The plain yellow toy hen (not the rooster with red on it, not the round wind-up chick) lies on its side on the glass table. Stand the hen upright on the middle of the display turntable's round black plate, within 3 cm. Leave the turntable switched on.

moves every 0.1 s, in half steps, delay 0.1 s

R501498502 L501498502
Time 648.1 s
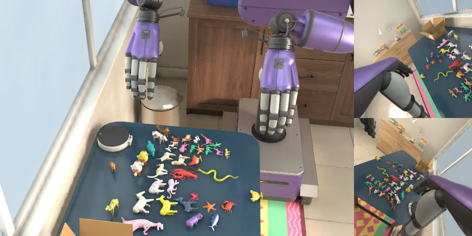C539 R481786660500600500487500401168t526482716i537682718m507683719r478684713l451681680e434711805 L592782603500600500513500599168t526519716i537318718m507317719r478316713l451319680e717731640

hold
hold
hold
hold
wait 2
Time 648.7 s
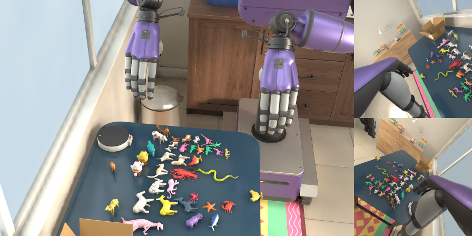C539 R481786660500600500487500401168t526482716i537682718m507683719r478684713l451681680e434711805 L592782603500600500513500599168t526519716i537318718m507317719r478316713l451319680e717731640

hold
hold
hold
hold
hold
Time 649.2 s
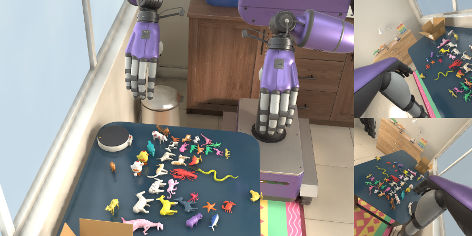C539 R481786660500600500487500401168t526482716i537682718m507683719r478684713l451681680e434711805 L592782603500600500513500599168t526519716i537318718m507317719r478316713l451319680e717731640

hold
hold
hold
hold
hold
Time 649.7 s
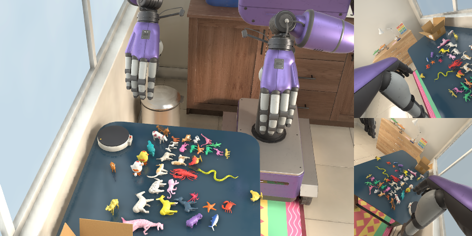C539 R481786660500600500487500401168t526482716i537682718m507683719r478684713l451681680e434711805 L592782603500600500513500599168t526519716i537318718m507317719r478316713l451319680e717731640

hold
hold
hold
hold
hold
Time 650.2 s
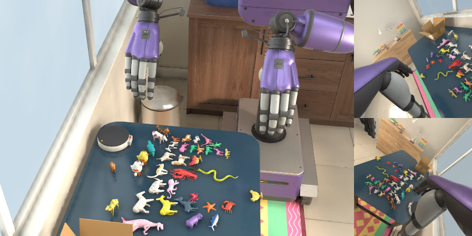C539 R481786660500600500487500401168t526482716i537682718m507683719r478684713l451681680e434711805 L592782603500600500513500599168t526519716i537318718m507317719r478316713l451319680e717731640

hold
hold
hold
hold
hold
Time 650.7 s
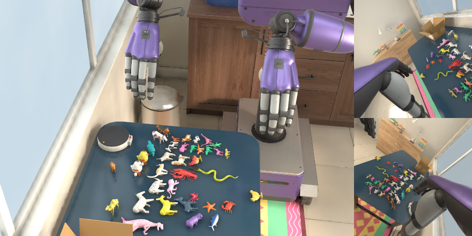C539 R481786660500600500487500401168t526482716i537682718m507683719r478684713l451681680e434711805 L592782603500600500513500599168t526519716i537318718m507317719r478316713l451319680e717731640

hold
hold
hold
hold
hold
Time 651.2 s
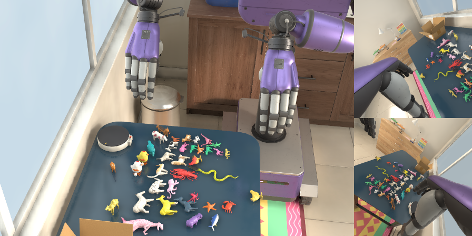C539 R481786660500600500487500401168t526482716i537682718m507683719r478684713l451681680e434711805 L592782603500600500513500599168t526519716i537318718m507317719r478316713l451319680e717731640

hold
hold
hold
hold
hold
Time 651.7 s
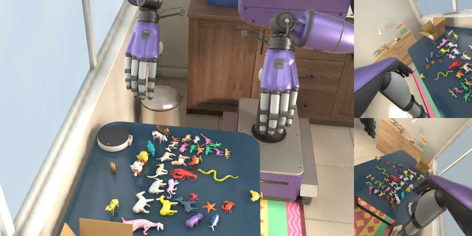C539 R481786660500600500487500401168t526482716i537682718m507683719r478684713l451681680e434711805 L592782603500600500513500599168t526519716i537318718m507317719r478316713l451319680e717731640

hold
hold
hold
hold
hold
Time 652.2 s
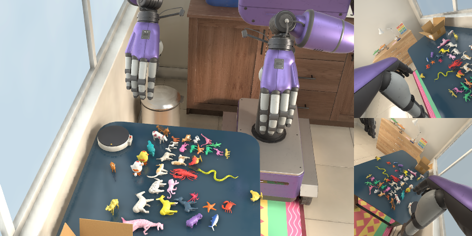C539 R481786660500600500487500401168t526482716i537682718m507683719r478684713l451681680e434711805 L592782603500600500513500599168t526519716i537318718m507317719r478316713l451319680e717731640

hold
hold
hold
hold
hold
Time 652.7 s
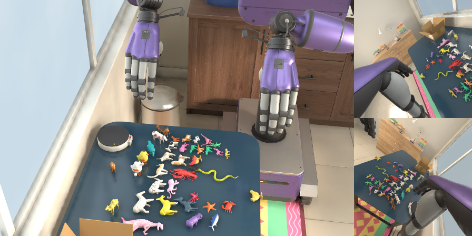C539 R481786660500600500487500401168t526482716i537682718m507683719r478684713l451681680e434711805 L592782603500600500513500599168t526519716i537318718m507317719r478316713l451319680e717731640

hold
hold
hold
hold
hold
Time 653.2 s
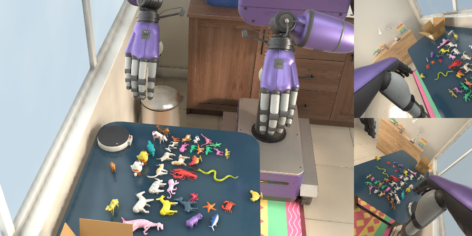C539 R481786660500600500487500401168t526482716i537682718m507683719r478684713l451681680e434711805 L592782603500600500513500599168t526519716i537318718m507317719r478316713l451319680e717731640

hold
hold
hold
hold
hold
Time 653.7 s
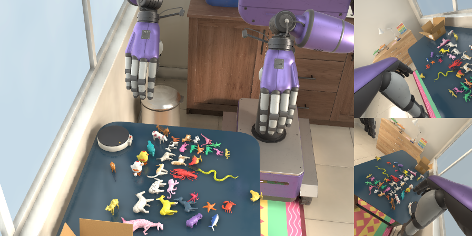C539 R481786660500600500487500401168t526482716i537682718m507683719r478684713l451681680e434711805 L592782603500600500513500599168t526519716i537318718m507317719r478316713l451319680e717731640

hold
hold
hold
hold
hold
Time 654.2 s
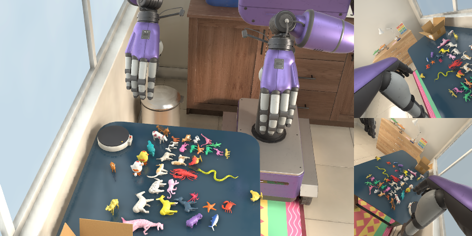C539 R481786660500600500487500401168t526482716i537682718m507683719r478684713l451681680e434711805 L592782603500600500513500599168t526519716i537318718m507317719r478316713l451319680e717731640

hold
hold
hold
hold
hold
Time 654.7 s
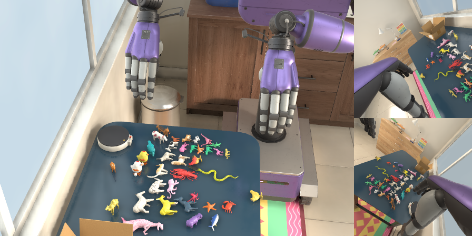C539 R481786660500600500487500401168t526482716i537682718m507683719r478684713l451681680e434711805 L592782603500600500513500599168t526519716i537318718m507317719r478316713l451319680e717731640

hold
hold
hold
hold
hold
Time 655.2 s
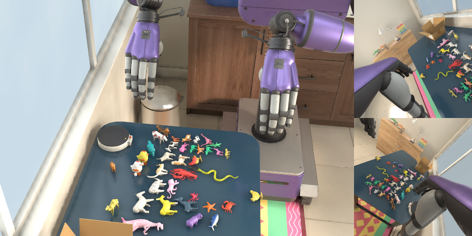C539 R481786660500600500487500401168t526482716i537682718m507683719r478684713l451681680e434711805 L592782603500600500513500599168t526519716i537318718m507317719r478316713l451319680e717731640

hold
Ri498500500m500485500r500496501
Ri494500500m500447489r500457500l502482508
Ri492500499m502409453r502405470l507431507
Ri492500499m503416427r504400425l512394470
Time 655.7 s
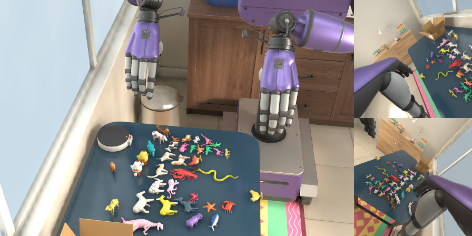C539 R481786660500600500487500401155t526482716i533682718m507644713r478655714l452669686e434711805 L592782603500600500513500599168t526519716i537318718m507317719r478316713l451319680e717731640

Ri496501500m501453428r503438408l509414426
Ri496501500m501486465l504460424
Ri499500500m501496488r501499477l501497457
Rm501499494r501501495l501501490
Rr501500497l501500497
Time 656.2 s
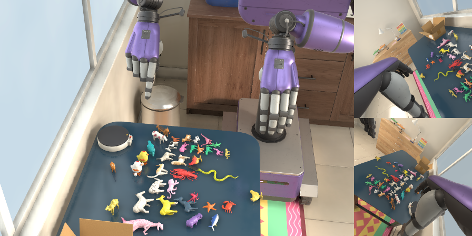C539 R481786660500600500487500401122t526481716i527683717m510576636r482570618l462567609e434711805 L592782603500600500513500599168t526519716i537318718m507317719r478316713l451319680e717731640

Rr500500498l501500497
R507498496t500508501i500492502l501501495 L514498501
R517498486t500512502i500488502 L537498498
R529498470500500500500t500513501i500489501 L562498493
R540498457499500498500t500513500i500488500 L579498491
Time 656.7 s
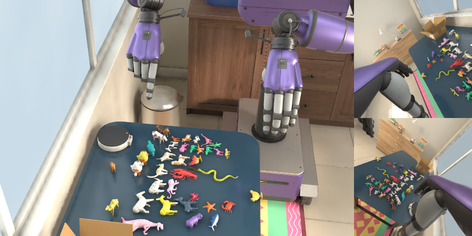C539 R483786658501600500487500401107t526491718i527672720m511576631r483570616l463568605e433714802 L597782602500600499513501599168t526519716i537318718m507317719r478316713l451319680e720731640

R546500452t500511500i500488500 L578498491e574504498
R548502446500498496500t500511500i500488500 L558498493e555498500
R549502443499498494500t500512500i500488500 L537496496
R550506442499498494500t500511500i500488500 L516498500
R552506441497498495500t500510500i500488500
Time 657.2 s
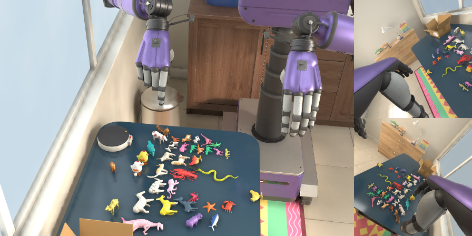C539 R495786644505600500487501401078t526510718i527653719m511576631r483570616l463568604e433742780 L612782600499600499513501599168t526519716i537318718m507317719r478316713l451319680e737733639

R555506442497498495500t500510500i500488500
R553506443496498493500t500510500i500488500
R552508441496498493500t500510500i500488500
R550510442496498493500t500510500i500488493
R552510441494498494500t500509499i500488486
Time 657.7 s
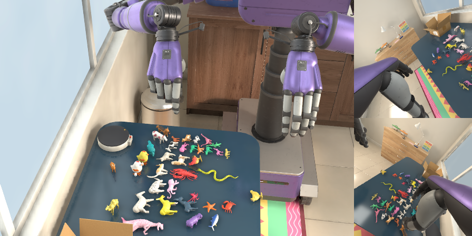C539 R509789628512599501489502401053t526525718i527633719m511576631r483570616l463568604e440760756 L612782600500600500513500599168t526519716i537318718m507317719r478316713l451319680e736732639

R553510443494500494500t500510493i502488480
R551512444494500494500t500510487i500497491
R549512443493500492500t501507487i501497493
R550514442493498492500t500502494
R551516444493500492500t501503495e531524458
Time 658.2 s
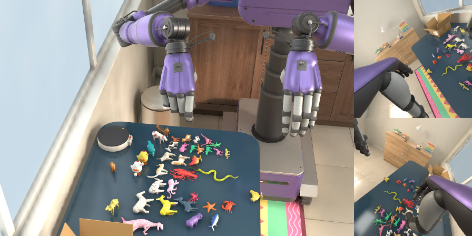C539 R523792612518598500491502400031t527541704i528620700m511576630r483570616l463568604e450770738 L612782600500600500513500599168t526519716i537318718m507317719r478316713l451319680e736732639

R550516445494500494500t501504491
R549516443493500492500t501505492
R549518443493500492500t500502500i500498499m500500499r500500499
R550522445493500492500t500498505i500499500r500501500
R550520445493500492500t501501499r500501500
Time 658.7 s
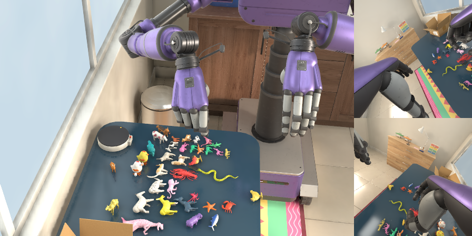C539 R537798596525597500493502400026t528544699i529618697m511576630r483570615l463568604e460776724 L612782600500600500513500599168t526519716i537318718m507317719r478316713l451319680e736732639

R548522446493502492500t500502498i500498499r500500499l500500499
R548524446493502492500t501502496i500501500m500501501r500499500l501500500
R548526446492500490500t500501498i500501500l501500500
R545528445492500490500r500500501l500500501
R543530446493502492500
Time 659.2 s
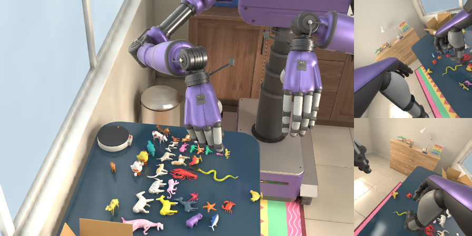C539 R550804581532595500495501400026t529546696i529619698m511576630r483570615l463568604e471781713 L612782600500600500513500599168t526519716i537318718m507317719r478316713l451319680e736732639

R544532448493502492500
R544534448492502490500
R543536449492502490500
R541540450494502489500
R540544453493502492500
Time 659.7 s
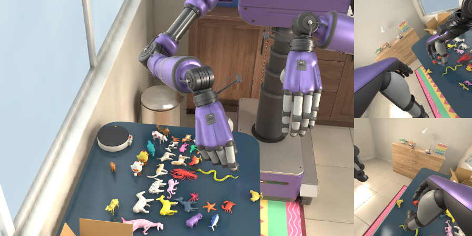C539 R563813566540592500497501400026t528546695i529619698m511576630r483570616l462568605e483786705 L612782600500600500513500599168t526519716i537318718m507317719r478316713l451319680e736732639

R539550455493504495500
R535554460494504497500e534524491
R529558466e529522495
R520556475
R513548486
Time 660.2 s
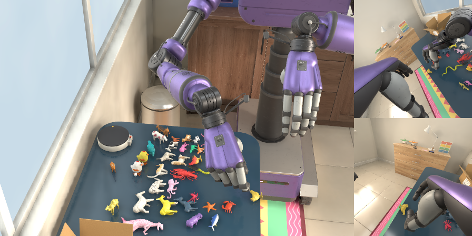C539 R573827555544590500498501400026t528546695i529619698m511576630r483570616l462568605e494790699 L612782600500600500513500599168t526519716i537318718m507317719r478316713l451319680e736732639

R503536494
R500522500
R498508501
R498500501497502499500
hold
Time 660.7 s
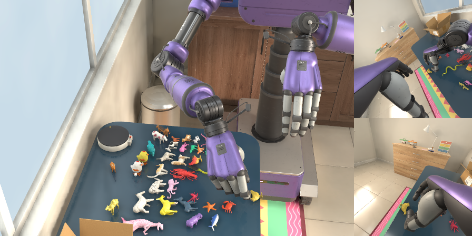C539 R574834553544590497496498400026t528546695i529619698m511576630r483570616l462568605e497794699 L612782600500600500513500599168t526519716i537318718m507317719r478316713l451319680e736732639

hold
R501498502
hold
R502496504 L504496503
hold
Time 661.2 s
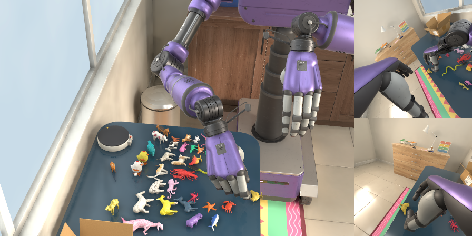C539 R574834553544590496496498400026t528546695i529619698m511576630r483570616l462568605e497794700 L612782600500600500513500599168t526519716i537318718m507317719r478316713l451319680e736732639

hold
R501496502
hold
hold
hold
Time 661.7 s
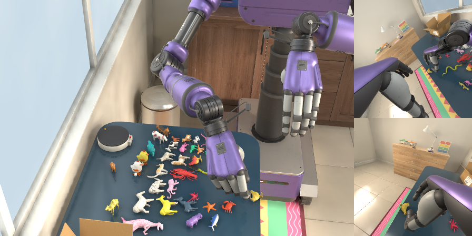C539 R574834553544590496496498400026t528546695i529619698m511576630r483570616l462568605e497794700 L612781600500600500513500599168t526519716i537318718m507317719r478316713l451319680e736732639

hold
hold
hold
hold
hold
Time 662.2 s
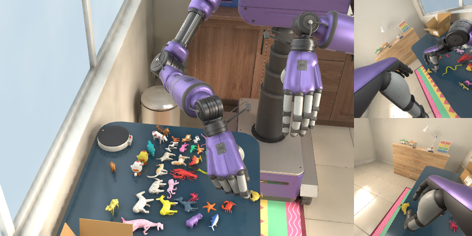C539 R574834553544590497496498400026t528546695i529619698m511576630r483570616l462568605e497794700 L612781600500600500513500599168t526519716i537318718m507317719r478316713l451319680e736732639

hold
hold
hold
hold
hold
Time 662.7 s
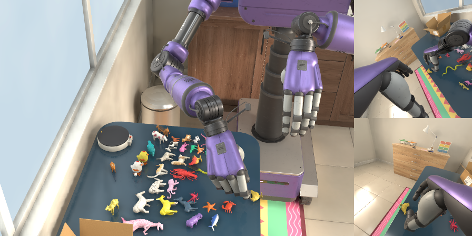C539 R574834553544590497496498400026t528546695i529619698m511576630r483570616l462568605e497794700 L612781600500600500513500599168t526519716i537318718m507317719r478316713l451319680e736732639

hold
hold
hold
hold
hold
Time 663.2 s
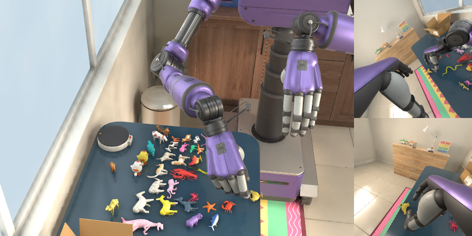C539 R574834553544590497496498400026t528546695i529619698m511576630r483570616l462568605e497794700 L612781600500600500513500599168t526519716i537318718m507317719r478316713l451319680e736732639

hold
hold
hold
hold
hold
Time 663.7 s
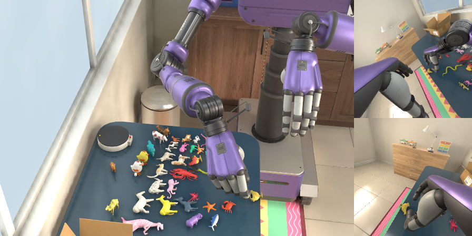C539 R574834553544590497496498400026t528546695i529619698m511576630r483570616l462568605e497794700 L612781600500600500513500599168t526519716i537318718m507317719r478316713l451319680e736732639

hold
hold
hold
hold
hold
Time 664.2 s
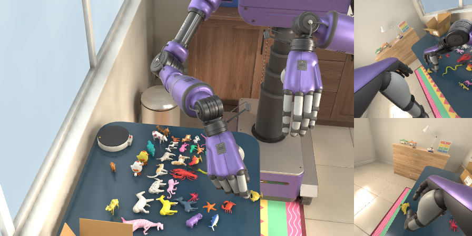C539 R574834553544590497496498400026t528546695i529619698m511576630r483570616l462568605e497794700 L612781600500600500513500599168t526519716i537318718m507317719r478316713l451319680e736732639

R522506499
R544514496
R553526496
R544532496
R527534499
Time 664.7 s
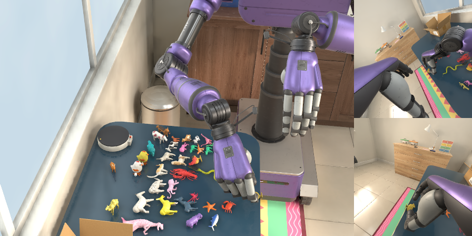C539 R582838552544590497496499400026t528546695i529619698m511576630r483570616l462568605e501796698 L612781600500600500513500599168t526519716i537318718m507317719r478316713l451319680e736732639

R514530501
R508524502
R505520502
R501512502
R501504502
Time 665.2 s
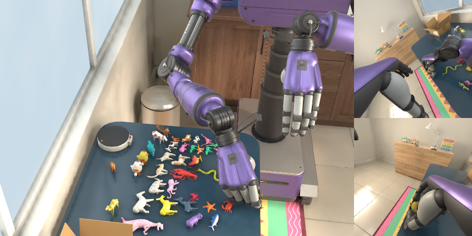C539 R585846552544590497496498400026t529546695i529619698m511576630r483570616l462568605e505799698 L612781600500600500513500599168t526519716i537318718m507317719r478316713l451319680e736732639

hold
hold
R501500502
hold
Ri500499500
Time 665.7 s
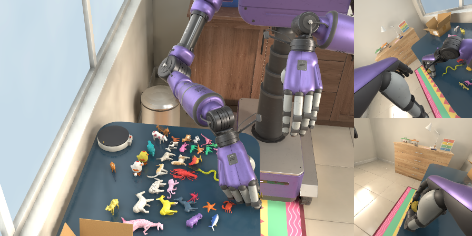C539 R585846552544590496496498400025t529546695i529619698m511576630r483570616l462568605e505799699 L612781600500600500513500599168t526519716i537318718m507317719r478316713l451319680e736732639

Rt500499501
hold
hold
hold
hold
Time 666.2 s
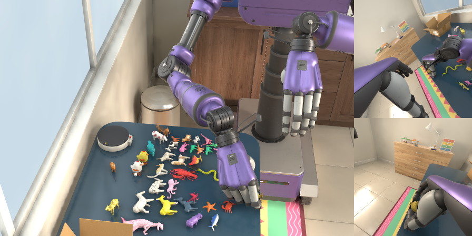C539 R585846552544590497496498400025t529546696i529618698m511576630r483570616l462568605e505799699 L612781600500600500513500599168t526519716i537318718m507317719r478316713l451319680e736732639

hold
Rt499499501
hold
hold
hold
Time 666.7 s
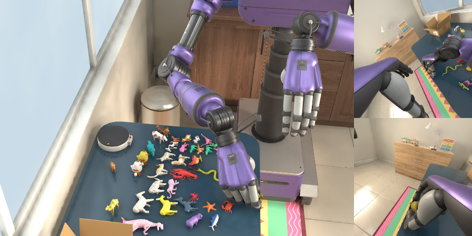C539 R585846552544590497496498400025t529546696i529618698m511576630r483570616l462568605e505799699 L612781600500600500513500599168t526519716i537318718m507317719r478316713l451319680e736732639

hold
hold
hold
hold
hold
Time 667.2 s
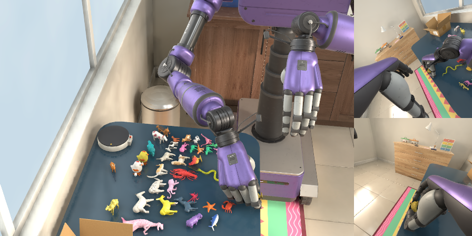C539 R585846552544590497496498400025t529546696i529618698m511576630r483570616l462568605e505799699 L612781600500600500513500599168t526519716i537318718m507317719r478316713l451319680e736732639

Rt499498500
hold
hold
hold
hold
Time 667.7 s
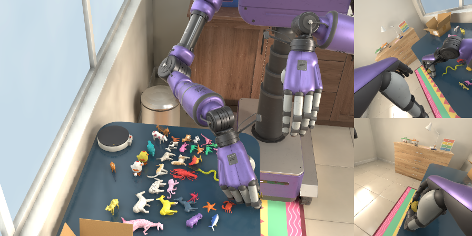C539 R585846552544590497496498400026t529546695i529618698m511576630r483570616l462568605e505799699 L612781600500600500513500599168t526519716i537318718m507317719r478316713l451319680e736732639

Rt499499501
hold
hold
Rt500503500i500496500
Rt500504500i500495500
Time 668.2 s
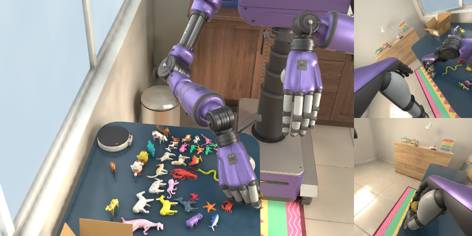C539 R585846552544590497496498400026t529546696i529618698m511576630r483570616l462568605e505799699 L612781600500600500513500599168t526519716i537318718m507317719r478316713l451319680e736732639

hold
Rt500505500i500495500
Rt500505500i500495500
Ri501495500
Rt500499500i500499500
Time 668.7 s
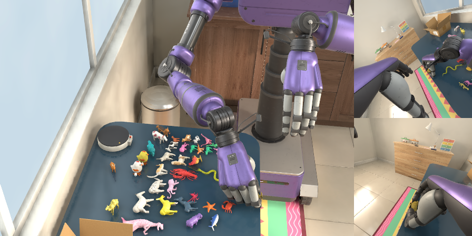C539 R585846552544590496496498400016t529552696i529612698m511576630r483570616l462568605e505799699 L612781600500600500513500599168t526519716i537318718m507317719r478316713l451319680e736732639

Rt500500499i500498499m500500499r500500499l501500499
Rt500502499i500496498m500500495r500501495l501501496
Rt500505499i501495498m500499494r500500495l501501495
Rm500499494r500500495l501501495
Rt500505499i501496499m500500494r500500495l501501496
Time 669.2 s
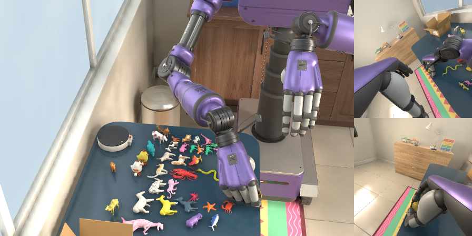C539 R585846552544590497496498400012t530554695i530608697m511576625r483570611l463569600e505800699 L612781600500600500513500599168t526519716i537318718m507317719r478316713l451319680e736732639

Ri500496499m500500494r500501495l501501496
Rt500502500i500498500m500500495r500501495l501501496
Rt500500501i500499501m500500495r499501495l500501496
Rm500501496r499501496l500501496
Rt500501500i500498500m500502498r499502498l500501498
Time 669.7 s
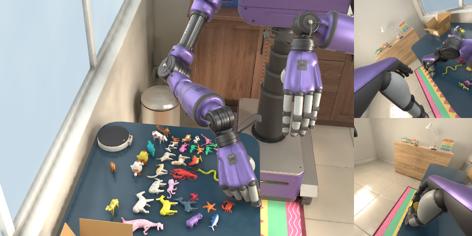C539 R585846552544590497496498400008t530557695i531606697m511576616r483571604l463571594e505800699 L612781600500600500513500599168t526519716i537318718m507317719r478316713l451319680e736732639

Rt500502500m500501500l501500500
Ri500498500m500500502r500502501l501499501
Rr500501501
Rl501499501
Rt500502500i501497499
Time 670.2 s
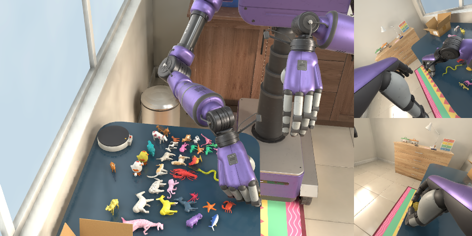C539 R585846552544590497496498400008t530557695i530605698m511577616r483573603l462571593e505799699 L612781600500600500513500599168t526519716i537318718m507317719r478316713l451319680e736732639

hold
hold
hold
hold
hold
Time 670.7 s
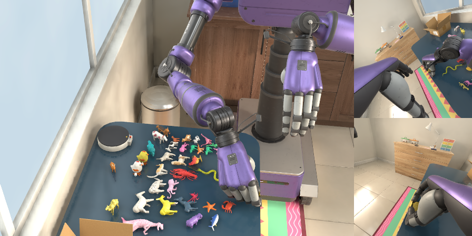C539 R585846552544590497496498400008t530557695i531605698m511577617r483573604l463571594e505799699 L612781600500600500513500599168t526519716i537318718m507317719r478316713l451319680e736732639

hold
hold
hold
hold
hold
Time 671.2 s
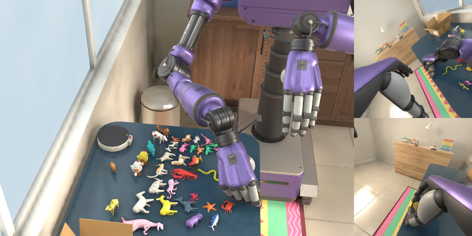C539 R585846552544590497496498400008t530557695i531605698m511577617r483573604l463571594e505799699 L612781600500600500513500599168t526519716i537318718m507317719r478316713l451319680e736732639

hold
hold
hold
hold
hold
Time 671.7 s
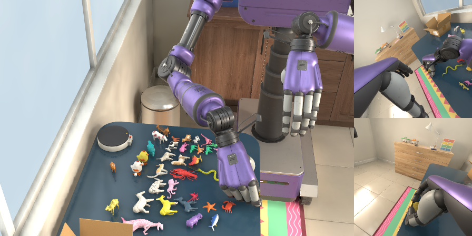C539 R585846552544590497496498400007t530557695i531605698m511577617r483573604l463571594e505799699 L612781600500600500513500599168t526519716i537318718m507317719r478316713l451319680e736732639

hold
hold
hold
hold
hold
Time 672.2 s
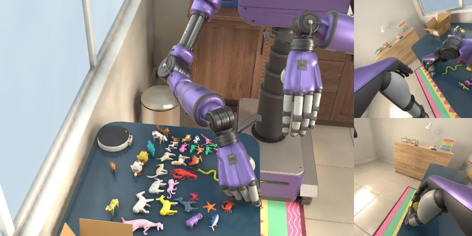C539 R585846552544590497496498400007t530557695i531605698m511577617r483573604l463571594e505799699 L612781600500600500513500599168t526519716i537318718m507317719r478316713l451319680e736732639

hold
hold
hold
hold
hold
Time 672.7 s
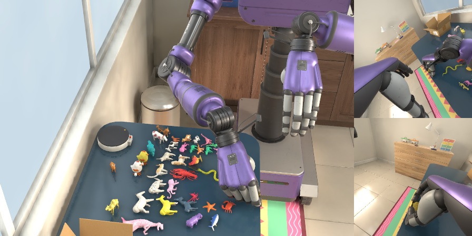C539 R585846552544590497496498400007t530557695i531605698m511577617r483573604l463571594e505799699 L612781600500600500513500599168t526519716i537318718m507317719r478316713l451319680e736732639

hold
hold
hold
hold
hold
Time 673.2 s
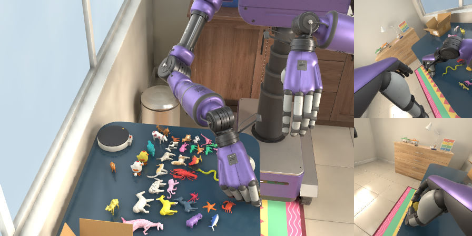C539 R585846552544590497496498400007t530557695i531605698m511577617r483573604l463571594e505799699 L612781600500600500513500599168t526519716i537318718m507317719r478316713l451319680e736732639

hold
hold
hold
hold
hold
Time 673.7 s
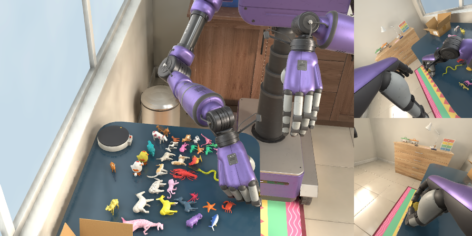C539 R585846552544590497496498400007t530557695i531605698m511577617r483573604l463571594e505799699 L612781600500600500513500599168t526519716i537318718m507317719r478316713l451319680e736732639

hold
hold
hold
R501490502
R501480502
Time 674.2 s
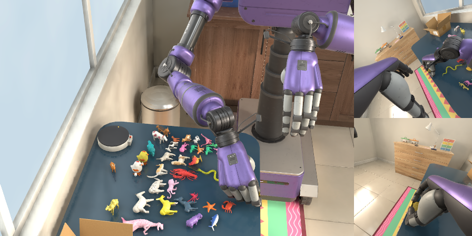C539 R585846552544590497496498400007t530557696i531605698m511577617r483573604l463571594e505799699 L612781600500600500513500599168t526519716i537318718m507317719r478316713l451319680e736732639

R501472502t500503499i500497498
R499466503i500496498m500500499r499500499l500501500e491482491
R492446507500500504500t500504499m500501498r499501498l500501498
R481426511502500508500t500505499i501496499m500501496r499501496l500501497
R462418523502498517500i501495499m500501496l500501497
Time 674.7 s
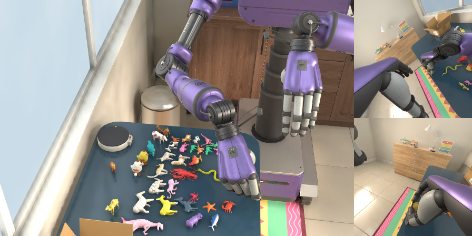C539 R584836553542591496495498400007t529557696i531604697m511578615r482573602l462572593e503797698 L612782600500600500513500599168t526519716i537318718m507317719r478316713l451319680e736732639

R448428533504498528500t500505498i501494498m500501496r500502497l500501497
R439444538504500537500r500502497
R435460540508500539500t501506498
R428468544508498539500m500500499
R421474548510498538500e465450494
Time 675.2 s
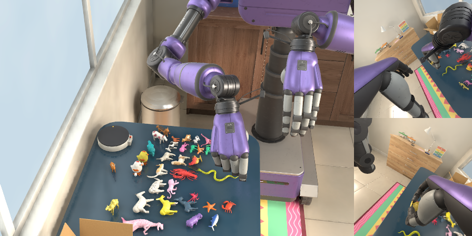C539 R567822562515599496493497400007t529558695i531603697m511579610r482575598l461573589e493786697 L612781600500600500513500599168t526519716i537318718m507317719r478316713l451319680e736732639

R415478549509498536500e462452501
R413482550509498534500
R412486551509500534500
R412490551510500531500
R412490551509500529500
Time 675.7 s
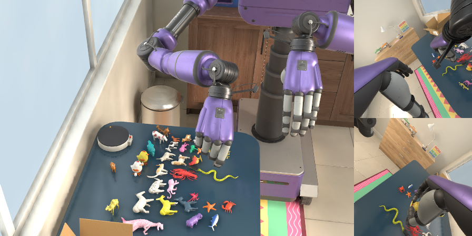C539 R542817576484599499493498400007t529558696i531603697m511579610r482575598l461573589e482777700 L612781600500600500513500599168t526519716i537318718m507317719r478316713l451319680e736732639

R412490551509500529500e461470520
R410494552507502530500e460472522
R409494550507502530500e462476526
R410498552508502527500e464478529
R410498552508502527500
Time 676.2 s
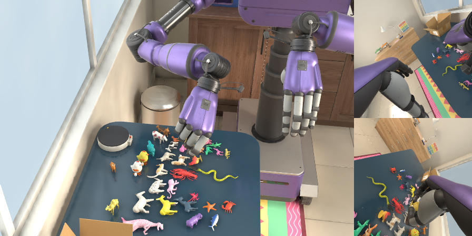C539 R517815589459591501493498400007t529558696i531603697m511579610r482575598l461573589e469772709 L612781600500600500513500599168t526519716i537318718m507317719r478316713l451319680e736732639

R408498553508502527500
R410500552507502528500
R408502553507504528500
R408504553507504530500e467482536
R410504552507502530500e468480538
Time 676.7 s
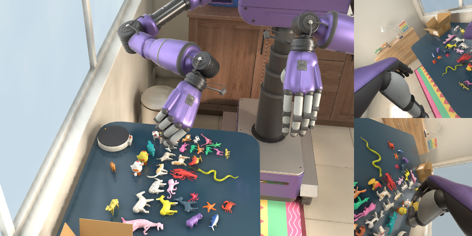C539 R491815603438579505492500400007t529558696i531603697m511579610r482575598l461573589e458768721 L612781600500600500513500599168t526519716i537318718m507317719r478316713l451319680e736732639

R410506552506502531500e470484541
R408508553506504531500
R408510553505504534500
R409514550506504536500
R412518551506504536500
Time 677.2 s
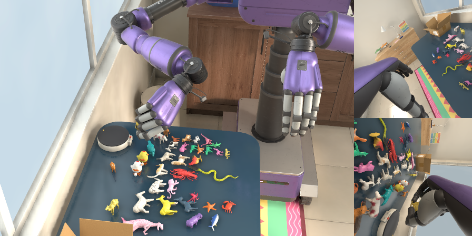C539 R465816617419558507491500400007t529558696i531603697m511579610r482575598l461573589e449764735 L612781600500600500513500599168t526519716i537318718m507317719r478316713l451319680e736732639

R412522551505502534500e479492541
R412526551504502528500
R419538547503502519500
R433548539
R461546524
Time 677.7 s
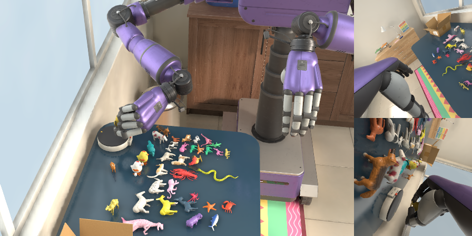C539 R441823630407537510489500401007t529558696i531603697m511579610r482575598l461573589e443762748 L612781600500600500513500599168t526519716i537318718m507317719r478316713l451319680e736732639

R485536510501500502500
R501520502
hold
hold
Ri501495498l501501500
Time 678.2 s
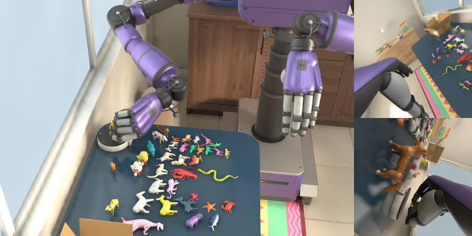C539 R437830632407535510489501401007t529558696i531603697m511579610r482575598l461573589e443764751 L612781600500600500513500599168t526519716i537318718m507317719r478316713l451319680e736732639

R501498502t501503499i500497499m500500501l501500501
Ri500498499m500499503r500499502l502499502
Rm500499505r500498504l502498504
Rm500499505r500498504
Rr500499503l501499503
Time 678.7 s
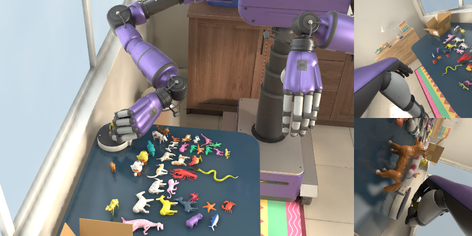C539 R437830632407536511489501401007t530558696i530604697m511578614r482574601l462571592e443764751 L612781600500600500513500599168t526519716i537318718m507317719r478316713l451319680e736732639

hold
hold
hold
hold
hold
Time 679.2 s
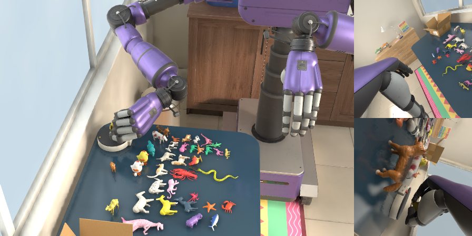C539 R437830632407536510489501401007t530558696i530604697m511577616r483573604l462571594e443764751 L612781600500600500513500599168t526519716i537318718m507317719r478316713l451319680e736732639

hold
hold
hold
hold
hold
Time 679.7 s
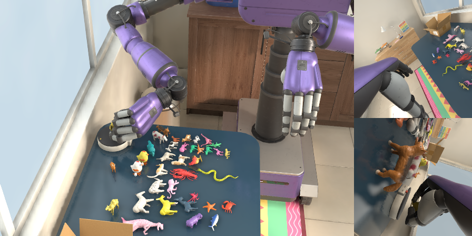C539 R437830632407536510489501401007t530558696i530604697m511577616r483573604l462571594e443764751 L612781600500600500513500599168t526519716i537318718m507317719r478316713l451319680e736732639

hold
hold
hold
hold
hold
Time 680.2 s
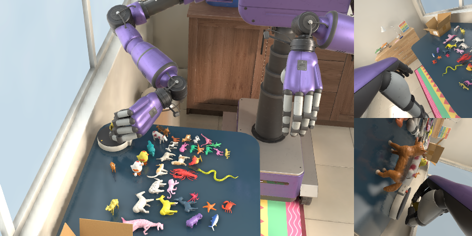C539 R437830632407536510489501401007t530558696i530604697m511577616r483573604l462571594e443764751 L612781600500600500513500599168t526519716i537318718m507317719r478316713l451319680e736732639

hold
hold
hold
hold
hold
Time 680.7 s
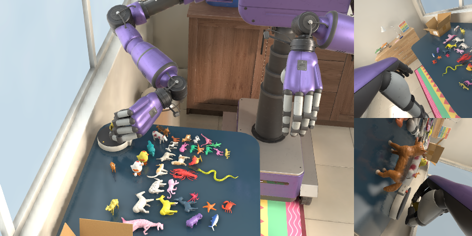C539 R437830632407536510489501401007t530558696i530604697m511577616r483573604l462571594e443764751 L612781600500600500513500599168t526519716i537318718m507317719r478316713l451319680e736732639

hold
hold
hold
hold
hold
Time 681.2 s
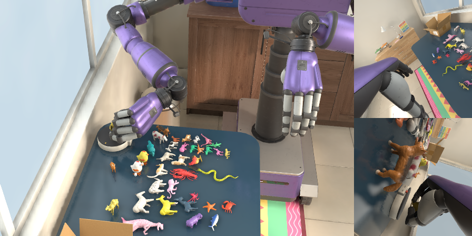C539 R437830632407536510489501401007t530558696i530604697m511577616r483573604l462571594e443764751 L612781600500600500513500599168t526519716i537318718m507317719r478316713l451319680e736732639

hold
hold
hold
hold
hold
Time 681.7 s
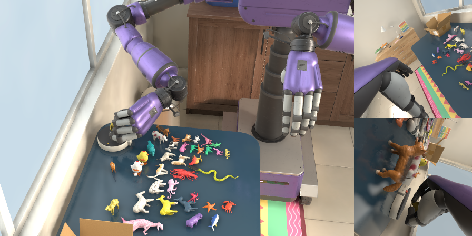C539 R437830632407536510489501401007t530558696i530604697m511577616r483573604l462571594e443764751 L612781600500600500513500599168t526519716i537318718m507317719r478316713l451319680e736732639

hold
hold
hold
hold
hold
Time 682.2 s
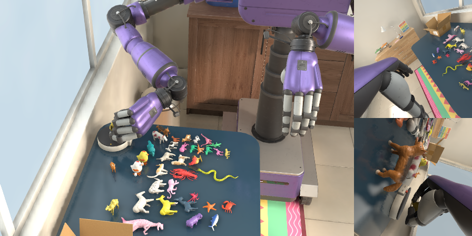C539 R437830632407536510489501401007t530558696i530604697m511577616r483573604l462571594e443764751 L612781600500600500513500599168t526519716i537318718m507317719r478316713l451319680e736732639

hold
hold
hold
hold
hold
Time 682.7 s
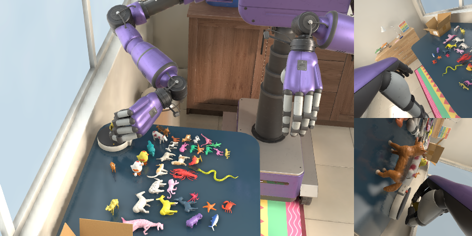C539 R437830632407536510489501401007t530558696i530604697m511577616r483573604l462571594e443764751 L612781600500600500513500599168t526519716i537318718m507317719r478316713l451319680e736732639

hold
hold
hold
hold
hold
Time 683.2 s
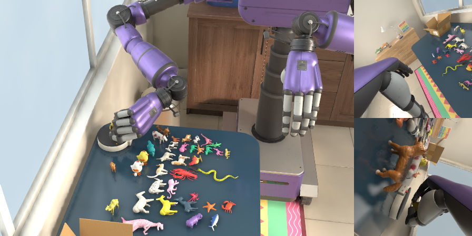C539 R437830632407536510489501401007t530558696i530604697m511577616r483573604l462571594e443764751 L612781600500600500513500599168t526519716i537318718m507317719r478316713l451319680e736732639

hold
hold
hold
Rt500502500i501496499m500500501l501500501
R501498502
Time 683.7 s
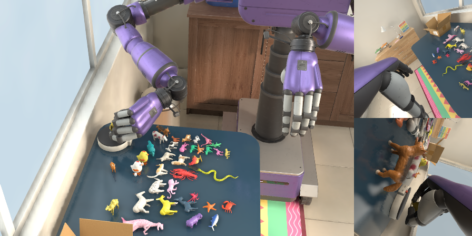C539 R437830632407536510489501401007t530558696i530604697m511577616r483573604l462571594e443764751 L612781600500600500513500599168t526519716i537318718m507317719r478316713l451319680e736732639

R499504503
R498512505
R498516505497500499500
R500514504
R499510503t500504499l501500500
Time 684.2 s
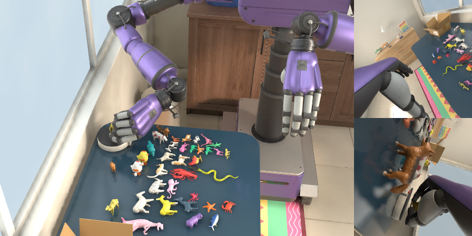C539 R437833632407536510489500401007t529557696i531603698m511577616r483573604l462571594e443765752 L612781600500600500513500599168t526519716i537318718m507317719r478316713l451319680e736732639

R501506502t500503499i500498499
R501502502t500501500i500499500l500501500
Rt500499500i500501500l500500501
Rt500497500i500502500l500500501
Rt500496500i500504500l501500500
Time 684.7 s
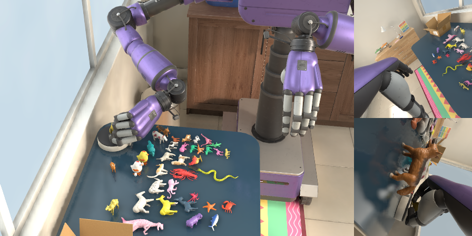C539 R437834633407536510489500401009t529556696i531604698m511577617r483573604l462571595e443766752 L612781600500600500513500599168t526519716i537318718m507317719r478316713l451319680e736732639

Rt500494501i499507500m500500501r500500501l501500501
Rt500493500i499509500m500499507r500499503l501500503
Rt500496499m500499509r500501506l500499503
Ri499503500m500499509r499501506l500499503
Rm500500506r500500503l500500503
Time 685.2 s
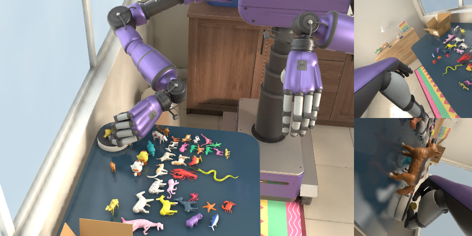C539 R437834633407536510489500401021t529549696i530614698m511576624r483573608l462570598e443765752 L612781600500600500513500599168t526519716i537318718m507317719r478316713l451319680e736732639

Rr500500503l501500503
Rt500501500m499500502r500499503l501500503
Rl501500503
Rm500500501r500499502l501499502
Rr500499502l501499502
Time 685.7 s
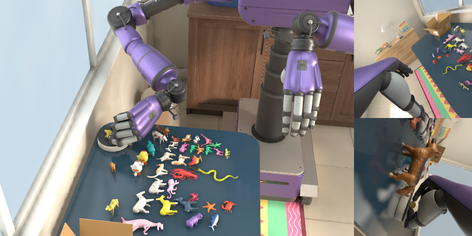C539 R437834633407536510489500401020t529549696i529615698m511576629r482572613l462570602e443765752 L612781600500600500513500599168t526519716i537318718m507317719r478316713l451319680e736732639

Rr500499502
Rr500498502
Rr500499501
R504496500t500496500i500503500e501496493
R520488498e505498484
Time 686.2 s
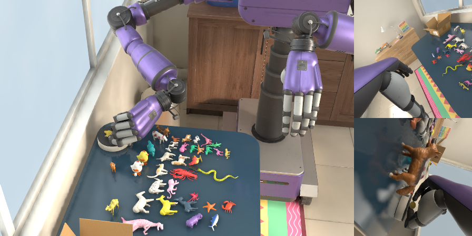C539 R437834633407536510489500401020t529549696i529615698m511576629r483570616l463569604e443765752 L612781600500600500513500599168t526519716i537318718m507317719r478316713l451319680e736732639

R537478498t500497500
R554460498
R562440496t499498503i498505506
R558422493t499496512i497514521
R547414495t497480521i498514519e508486466
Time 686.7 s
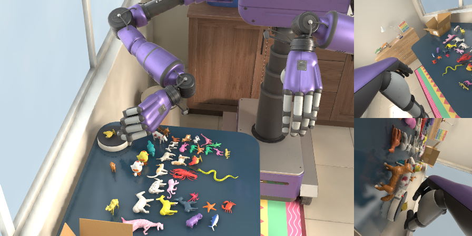C539 R449825631407536509490499400028t528544698i528621703m511576629r483570616l463569604e444765748 L612781600500600500513500599168t526519716i537318718m507317719r478316713l451319680e736732639

R533416498t498485517e506480469
R521422497i500503502
R512440500
R507460501t500499500
R503482501
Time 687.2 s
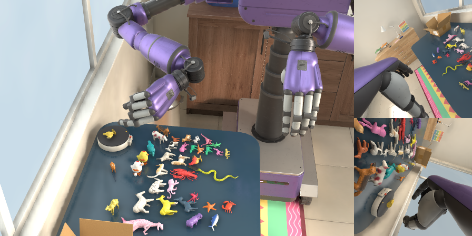C539 R455806631408537509490500401050t526529718i526635719m511576630r483570616l463569604e444761743 L612781600500600500513500599168t526519716i537318718m507317719r478316713l451319680e736732639

hold
R501498502
Rt500501500
R501496502
hold
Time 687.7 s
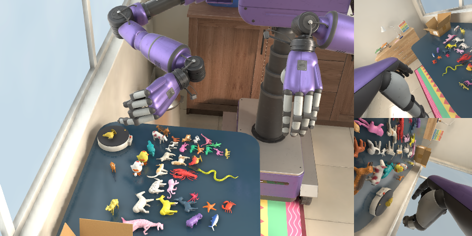C539 R455805631407536510489500401051t526528718i526635719m511576630r483570616l463569604e445760742 L612781600500600500513500599168t526519716i537318718m507317719r478316713l451319680e736732639

hold
R501498502
hold
hold
hold
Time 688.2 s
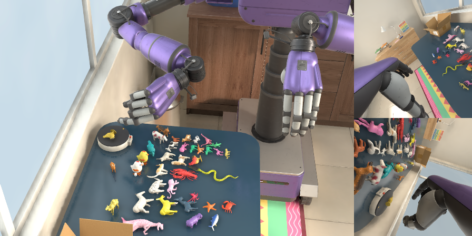C539 R455805630407536510489500401050t526529718i526635719m511576630r483570616l463569604e445760742 L612781600500600500513500599168t526519716i537318718m507317719r478316713l451319680e736732639

hold
hold
hold
hold
hold
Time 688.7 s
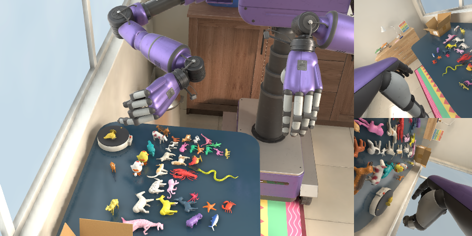C539 R455805630407536510489500401050t526529718i526635719m511576630r483570616l463569604e445760742 L612781600500600500513500599168t526519716i537318718m507317719r478316713l451319680e736732639

hold
hold
hold
hold
hold
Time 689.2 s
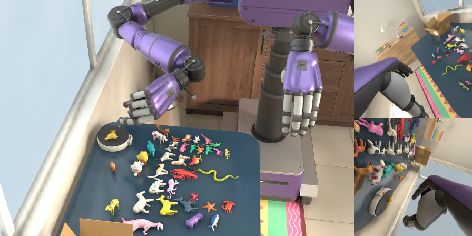C539 R455805630407536510489500401050t526529718i526635719m511576630r483570616l463569604e445760742 L612781600500600500513500599168t526519716i537318718m507317719r478316713l451319680e736732639

hold
hold
hold
hold
hold
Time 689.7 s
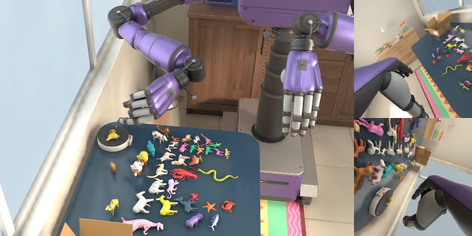C539 R455805630407536510489500401050t526529718i526635719m511576630r483570616l463569604e445760742 L612781600500600500513500599168t526519716i537318718m507317719r478316713l451319680e736732639

hold
hold
hold
hold
hold
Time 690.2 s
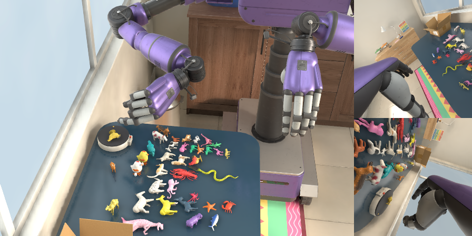C539 R455805630407536510489500401050t526529718i526635719m511576630r483570616l463569604e445760742 L612781600500600500513500599168t526519716i537318718m507317719r478316713l451319680e736732639

hold
hold
hold
hold
hold
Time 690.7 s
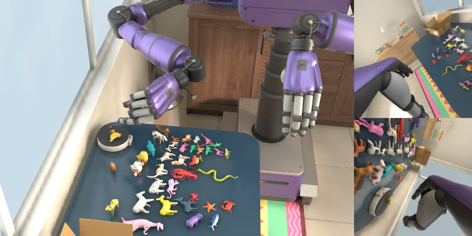C539 R455805630407536510489500401050t526529718i526635719m511576630r483570616l463569604e445760742 L612781600500600500513500599168t526519716i537318718m507317719r478316713l451319680e736732639

hold
hold
hold
hold
hold
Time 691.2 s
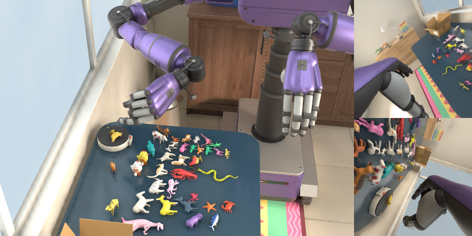C539 R455805630407536510489500401050t526529718i526635719m511576630r483570616l463569604e445760742 L612781600500600500513500599168t526519716i537318718m507317719r478316713l451319680e736732639

hold
hold
hold
hold
hold
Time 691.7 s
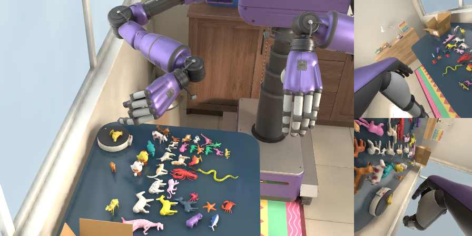C539 R455805630407536510489500401050t526529718i526635719m511576630r483570616l463569604e445760742 L612781600500600500513500599168t526519716i537318718m507317719r478316713l451319680e736732639

hold
hold
hold
hold
hold
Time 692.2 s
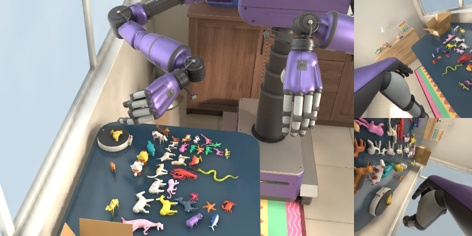C539 R455805630407536510489500401050t526529718i526635719m511576630r483570616l463569604e445760742 L612781600500600500513500599168t526519716i537318718m507317719r478316713l451319680e736732639

hold
hold
hold
hold
hold
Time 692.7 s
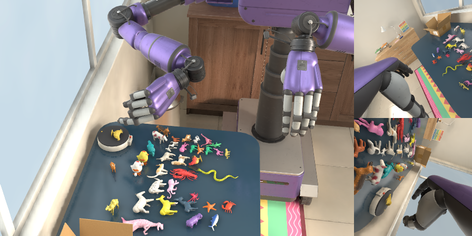C539 R455805630407536510489500401050t526529718i526635719m511576630r483570616l463569604e445760742 L612781600500600500513500599168t526519716i537318718m507317719r478316713l451319680e736732639

hold
hold
hold
hold
hold
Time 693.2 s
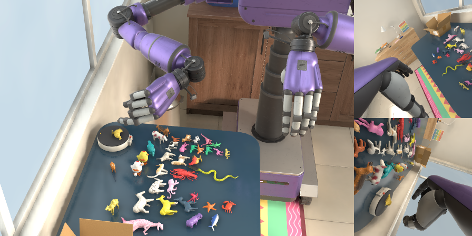C539 R455805630407536510489500401050t526529718i526635719m511576630r483570616l463569604e445760742 L612781600500600500513500599168t526519716i537318718m507317719r478316713l451319680e736732639

hold
hold
hold
hold
hold
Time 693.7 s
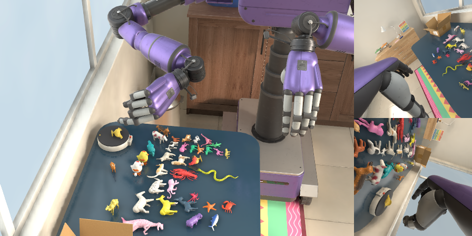C539 R455805630407536510489500401050t526529718i526635719m511576630r483570616l463569604e445760742 L612781600500600500513500599168t526519716i537318718m507317719r478316713l451319680e736732639

hold
hold
hold
hold
hold
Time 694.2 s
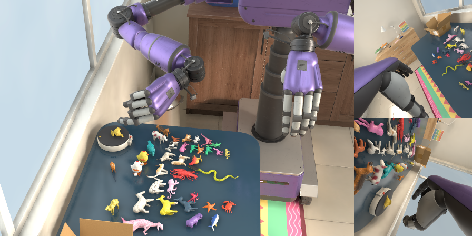C539 R455805630407536510489500401050t526529718i526635719m511576630r483570616l463569604e445760742 L612781600500600500513500599168t526519716i537318718m507317719r478316713l451319680e736732639

hold
hold
hold
hold
hold
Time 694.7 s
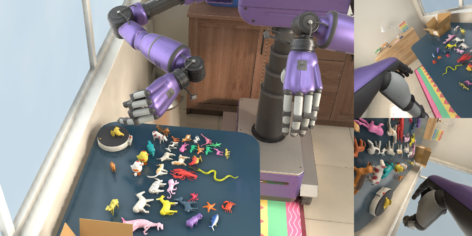C539 R455805630407536510489500401050t526529718i526635719m511576630r483570616l463569604e445760742 L612781600500600500513500599168t526519716i537318718m507317719r478316713l451319680e736732639

hold
hold
hold
hold
hold
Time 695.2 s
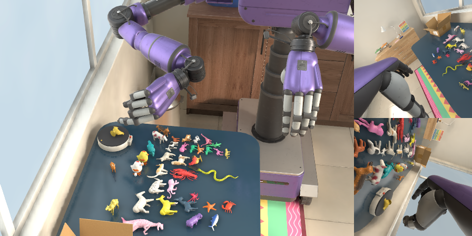C539 R455805630407536510489500401050t526529718i526635719m511576630r483570616l463569604e445760742 L612781600500600500513500599168t526519716i537318718m507317719r478316713l451319680e736732639

hold
hold
hold
hold
hold
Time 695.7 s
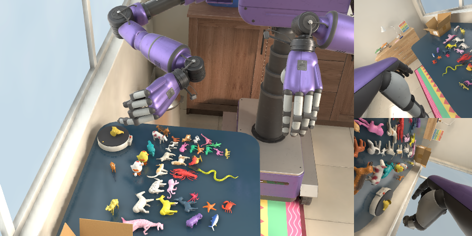C539 R455805630407536510489500401050t526529718i526635719m511576630r483570616l463569604e445760742 L612781600500600500513500599168t526519716i537318718m507317719r478316713l451319680e736732639

hold
hold
hold
hold
hold
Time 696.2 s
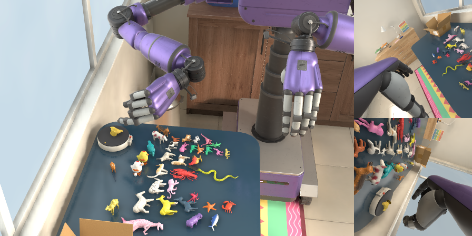C539 R455805630407536510489500401050t526529718i526635719m511576630r483570616l463569604e445760742 L612781600500600500513500599168t526519716i537318718m507317719r478316713l451319680e736732639

hold
hold
hold
hold
hold
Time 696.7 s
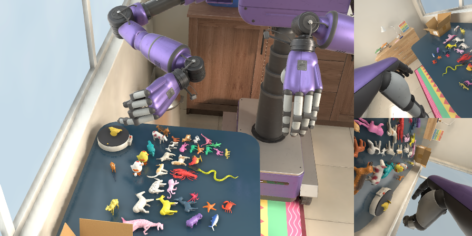C539 R455805630407536510489500401050t526529718i526635719m511576630r483570616l463569604e445760742 L612781600500600500513500599168t526519716i537318718m507317719r478316713l451319680e736732639

hold
hold
hold
hold
hold
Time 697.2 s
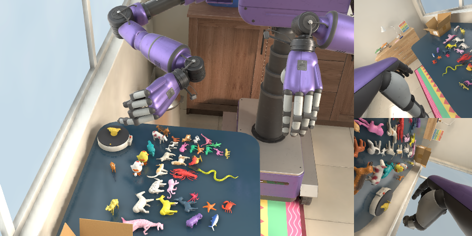C539 R455805630407536510489500401050t526529718i526635719m511576630r483570616l463569604e445760742 L612781600500600500513500599168t526519716i537318718m507317719r478316713l451319680e736732639

hold
hold
hold
hold
hold
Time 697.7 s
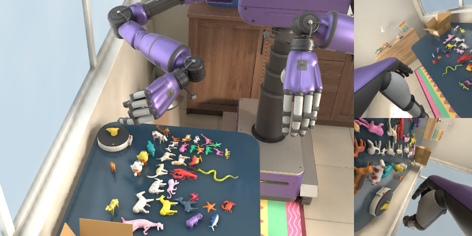C539 R455805630407536510489500401050t526529718i526635719m511576630r483570616l463569604e445760742 L612781600500600500513500599168t526519716i537318718m507317719r478316713l451319680e736732639

hold
hold
hold
hold
hold
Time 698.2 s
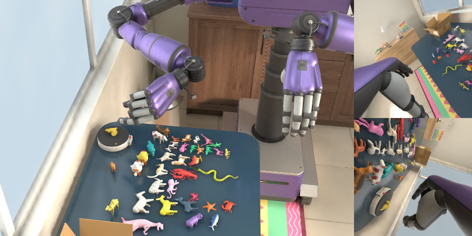C539 R455805630407536510489500401050t526529718i526635719m511576630r483570616l463569604e445760742 L612781600500600500513500599168t526519716i537318718m507317719r478316713l451319680e736732639

hold
hold
hold
hold
hold
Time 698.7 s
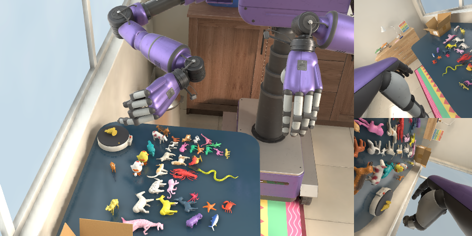C539 R455805630407536510489500401050t526529718i526635719m511576630r483570616l463569604e445760742 L612781600500600500513500599168t526519716i537318718m507317719r478316713l451319680e736732639

hold
hold
hold
hold
hold
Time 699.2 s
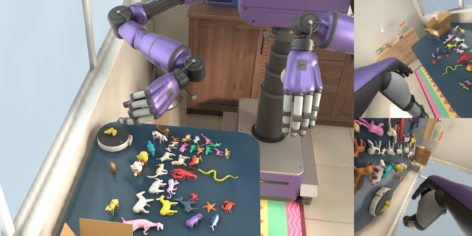C539 R455805630407536510489500401050t526529718i526635719m511576630r483570616l463569604e445760742 L612781600500600500513500599168t526519716i537318718m507317719r478316713l451319680e736732639

hold
hold
hold
hold
hold
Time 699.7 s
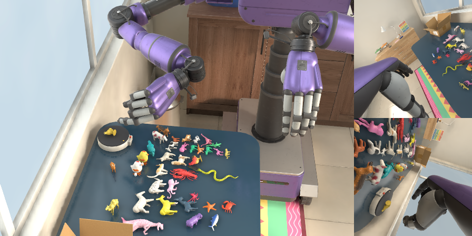C539 R455805630407536510489500401050t526529718i526635719m511576630r483570616l463569604e445760742 L612781600500600500513500599168t526519716i537318718m507317719r478316713l451319680e736732639

hold
hold
hold
hold
hold
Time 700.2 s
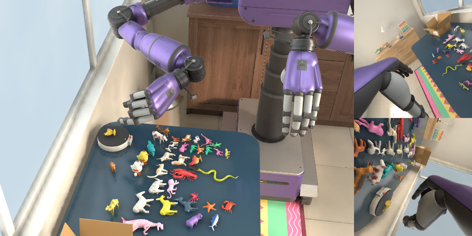C539 R455805630407536510489500401050t526529718i526635719m511576630r483570616l463569604e445760742 L612781600500600500513500599168t526519716i537318718m507317719r478316713l451319680e736732639

hold
hold
hold
hold
hold
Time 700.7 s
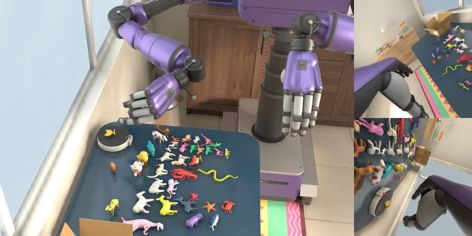C539 R455805630407536510489500401050t526529718i526635719m511576630r483570616l463569604e445760742 L612781600500600500513500599168t526519716i537318718m507317719r478316713l451319680e736732639

hold
hold
hold
hold
hold
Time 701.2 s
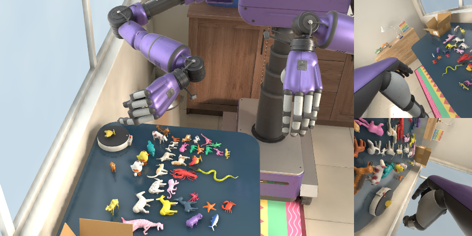C539 R455805630407536510489500401050t526529718i526635719m511576630r483570616l463569604e445760742 L612781600500600500513500599168t526519716i537318718m507317719r478316713l451319680e736732639

hold
hold
hold
hold
hold
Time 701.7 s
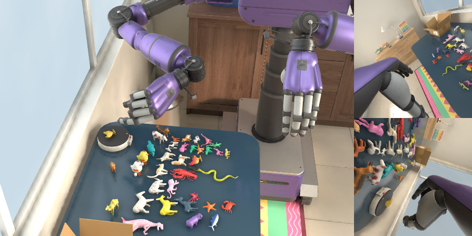C539 R455805630407536510489500401050t526529718i526635719m511576630r483570616l463569604e445760742 L612781600500600500513500599168t526519716i537318718m507317719r478316713l451319680e736732639

hold
hold
hold
hold
hold
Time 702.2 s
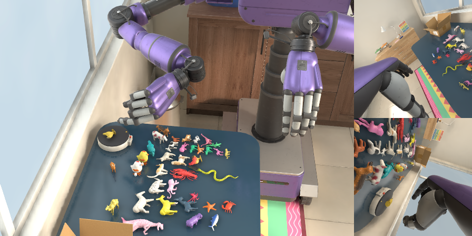C539 R455805630407536510489500401050t526529718i526635719m511576630r483570616l463569604e445760742 L612781600500600500513500599168t526519716i537318718m507317719r478316713l451319680e736732639

hold
hold
hold
hold
hold
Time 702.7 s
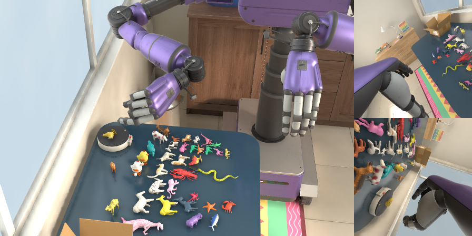C539 R455805630407536510489500401050t526529718i526635719m511576630r483570616l463569604e445760742 L612781600500600500513500599168t526519716i537318718m507317719r478316713l451319680e736732639

hold
hold
hold
hold
hold
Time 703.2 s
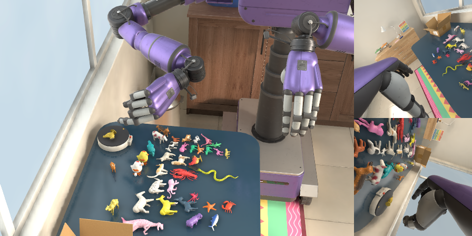C539 R455805630407536510489500401050t526529718i526635719m511576630r483570616l463569604e445760742 L612781600500600500513500599168t526519716i537318718m507317719r478316713l451319680e736732639

hold
hold
hold
hold
hold
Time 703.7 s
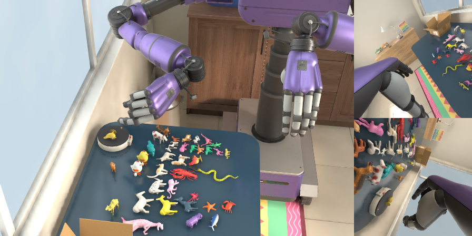C539 R455805630407536510489500401050t526529718i526635719m511576630r483570616l463569604e445760742 L612781600500600500513500599168t526519716i537318718m507317719r478316713l451319680e736732639

hold
hold
hold
hold
hold
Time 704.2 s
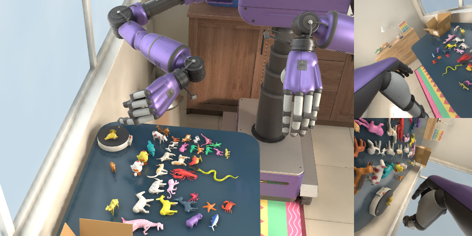C539 R455805630407536510489500401050t526529718i526635719m511576630r483570616l463569604e445760742 L612781600500600500513500599168t526519716i537318718m507317719r478316713l451319680e736732639

hold
hold
hold
hold
hold
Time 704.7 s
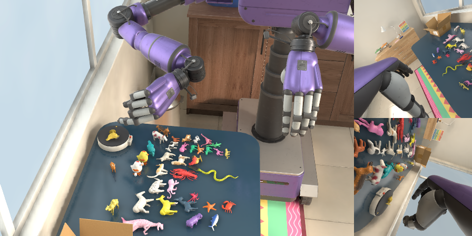C539 R455805630407536510489500401050t526529718i526635719m511576630r483570616l463569604e445760742 L612781600500600500513500599168t526519716i537318718m507317719r478316713l451319680e736732639

hold
hold
hold
hold
hold
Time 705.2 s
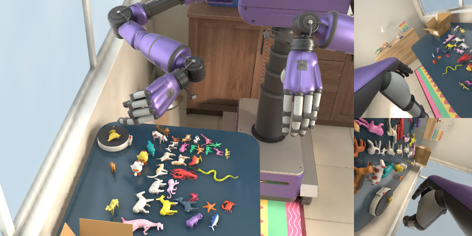C539 R455805630407536510489500401050t526529718i526635719m511576630r483570616l463569604e445760742 L612781600500600500513500599168t526519716i537318718m507317719r478316713l451319680e736732639

hold
hold
hold
hold
hold
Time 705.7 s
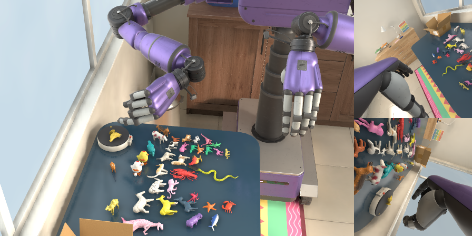C539 R455805630407536510489500401050t526529718i526635719m511576630r483570616l463569604e445760742 L612781600500600500513500599168t526519716i537318718m507317719r478316713l451319680e736732639

hold
hold
hold
hold
hold
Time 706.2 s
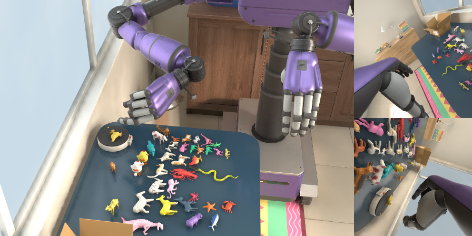C539 R455805630407536510489500401050t526529718i526635719m511576630r483570616l463569604e445760742 L612781600500600500513500599168t526519716i537318718m507317719r478316713l451319680e736732639

hold
hold
hold
hold
hold
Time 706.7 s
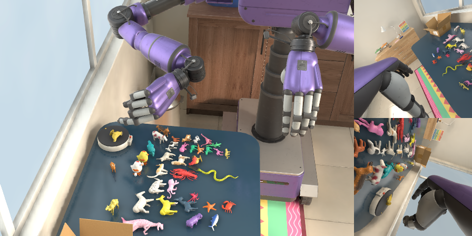C539 R455805630407536510489500401050t526529718i526635719m511576630r483570616l463569604e445760742 L612781600500600500513500599168t526519716i537318718m507317719r478316713l451319680e736732639

hold
hold
hold
hold
hold
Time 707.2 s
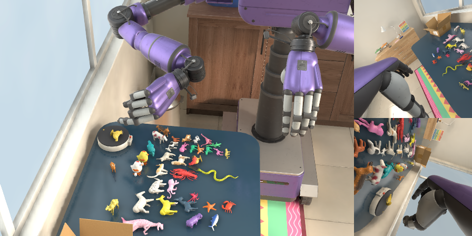C539 R455805630407536510489500401050t526529718i526635719m511576630r483570616l463569604e445760742 L612781600500600500513500599168t526519716i537318718m507317719r478316713l451319680e736732639

hold
hold
hold
hold
hold
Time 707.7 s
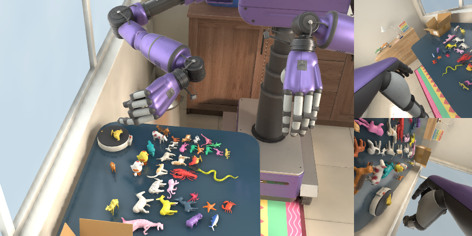C539 R455805630407536510489500401050t526529718i526635719m511576630r483570616l463569604e445760742 L612781600500600500513500599168t526519716i537318718m507317719r478316713l451319680e736732639

hold
hold
hold
hold
hold
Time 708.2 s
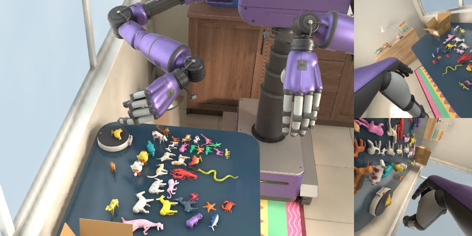C539 R455805630407536510489500401050t526529718i526635719m511576630r483570616l463569604e445760742 L612781600500600500513500599168t526519716i537318718m507317719r478316713l451319680e736732639

hold
hold
hold
hold
hold
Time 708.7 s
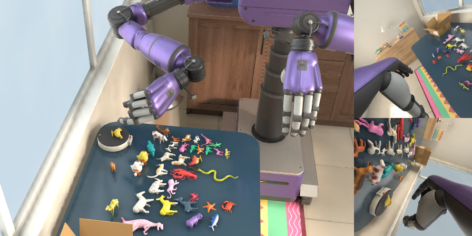C539 R455805630407536510489500401050t526529718i526635719m511576630r483570616l463569604e445760742 L612781600500600500513500599168t526519716i537318718m507317719r478316713l451319680e736732639

hold
hold
hold
hold
hold
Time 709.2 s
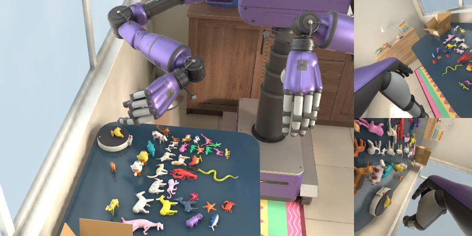C539 R455805630407536510489500401050t526529718i526635719m511576630r483570616l463569604e445760742 L612781600500600500513500599168t526519716i537318718m507317719r478316713l451319680e736732639

hold
hold
hold
hold
hold
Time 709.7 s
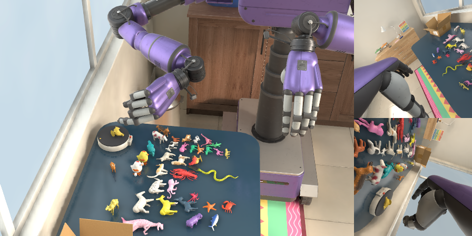C539 R455805630407536510489500401050t526529718i526635719m511576630r483570616l463569604e445760742 L612781600500600500513500599168t526519716i537318718m507317719r478316713l451319680e736732639

hold
hold
hold
hold
hold
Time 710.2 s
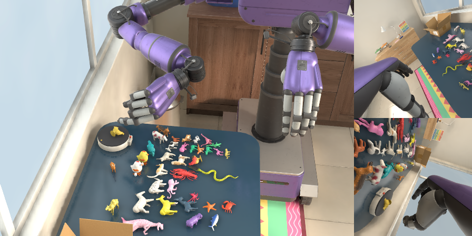C539 R455805630407536510489500401050t526529718i526635719m511576630r483570616l463569604e445760742 L612781600500600500513500599168t526519716i537318718m507317719r478316713l451319680e736732639

hold
hold
hold
hold
hold
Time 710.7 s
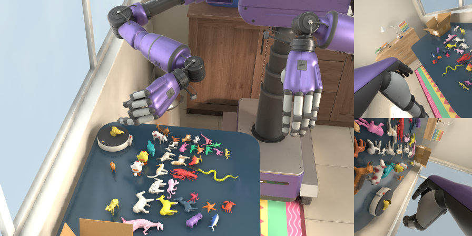C539 R455805630407536510489500401050t526529718i526635719m511576630r483570616l463569604e445760742 L612781600500600500513500599168t526519716i537318718m507317719r478316713l451319680e736732639

hold
hold
hold
hold
hold
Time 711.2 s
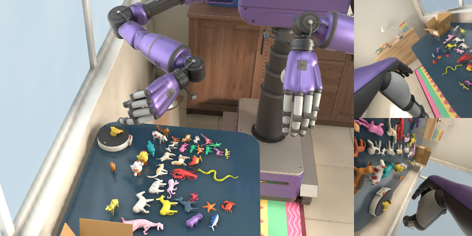C539 R455805630407536510489500401050t526529718i526635719m511576630r483570616l463569604e445760742 L612781600500600500513500599168t526519716i537318718m507317719r478316713l451319680e736732639

hold
hold
hold
hold
hold
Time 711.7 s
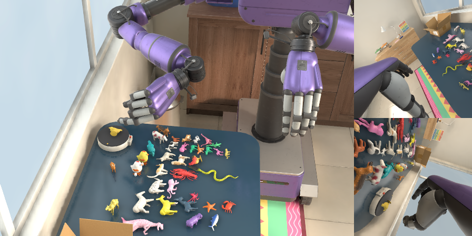C539 R455805630407536510489500401050t526529718i526635719m511576630r483570616l463569604e445760742 L612781600500600500513500599168t526519716i537318718m507317719r478316713l451319680e736732639

hold
hold
hold
hold
hold
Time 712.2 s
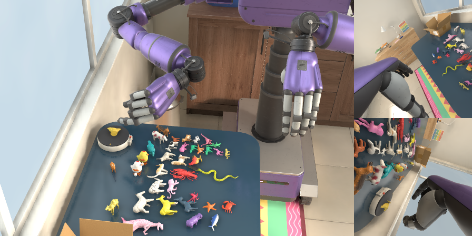C539 R455805630407536510489500401050t526529718i526635719m511576630r483570616l463569604e445760742 L612781600500600500513500599168t526519716i537318718m507317719r478316713l451319680e736732639

hold
hold
hold
hold
hold
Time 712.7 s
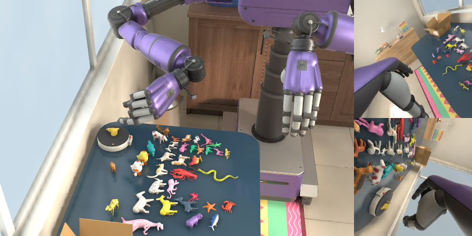C539 R455805630407536510489500401050t526529718i526635719m511576630r483570616l463569604e445760742 L612781600500600500513500599168t526519716i537318718m507317719r478316713l451319680e736732639

hold
hold
hold
hold
hold
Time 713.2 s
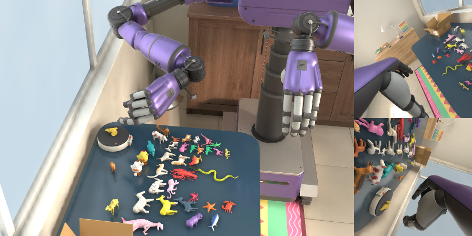C539 R455805630407536510489500401050t526529718i526635719m511576630r483570616l463569604e445760742 L612781600500600500513500599168t526519716i537318718m507317719r478316713l451319680e736732639

hold
hold
hold
hold
hold
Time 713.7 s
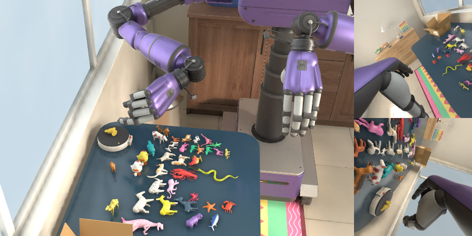C539 R455805630407536510489500401050t526529718i526635719m511576630r483570616l463569604e445760742 L612781600500600500513500599168t526519716i537318718m507317719r478316713l451319680e736732639

hold
hold
hold
hold
hold
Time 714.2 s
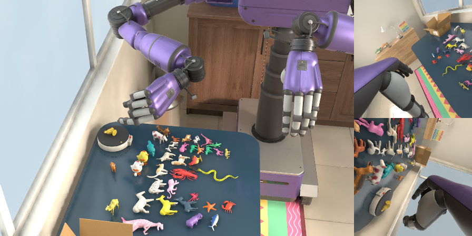C539 R455805630407536510489500401050t526529718i526635719m511576630r483570616l463569604e445760742 L612781600500600500513500599168t526519716i537318718m507317719r478316713l451319680e736732639

hold
hold
hold
hold
hold
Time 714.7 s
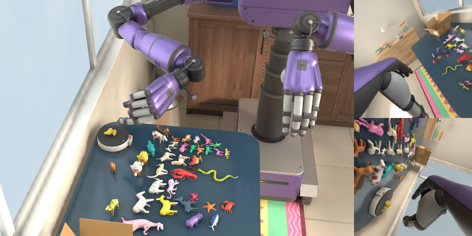C539 R455805630407536510489500401050t526529718i526635719m511576630r483570616l463569604e445760742 L612781600500600500513500599168t526519716i537318718m507317719r478316713l451319680e736732639

hold
hold
hold
hold
hold
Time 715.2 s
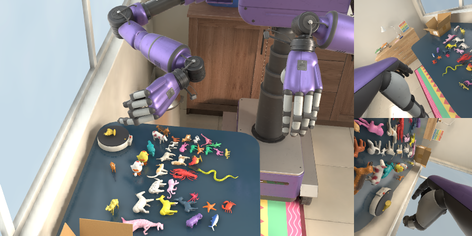C539 R455805630407536510489500401050t526529718i526635719m511576630r483570616l463569604e445760742 L612781600500600500513500599168t526519716i537318718m507317719r478316713l451319680e736732639

hold
hold
hold
hold
hold
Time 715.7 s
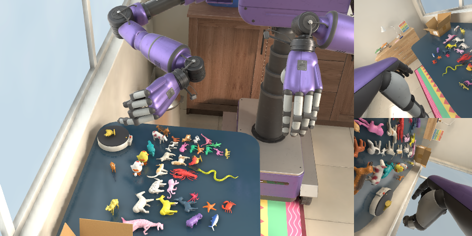C539 R455805630407536510489500401050t526529718i526635719m511576630r483570616l463569604e445760742 L612781600500600500513500599168t526519716i537318718m507317719r478316713l451319680e736732639

hold
hold
hold
hold
hold
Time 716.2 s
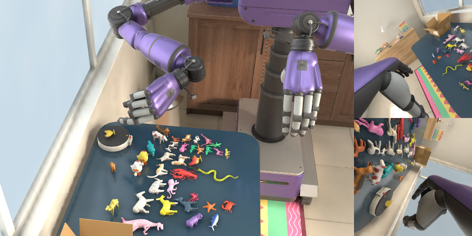C539 R455805630407536510489500401050t526529718i526635719m511576630r483570616l463569604e445760742 L612781600500600500513500599168t526519716i537318718m507317719r478316713l451319680e736732639

hold
hold
hold
hold
hold
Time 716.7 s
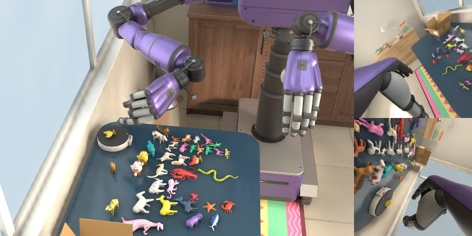C539 R455805630407536510489500401050t526529718i526635719m511576630r483570616l463569604e445760742 L612781600500600500513500599168t526519716i537318718m507317719r478316713l451319680e736732639

hold
hold
hold
hold
hold
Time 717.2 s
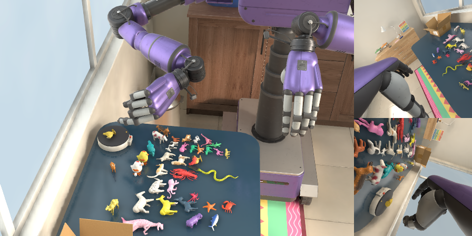C539 R455805630407536510489500401050t526529718i526635719m511576630r483570616l463569604e445760742 L612781600500600500513500599168t526519716i537318718m507317719r478316713l451319680e736732639

hold
hold
hold
hold
hold
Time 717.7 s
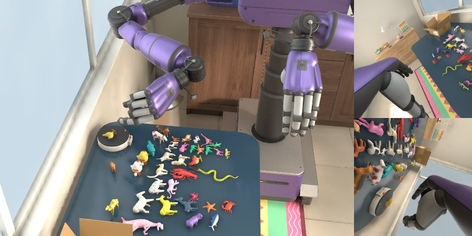C539 R455805630407536510489500401050t526529718i526635719m511576630r483570616l463569604e445760742 L612781600500600500513500599168t526519716i537318718m507317719r478316713l451319680e736732639

hold
hold
hold
hold
hold
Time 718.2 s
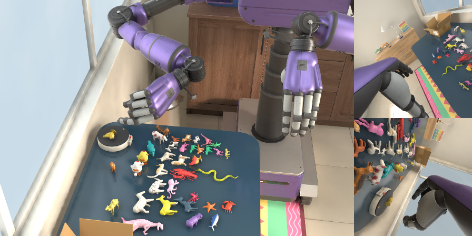C539 R455805630407536510489500401050t526529718i526635719m511576630r483570616l463569604e445760742 L612781600500600500513500599168t526519716i537318718m507317719r478316713l451319680e736732639

hold
hold
hold
hold
hold
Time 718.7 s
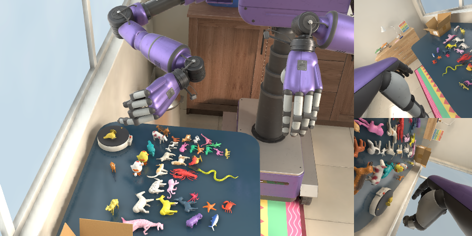C539 R455805630407536510489500401050t526529718i526635719m511576630r483570616l463569604e445760742 L612781600500600500513500599168t526519716i537318718m507317719r478316713l451319680e736732639

hold
hold
hold
hold
hold
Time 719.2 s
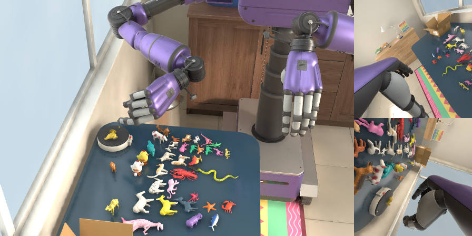C539 R455805630407536510489500401050t526529718i526635719m511576630r483570616l463569604e445760742 L612781600500600500513500599168t526519716i537318718m507317719r478316713l451319680e736732639

hold
hold
hold
hold
hold
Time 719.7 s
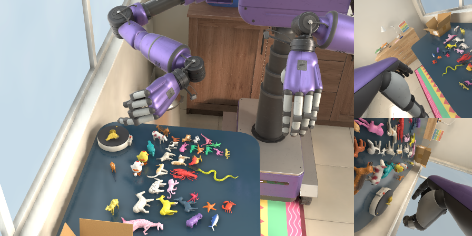C539 R455805630407536510489500401050t526529718i526635719m511576630r483570616l463569604e445760742 L612781600500600500513500599168t526519716i537318718m507317719r478316713l451319680e736732639

hold
hold
hold
hold
hold
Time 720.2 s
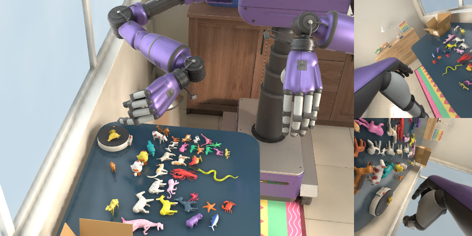C539 R455805630407536510489500401050t526529718i526635719m511576630r483570616l463569604e445760742 L612781600500600500513500599168t526519716i537318718m507317719r478316713l451319680e736732639

hold
hold
hold
hold
hold
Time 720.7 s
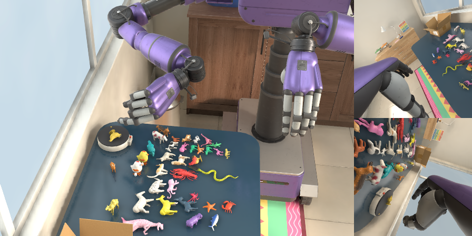C539 R455805630407536510489500401050t526529718i526635719m511576630r483570616l463569604e445760742 L612781600500600500513500599168t526519716i537318718m507317719r478316713l451319680e736732639

hold
hold
hold
hold
hold
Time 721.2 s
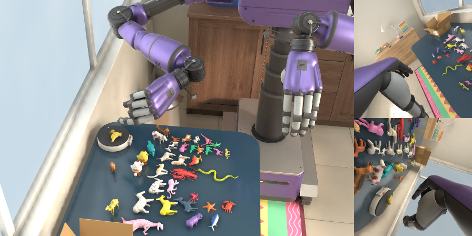C539 R455805630407536510489500401050t526529718i526635719m511576630r483570616l463569604e445760742 L612781600500600500513500599168t526519716i537318718m507317719r478316713l451319680e736732639

hold
hold
hold
hold
hold
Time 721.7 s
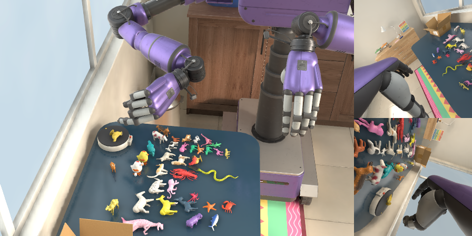C539 R455805630407536510489500401050t526529718i526635719m511576630r483570616l463569604e445760742 L612781600500600500513500599168t526519716i537318718m507317719r478316713l451319680e736732639

hold
hold
hold
hold
hold
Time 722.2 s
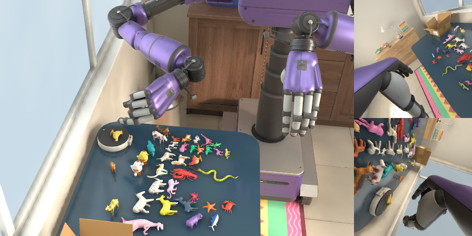C539 R455805630407536510489500401050t526529718i526635719m511576630r483570616l463569604e445760742 L612781600500600500513500599168t526519716i537318718m507317719r478316713l451319680e736732639

hold
hold
hold
hold
hold
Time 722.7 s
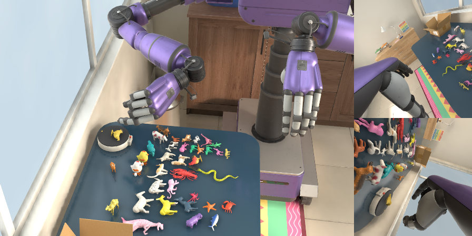C539 R455805630407536510489500401050t526529718i526635719m511576630r483570616l463569604e445760742 L612781600500600500513500599168t526519716i537318718m507317719r478316713l451319680e736732639

hold
hold
hold
hold
hold
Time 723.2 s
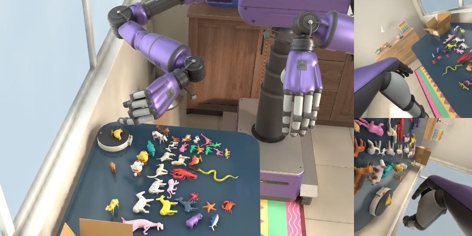C539 R455805630407536510489500401050t526529718i526635719m511576630r483570616l463569604e445760742 L612781600500600500513500599168t526519716i537318718m507317719r478316713l451319680e736732639

hold
hold
hold
hold
hold
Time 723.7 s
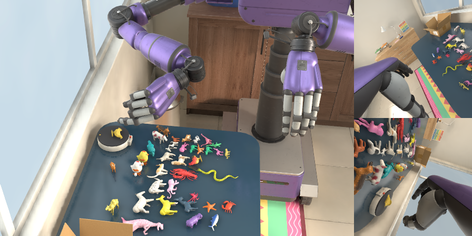C539 R455805630407536510489500401050t526529718i526635719m511576630r483570616l463569604e445760742 L612781600500600500513500599168t526519716i537318718m507317719r478316713l451319680e736732639

hold
hold
hold
hold
hold
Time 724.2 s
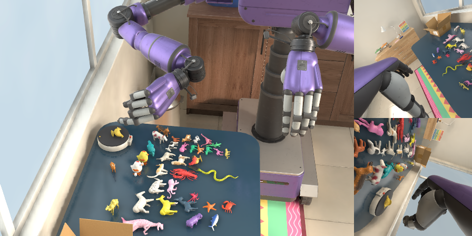C539 R455805630407536510489500401050t526529718i526635719m511576630r483570616l463569604e445760742 L612781600500600500513500599168t526519716i537318718m507317719r478316713l451319680e736732639

hold
hold
hold
hold
hold
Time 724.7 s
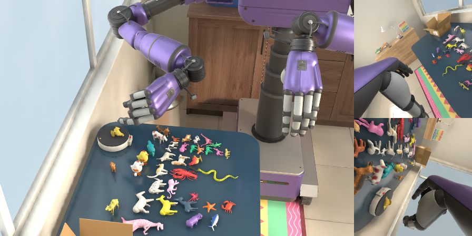C539 R455805630407536510489500401050t526529718i526635719m511576630r483570616l463569604e445760742 L612781600500600500513500599168t526519716i537318718m507317719r478316713l451319680e736732639

hold
hold
hold
hold
hold
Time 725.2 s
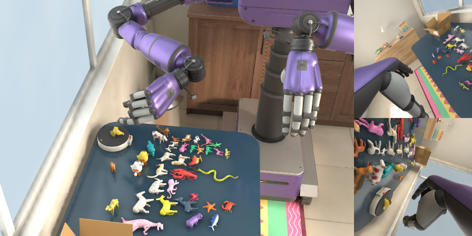C539 R455805630407536510489500401050t526529718i526635719m511576630r483570616l463569604e445760742 L612781600500600500513500599168t526519716i537318718m507317719r478316713l451319680e736732639

hold
hold
hold
hold
hold
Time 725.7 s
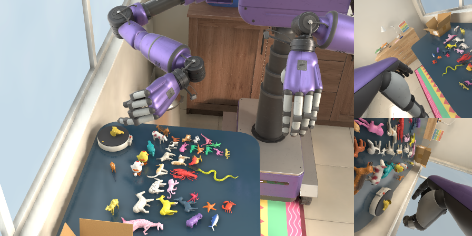C539 R455805630407536510489500401050t526529718i526635719m511576630r483570616l463569604e445760742 L612781600500600500513500599168t526519716i537318718m507317719r478316713l451319680e736732639

hold
hold
hold
hold
hold
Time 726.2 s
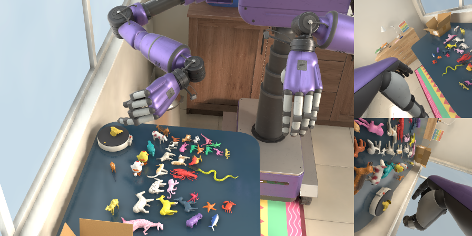C539 R455805630407536510489500401050t526529718i526635719m511576630r483570616l463569604e445760742 L612781600500600500513500599168t526519716i537318718m507317719r478316713l451319680e736732639

hold
hold
hold
hold
hold
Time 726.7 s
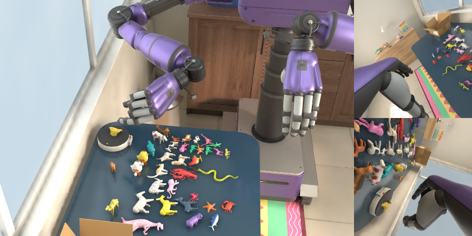C539 R455805630407536510489500401050t526529718i526635719m511576630r483570616l463569604e445760742 L612781600500600500513500599168t526519716i537318718m507317719r478316713l451319680e736732639

hold
hold
hold
hold
hold
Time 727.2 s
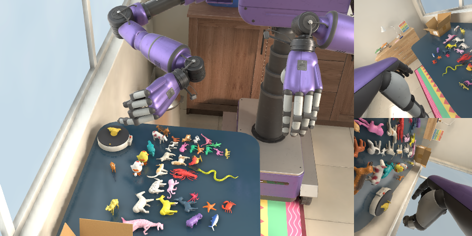C539 R455805630407536510489500401050t526529718i526635719m511576630r483570616l463569604e445760742 L612781600500600500513500599168t526519716i537318718m507317719r478316713l451319680e736732639

R501492502 L501492502
R501484502e505506504 L501484502e493512504
R501472502e508506507 L502472504e489514506
R501464502e509496509 L502464504e490504508
R504458503e508488507 L502460504e489494509
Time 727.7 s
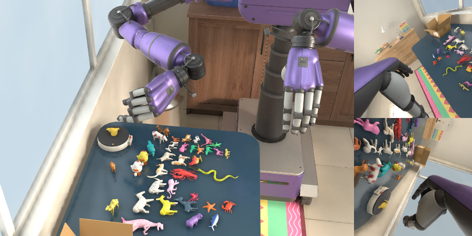C539 R455801630407536510489500401050t526529718i526635719m511576630r483570616l463569604e445761743 L612777600500600500513500599168t526519716i537318718m507317719r478316713l451319680e735734640

R503450501e508484507 L499452503e488488507
R501448502e508482507 L501452502e488484507
R501450502e507478505 L501452502e490478508
R501456502e507476505 L501456502e492476507
R504462503e506476503 L501462502e495476507
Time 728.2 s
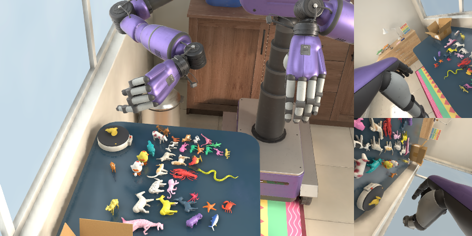C539 R455788630408537510489500401050t526529718i526635719m511576630r483570616l463569604e447756745 L612764600500600501513499599168t526519716i537318718m507317719r478316713l451319680e733730642

R501460502e506476503 L501462502e495476507
R501460502e506474503 L502462504e495476507
R501456502e506472503 L502458504e495474507
R502454504e506472503 L501454502e494472506
R502456504e506474503 L501456502e494474506
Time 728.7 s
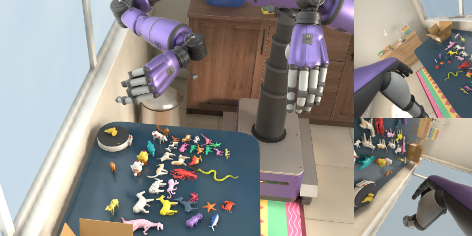C539 R455777630407536510489500401050t526529718i526635719m511576630r483570616l463569604e449749747 L612754600500600500513500599168t526519716i537318718m507317719r478316713l451319680e731723643

R501460502e506474503 L501462502e494476506
R501462502e508474502 L503462501e497474506
R501458502e508472502 L503458501e494472506
R501454502e508472502 L502456504e494472506
R501454502e508472502 L500454504e494472506
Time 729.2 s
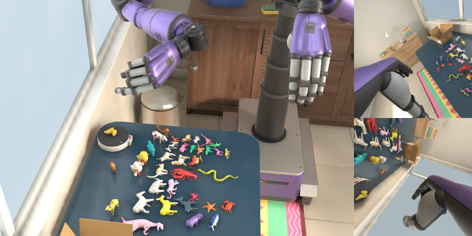C539 R455766630407536510489500401050t526529718i526635719m511576630r483570616l463569604e450741748 L612743600500600501513499599168t526519716i537318718m507317719r478316713l451319680e730715645

R502456504e506472503 L501456502e492472507
R502458504e506472503 L501458502e492474507
R503458501e508472502 L502460504e494474506
R501454502e510474501 L501456502e492472507
R502456504e508474502 L501456502e492474507
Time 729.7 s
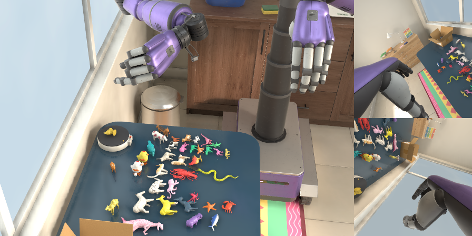C539 R455756630407536510489500401050t526529718i526635719m511576630r483570616l463569604e452733749 L612733600500600501513499599168t526519716i537318718m507317719r478316713l451319680e728708646

R504458503e508476502 L502458504e489476506
R501458502e511480503 L502460504e490480508
R501460502e514482504 L501460502e489482509
R501464502e514482504 L501468502e490484510
R504476503e514492504 L501476502e490492510
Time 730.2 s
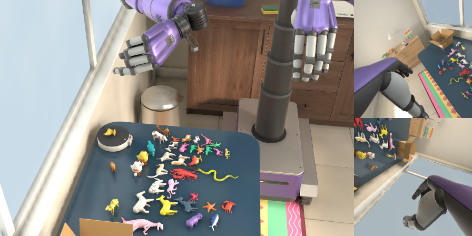C539 R455744630408537510489500401050t526529718i526635719m511576630r483570616l463569604e454727750 L612721600500600501513499599168t526519716i537318718m507317719r478316713l451319680e725702648

R501486502e514508504 L501486502e489506509
Re511516503 Le489514506
R501498502
hold
L504496503
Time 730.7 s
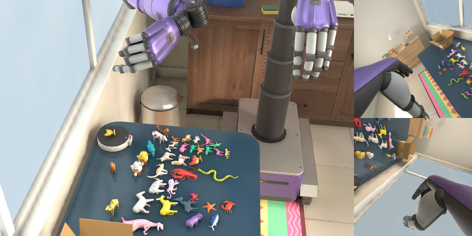C539 R455743630408537510489500401050t526529718i526635719m511576630r483570616l463569604e457727752 L612719600500600500513500599168t526519716i537318718m507317719r478316713l451319680e723702650

hold
hold
hold
R501520502496504500500t500502500i500499500
R501542502490510499500t501507495i500490490
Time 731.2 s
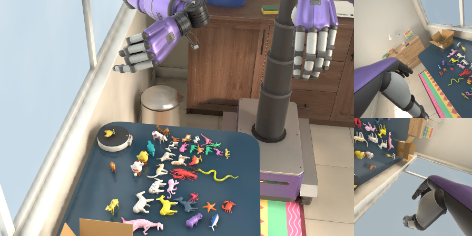C539 R455743630407536510489499401050t526529718i526635719m511576630r483570616l463569604e457727752 L612719600500600500513500599168t526519716i537318718m507317719r478316713l451319680e723702650

R500552500485516497500t501512486i501489486
R497546499477520496500t501510485i502487481
R497542499472522495500t499502494i501496491
R498538501472524495500t499499500i501497494
R498538501474524494500t501503497
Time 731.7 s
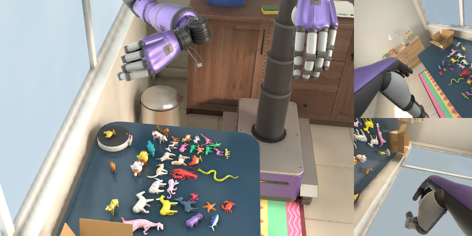C539 R455756630412544519471481406031t527540705i528620700m511576630r483570616l463569604e464737750 L612719600500600500513500599168t526519716i537318718m507317719r478316713l451319680e723702650

R497536499474524494500t502506493i500501500e535530485
R496534500473524497500t501504497i500498499m500500498r500500498l501500499e534528483
R496534502473524497500t500499499i500499499m500500501r500500499l501500501
R496534502475522496500t500500498i500501500r500499500e544540489
R494530501474522494500t500502497i500498499m499500500r500500499l500500499e562554496
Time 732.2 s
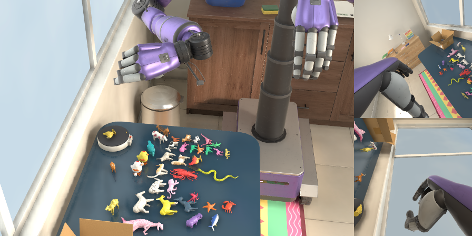C539 R454767631421555526448461424027t528543700i529618698m511576629r483570615l463569604e474746746 L612719600500600500513500599168t526519716i537318718m507317719r478316713l451319680e723702650

R494530501472524495500t501502496i500500499m500501500r500500501l500499500e577566499
R495530503473524497500t500501500i500498499m500500499r500501500l500500499e589566499
R495530503474522498500t501500498i500501500m500500501r500500501l501500501e593562499
R493528504474522498500t500500499e594556496
R494528506472522499500e596552493
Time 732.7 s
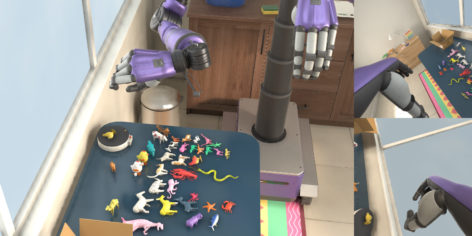C539 R452776631432568528430450449026t528545696i529618697m511576630r483570615l463568604e495762745 L612719600500600500513500599168t526519716i537318718m507317719r478316713l451319680e723702650

R494528506472524499500e593542490
R493528504472524499500e571526484
R491528505475524500500
R491526505474522498500
R491524505473522497500
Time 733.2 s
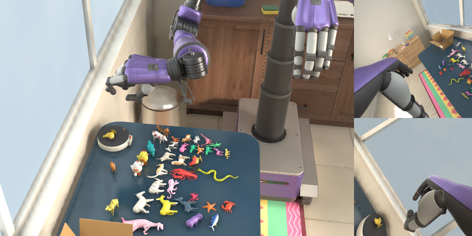C539 R450786631441577524419444481026t528545696i529619697m511576630r483570616l463568604e516771741 L612719600500600500513500599168t526519716i537318718m507317719r478316713l451319680e723702650

R492522507473524497500
R494524506475524496500
R491524505474524494500
R491524505474524494500
R492522507474524494500
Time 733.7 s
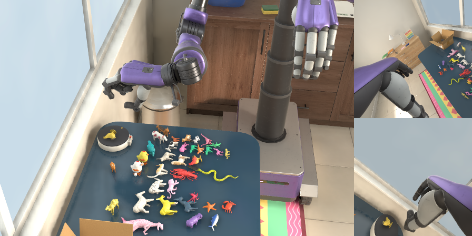C539 R448793632450585514416448515026t528545696i529619697m511576630r483570616l463568604e523771736 L612719600500600500513500599168t526519716i537318718m507317719r478316713l451319680e723702650

R495522507474524494500
R492522507474524494500
R494524506474524494500
R492522507475524496500
R494522506475524496500
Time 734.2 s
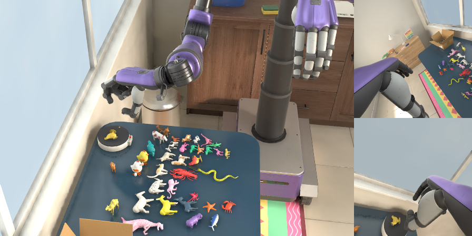C539 R446801632458591502420462546026t528545696i529619697m511576630r483570616l463568604e530771732 L612719600500600500513500599168t526519716i537318718m507317719r478316713l451319680e723702650

R495522507476524493500
R495524507476524493500
R495524507474524494500
R495526507474524494500
R495528507474524494500e511498494
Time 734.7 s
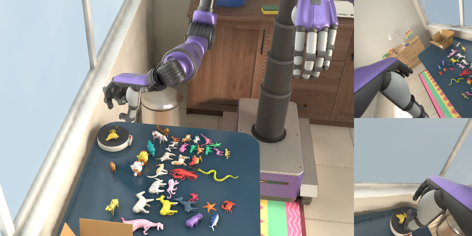C539 R444809633462592487432482571026t528545696i529619697m511576630r483570616l463568604e536771729 L612719600500600500513500599168t526519716i537318718m507317719r478316713l451319680e723702650

R495534507477524495500
R493554508482518496500
R494570506489510497500
R497564504495504498500
R501542502
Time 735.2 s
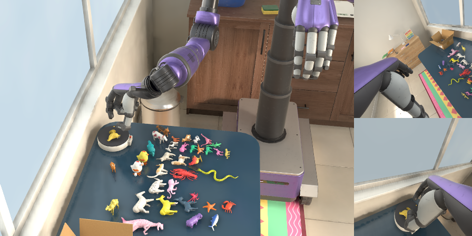C539 R442823633463590477445498583026t528545696i529619697m511576630r483570616l463568604e539771729 L612719600500600500513500599168t526519716i537318718m507317719r478316713l451319680e723702650

R504518503
hold
hold
hold
R499498503
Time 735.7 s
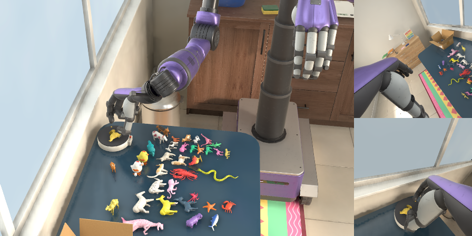C539 R443827633463590477444498583026t528545696i529619697m511576630r483570616l463568604e540772730 L612719600500600500513500599168t526519716i537318718m507317719r478316713l451319680e723702650

hold
hold
hold
hold
hold
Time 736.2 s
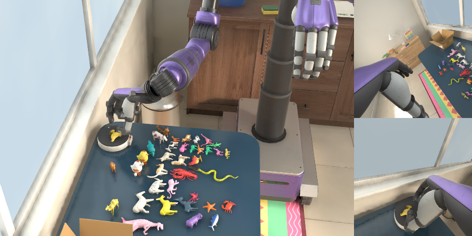C539 R442827634463590477444498583026t528545696i529619697m511576630r483570616l463568604e540772730 L612719600500600500513500599168t526519716i537318718m507317719r478316713l451319680e723702650

hold
hold
hold
hold
hold
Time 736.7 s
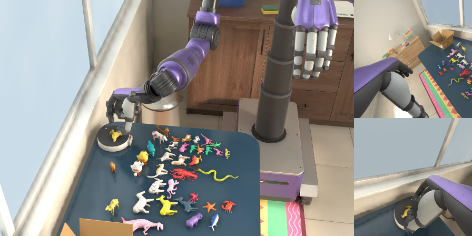C539 R442827634463590477444498583026t528545696i529619697m511576630r483570616l463568604e540772730 L612719600500600500513500599168t526519716i537318718m507317719r478316713l451319680e723702650

hold
hold
hold
hold
hold
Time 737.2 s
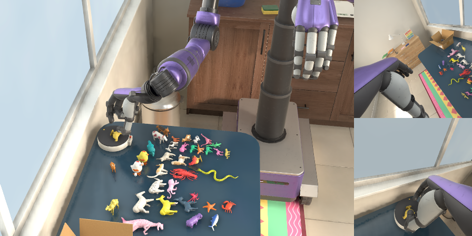C539 R442827634463590477444498583026t528545696i529619697m511576630r483570616l463568604e540772730 L612719600500600500513500599168t526519716i537318718m507317719r478316713l451319680e723702650

hold
hold
hold
hold
hold
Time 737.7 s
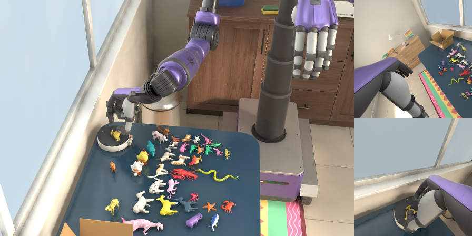C539 R442827634463590477444498583026t528545696i529619697m511576630r483570616l463568604e540772730 L612719600500600500513500599168t526519716i537318718m507317719r478316713l451319680e723702650

hold
hold
hold
hold
hold
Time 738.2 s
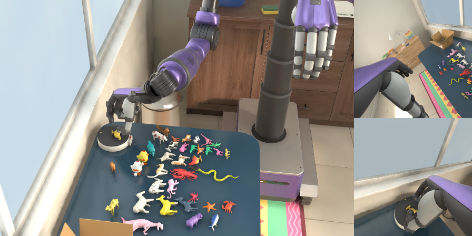C539 R442827634463590477444498583026t528545696i529619697m511576630r483570616l463568604e540772730 L612719600500600500513500599168t526519716i537318718m507317719r478316713l451319680e723702650

hold
hold
hold
hold
hold
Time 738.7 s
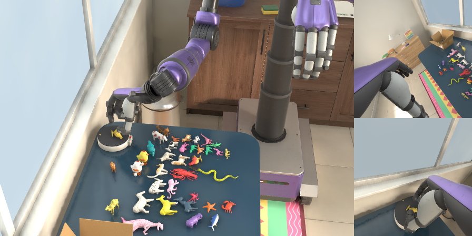C539 R442827634463590477444498583026t528545696i529619697m511576630r483570616l463568604e540772730 L612719600500600500513500599168t526519716i537318718m507317719r478316713l451319680e723702650

hold
hold
hold
hold
hold
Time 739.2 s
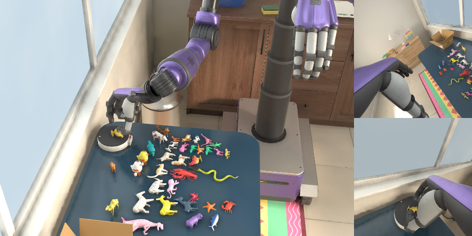C539 R442827634463590477444498583026t528545696i529619697m511576630r483570616l463568604e540772730 L612719600500600500513500599168t526519716i537318718m507317719r478316713l451319680e723702650

hold
hold
hold
hold
hold
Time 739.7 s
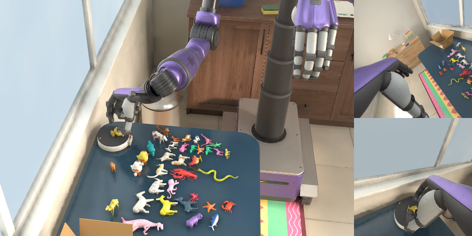C539 R442827634463590477444498583026t528545696i529619697m511576630r483570616l463568604e540772730 L612719600500600500513500599168t526519716i537318718m507317719r478316713l451319680e723702650

hold
hold
hold
hold
hold
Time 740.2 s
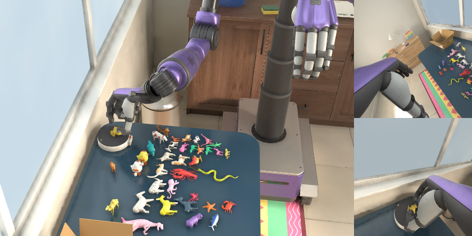C539 R442827634463590477444498583026t528545696i529619697m511576630r483570616l463568604e540772730 L612719600500600500513500599168t526519716i537318718m507317719r478316713l451319680e723702650

hold
hold
hold
hold
hold
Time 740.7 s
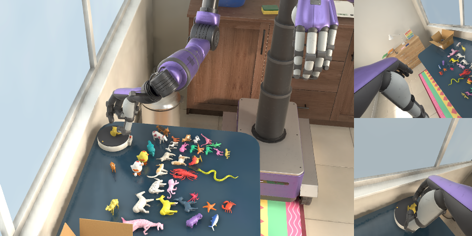C539 R442827634463590477444498583026t528545696i529619697m511576630r483570616l463568604e540772730 L612719600500600500513500599168t526519716i537318718m507317719r478316713l451319680e723702650

hold
hold
hold
hold
hold
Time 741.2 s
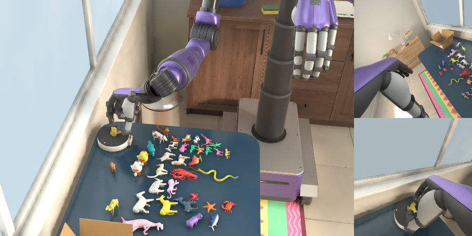C539 R442827634463590477444498583026t528545696i529619697m511576630r483570616l463568604e540772730 L612719600500600500513500599168t526519716i537318718m507317719r478316713l451319680e723702650

hold
hold
hold
hold
hold
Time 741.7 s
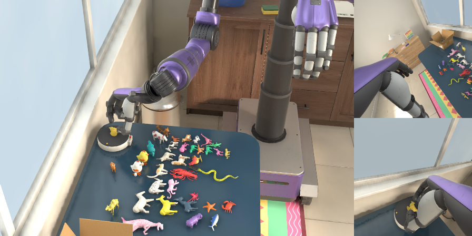C539 R442827634463590477444498583026t528545696i529619697m511576630r483570616l463568604e540772730 L612719600500600500513500599168t526519716i537318718m507317719r478316713l451319680e723702650

hold
hold
hold
hold
hold
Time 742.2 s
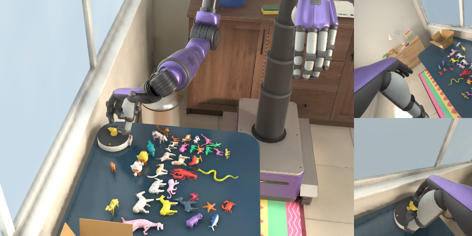C539 R442827634463590477444498583026t528545696i529619697m511576630r483570616l463568604e540772730 L612719600500600500513500599168t526519716i537318718m507317719r478316713l451319680e723702650

hold
hold
hold
hold
hold
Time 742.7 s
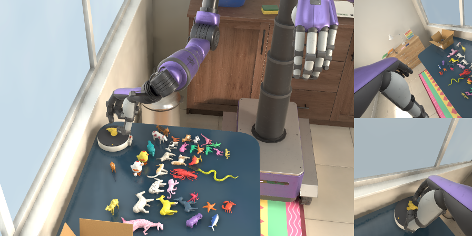C539 R442827634463590477444498583026t528545696i529619697m511576630r483570616l463568604e540772730 L612719600500600500513500599168t526519716i537318718m507317719r478316713l451319680e723702650

hold
hold
hold
hold
hold
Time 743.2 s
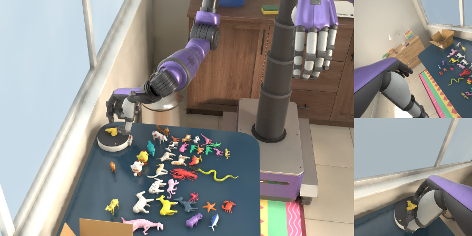C539 R442827634463590477444498583026t528545696i529619697m511576630r483570616l463568604e540772730 L612719600500600500513500599168t526519716i537318718m507317719r478316713l451319680e723702650

hold
hold
hold
hold
hold
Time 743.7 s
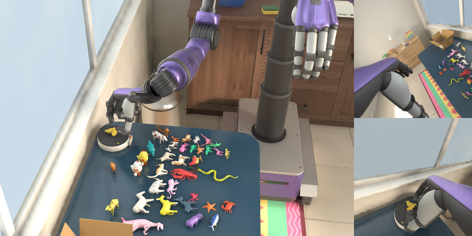C539 R442827634463590477444498583026t528545696i529619697m511576630r483570616l463568604e540772730 L612719600500600500513500599168t526519716i537318718m507317719r478316713l451319680e723702650

hold
hold
hold
hold
hold
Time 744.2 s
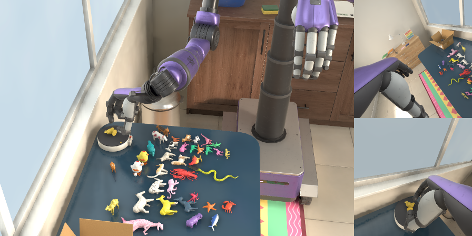C539 R442827634463590477444498583026t528545696i529619697m511576630r483570616l463568604e540772730 L612719600500600500513500599168t526519716i537318718m507317719r478316713l451319680e723702650

hold
hold
hold
hold
hold
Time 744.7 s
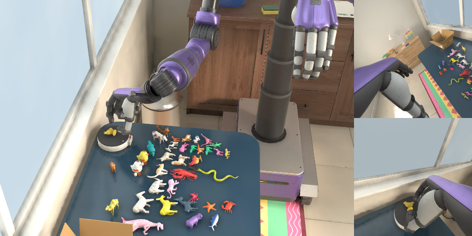C539 R442827634463590477444498583026t528545696i529619697m511576630r483570616l463568604e540772730 L612719600500600500513500599168t526519716i537318718m507317719r478316713l451319680e723702650

hold
hold
hold
hold
hold
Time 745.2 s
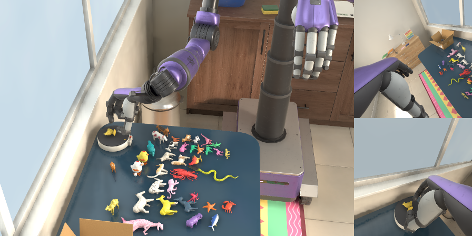C539 R442827634463590477444498583026t528545696i529619697m511576630r483570616l463568604e540772730 L612719600500600500513500599168t526519716i537318718m507317719r478316713l451319680e723702650

hold
hold
hold
hold
hold
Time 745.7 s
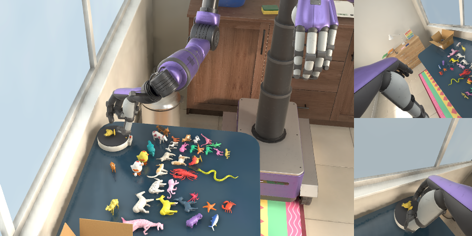C539 R442827634463590477444498583026t528545696i529619697m511576630r483570616l463568604e540772730 L612719600500600500513500599168t526519716i537318718m507317719r478316713l451319680e723702650

hold
hold
hold
hold
hold
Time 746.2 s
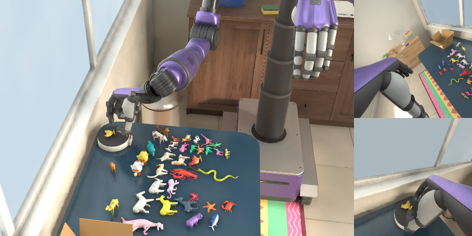C539 R442827634463590477444498583026t528545696i529619697m511576630r483570616l463568604e540772730 L612719600500600500513500599168t526519716i537318718m507317719r478316713l451319680e723702650

hold
hold
hold
hold
hold
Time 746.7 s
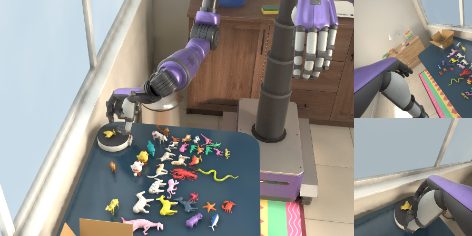C539 R442827634463590477444498583026t528545696i529619697m511576630r483570616l463568604e540772730 L612719600500600500513500599168t526519716i537318718m507317719r478316713l451319680e723702650

hold
hold
hold
hold
hold
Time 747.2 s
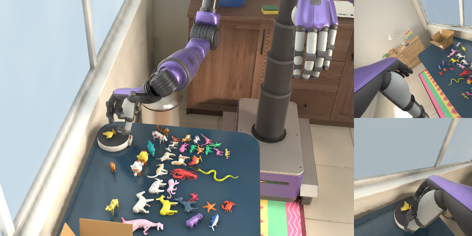C539 R442827634463590477444498583026t528545696i529619697m511576630r483570616l463568604e540772730 L612719600500600500513500599168t526519716i537318718m507317719r478316713l451319680e723702650

hold
hold
hold
hold
hold
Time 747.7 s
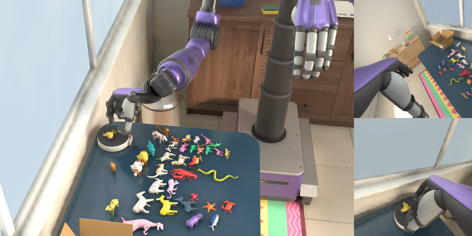C539 R442827634463590477444498583026t528545696i529619697m511576630r483570616l463568604e540772730 L612719600500600500513500599168t526519716i537318718m507317719r478316713l451319680e723702650

hold
hold
hold
hold
hold
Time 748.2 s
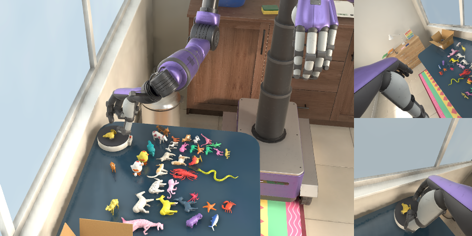C539 R442827634463590477444498583026t528545696i529619697m511576630r483570616l463568604e540772730 L612719600500600500513500599168t526519716i537318718m507317719r478316713l451319680e723702650

hold
hold
hold
hold
hold
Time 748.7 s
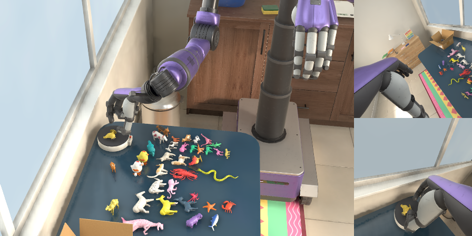C539 R442827634463590477444498583026t528545696i529619697m511576630r483570616l463568604e540772730 L612719600500600500513500599168t526519716i537318718m507317719r478316713l451319680e723702650

hold
hold
hold
hold
hold
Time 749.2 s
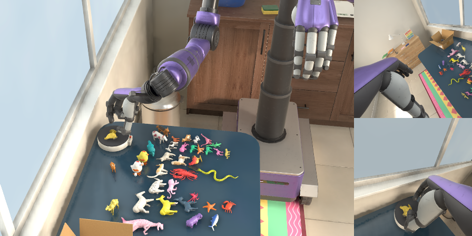C539 R442827634463590477444498583026t528545696i529619697m511576630r483570616l463568604e540772730 L612719600500600500513500599168t526519716i537318718m507317719r478316713l451319680e723702650

hold
hold
hold
hold
hold
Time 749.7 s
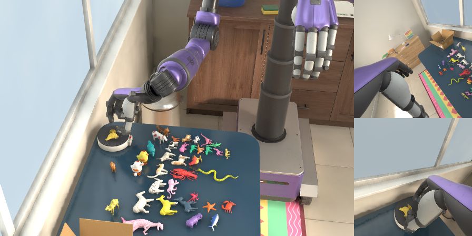C539 R442827634463590477444498583026t528545696i529619697m511576630r483570616l463568604e540772730 L612719600500600500513500599168t526519716i537318718m507317719r478316713l451319680e723702650

hold
hold
hold
hold
hold
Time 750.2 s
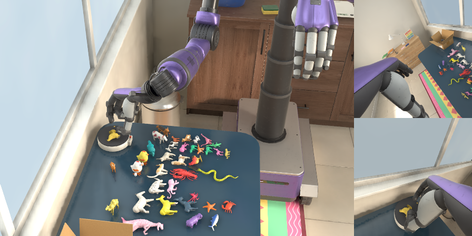C539 R442827634463590477444498583026t528545696i529619697m511576630r483570616l463568604e540772730 L612719600500600500513500599168t526519716i537318718m507317719r478316713l451319680e723702650

hold
hold
hold
hold
hold
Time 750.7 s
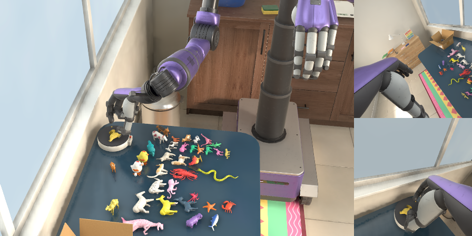C539 R442827634463590477444498583026t528545696i529619697m511576630r483570616l463568604e540772730 L612719600500600500513500599168t526519716i537318718m507317719r478316713l451319680e723702650

hold
hold
hold
hold
hold
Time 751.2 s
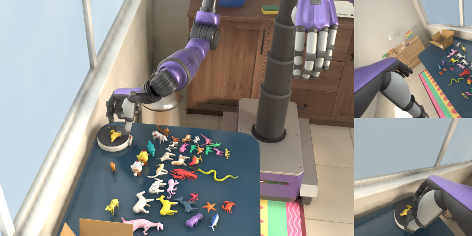C539 R442827634463590477444498583026t528545696i529619697m511576630r483570616l463568604e540772730 L612719600500600500513500599168t526519716i537318718m507317719r478316713l451319680e723702650

hold
hold
hold
hold
hold
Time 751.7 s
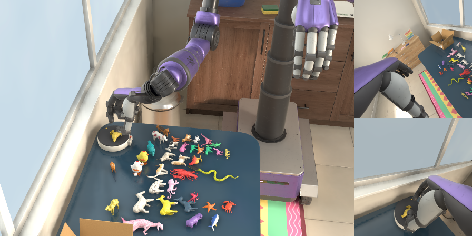C539 R442827634463590477444498583026t528545696i529619697m511576630r483570616l463568604e540772730 L612719600500600500513500599168t526519716i537318718m507317719r478316713l451319680e723702650

hold
hold
hold
hold
hold
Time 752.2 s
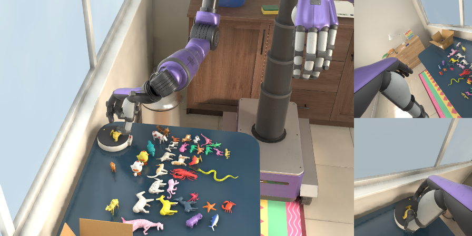C539 R442827634463590477444498583026t528545696i529619697m511576630r483570616l463568604e540772730 L612719600500600500513500599168t526519716i537318718m507317719r478316713l451319680e723702650

hold
hold
hold
hold
hold
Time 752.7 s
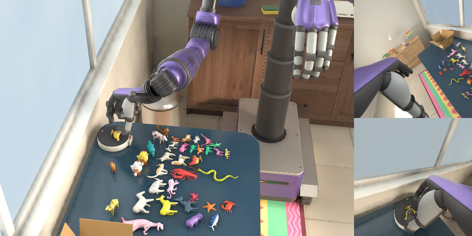C539 R442827634463590477444498583026t528545696i529619697m511576630r483570616l463568604e540772730 L612719600500600500513500599168t526519716i537318718m507317719r478316713l451319680e723702650

hold
hold
hold
hold
hold
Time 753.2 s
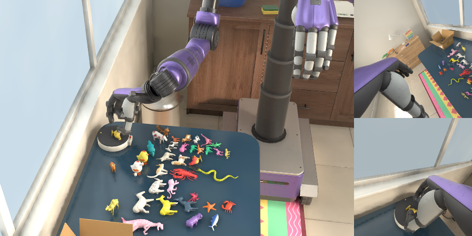C539 R442827634463590477444498583026t528545696i529619697m511576630r483570616l463568604e540772730 L612719600500600500513500599168t526519716i537318718m507317719r478316713l451319680e723702650

hold
hold
hold
hold
hold
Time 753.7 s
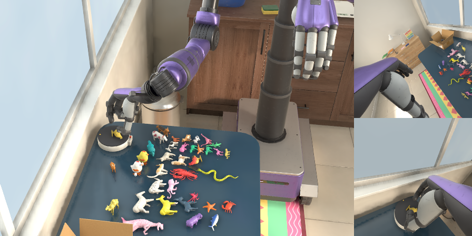C539 R442827634463590477444498583026t528545696i529619697m511576630r483570616l463568604e540772730 L612719600500600500513500599168t526519716i537318718m507317719r478316713l451319680e723702650

hold
hold
hold
hold
hold
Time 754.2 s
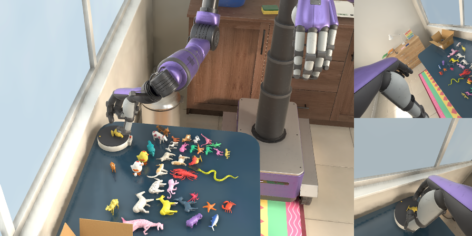C539 R442827634463590477444498583026t528545696i529619697m511576630r483570616l463568604e540772730 L612719600500600500513500599168t526519716i537318718m507317719r478316713l451319680e723702650

hold
hold
hold
hold
hold
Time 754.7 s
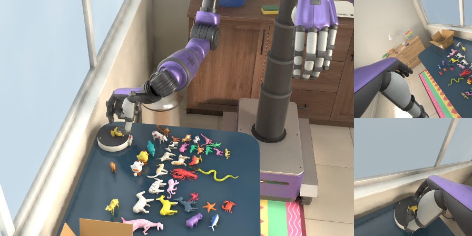C539 R442827634463590477444498583026t528545696i529619697m511576630r483570616l463568604e540772730 L612719600500600500513500599168t526519716i537318718m507317719r478316713l451319680e723702650

hold
hold
hold
hold
hold
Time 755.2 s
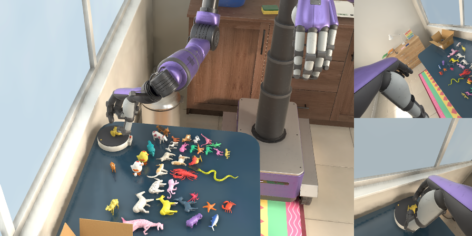C539 R442827634463590477444498583026t528545696i529619697m511576630r483570616l463568604e540772730 L612719600500600500513500599168t526519716i537318718m507317719r478316713l451319680e723702650

hold
hold
hold
hold
hold
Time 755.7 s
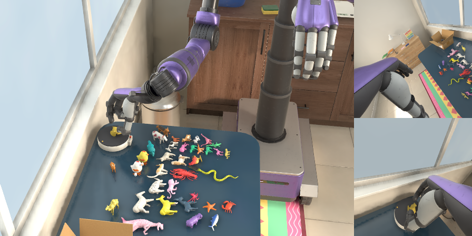C539 R442827634463590477444498583026t528545696i529619697m511576630r483570616l463568604e540772730 L612719600500600500513500599168t526519716i537318718m507317719r478316713l451319680e723702650

hold
hold
hold
hold
hold
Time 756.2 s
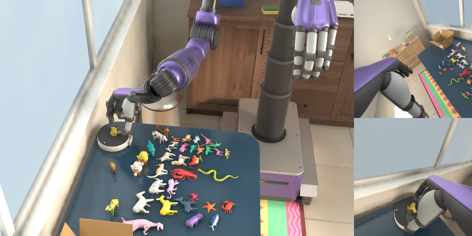C539 R442827634463590477444498583026t528545696i529619697m511576630r483570616l463568604e540772730 L612719600500600500513500599168t526519716i537318718m507317719r478316713l451319680e723702650

hold
hold
hold
hold
hold
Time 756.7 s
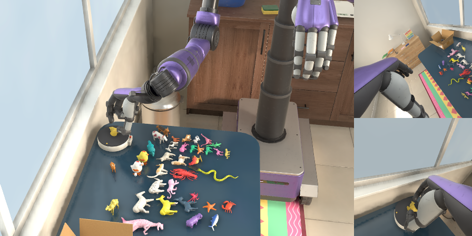C539 R442827634463590477444498583026t528545696i529619697m511576630r483570616l463568604e540772730 L612719600500600500513500599168t526519716i537318718m507317719r478316713l451319680e723702650

hold
hold
hold
hold
hold
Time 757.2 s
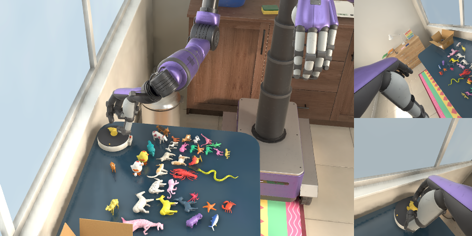C539 R442827634463590477444498583026t528545696i529619697m511576630r483570616l463568604e540772730 L612719600500600500513500599168t526519716i537318718m507317719r478316713l451319680e723702650

hold
hold
hold
hold
hold
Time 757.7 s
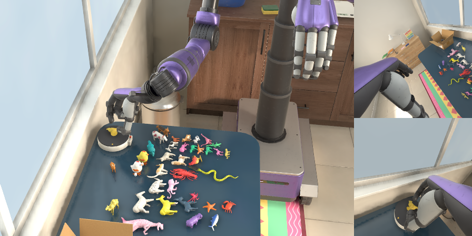C539 R442827634463590477444498583026t528545696i529619697m511576630r483570616l463568604e540772730 L612719600500600500513500599168t526519716i537318718m507317719r478316713l451319680e723702650

hold
hold
hold
hold
hold
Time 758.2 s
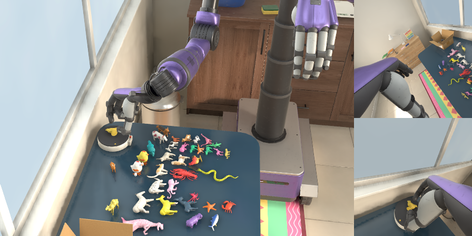C539 R442827634463590477444498583026t528545696i529619697m511576630r483570616l463568604e540772730 L612719600500600500513500599168t526519716i537318718m507317719r478316713l451319680e723702650

hold
hold
hold
hold
hold
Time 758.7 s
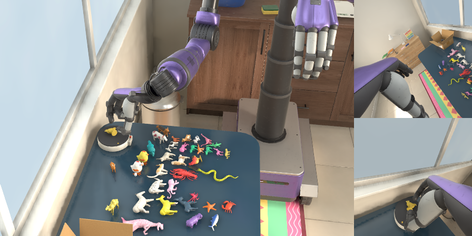C539 R442827634463590477444498583026t528545696i529619697m511576630r483570616l463568604e540772730 L612719600500600500513500599168t526519716i537318718m507317719r478316713l451319680e723702650

hold
hold
hold
hold
hold
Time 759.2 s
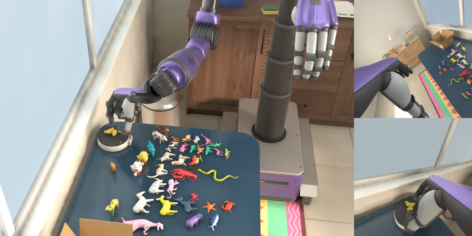C539 R442827634463590477444498583026t528545696i529619697m511576630r483570616l463568604e540772730 L612719600500600500513500599168t526519716i537318718m507317719r478316713l451319680e723702650

hold
hold
hold
hold
hold
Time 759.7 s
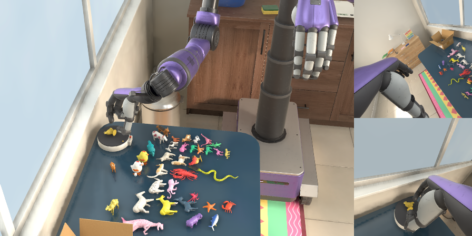C539 R442827634463590477444498583026t528545696i529619697m511576630r483570616l463568604e540772730 L612719600500600500513500599168t526519716i537318718m507317719r478316713l451319680e723702650

hold
hold
hold
hold
hold
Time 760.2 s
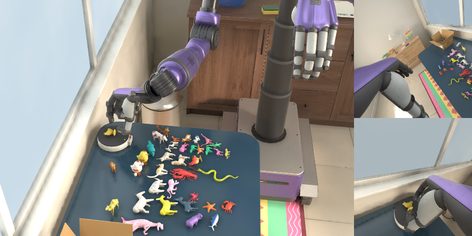C539 R442827634463590477444498583026t528545696i529619697m511576630r483570616l463568604e540772730 L612719600500600500513500599168t526519716i537318718m507317719r478316713l451319680e723702650

hold
hold
hold
hold
hold
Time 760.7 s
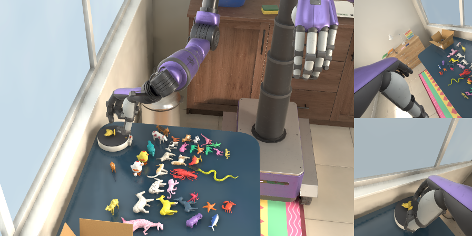C539 R442827634463590477444498583026t528545696i529619697m511576630r483570616l463568604e540772730 L612719600500600500513500599168t526519716i537318718m507317719r478316713l451319680e723702650

hold
hold
hold
hold
hold
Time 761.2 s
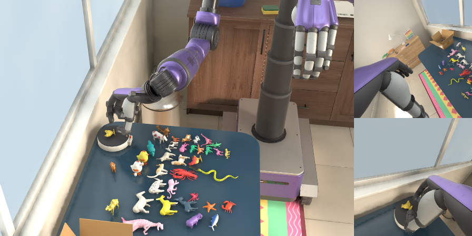C539 R442827634463590477444498583026t528545696i529619697m511576630r483570616l463568604e540772730 L612719600500600500513500599168t526519716i537318718m507317719r478316713l451319680e723702650

hold
hold
hold
hold
hold
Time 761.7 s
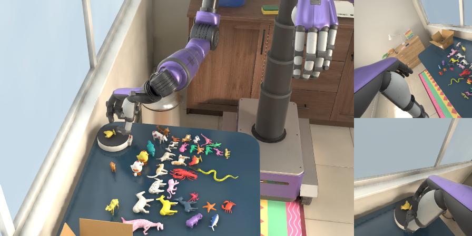C539 R442827634463590477444498583026t528545696i529619697m511576630r483570616l463568604e540772730 L612719600500600500513500599168t526519716i537318718m507317719r478316713l451319680e723702650

hold
hold
hold
hold
hold
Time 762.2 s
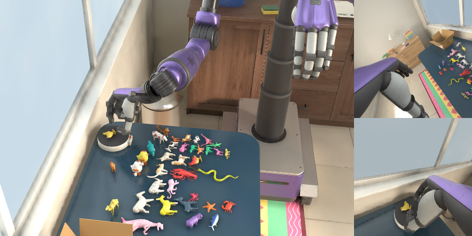C539 R442827634463590477444498583026t528545696i529619697m511576630r483570616l463568604e540772730 L612719600500600500513500599168t526519716i537318718m507317719r478316713l451319680e723702650

hold
hold
hold
hold
hold
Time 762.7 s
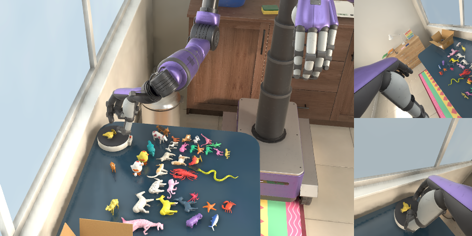C539 R442827634463590477444498583026t528545696i529619697m511576630r483570616l463568604e540772730 L612719600500600500513500599168t526519716i537318718m507317719r478316713l451319680e723702650

hold
hold
hold
hold
hold
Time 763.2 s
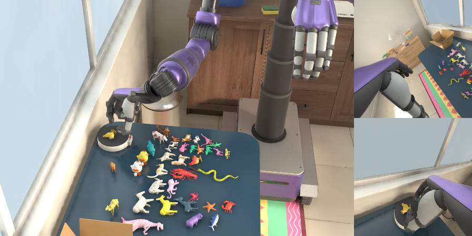C539 R442827634463590477444498583026t528545696i529619697m511576630r483570616l463568604e540772730 L612719600500600500513500599168t526519716i537318718m507317719r478316713l451319680e723702650

hold
hold
hold
hold
hold
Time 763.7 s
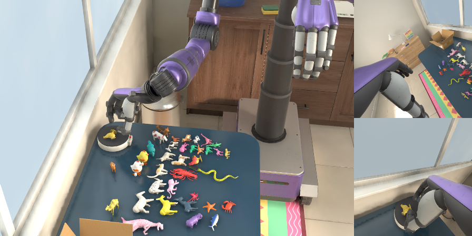C539 R442827634463590477444498583026t528545696i529619697m511576630r483570616l463568604e540772730 L612719600500600500513500599168t526519716i537318718m507317719r478316713l451319680e723702650

hold
hold
hold
hold
hold
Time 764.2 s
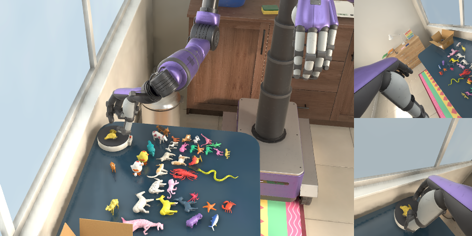C539 R442827634463590477444498583026t528545696i529619697m511576630r483570616l463568604e540772730 L612719600500600500513500599168t526519716i537318718m507317719r478316713l451319680e723702650

hold
hold
hold
hold
hold
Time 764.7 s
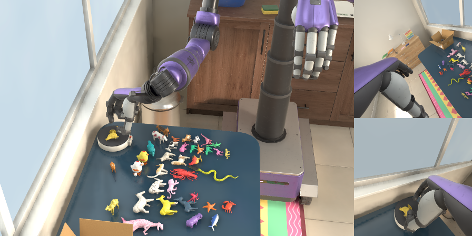C539 R442827634463590477444498583026t528545696i529619697m511576630r483570616l463568604e540772730 L612719600500600500513500599168t526519716i537318718m507317719r478316713l451319680e723702650

hold
hold
hold
hold
hold
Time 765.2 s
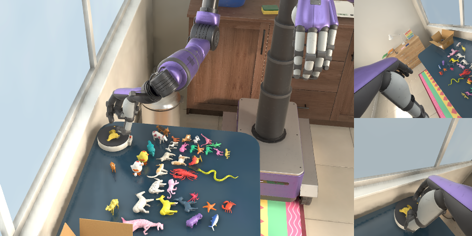C539 R442827634463590477444498583026t528545696i529619697m511576630r483570616l463568604e540772730 L612719600500600500513500599168t526519716i537318718m507317719r478316713l451319680e723702650

hold
hold
hold
hold
hold
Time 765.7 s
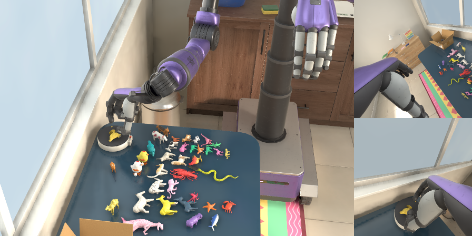C539 R442827634463590477444498583026t528545696i529619697m511576630r483570616l463568604e540772730 L612719600500600500513500599168t526519716i537318718m507317719r478316713l451319680e723702650

hold
hold
hold
hold
hold
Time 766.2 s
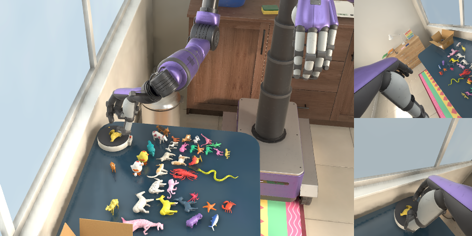C539 R442827634463590477444498583026t528545696i529619697m511576630r483570616l463568604e540772730 L612719600500600500513500599168t526519716i537318718m507317719r478316713l451319680e723702650

hold
hold
hold
hold
hold
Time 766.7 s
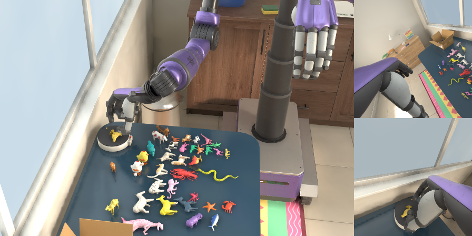C539 R442827634463590477444498583026t528545696i529619697m511576630r483570616l463568604e540772730 L612719600500600500513500599168t526519716i537318718m507317719r478316713l451319680e723702650

hold
hold
hold
hold
hold
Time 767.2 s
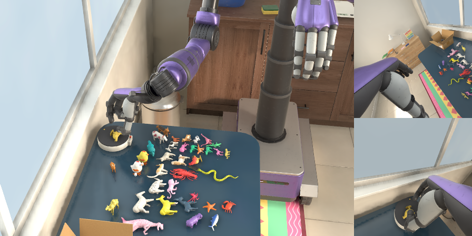C539 R442827634463590477444498583026t528545696i529619697m511576630r483570616l463568604e540772730 L612719600500600500513500599168t526519716i537318718m507317719r478316713l451319680e723702650

hold
hold
hold
hold
hold
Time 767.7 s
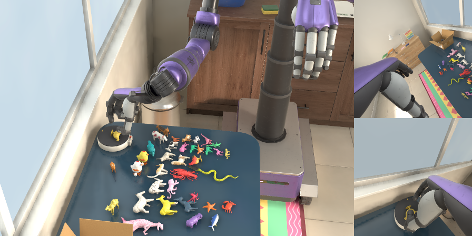C539 R442827634463590477444498583026t528545696i529619697m511576630r483570616l463568604e540772730 L612719600500600500513500599168t526519716i537318718m507317719r478316713l451319680e723702650

hold
hold
hold
R520504491
R538510481
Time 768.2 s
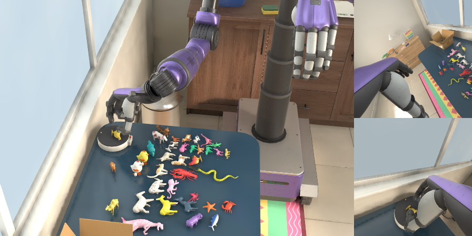C539 R442827633463590477444498583026t528545696i529619697m511576630r483570616l463568604e540772730 L612719600500600500513500599168t526519716i537318718m507317719r478316713l451319680e723702650

R539514480
R530514488
R514514497
R504512503
R497508506
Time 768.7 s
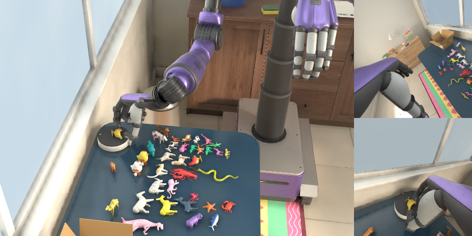C539 R450832630462590477445498583026t528545696i529619697m511576630r483570616l463568604e544771727 L612719600500600500513500599168t526519716i537318718m507317719r478316713l451319680e723702650

R497504506
R496502505
R496502505
R496498505i500499501
R497496504
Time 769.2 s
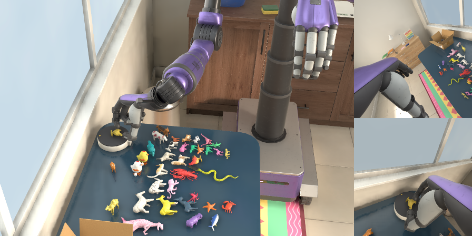C539 R448833631463590477444498583026t528545696i529619697m511576630r483570616l463568604e543771728 L612719600500600500513500599168t526519716i537318718m507317719r478316713l451319680e723702650

R496496505
R496496505
R495496503
R495494503
R496494505
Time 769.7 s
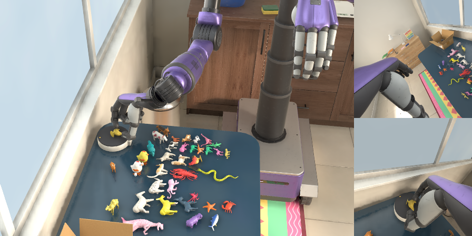C539 R447832631463590477444499583026t528545696i529618698m511576630r483570616l463568604e543771729 L612719600500600500513500599168t526519716i537318718m507317719r478316713l451319680e723702650

R496494505
R495496503
R495494503
R496494502
R496494502
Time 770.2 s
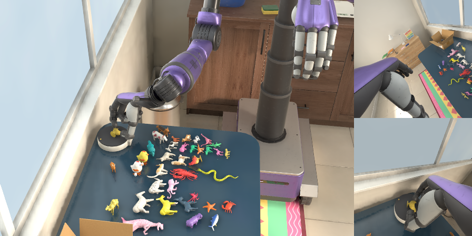C539 R446832632463590477444499583026t528545696i529618698m511576630r483570616l463568604e542771729 L612719600500600500513500599168t526519716i537318718m507317719r478316713l451319680e723702650

R495496503
R495494503
R496494502
R496492500i500500499
R495490503
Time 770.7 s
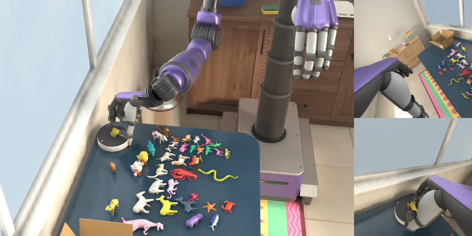C539 R444831632463590477444499583026t528545696i529618698m511576630r483570616l463568604e541771729 L612719600500600500513500599168t526519716i537318718m507317719r478316713l451319680e723702650

R494486506
R495484507
R495484507
R498488508
R498492505
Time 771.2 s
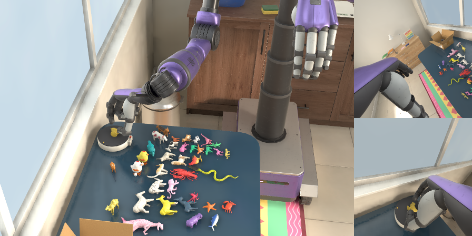C539 R443828633463590477444499583026t528545696i529618697m511576630r483570616l463568604e540771729 L612719600500600500513500599168t526519716i537318718m507317719r478316713l451319680e723702650

hold
hold
hold
hold
hold
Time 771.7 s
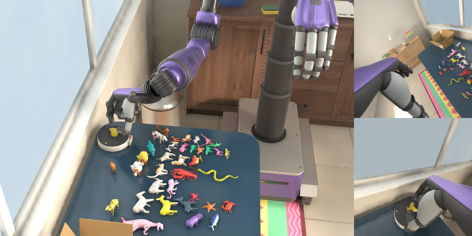C539 R442827633463590477444498583026t528545696i529618697m511576630r483570616l463568604e540772729 L612719600500600500513500599168t526519716i537318718m507317719r478316713l451319680e723702650

hold
hold
hold
hold
hold
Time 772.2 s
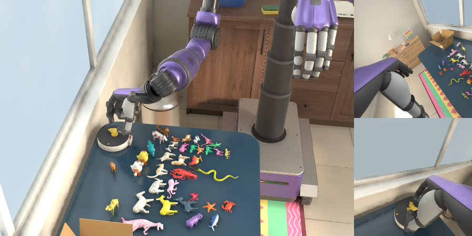C539 R442827633463590477444498583026t528545696i529618697m511576630r483570616l463568604e540772729 L612719600500600500513500599168t526519716i537318718m507317719r478316713l451319680e723702650

hold
hold
hold
hold
hold
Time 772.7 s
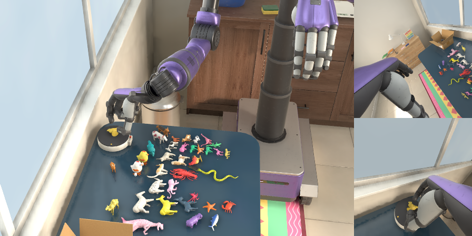C539 R442827633463590477444498583026t528545696i529618697m511576630r483570616l463568604e540772729 L612719600500600500513500599168t526519716i537318718m507317719r478316713l451319680e723702650

hold
hold
hold
hold
hold
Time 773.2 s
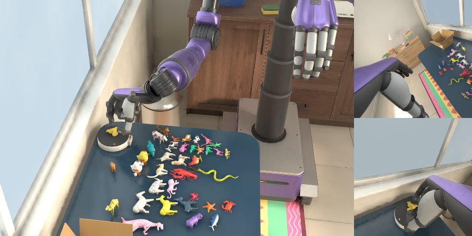C539 R442827633463590477444498583026t528545696i529618697m511576630r483570616l463568604e540772729 L612719600500600500513500599168t526519716i537318718m507317719r478316713l451319680e723702650

hold
hold
hold
hold
hold
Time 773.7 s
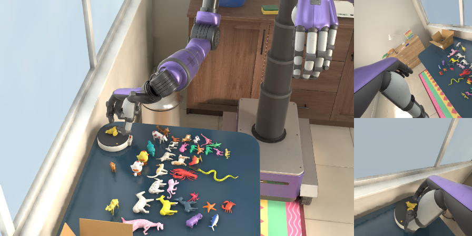C539 R442827633463590477444498583026t528545696i529618697m511576630r483570616l463568604e540772729 L612719600500600500513500599168t526519716i537318718m507317719r478316713l451319680e723702650

hold
hold
hold
hold
hold
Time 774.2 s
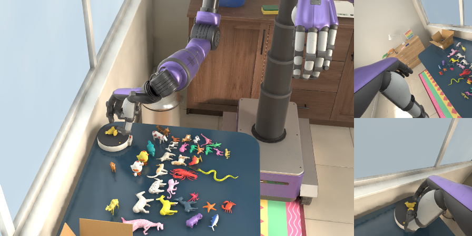C539 R442827633463590477444498583026t528545696i529618697m511576630r483570616l463568604e540772729 L612719600500600500513500599168t526519716i537318718m507317719r478316713l451319680e723702650

hold
hold
hold
hold
hold
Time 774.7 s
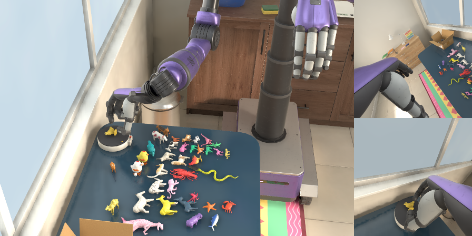C539 R442827633463590477444498583026t528545696i529618697m511576630r483570616l463568604e540772729 L612719600500600500513500599168t526519716i537318718m507317719r478316713l451319680e723702650

hold
hold
hold
hold
hold
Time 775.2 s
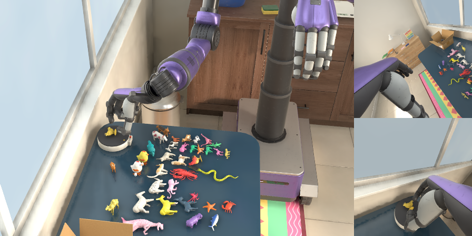C539 R442827633463590477444498583026t528545696i529618697m511576630r483570616l463568604e540772729 L612719600500600500513500599168t526519716i537318718m507317719r478316713l451319680e723702650

hold
hold
hold
hold
hold
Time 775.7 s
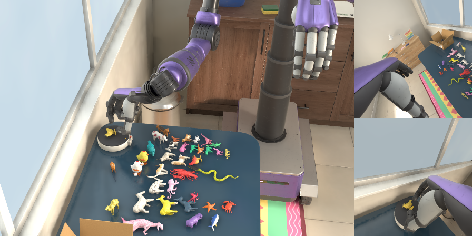C539 R442827633463590477444498583026t528545696i529618697m511576630r483570616l463568604e540772729 L612719600500600500513500599168t526519716i537318718m507317719r478316713l451319680e723702650

hold
hold
hold
hold
hold
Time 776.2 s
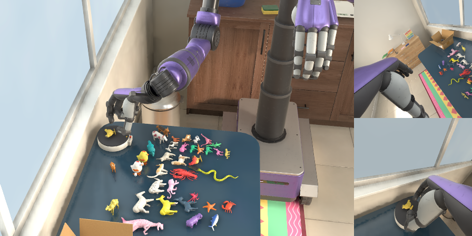C539 R442827633463590477444498583026t528545696i529618697m511576630r483570616l463568604e540772729 L612719600500600500513500599168t526519716i537318718m507317719r478316713l451319680e723702650

hold
hold
hold
hold
hold
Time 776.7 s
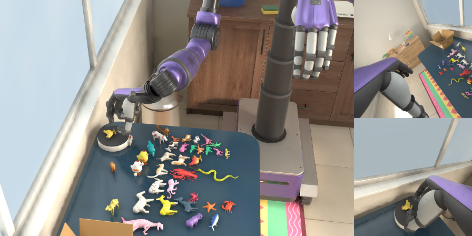C539 R442827633463590477444498583026t528545696i529618697m511576630r483570616l463568604e540772729 L612719600500600500513500599168t526519716i537318718m507317719r478316713l451319680e723702650

hold
hold
hold
hold
hold
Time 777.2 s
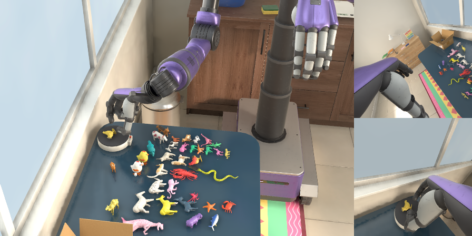C539 R442827633463590477444498583026t528545696i529618697m511576630r483570616l463568604e540772729 L612719600500600500513500599168t526519716i537318718m507317719r478316713l451319680e723702650

hold
hold
hold
hold
hold
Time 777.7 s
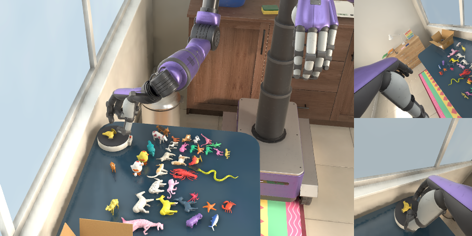C539 R442827633463590477444498583026t528545696i529618697m511576630r483570616l463568604e540772729 L612719600500600500513500599168t526519716i537318718m507317719r478316713l451319680e723702650

hold
hold
hold
hold
hold
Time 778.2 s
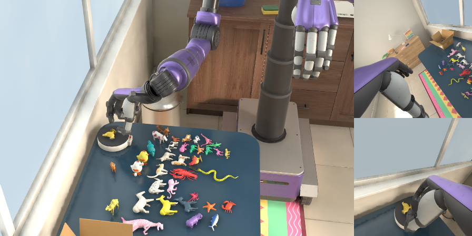C539 R442827633463590477444498583026t528545696i529618697m511576630r483570616l463568604e540772729 L612719600500600500513500599168t526519716i537318718m507317719r478316713l451319680e723702650

hold
hold
hold
hold
hold
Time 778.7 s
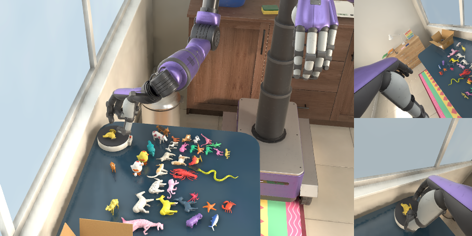C539 R442827633463590477444498583026t528545696i529618697m511576630r483570616l463568604e540772729 L612719600500600500513500599168t526519716i537318718m507317719r478316713l451319680e723702650

hold
hold
hold
hold
hold
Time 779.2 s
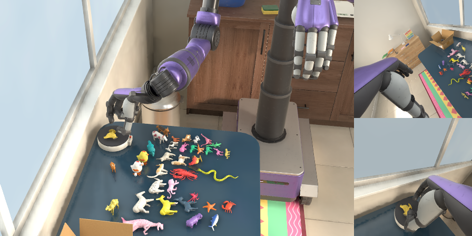C539 R442827633463590477444498583026t528545696i529618697m511576630r483570616l463568604e540772729 L612719600500600500513500599168t526519716i537318718m507317719r478316713l451319680e723702650

hold
hold
hold
hold
hold
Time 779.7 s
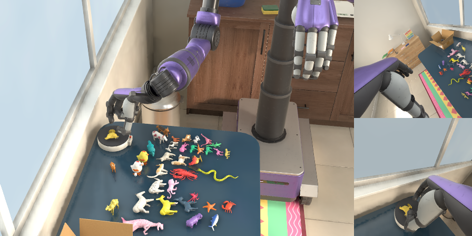C539 R442827633463590477444498583026t528545696i529618697m511576630r483570616l463568604e540772729 L612719600500600500513500599168t526519716i537318718m507317719r478316713l451319680e723702650

hold
hold
hold
hold
hold
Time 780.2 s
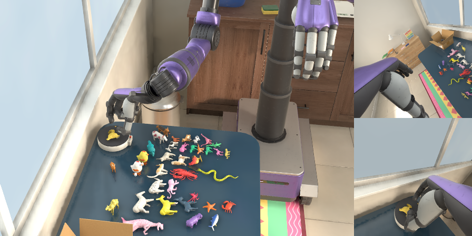C539 R442827633463590477444498583026t528545696i529618697m511576630r483570616l463568604e540772729 L612719600500600500513500599168t526519716i537318718m507317719r478316713l451319680e723702650

hold
hold
hold
hold
hold
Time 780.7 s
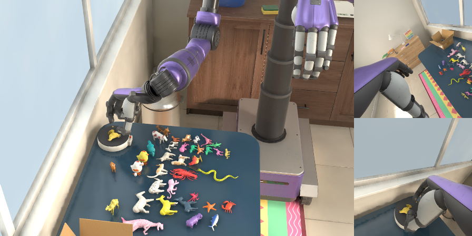C539 R442827633463590477444498583026t528545696i529618697m511576630r483570616l463568604e540772729 L612719600500600500513500599168t526519716i537318718m507317719r478316713l451319680e723702650

hold
hold
hold
hold
hold
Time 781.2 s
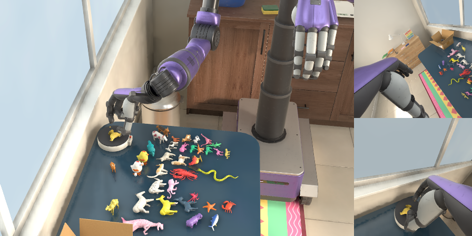C539 R442827633463590477444498583026t528545696i529618697m511576630r483570616l463568604e540772729 L612719600500600500513500599168t526519716i537318718m507317719r478316713l451319680e723702650

hold
hold
hold
hold
hold
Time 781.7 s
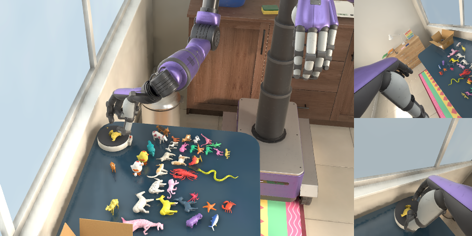C539 R442827633463590477444498583026t528545696i529618697m511576630r483570616l463568604e540772729 L612719600500600500513500599168t526519716i537318718m507317719r478316713l451319680e723702650

hold
hold
hold
hold
hold
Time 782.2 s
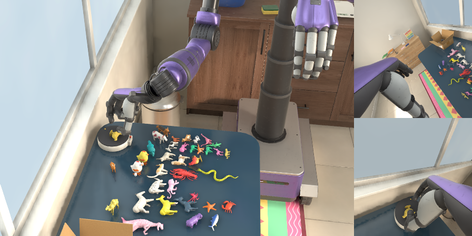C539 R442827633463590477444498583026t528545696i529618697m511576630r483570616l463568604e540772729 L612719600500600500513500599168t526519716i537318718m507317719r478316713l451319680e723702650

hold
hold
hold
hold
hold
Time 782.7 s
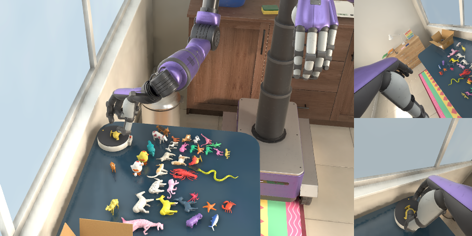C539 R442827633463590477444498583026t528545696i529618697m511576630r483570616l463568604e540772729 L612719600500600500513500599168t526519716i537318718m507317719r478316713l451319680e723702650

hold
hold
hold
hold
hold
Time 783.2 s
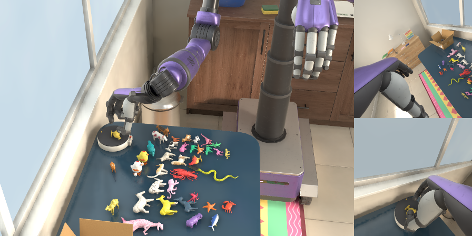C539 R442827633463590477444498583026t528545696i529618697m511576630r483570616l463568604e540772729 L612719600500600500513500599168t526519716i537318718m507317719r478316713l451319680e723702650

hold
hold
hold
hold
hold
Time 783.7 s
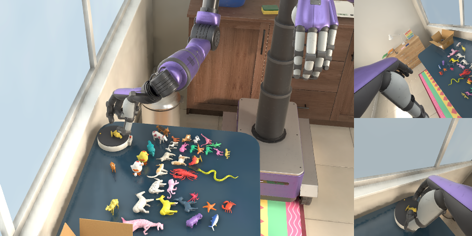C539 R442827633463590477444498583026t528545696i529618697m511576630r483570616l463568604e540772729 L612719600500600500513500599168t526519716i537318718m507317719r478316713l451319680e723702650

hold
hold
hold
hold
hold
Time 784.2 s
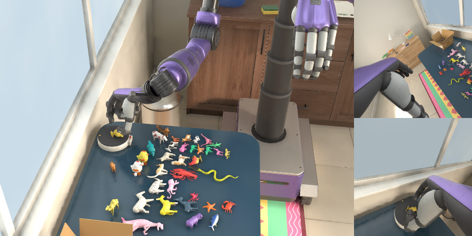C539 R442827633463590477444498583026t528545696i529618697m511576630r483570616l463568604e540772729 L612719600500600500513500599168t526519716i537318718m507317719r478316713l451319680e723702650

hold
hold
hold
hold
hold
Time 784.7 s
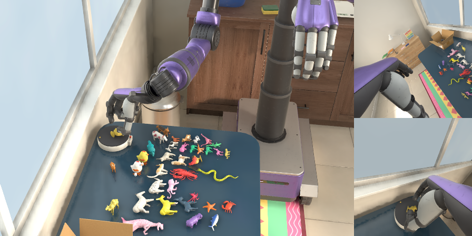C539 R442827633463590477444498583026t528545696i529618697m511576630r483570616l463568604e540772729 L612719600500600500513500599168t526519716i537318718m507317719r478316713l451319680e723702650

hold
hold
hold
hold
hold
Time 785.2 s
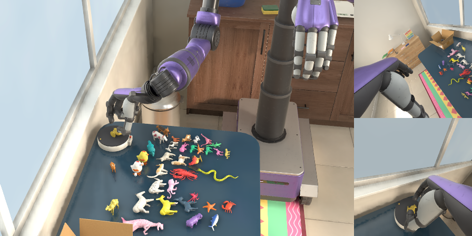C539 R442827633463590477444498583026t528545696i529618697m511576630r483570616l463568604e540772729 L612719600500600500513500599168t526519716i537318718m507317719r478316713l451319680e723702650

hold
hold
hold
hold
hold
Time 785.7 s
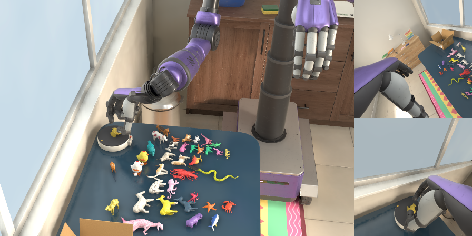C539 R442827633463590477444498583026t528545696i529618697m511576630r483570616l463568604e540772729 L612719600500600500513500599168t526519716i537318718m507317719r478316713l451319680e723702650

hold
hold
hold
hold
hold
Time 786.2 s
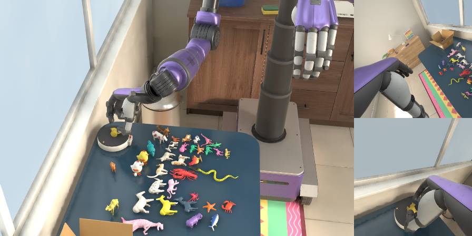C539 R442827633463590477444498583026t528545696i529618697m511576630r483570616l463568604e540772729 L612719600500600500513500599168t526519716i537318718m507317719r478316713l451319680e723702650

hold
hold
hold
hold
hold
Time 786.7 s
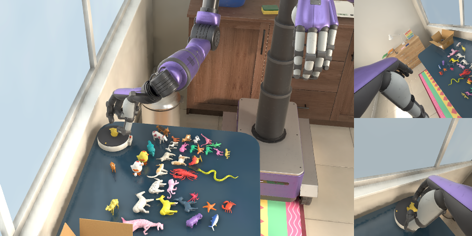C539 R442827633463590477444498583026t528545696i529618697m511576630r483570616l463568604e540772729 L612719600500600500513500599168t526519716i537318718m507317719r478316713l451319680e723702650

hold
hold
hold
hold
hold
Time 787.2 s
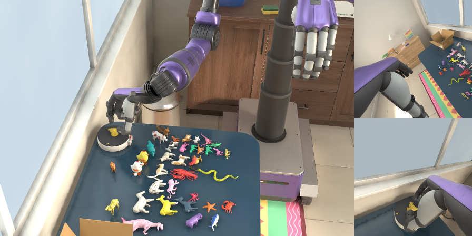C539 R442827633463590477444498583026t528545696i529618697m511576630r483570616l463568604e540772729 L612719600500600500513500599168t526519716i537318718m507317719r478316713l451319680e723702650

hold
hold
hold
hold
hold
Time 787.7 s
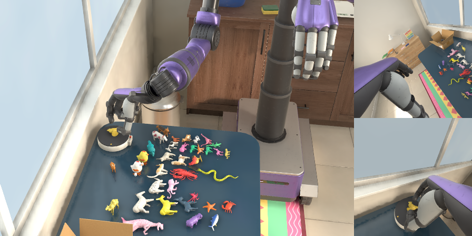C539 R442827633463590477444498583026t528545696i529618697m511576630r483570616l463568604e540772729 L612719600500600500513500599168t526519716i537318718m507317719r478316713l451319680e723702650

hold
hold
hold
hold
hold
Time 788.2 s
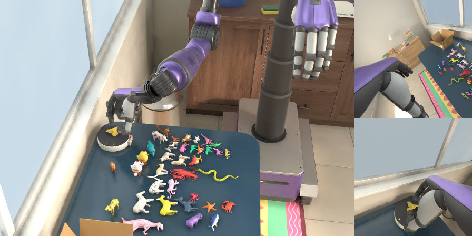C539 R442827633463590477444498583026t528545696i529618697m511576630r483570616l463568604e540772729 L612719600500600500513500599168t526519716i537318718m507317719r478316713l451319680e723702650

hold
hold
hold
hold
hold
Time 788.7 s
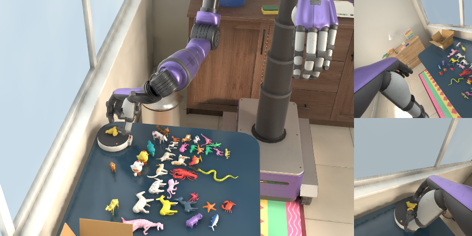C539 R442827633463590477444498583026t528545696i529618697m511576630r483570616l463568604e540772729 L612719600500600500513500599168t526519716i537318718m507317719r478316713l451319680e723702650

hold
hold
hold
hold
hold
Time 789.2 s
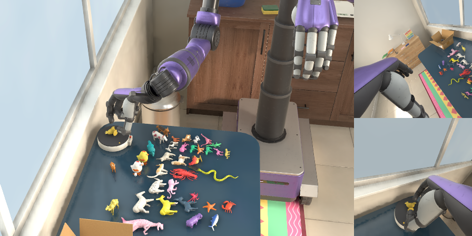C539 R442827633463590477444498583026t528545696i529618697m511576630r483570616l463568604e540772729 L612719600500600500513500599168t526519716i537318718m507317719r478316713l451319680e723702650

hold
hold
hold
hold
hold
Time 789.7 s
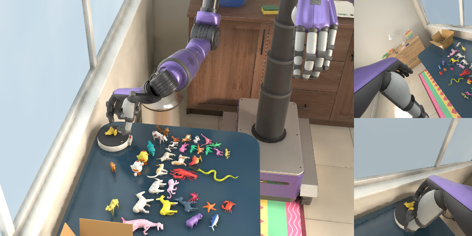C539 R442827633463590477444498583026t528545696i529618697m511576630r483570616l463568604e540772729 L612719600500600500513500599168t526519716i537318718m507317719r478316713l451319680e723702650

hold
hold
hold
hold
hold
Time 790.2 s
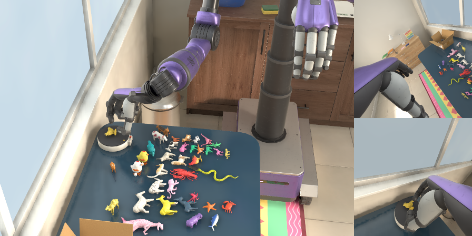C539 R442827633463590477444498583026t528545696i529618697m511576630r483570616l463568604e540772729 L612719600500600500513500599168t526519716i537318718m507317719r478316713l451319680e723702650

hold
hold
hold
hold
hold
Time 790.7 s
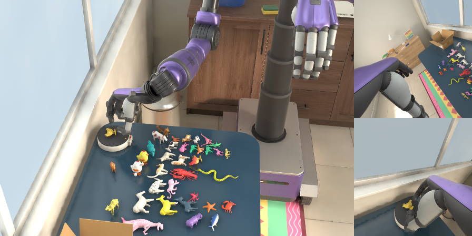C539 R442827633463590477444498583026t528545696i529618697m511576630r483570616l463568604e540772729 L612719600500600500513500599168t526519716i537318718m507317719r478316713l451319680e723702650

hold
hold
hold
hold
hold
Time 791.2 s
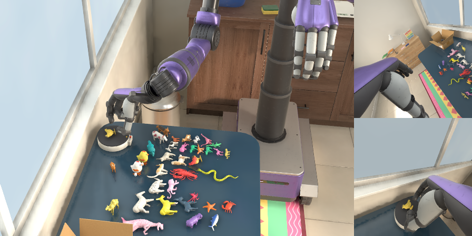C539 R442827633463590477444498583026t528545696i529618697m511576630r483570616l463568604e540772729 L612719600500600500513500599168t526519716i537318718m507317719r478316713l451319680e723702650

hold
hold
hold
hold
hold
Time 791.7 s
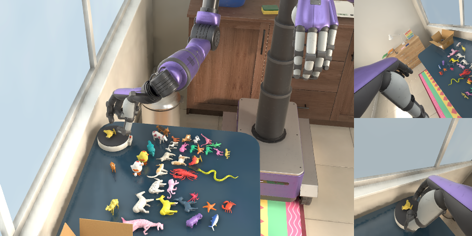C539 R442827633463590477444498583026t528545696i529618697m511576630r483570616l463568604e540772729 L612719600500600500513500599168t526519716i537318718m507317719r478316713l451319680e723702650

hold
hold
hold
hold
hold
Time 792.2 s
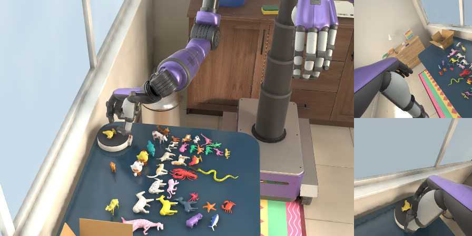C539 R442827633463590477444498583026t528545696i529618697m511576630r483570616l463568604e540772729 L612719600500600500513500599168t526519716i537318718m507317719r478316713l451319680e723702650

hold
hold
hold
hold
hold
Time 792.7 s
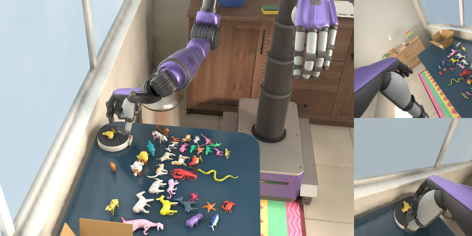C539 R442827633463590477444498583026t528545696i529618697m511576630r483570616l463568604e540772729 L612719600500600500513500599168t526519716i537318718m507317719r478316713l451319680e723702650

hold
hold
hold
hold
hold
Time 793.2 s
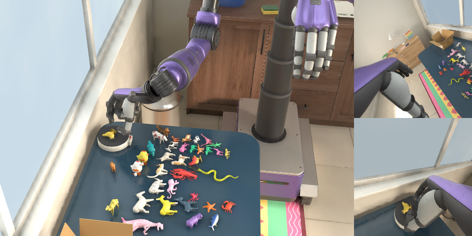C539 R442827633463590477444498583026t528545696i529618697m511576630r483570616l463568604e540772729 L612719600500600500513500599168t526519716i537318718m507317719r478316713l451319680e723702650

hold
hold
hold
hold
hold
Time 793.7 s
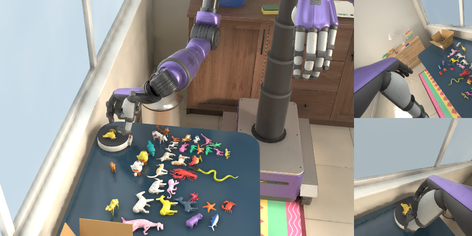C539 R442827633463590477444498583026t528545696i529618697m511576630r483570616l463568604e540772729 L612719600500600500513500599168t526519716i537318718m507317719r478316713l451319680e723702650

hold
hold
hold
hold
hold
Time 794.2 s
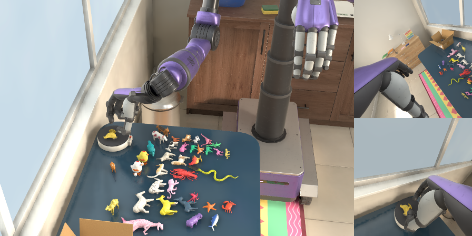C539 R442827633463590477444498583026t528545696i529618697m511576630r483570616l463568604e540772729 L612719600500600500513500599168t526519716i537318718m507317719r478316713l451319680e723702650

hold
hold
hold
hold
hold
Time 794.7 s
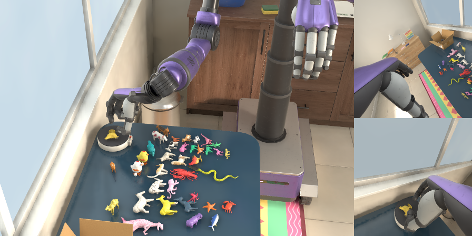C539 R442827633463590477444498583026t528545696i529618697m511576630r483570616l463568604e540772729 L612719600500600500513500599168t526519716i537318718m507317719r478316713l451319680e723702650

hold
hold
hold
hold
hold
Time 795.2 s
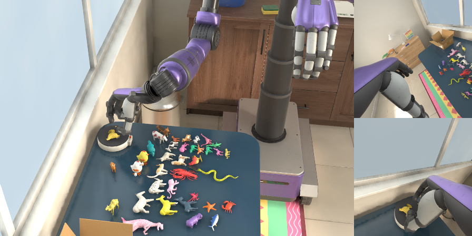C539 R442827633463590477444498583026t528545696i529618697m511576630r483570616l463568604e540772729 L612719600500600500513500599168t526519716i537318718m507317719r478316713l451319680e723702650

hold
hold
hold
hold
hold
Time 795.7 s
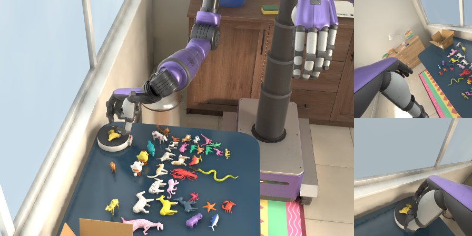C539 R442827633463590477444498583026t528545696i529618697m511576630r483570616l463568604e540772729 L612719600500600500513500599168t526519716i537318718m507317719r478316713l451319680e723702650

hold
hold
hold
hold
hold
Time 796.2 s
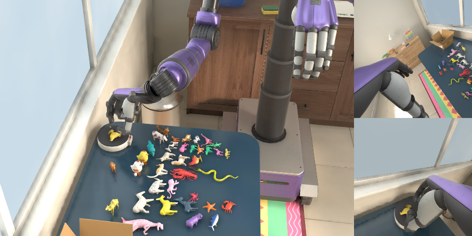C539 R442827633463590477444498583026t528545696i529618697m511576630r483570616l463568604e540772729 L612719600500600500513500599168t526519716i537318718m507317719r478316713l451319680e723702650

hold
hold
hold
hold
hold
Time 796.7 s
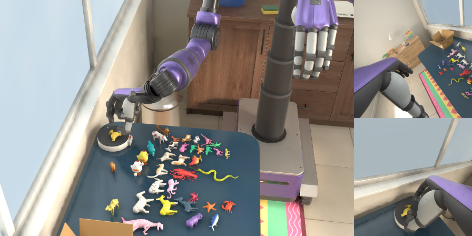C539 R442827633463590477444498583026t528545696i529618697m511576630r483570616l463568604e540772729 L612719600500600500513500599168t526519716i537318718m507317719r478316713l451319680e723702650

hold
hold
hold
hold
hold
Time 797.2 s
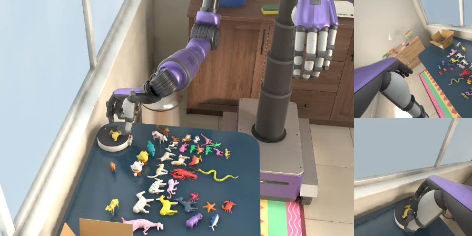C539 R442827633463590477444498583026t528545696i529618697m511576630r483570616l463568604e540772729 L612719600500600500513500599168t526519716i537318718m507317719r478316713l451319680e723702650

hold
hold
hold
hold
hold
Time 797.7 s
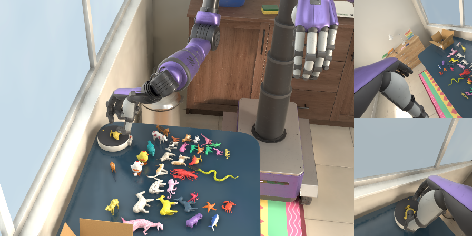C539 R442827633463590477444498583026t528545696i529618697m511576630r483570616l463568604e540772729 L612719600500600500513500599168t526519716i537318718m507317719r478316713l451319680e723702650

hold
hold
hold
hold
hold
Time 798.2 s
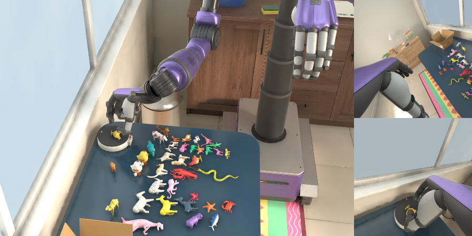C539 R442827633463590477444498583026t528545696i529618697m511576630r483570616l463568604e540772729 L612719600500600500513500599168t526519716i537318718m507317719r478316713l451319680e723702650

hold
hold
hold
hold
hold
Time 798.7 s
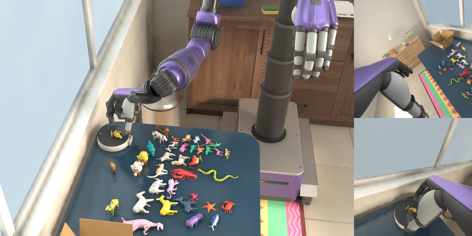C539 R442827633463590477444498583026t528545696i529618697m511576630r483570616l463568604e540772729 L612719600500600500513500599168t526519716i537318718m507317719r478316713l451319680e723702650

hold
hold
hold
hold
hold
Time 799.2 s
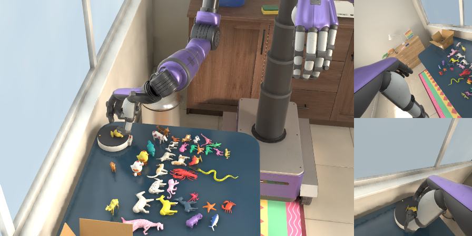C539 R442827633463590477444498583026t528545696i529618697m511576630r483570616l463568604e540772729 L612719600500600500513500599168t526519716i537318718m507317719r478316713l451319680e723702650

hold
hold
hold
hold
hold
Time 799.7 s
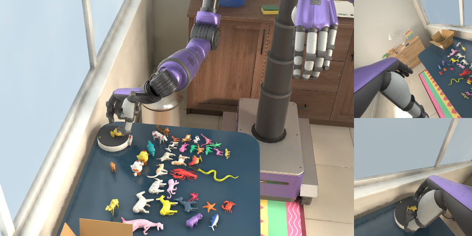C539 R442827633463590477444498583026t528545696i529618697m511576630r483570616l463568604e540772729 L612719600500600500513500599168t526519716i537318718m507317719r478316713l451319680e723702650

hold
hold
hold
hold
hold
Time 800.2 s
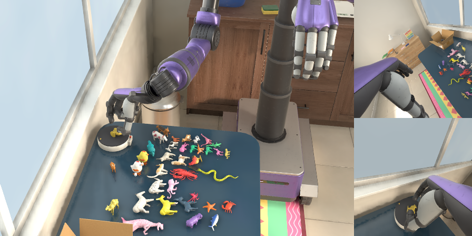C539 R442827633463590477444498583026t528545696i529618697m511576630r483570616l463568604e540772729 L612719600500600500513500599168t526519716i537318718m507317719r478316713l451319680e723702650

hold
hold
hold
hold
hold
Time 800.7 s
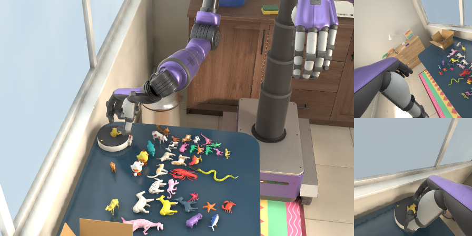C539 R442827633463590477444498583026t528545696i529618697m511576630r483570616l463568604e540772729 L612719600500600500513500599168t526519716i537318718m507317719r478316713l451319680e723702650

hold
hold
hold
hold
hold
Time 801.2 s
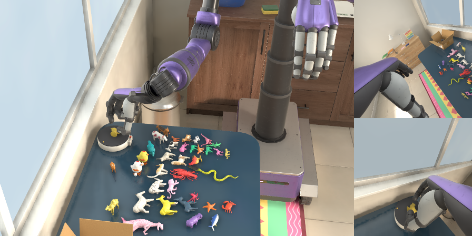C539 R442827633463590477444498583026t528545696i529618697m511576630r483570616l463568604e540772729 L612719600500600500513500599168t526519716i537318718m507317719r478316713l451319680e723702650

hold
hold
hold
hold
hold
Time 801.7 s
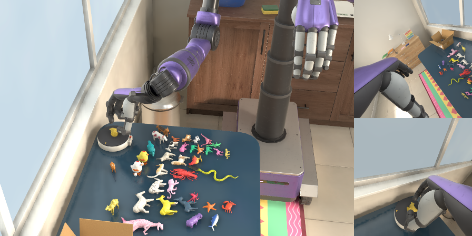C539 R442827633463590477444498583026t528545696i529618697m511576630r483570616l463568604e540772729 L612719600500600500513500599168t526519716i537318718m507317719r478316713l451319680e723702650

hold
hold
hold
hold
hold
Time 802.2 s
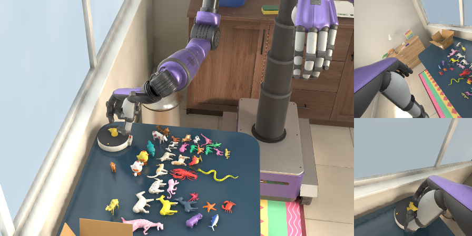C539 R442827633463590477444498583026t528545696i529618697m511576630r483570616l463568604e540772729 L612719600500600500513500599168t526519716i537318718m507317719r478316713l451319680e723702650

hold
hold
hold
hold
hold
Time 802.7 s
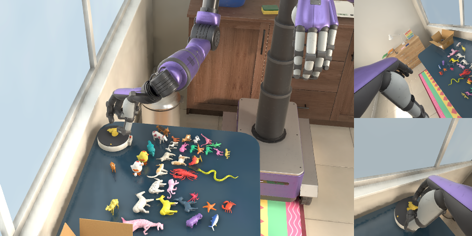C539 R442827633463590477444498583026t528545696i529618697m511576630r483570616l463568604e540772729 L612719600500600500513500599168t526519716i537318718m507317719r478316713l451319680e723702650

hold
hold
hold
hold
hold
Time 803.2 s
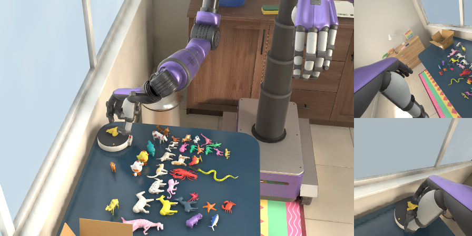C539 R442827633463590477444498583026t528545696i529618697m511576630r483570616l463568604e540772729 L612719600500600500513500599168t526519716i537318718m507317719r478316713l451319680e723702650

hold
hold
hold
hold
hold
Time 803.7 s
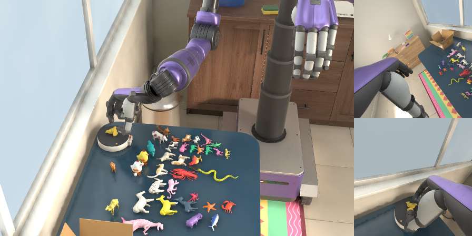C539 R442827633463590477444498583026t528545696i529618697m511576630r483570616l463568604e540772729 L612719600500600500513500599168t526519716i537318718m507317719r478316713l451319680e723702650

hold
hold
hold
hold
hold
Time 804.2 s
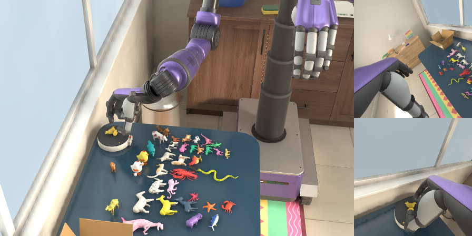C539 R442827633463590477444498583026t528545696i529618697m511576630r483570616l463568604e540772729 L612719600500600500513500599168t526519716i537318718m507317719r478316713l451319680e723702650

hold
hold
hold
hold
hold
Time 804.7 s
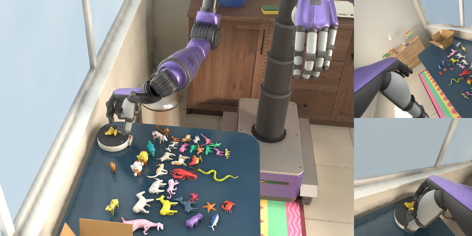C539 R442827633463590477444498583026t528545696i529618697m511576630r483570616l463568604e540772729 L612719600500600500513500599168t526519716i537318718m507317719r478316713l451319680e723702650

hold
hold
hold
hold
hold
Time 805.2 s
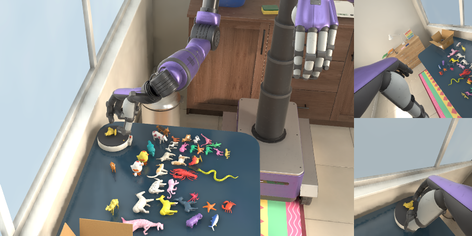C539 R442827633463590477444498583026t528545696i529618697m511576630r483570616l463568604e540772729 L612719600500600500513500599168t526519716i537318718m507317719r478316713l451319680e723702650

hold
hold
hold
hold
hold
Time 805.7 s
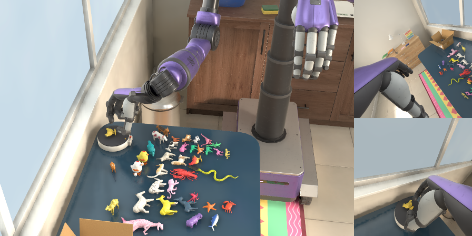C539 R442827633463590477444498583026t528545696i529618697m511576630r483570616l463568604e540772729 L612719600500600500513500599168t526519716i537318718m507317719r478316713l451319680e723702650

hold
hold
hold
hold
hold
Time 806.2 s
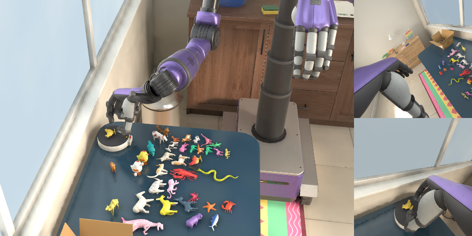C539 R442827633463590477444498583026t528545696i529618697m511576630r483570616l463568604e540772729 L612719600500600500513500599168t526519716i537318718m507317719r478316713l451319680e723702650

hold
hold
hold
hold
hold
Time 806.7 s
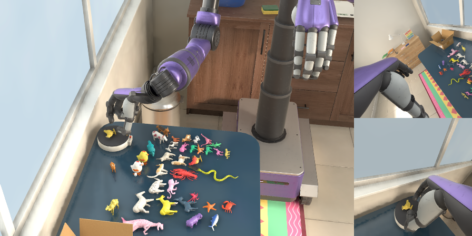C539 R442827633463590477444498583026t528545696i529618697m511576630r483570616l463568604e540772729 L612719600500600500513500599168t526519716i537318718m507317719r478316713l451319680e723702650

hold
hold
hold
hold
hold
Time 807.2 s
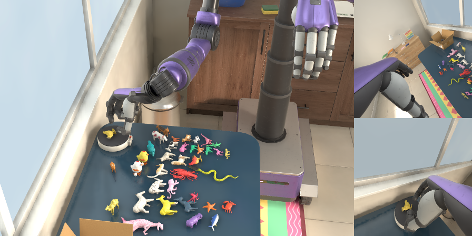C539 R442827633463590477444498583026t528545696i529618697m511576630r483570616l463568604e540772729 L612719600500600500513500599168t526519716i537318718m507317719r478316713l451319680e723702650

hold
hold
hold
hold
hold
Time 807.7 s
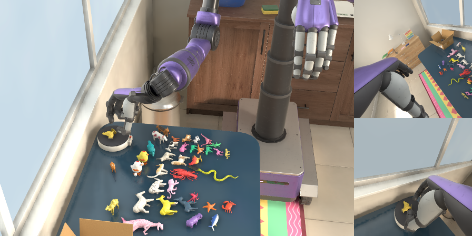C539 R442827633463590477444498583026t528545696i529618697m511576630r483570616l463568604e540772729 L612719600500600500513500599168t526519716i537318718m507317719r478316713l451319680e723702650

hold
hold
hold
hold
hold
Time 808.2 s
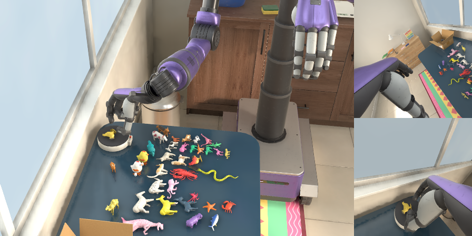C539 R442827633463590477444498583026t528545696i529618697m511576630r483570616l463568604e540772729 L612719600500600500513500599168t526519716i537318718m507317719r478316713l451319680e723702650

hold
hold
hold
hold
hold
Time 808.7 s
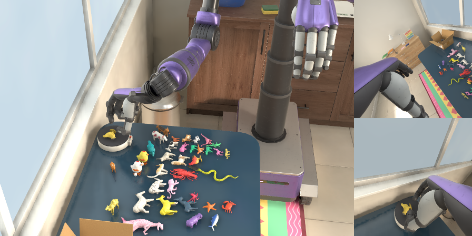C539 R442827633463590477444498583026t528545696i529618697m511576630r483570616l463568604e540772729 L612719600500600500513500599168t526519716i537318718m507317719r478316713l451319680e723702650

hold
hold
hold
hold
hold
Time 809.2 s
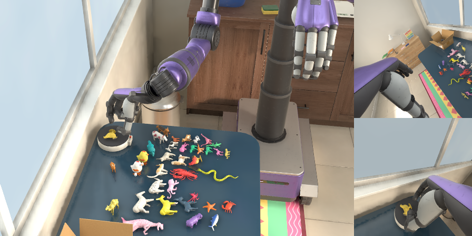C539 R442827633463590477444498583026t528545696i529618697m511576630r483570616l463568604e540772729 L612719600500600500513500599168t526519716i537318718m507317719r478316713l451319680e723702650

hold
hold
hold
hold
hold
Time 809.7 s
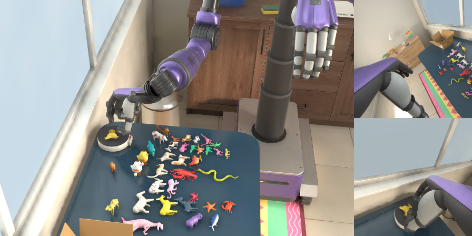C539 R442827633463590477444498583026t528545696i529618697m511576630r483570616l463568604e540772729 L612719600500600500513500599168t526519716i537318718m507317719r478316713l451319680e723702650

hold
hold
hold
hold
hold
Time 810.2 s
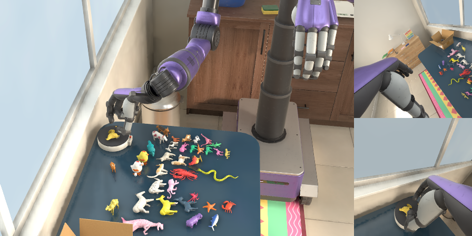C539 R442827633463590477444498583026t528545696i529618697m511576630r483570616l463568604e540772729 L612719600500600500513500599168t526519716i537318718m507317719r478316713l451319680e723702650

hold
hold
hold
hold
hold
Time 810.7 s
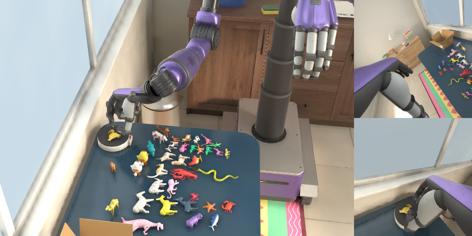C539 R442827633463590477444498583026t528545696i529618697m511576630r483570616l463568604e540772729 L612719600500600500513500599168t526519716i537318718m507317719r478316713l451319680e723702650

hold
hold
hold
hold
hold
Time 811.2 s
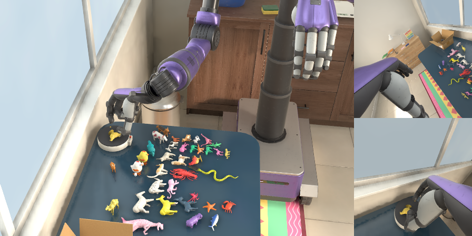C539 R442827633463590477444498583026t528545696i529618697m511576630r483570616l463568604e540772729 L612719600500600500513500599168t526519716i537318718m507317719r478316713l451319680e723702650

hold
hold
hold
hold
hold
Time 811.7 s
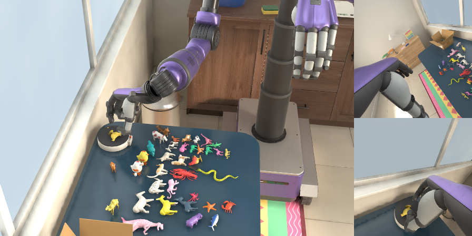C539 R442827633463590477444498583026t528545696i529618697m511576630r483570616l463568604e540772729 L612719600500600500513500599168t526519716i537318718m507317719r478316713l451319680e723702650

hold
hold
hold
hold
hold
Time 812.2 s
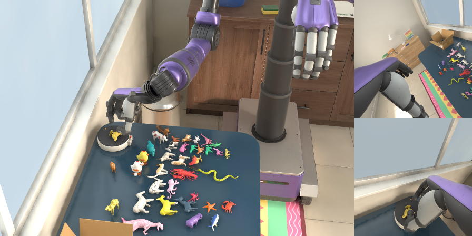C539 R442827633463590477444498583026t528545696i529618697m511576630r483570616l463568604e540772729 L612719600500600500513500599168t526519716i537318718m507317719r478316713l451319680e723702650

hold
hold
hold
hold
hold
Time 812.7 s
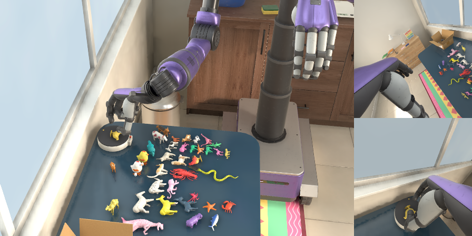C539 R442827633463590477444498583026t528545696i529618697m511576630r483570616l463568604e540772729 L612719600500600500513500599168t526519716i537318718m507317719r478316713l451319680e723702650

hold
hold
hold
hold
hold
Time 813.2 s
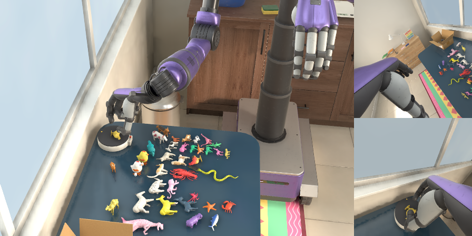C539 R442827633463590477444498583026t528545696i529618697m511576630r483570616l463568604e540772729 L612719600500600500513500599168t526519716i537318718m507317719r478316713l451319680e723702650

hold
hold
hold
hold
hold
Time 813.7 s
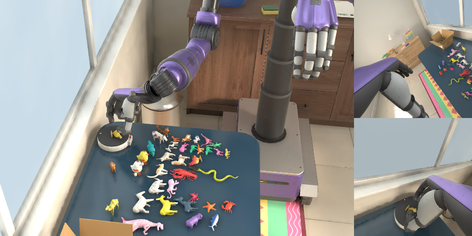C539 R442827633463590477444498583026t528545696i529618697m511576630r483570616l463568604e540772729 L612719600500600500513500599168t526519716i537318718m507317719r478316713l451319680e723702650

hold
hold
R500508496500508500500
R497520490501514502500
R498526492501508502500
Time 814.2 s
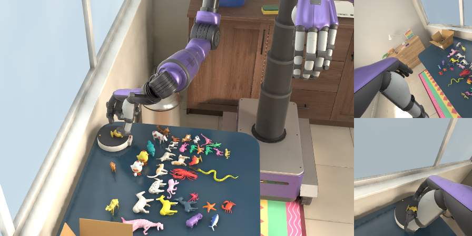C539 R442829633462590478448498585026t528545696i529618697m511576630r483570616l463568604e540771728 L612719600500600500513500599168t526519716i537318718m507317719r478316713l451319680e723702650

R499526498500496500500e491502505
R500522504497486499500e494518531
R502520508497480499500e498528547
R505516509497476499500
R504512507498476501500t501503500i500496500
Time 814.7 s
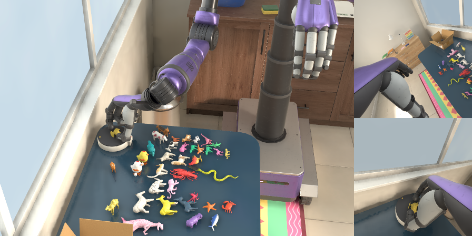C539 R442836632464590476441498581026t528545696i529618697m511576630r483570616l463568604e539771730 L612719600500600500513500599168t526519716i537318718m507317719r478316713l451319680e723702650

R502504508498478501500t501504500e484524557 L501498502
R500500509500478500500i500496500e463520561
R499498510500478500500t500505500i500495500e450518562
R499498507499478498500t500505500e443514563
R500500504499476498500i501495500e443508561
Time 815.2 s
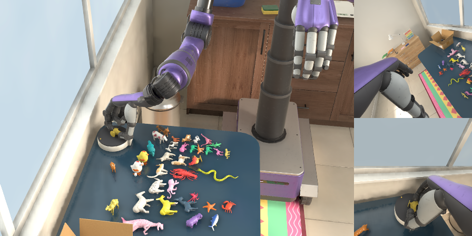C539 R442837634469590469426497567018t529551696i529614698m511576630r483570616l463568604e532778745 L612719600500600500513500599168t526519716i537318718m507317719r478316713l451319680e723702650

R497498504499476498500t500500499i500499499
R498500505499476498500t500501499i501497498m500501497r500501497l500500497
R498500505499476498500t500504499i501495498m500499494r500500495l501500495
R497498504499478498500m500499494r500500495l501501495
R496498505497478499500t500505499i500495499m500500494r500500495l501501496
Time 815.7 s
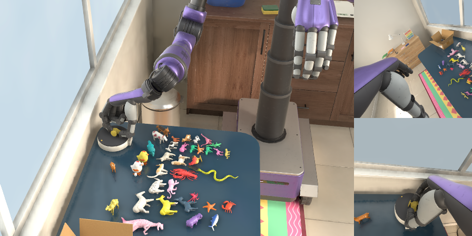C539 R442837634477590463413497549015t530552695i530611697m511576625r483570612l463568601e523780759 L612719600500600500513500599168t526519716i537318718m507317719r478316713l451319680e723702650

R497498506497478499500i500495499m500500494r500501495l501501496e470502549
R498498505498478501500t500504499i500496499m500500495r500501495l501501496
R498498505500478500500m500500495r500501495l501501496
R497496504499478498500t500504500i500496499m500500495r499501495l500501496
R496496505497478499500i501495499m500500495r499501495l500501496
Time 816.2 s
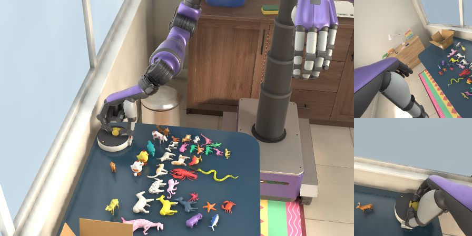C539 R442837634485590460405498530011t530555695i530609697m511576617r483571604l463571594e516780771 L612719600500600500513500599168t526519716i537318718m507317719r478316713l451319680e723702650

R496494505498478501500t500504499m500501496r499501496l500501496
R496488505498478501500t501505499i501495499m500502497r500502497l500501497
R497484504499478498500m500502497r500502498l500502498
R497478504499482498500t500504499i500497499m500502498r499503498
R499472503498488501500i501496499e474490519
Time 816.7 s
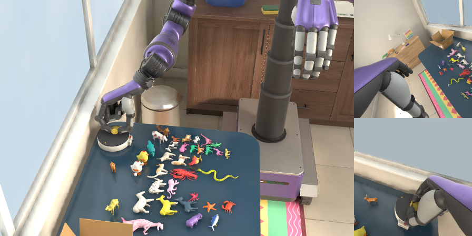C539 R442835634494590457401498510007t530558695i531605697m511578610r483573599l462573589e508779781 L612719600500600500513500599168t526519716i537318718m507317719r478316713l451319680e723702650

R497472504r499502499e482492510
R501474502t500501500i500497499e491496500
R500478500
R500482500t500501500i500499500m500499503r500500502l501499502
R498488501t500501500m500499504r500499503l501498503
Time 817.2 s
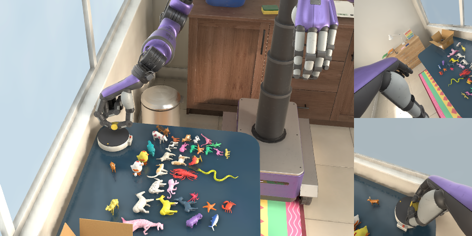C539 R442829635495590456400498507007t530559695i531604697m511579610r482575598l461574589e504777784 L612719600500600500513500599168t526519716i537318718m507317719r478316713l451319680e723702650

Rm500499505r500499504l501498504
Rt500502500i500498500m500500504r500499503
Rl501499502
hold
hold
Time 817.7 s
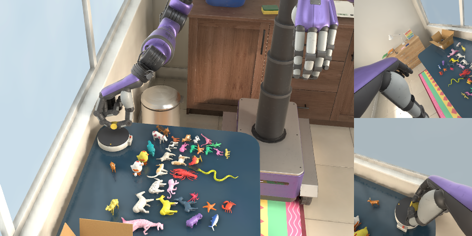C539 R441828635495590457400498507006t530559695i530605698m511577616r482573603l462571593e504777784 L612719600500600500513500599168t526519716i537318718m507317719r478316713l451319680e723702650

Ri501497499r500500501l501500501
hold
hold
hold
hold
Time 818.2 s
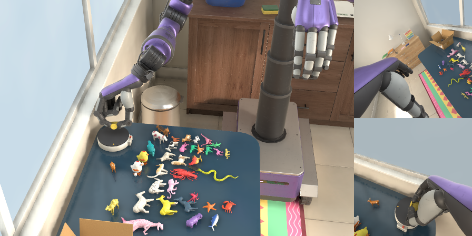C539 R441828635495590457400498507006t530559695i531604698m511578616r483573604l462571594e504777784 L612719600500600500513500599168t526519716i537318718m507317719r478316713l451319680e723702650

hold
hold
hold
hold
hold
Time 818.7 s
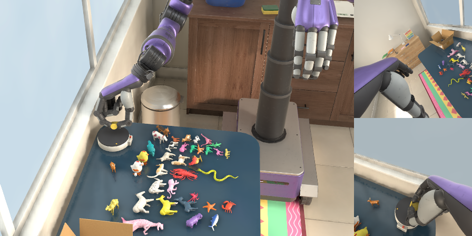C539 R441828635495590457400498507006t530559695i531604698m511578616r483573604l462571594e504777784 L612719600500600500513500599168t526519716i537318718m507317719r478316713l451319680e723702650

hold
hold
hold
hold
hold
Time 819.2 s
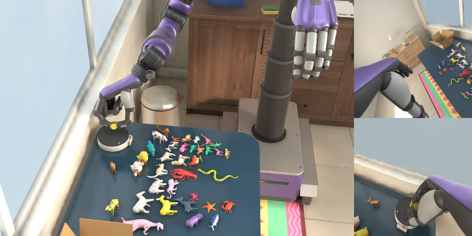C539 R441828635495590457400498507006t530559695i531604698m511578616r483573604l462571594e504777784 L612719600500600500513500599168t526519716i537318718m507317719r478316713l451319680e723702650

hold
hold
hold
hold
hold
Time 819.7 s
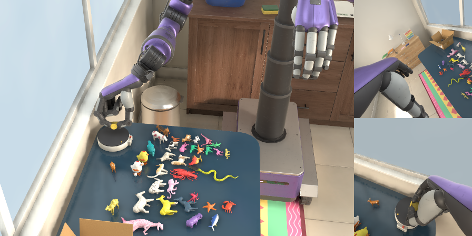C539 R441828635495590457400498507006t530559695i531604698m511578616r483573604l462571594e504777784 L612719600500600500513500599168t526519716i537318718m507317719r478316713l451319680e723702650

hold
hold
hold
hold
hold
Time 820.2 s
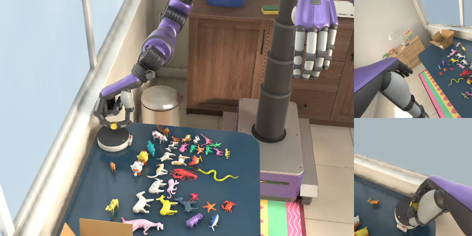C539 R441828635495590457400498507006t530559695i531604698m511578616r483573604l462571594e504777784 L612719600500600500513500599168t526519716i537318718m507317719r478316713l451319680e723702650

hold
hold
hold
hold
hold
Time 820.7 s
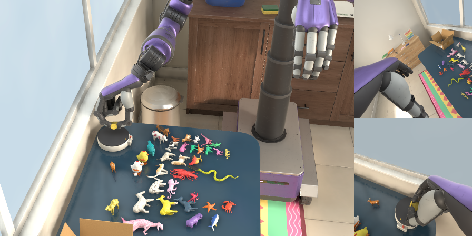C539 R441828635495590457400498507006t530559695i531604698m511578616r483573604l462571594e504777784 L612719600500600500513500599168t526519716i537318718m507317719r478316713l451319680e723702650

hold
hold
hold
hold
hold
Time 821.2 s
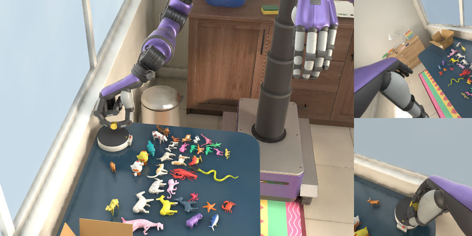C539 R441828635495590457400498507006t530559695i531604698m511578616r483573604l462571594e504777784 L612719600500600500513500599168t526519716i537318718m507317719r478316713l451319680e723702650

hold
hold
hold
hold
hold
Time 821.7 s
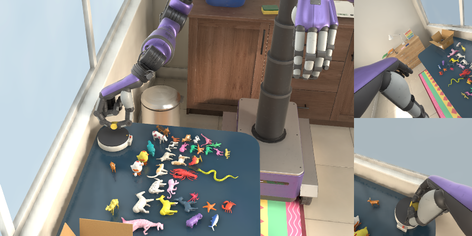C539 R441828635495590457400498507006t530559695i531604698m511578616r483573604l462571594e504777784 L612719600500600500513500599168t526519716i537318718m507317719r478316713l451319680e723702650

hold
hold
hold
hold
hold
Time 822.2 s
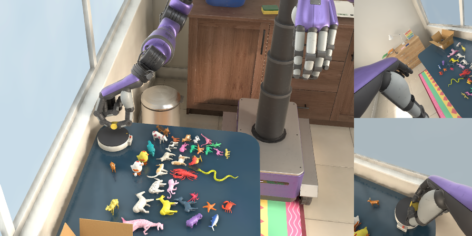C539 R441828635495590457400498507006t530559695i531604698m511578616r483573604l462571594e504777784 L612719600500600500513500599168t526519716i537318718m507317719r478316713l451319680e723702650

hold
hold
hold
hold
hold
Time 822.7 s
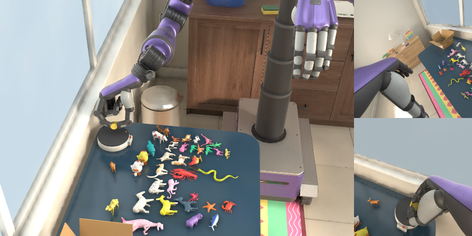C539 R441828635495590457400498507006t530559695i531604698m511578616r483573604l462571594e504777784 L612719600500600500513500599168t526519716i537318718m507317719r478316713l451319680e723702650

hold
hold
hold
hold
hold
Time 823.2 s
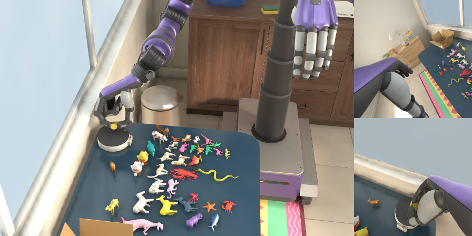C539 R441828635495590457400498507006t530559695i531604698m511578616r483573604l462571594e504777784 L612719600500600500513500599168t526519716i537318718m507317719r478316713l451319680e723702650

hold
hold
hold
hold
hold
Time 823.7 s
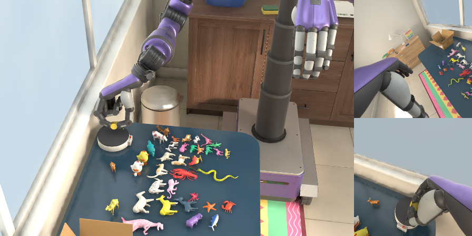C539 R441828635495590457400498507006t530559695i531604698m511578616r483573604l462571594e504777784 L612719600500600500513500599168t526519716i537318718m507317719r478316713l451319680e723702650

hold
hold
hold
hold
hold
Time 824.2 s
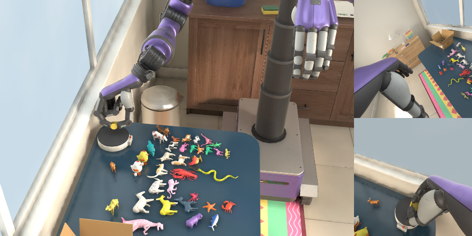C539 R441828635495590457400498507006t530559695i531604698m511578616r483573604l462571594e504777784 L612719600500600500513500599168t526519716i537318718m507317719r478316713l451319680e723702650

hold
hold
hold
hold
hold
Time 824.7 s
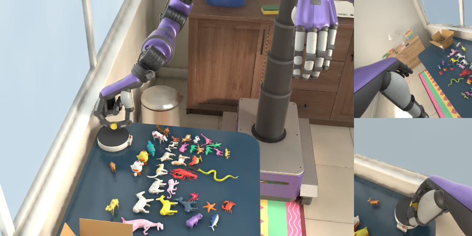C539 R441828635495590457400498507006t530559695i531604698m511578616r483573604l462571594e504777784 L612719600500600500513500599168t526519716i537318718m507317719r478316713l451319680e723702650

hold
hold
hold
hold
hold
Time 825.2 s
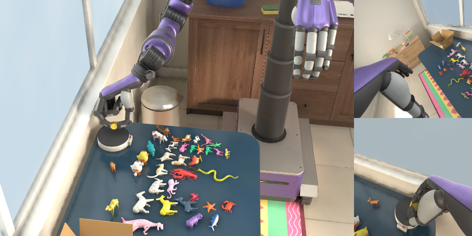C539 R441828635495590457400498507006t530559695i531604698m511578616r483573604l462571594e504777784 L612719600500600500513500599168t526519716i537318718m507317719r478316713l451319680e723702650

hold
hold
hold
hold
hold
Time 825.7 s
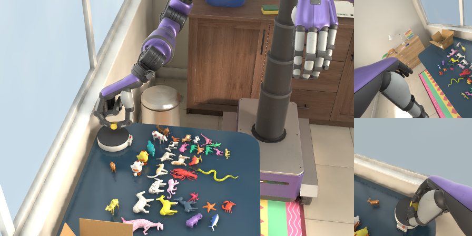C539 R441828635495590457400498507006t530559695i531604698m511578616r483573604l462571594e504777784 L612719600500600500513500599168t526519716i537318718m507317719r478316713l451319680e723702650

hold
hold
hold
hold
hold
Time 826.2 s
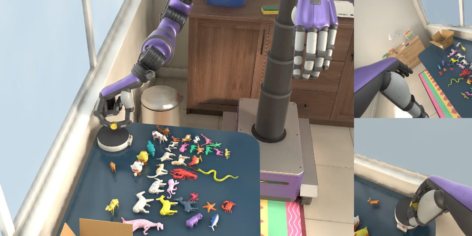C539 R441828635495590457400498507006t530559695i531604698m511578616r483573604l462571594e504777784 L612719600500600500513500599168t526519716i537318718m507317719r478316713l451319680e723702650

hold
hold
hold
hold
hold
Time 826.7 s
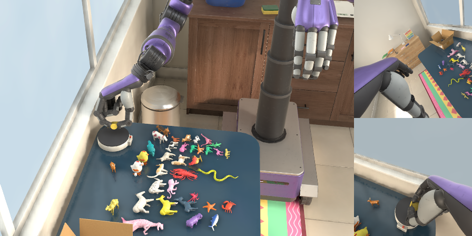C539 R441828635495590457400498507006t530559695i531604698m511578616r483573604l462571594e504777784 L612719600500600500513500599168t526519716i537318718m507317719r478316713l451319680e723702650

hold
hold
hold
hold
hold
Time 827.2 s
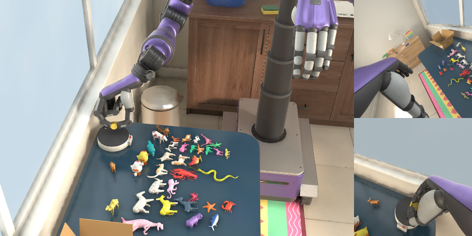C539 R441828635495590457400498507006t530559695i531604698m511578616r483573604l462571594e504777784 L612719600500600500513500599168t526519716i537318718m507317719r478316713l451319680e723702650

hold
hold
hold
hold
hold
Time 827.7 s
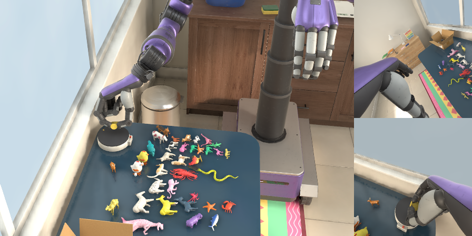C539 R441828635495590457400498507006t530559695i531604698m511578616r483573604l462571594e504777784 L612719600500600500513500599168t526519716i537318718m507317719r478316713l451319680e723702650

hold
hold
hold
hold
hold
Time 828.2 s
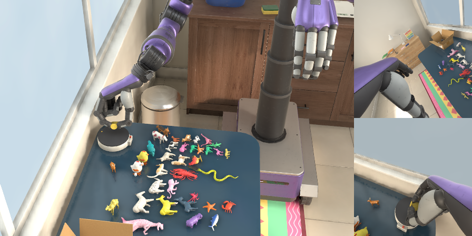C539 R441828635495590457400498507006t530559695i531604698m511578616r483573604l462571594e504777784 L612719600500600500513500599168t526519716i537318718m507317719r478316713l451319680e723702650

hold
hold
hold
hold
hold
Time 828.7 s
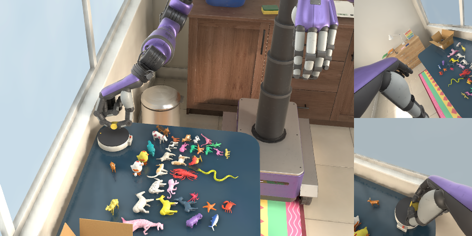C539 R441828635495590457400498507006t530559695i531604698m511578616r483573604l462571594e504777784 L612719600500600500513500599168t526519716i537318718m507317719r478316713l451319680e723702650

hold
hold
hold
hold
hold
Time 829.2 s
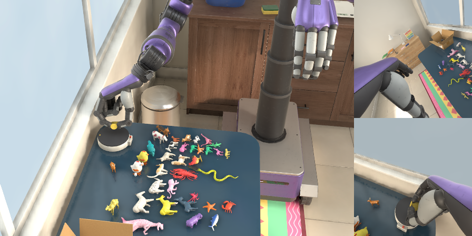C539 R441828635495590457400498507006t530559695i531604698m511578616r483573604l462571594e504777784 L612719600500600500513500599168t526519716i537318718m507317719r478316713l451319680e723702650

hold
hold
hold
hold
hold
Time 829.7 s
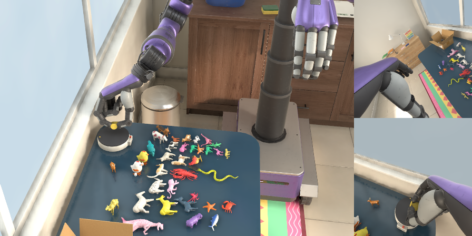C539 R441828635495590457400498507006t530559695i531604698m511578616r483573604l462571594e504777784 L612719600500600500513500599168t526519716i537318718m507317719r478316713l451319680e723702650

hold
hold
hold
hold
hold
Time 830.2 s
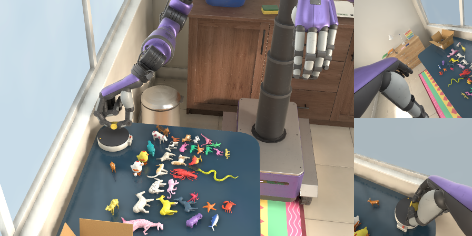C539 R441828635495590457400498507006t530559695i531604698m511578616r483573604l462571594e504777784 L612719600500600500513500599168t526519716i537318718m507317719r478316713l451319680e723702650

hold
hold
hold
hold
hold
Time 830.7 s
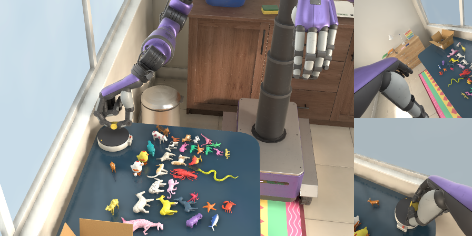C539 R441828635495590457400498507006t530559695i531604698m511578616r483573604l462571594e504777784 L612719600500600500513500599168t526519716i537318718m507317719r478316713l451319680e723702650

hold
hold
hold
hold
hold
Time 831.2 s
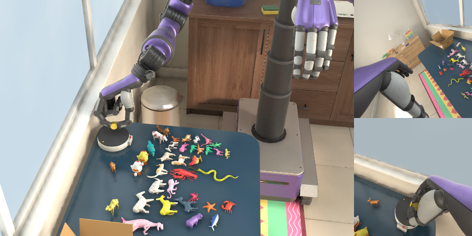C539 R441828635495590457400498507006t530559695i531604698m511578616r483573604l462571594e504777784 L612719600500600500513500599168t526519716i537318718m507317719r478316713l451319680e723702650

hold
hold
R502492499505494504500
R502488499510488510500
R503486496516482516500
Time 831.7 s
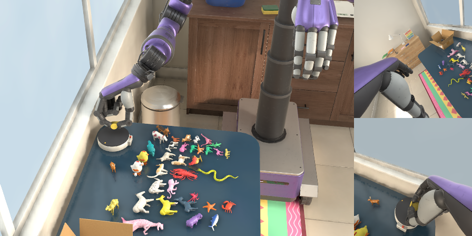C539 R441828634494591458400495504006t530559695i531604698m511578616r483573604l462571594e503777784 L612719600500600500513500599168t526519716i537318718m507317719r478316713l451319680e723702650

R504490498517478518500t501503499i500496498r500500498l501500499
R503490496518476520500m500500498r500501497l500501498
R503490496517476518500t501504499i500495498m500501496r499501496l500501497
R501490497517476518500t501505499i501495498m500501495r499501496l500501497
R504492498517476518500i501495498r499501496l500501497e461476503
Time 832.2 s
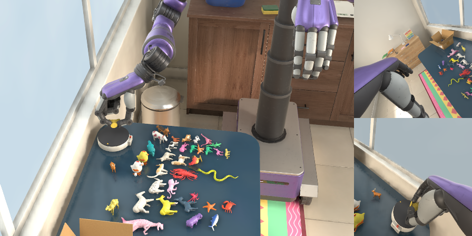C539 R441826634484595472404478481006t530559695i531604697m511578613r482574601l462572592e495773783 L612719600500600500513500599168t526519716i537318718m507317719r478316713l451319680e723702650

R504492498517476518500m500500498
R503490496517476518500t501505499i501494498r500501498l501501499
R503490496517476518500m500500499r500501499
R501490497517476518500
R504494498517476518500
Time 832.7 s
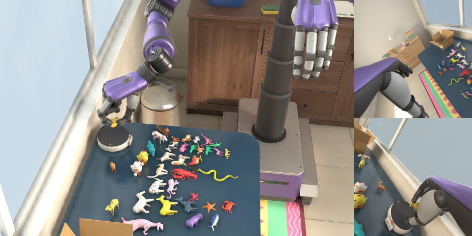C539 R440824634470594484417467456005t530559696i531603698m511578610r482575598l461573589e486767784 L612719600500600500513500599168t526519716i537318718m507317719r478316713l451319680e723702650

R501494497517476518500
R504494498517476518500
R502494499517476518500
R504496500517476518500
R502496499517476518500e466472500
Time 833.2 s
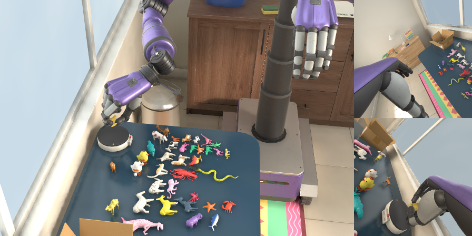C539 R440823633455589493436462433005t530559696i531603697m511579610r482575598l461573589e479761784 L612719600500600500513500599168t526519716i537318718m507317719r478316713l451319680e723702650

R502496499517476518500t500506498
R502498499517476518500
R503498501517476518500
R503500501517476518500
R503500501517476518500
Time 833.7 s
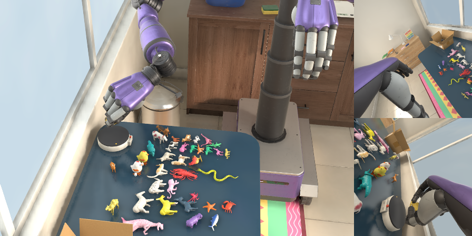C539 R439822633440580496460466415005t530560696i531603697m511579610r482575598l461573589e471755784 L612719600500600500513500599168t526519716i537318718m507317719r478316713l451319680e723702650

R503502501519476517500
R503502501517476518500
R503504501516476516500
R504504503516476516500
R501504502517476518500
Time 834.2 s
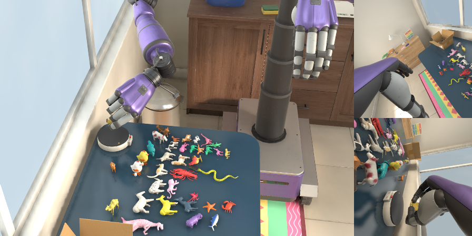C539 R439823633427568494486477404005t530560696i531603698m511579610r482575598l461573589e465749784 L612719600500600500513500599168t526519716i537318718m507317719r478316713l451319680e723702650

R502506504519476517500
R502508504519478517500e477472496
R502508504516478516500
R500510504515480515500
R502514504510484510500
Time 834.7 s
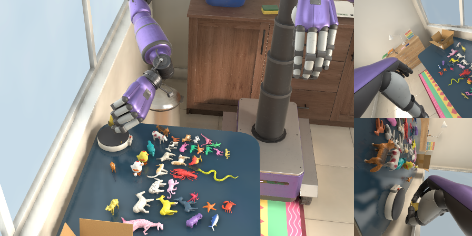C539 R438825633417554488510494401005t530560696i531603698m511579610r482575598l461573589e460743783 L612719600500600500513500599168t526519716i537318718m507317719r478316713l451319680e723702650

R501518502505492504500
R501520502
R501520502
R501520502t500504499i500497499
R503518501t500502499i500499499m500500502r500500501l501499501
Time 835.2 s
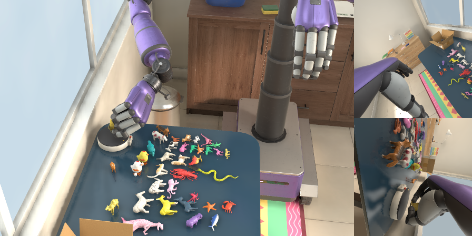C539 R438830633416552486515498401005t530560696i531603698m511579610r482575598l461573589e461743783 L612719600500600500513500599168t526519716i537318718m507317719r478316713l451319680e723702650

R503510501i500498499m500499504r500499503l501499503
Ri500498499m500499505r500499504l501498504
Rr500499503
Rm500500502r500499502l501499502
hold
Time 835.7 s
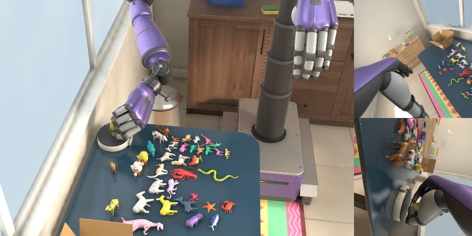C539 R438832633416552486515498401005t530560696i531603698m511577615r483573603l462571593e462745783 L612719600500600500513500599168t526519716i537318718m507317719r478316713l451319680e723702650

hold
Rm500500502l501500501
hold
R501498502501500502500
hold
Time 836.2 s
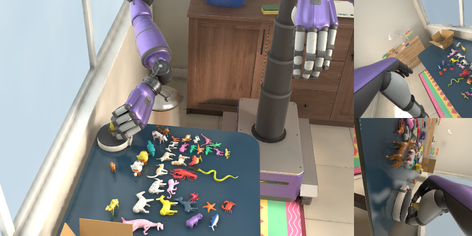C539 R438832633416552486515498401005t530560696i531603698m511577617r483573604l462571594e462744783 L612719600500600500513500599168t526519716i537318718m507317719r478316713l451319680e723702650

hold
R501496502
hold
hold
hold
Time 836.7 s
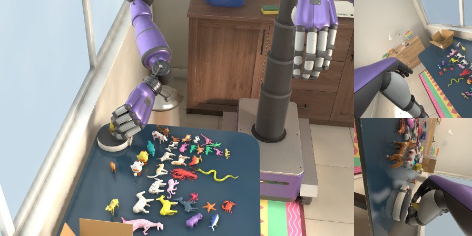C539 R438832633416552486515498401005t530560696i531603698m511577617r483573604l462571594e462745783 L612719600500600500513500599168t526519716i537318718m507317719r478316713l451319680e723702650

hold
hold
hold
hold
hold
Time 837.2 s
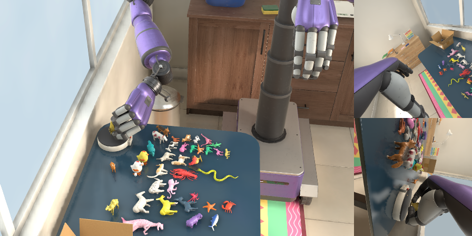C539 R438832633416552486515498401005t530560696i531603698m511577617r483573604l462571594e462744783 L612719600500600500513500599168t526519716i537318718m507317719r478316713l451319680e723702650

hold
hold
hold
hold
hold
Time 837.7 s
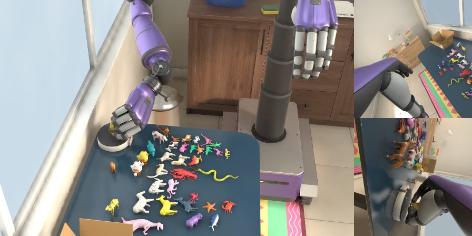C539 R438832633416552486515498401005t530560696i531603698m511577617r483573604l462571594e462744783 L612719600500600500513500599168t526519716i537318718m507317719r478316713l451319680e723702650

hold
hold
hold
hold
hold
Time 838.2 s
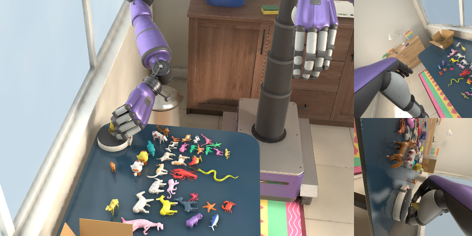C539 R438832633416552486515498401005t530560696i531603698m511577617r483573604l462571594e462744783 L612719600500600500513500599168t526519716i537318718m507317719r478316713l451319680e723702650

hold
hold
hold
hold
hold
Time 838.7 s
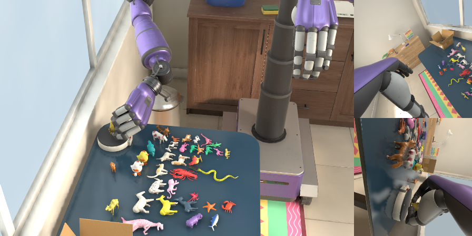C539 R438832633416552486515498401005t530560696i531603698m511577617r483573604l462571594e462745783 L612719600500600500513500599168t526519716i537318718m507317719r478316713l451319680e723702650

hold
hold
hold
hold
hold
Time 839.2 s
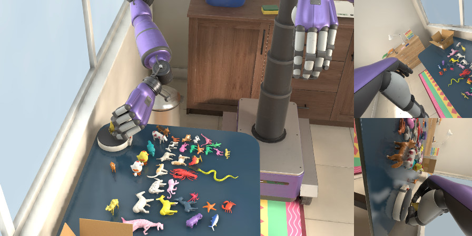C539 R438832633416552486515498401005t530560696i531603698m511577617r483573604l462571594e462745783 L612719600500600500513500599168t526519716i537318718m507317719r478316713l451319680e723702650

hold
hold
hold
hold
hold
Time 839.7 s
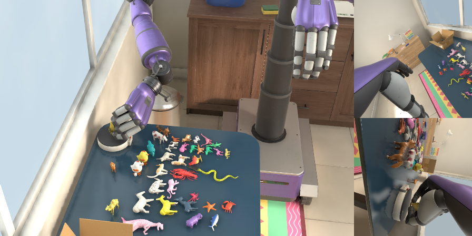C539 R438832633416552486515498401005t530560696i531603698m511577617r483573604l462571594e462745783 L612719600500600500513500599168t526519716i537318718m507317719r478316713l451319680e723702650

hold
hold
hold
hold
hold
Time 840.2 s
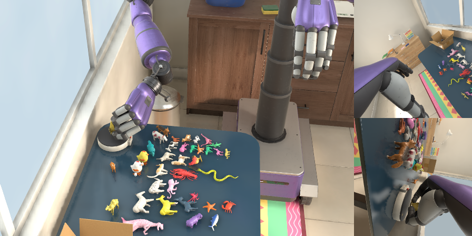C539 R438832633416552486515498401005t530560696i531603698m511577617r483573604l462571594e462744783 L612719600500600500513500599168t526519716i537318718m507317719r478316713l451319680e723702650

hold
hold
hold
hold
hold
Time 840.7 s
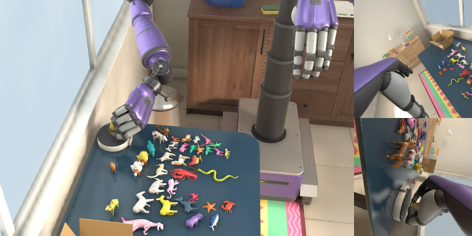C539 R438832633416552486515498401005t530560696i531603698m511577617r483573604l462571594e462744783 L612719600500600500513500599168t526519716i537318718m507317719r478316713l451319680e723702650

hold
hold
hold
hold
hold
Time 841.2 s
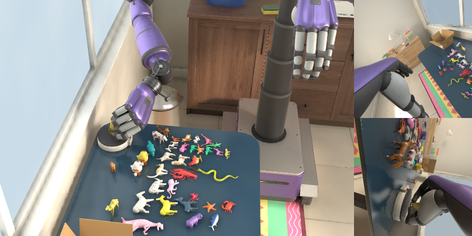C539 R438832633416552486515498401005t530560696i531603698m511577617r483573604l462571594e462744783 L612719600500600500513500599168t526519716i537318718m507317719r478316713l451319680e723702650

hold
hold
hold
hold
hold
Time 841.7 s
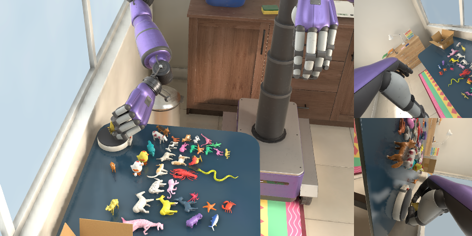C539 R438832633416552486515498401005t530560696i531603698m511577617r483573604l462571594e462744783 L612719600500600500513500599168t526519716i537318718m507317719r478316713l451319680e723702650

hold
hold
hold
hold
R504502503
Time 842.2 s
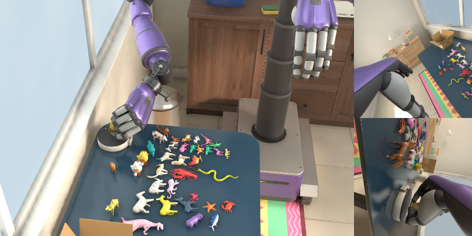C539 R438832633416552486515498401005t530560696i531603698m511577617r483573604l462571594e462744783 L612719600500600500513500599168t526519716i537318718m507317719r478316713l451319680e723702650

R505506504
R506508506
R505506504
R504504503
R501502502
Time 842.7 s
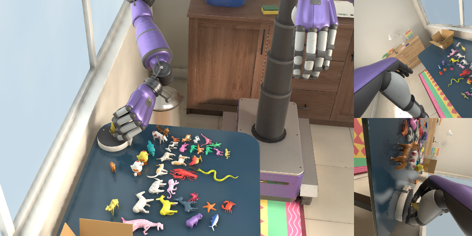C539 R439835633416552486515498401005t530560696i531603698m511577617r483573604l462571594e463746783 L612719600500600500513500599168t526519716i537318718m507317719r478316713l451319680e723702650

hold
R501500502i500498499
Rt500501500i500499500
Rt501499500i500501500l500500501
Rt501497500i500502500l500500501
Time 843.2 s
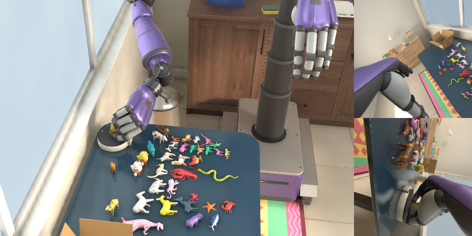C539 R439835633416552486515498401005t529560696i530604698m511577617r483573604l462571594e463746783 L612719600500600500513500599168t526519716i537318718m507317719r478316713l451319680e723702650

Rt501496500i500503500l501500500
Rt501495501i499504500l501500500
Rt500489501i498512500m500500504r500499503l501500503
Rt500486501l500500505
Rt501487500i499508500m500499509r500499503l500501505
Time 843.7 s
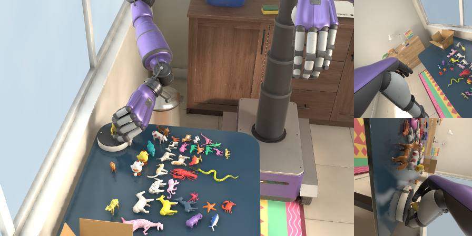C539 R439835633416552486515498401018t528551696i529613698m511577619r483572605l462571596e463746783 L612719600500600500513500599168t526519716i537318718m507317719r478316713l451319680e723702650

Rt501491499m500499509r500500503l500500503
Rt501494500r500500503l500500503
Rt501497500r500500504
Rt501500500m500500501r500500504l501499502
Rt502502500r500500504
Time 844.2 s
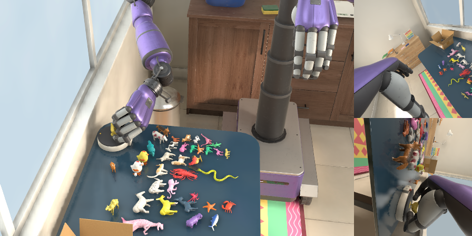C539 R439835633416552486515498401032t528539696i529618698m511576629r483572611l461571602e463746783 L612719600500600500513500599168t526519716i537318718m507317719r478316713l451319680e723702650

Rt502503500m500500501r500500503l501499501
Rt502504500r500499503l501499501
Rt501504500l501499501
Rt501505500l501499501
R513494502t501505500
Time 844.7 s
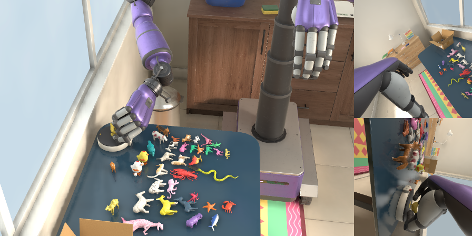C539 R439835633416552486515498401028t529543695i529618698m511576630r483571615l463569604e463746783 L612719600500600500513500599168t526519716i537318718m507317719r478316713l451319680e723702650

R528488505t502505499
R546476509e500500500
R559462511t499498501i500501500
R561444512t498494509i498509515
R553428509t497490519i498507518
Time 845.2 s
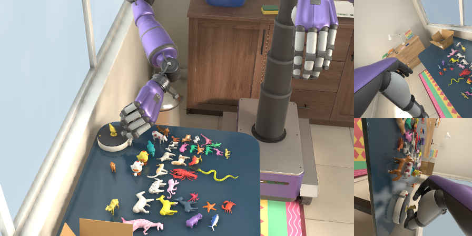C539 R450829635416552485516497401024t530547696i529619699m511576630r483571616l463568604e463746784 L612719600500600500513500599168t526519716i537318718m507317719r478316713l451319680e723702650

R541418507t498488518
R530412504t498491511i499503505
R521416505t499495504i500503502e481474490
R511424503t499497500e480474488
R504440503t500501499
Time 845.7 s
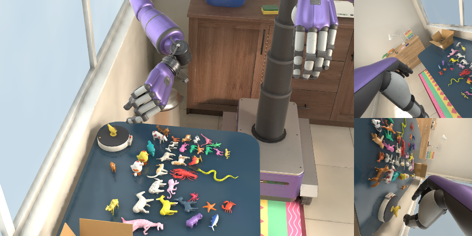C539 R459808637416552485517498401043t526534717i526630717m511576630r483571616l463568604e459741784 L612719600500600500513500599168t526519716i537318718m507317719r478316713l451319680e723702650

R503458501t501501499
R500474500t500501500
hold
hold
hold
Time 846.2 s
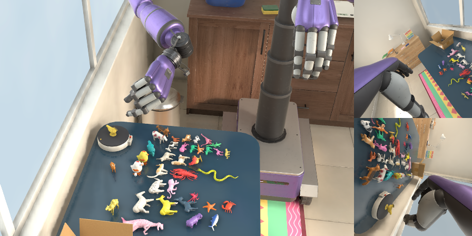C539 R459801636416552486516498401043t526534716i527630717m511576630r483571616l463568604e456738783 L612719600500600500513500599168t526519716i537318718m507317719r478316713l451319680e723702650

hold
hold
hold
hold
hold
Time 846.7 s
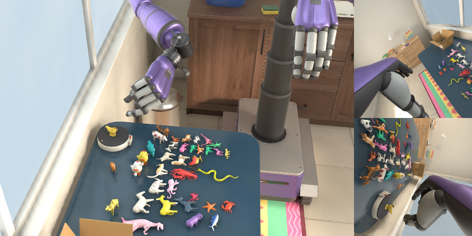C539 R459801637416552486515498401043t526534716i527630717m511576630r483571616l463568604e457738783 L612719600500600500513500599168t526519716i537318718m507317719r478316713l451319680e723702650

R501496502
hold
hold
hold
hold
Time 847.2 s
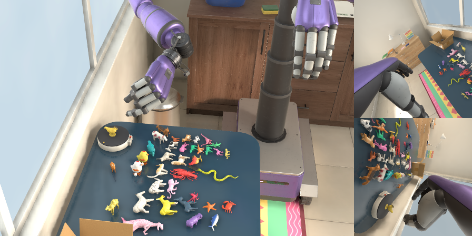C539 R459801637416552486515498401043t526534716i527630717m511576630r483571616l463568604e457738783 L612719600500600500513500599168t526519716i537318718m507317719r478316713l451319680e723702650

hold
hold
hold
hold
hold
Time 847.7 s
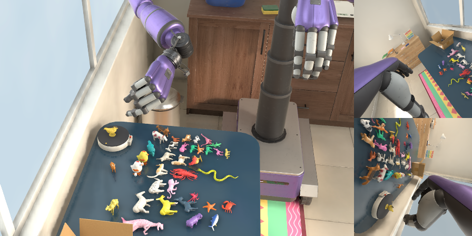C539 R459801637416552486515498401043t526534716i527630717m511576630r483571616l463568604e457738783 L612719600500600500513500599168t526519716i537318718m507317719r478316713l451319680e723702650

hold
hold
hold
hold
hold
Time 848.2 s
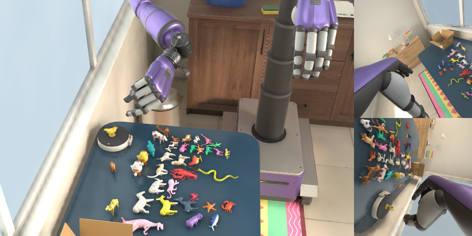C539 R459801637416552486515498401043t526534716i527630717m511576630r483571616l463568604e457738783 L612719600500600500513500599168t526519716i537318718m507317719r478316713l451319680e723702650

hold
hold
hold
hold
hold
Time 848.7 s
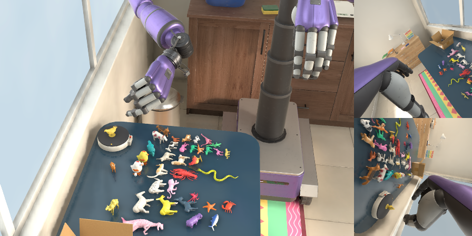C539 R459801637416552486515498401043t526534716i527630717m511576630r483571616l463568604e457738783 L612719600500600500513500599168t526519716i537318718m507317719r478316713l451319680e723702650

hold
hold
hold
hold
hold
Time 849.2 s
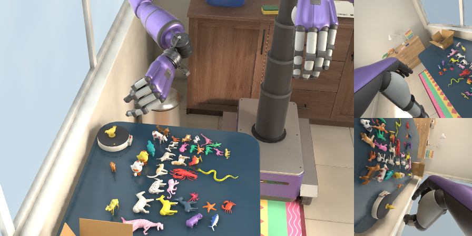C539 R459801636416552486515498401043t526534716i527630717m511576630r483571616l463568604e457738783 L612719600500600500513500599168t526519716i537318718m507317719r478316713l451319680e723702650

hold
hold
hold
hold
hold
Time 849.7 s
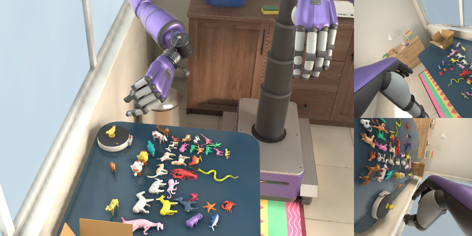C539 R459801637416552486515498401043t526534716i527630717m511576630r483571616l463568604e457738783 L612719600500600500513500599168t526519716i537318718m507317719r478316713l451319680e723702650

hold
hold
hold
hold
hold
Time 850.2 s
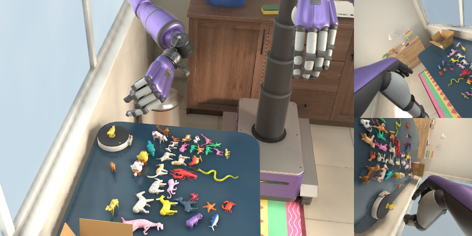C539 R459801637416552486515498401043t526534716i527630717m511576630r483571616l463568604e457738783 L612719600500600500513500599168t526519716i537318718m507317719r478316713l451319680e723702650

hold
hold
hold
hold
hold
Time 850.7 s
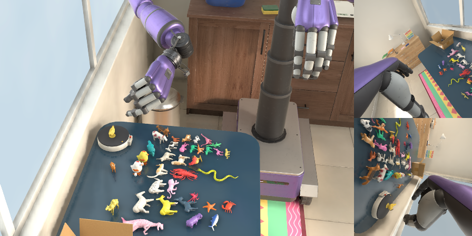C539 R459801637416552486515498401043t526534716i527630717m511576630r483571616l463568604e457738783 L612719600500600500513500599168t526519716i537318718m507317719r478316713l451319680e723702650

hold
hold
hold
hold
hold
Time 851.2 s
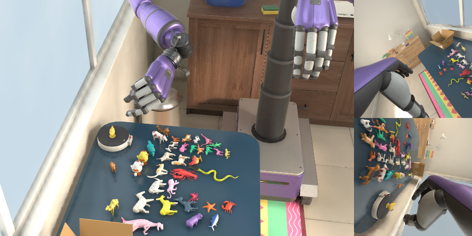C539 R459801636416552486515498401043t526534716i527630717m511576630r483571616l463568604e457738783 L612719600500600500513500599168t526519716i537318718m507317719r478316713l451319680e723702650

hold
hold
hold
hold
hold
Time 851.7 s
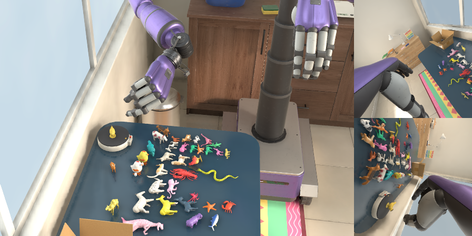C539 R459801636416552486515498401043t526534716i527630717m511576630r483571616l463568604e457738783 L612719600500600500513500599168t526519716i537318718m507317719r478316713l451319680e723702650

hold
hold
hold
hold
hold
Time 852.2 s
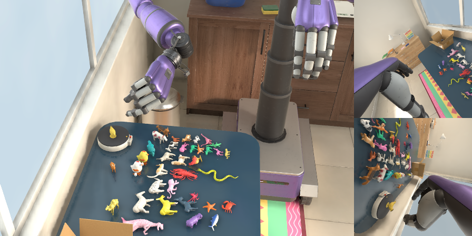C539 R459801636416552486515498401043t526534716i527630717m511576630r483571616l463568604e457738783 L612719600500600500513500599168t526519716i537318718m507317719r478316713l451319680e723702650

hold
hold
hold
hold
hold
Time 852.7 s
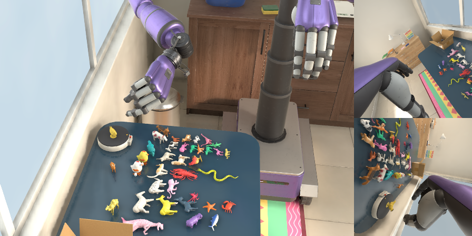C539 R459801636416552486515498401043t526534716i527630717m511576630r483571616l463568604e457738783 L612719600500600500513500599168t526519716i537318718m507317719r478316713l451319680e723702650

hold
hold
hold
hold
hold
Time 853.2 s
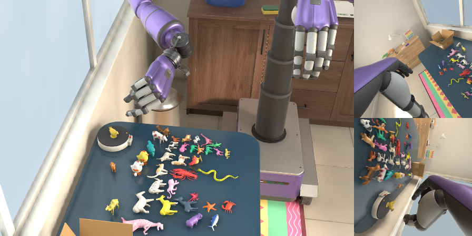C539 R459801636416552486515498401043t526534716i527630717m511576630r483571616l463568604e457738783 L612719600500600500513500599168t526519716i537318718m507317719r478316713l451319680e723702650

hold
hold
hold
hold
hold
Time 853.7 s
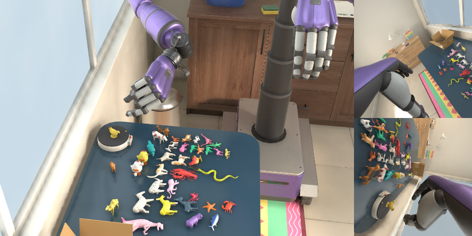C539 R459801636416552486515498401043t526534716i527630717m511576630r483571616l463568604e457738783 L612719600500600500513500599168t526519716i537318718m507317719r478316713l451319680e723702650

hold
hold
hold
hold
hold
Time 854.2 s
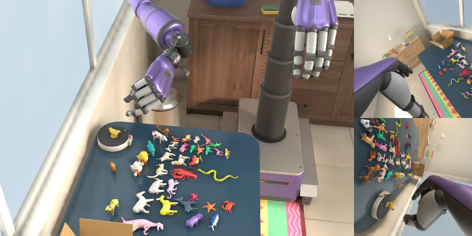C539 R459801637416552486515498401043t526534716i527630717m511576630r483571616l463568604e457738783 L612719600500600500513500599168t526519716i537318718m507317719r478316713l451319680e723702650

done
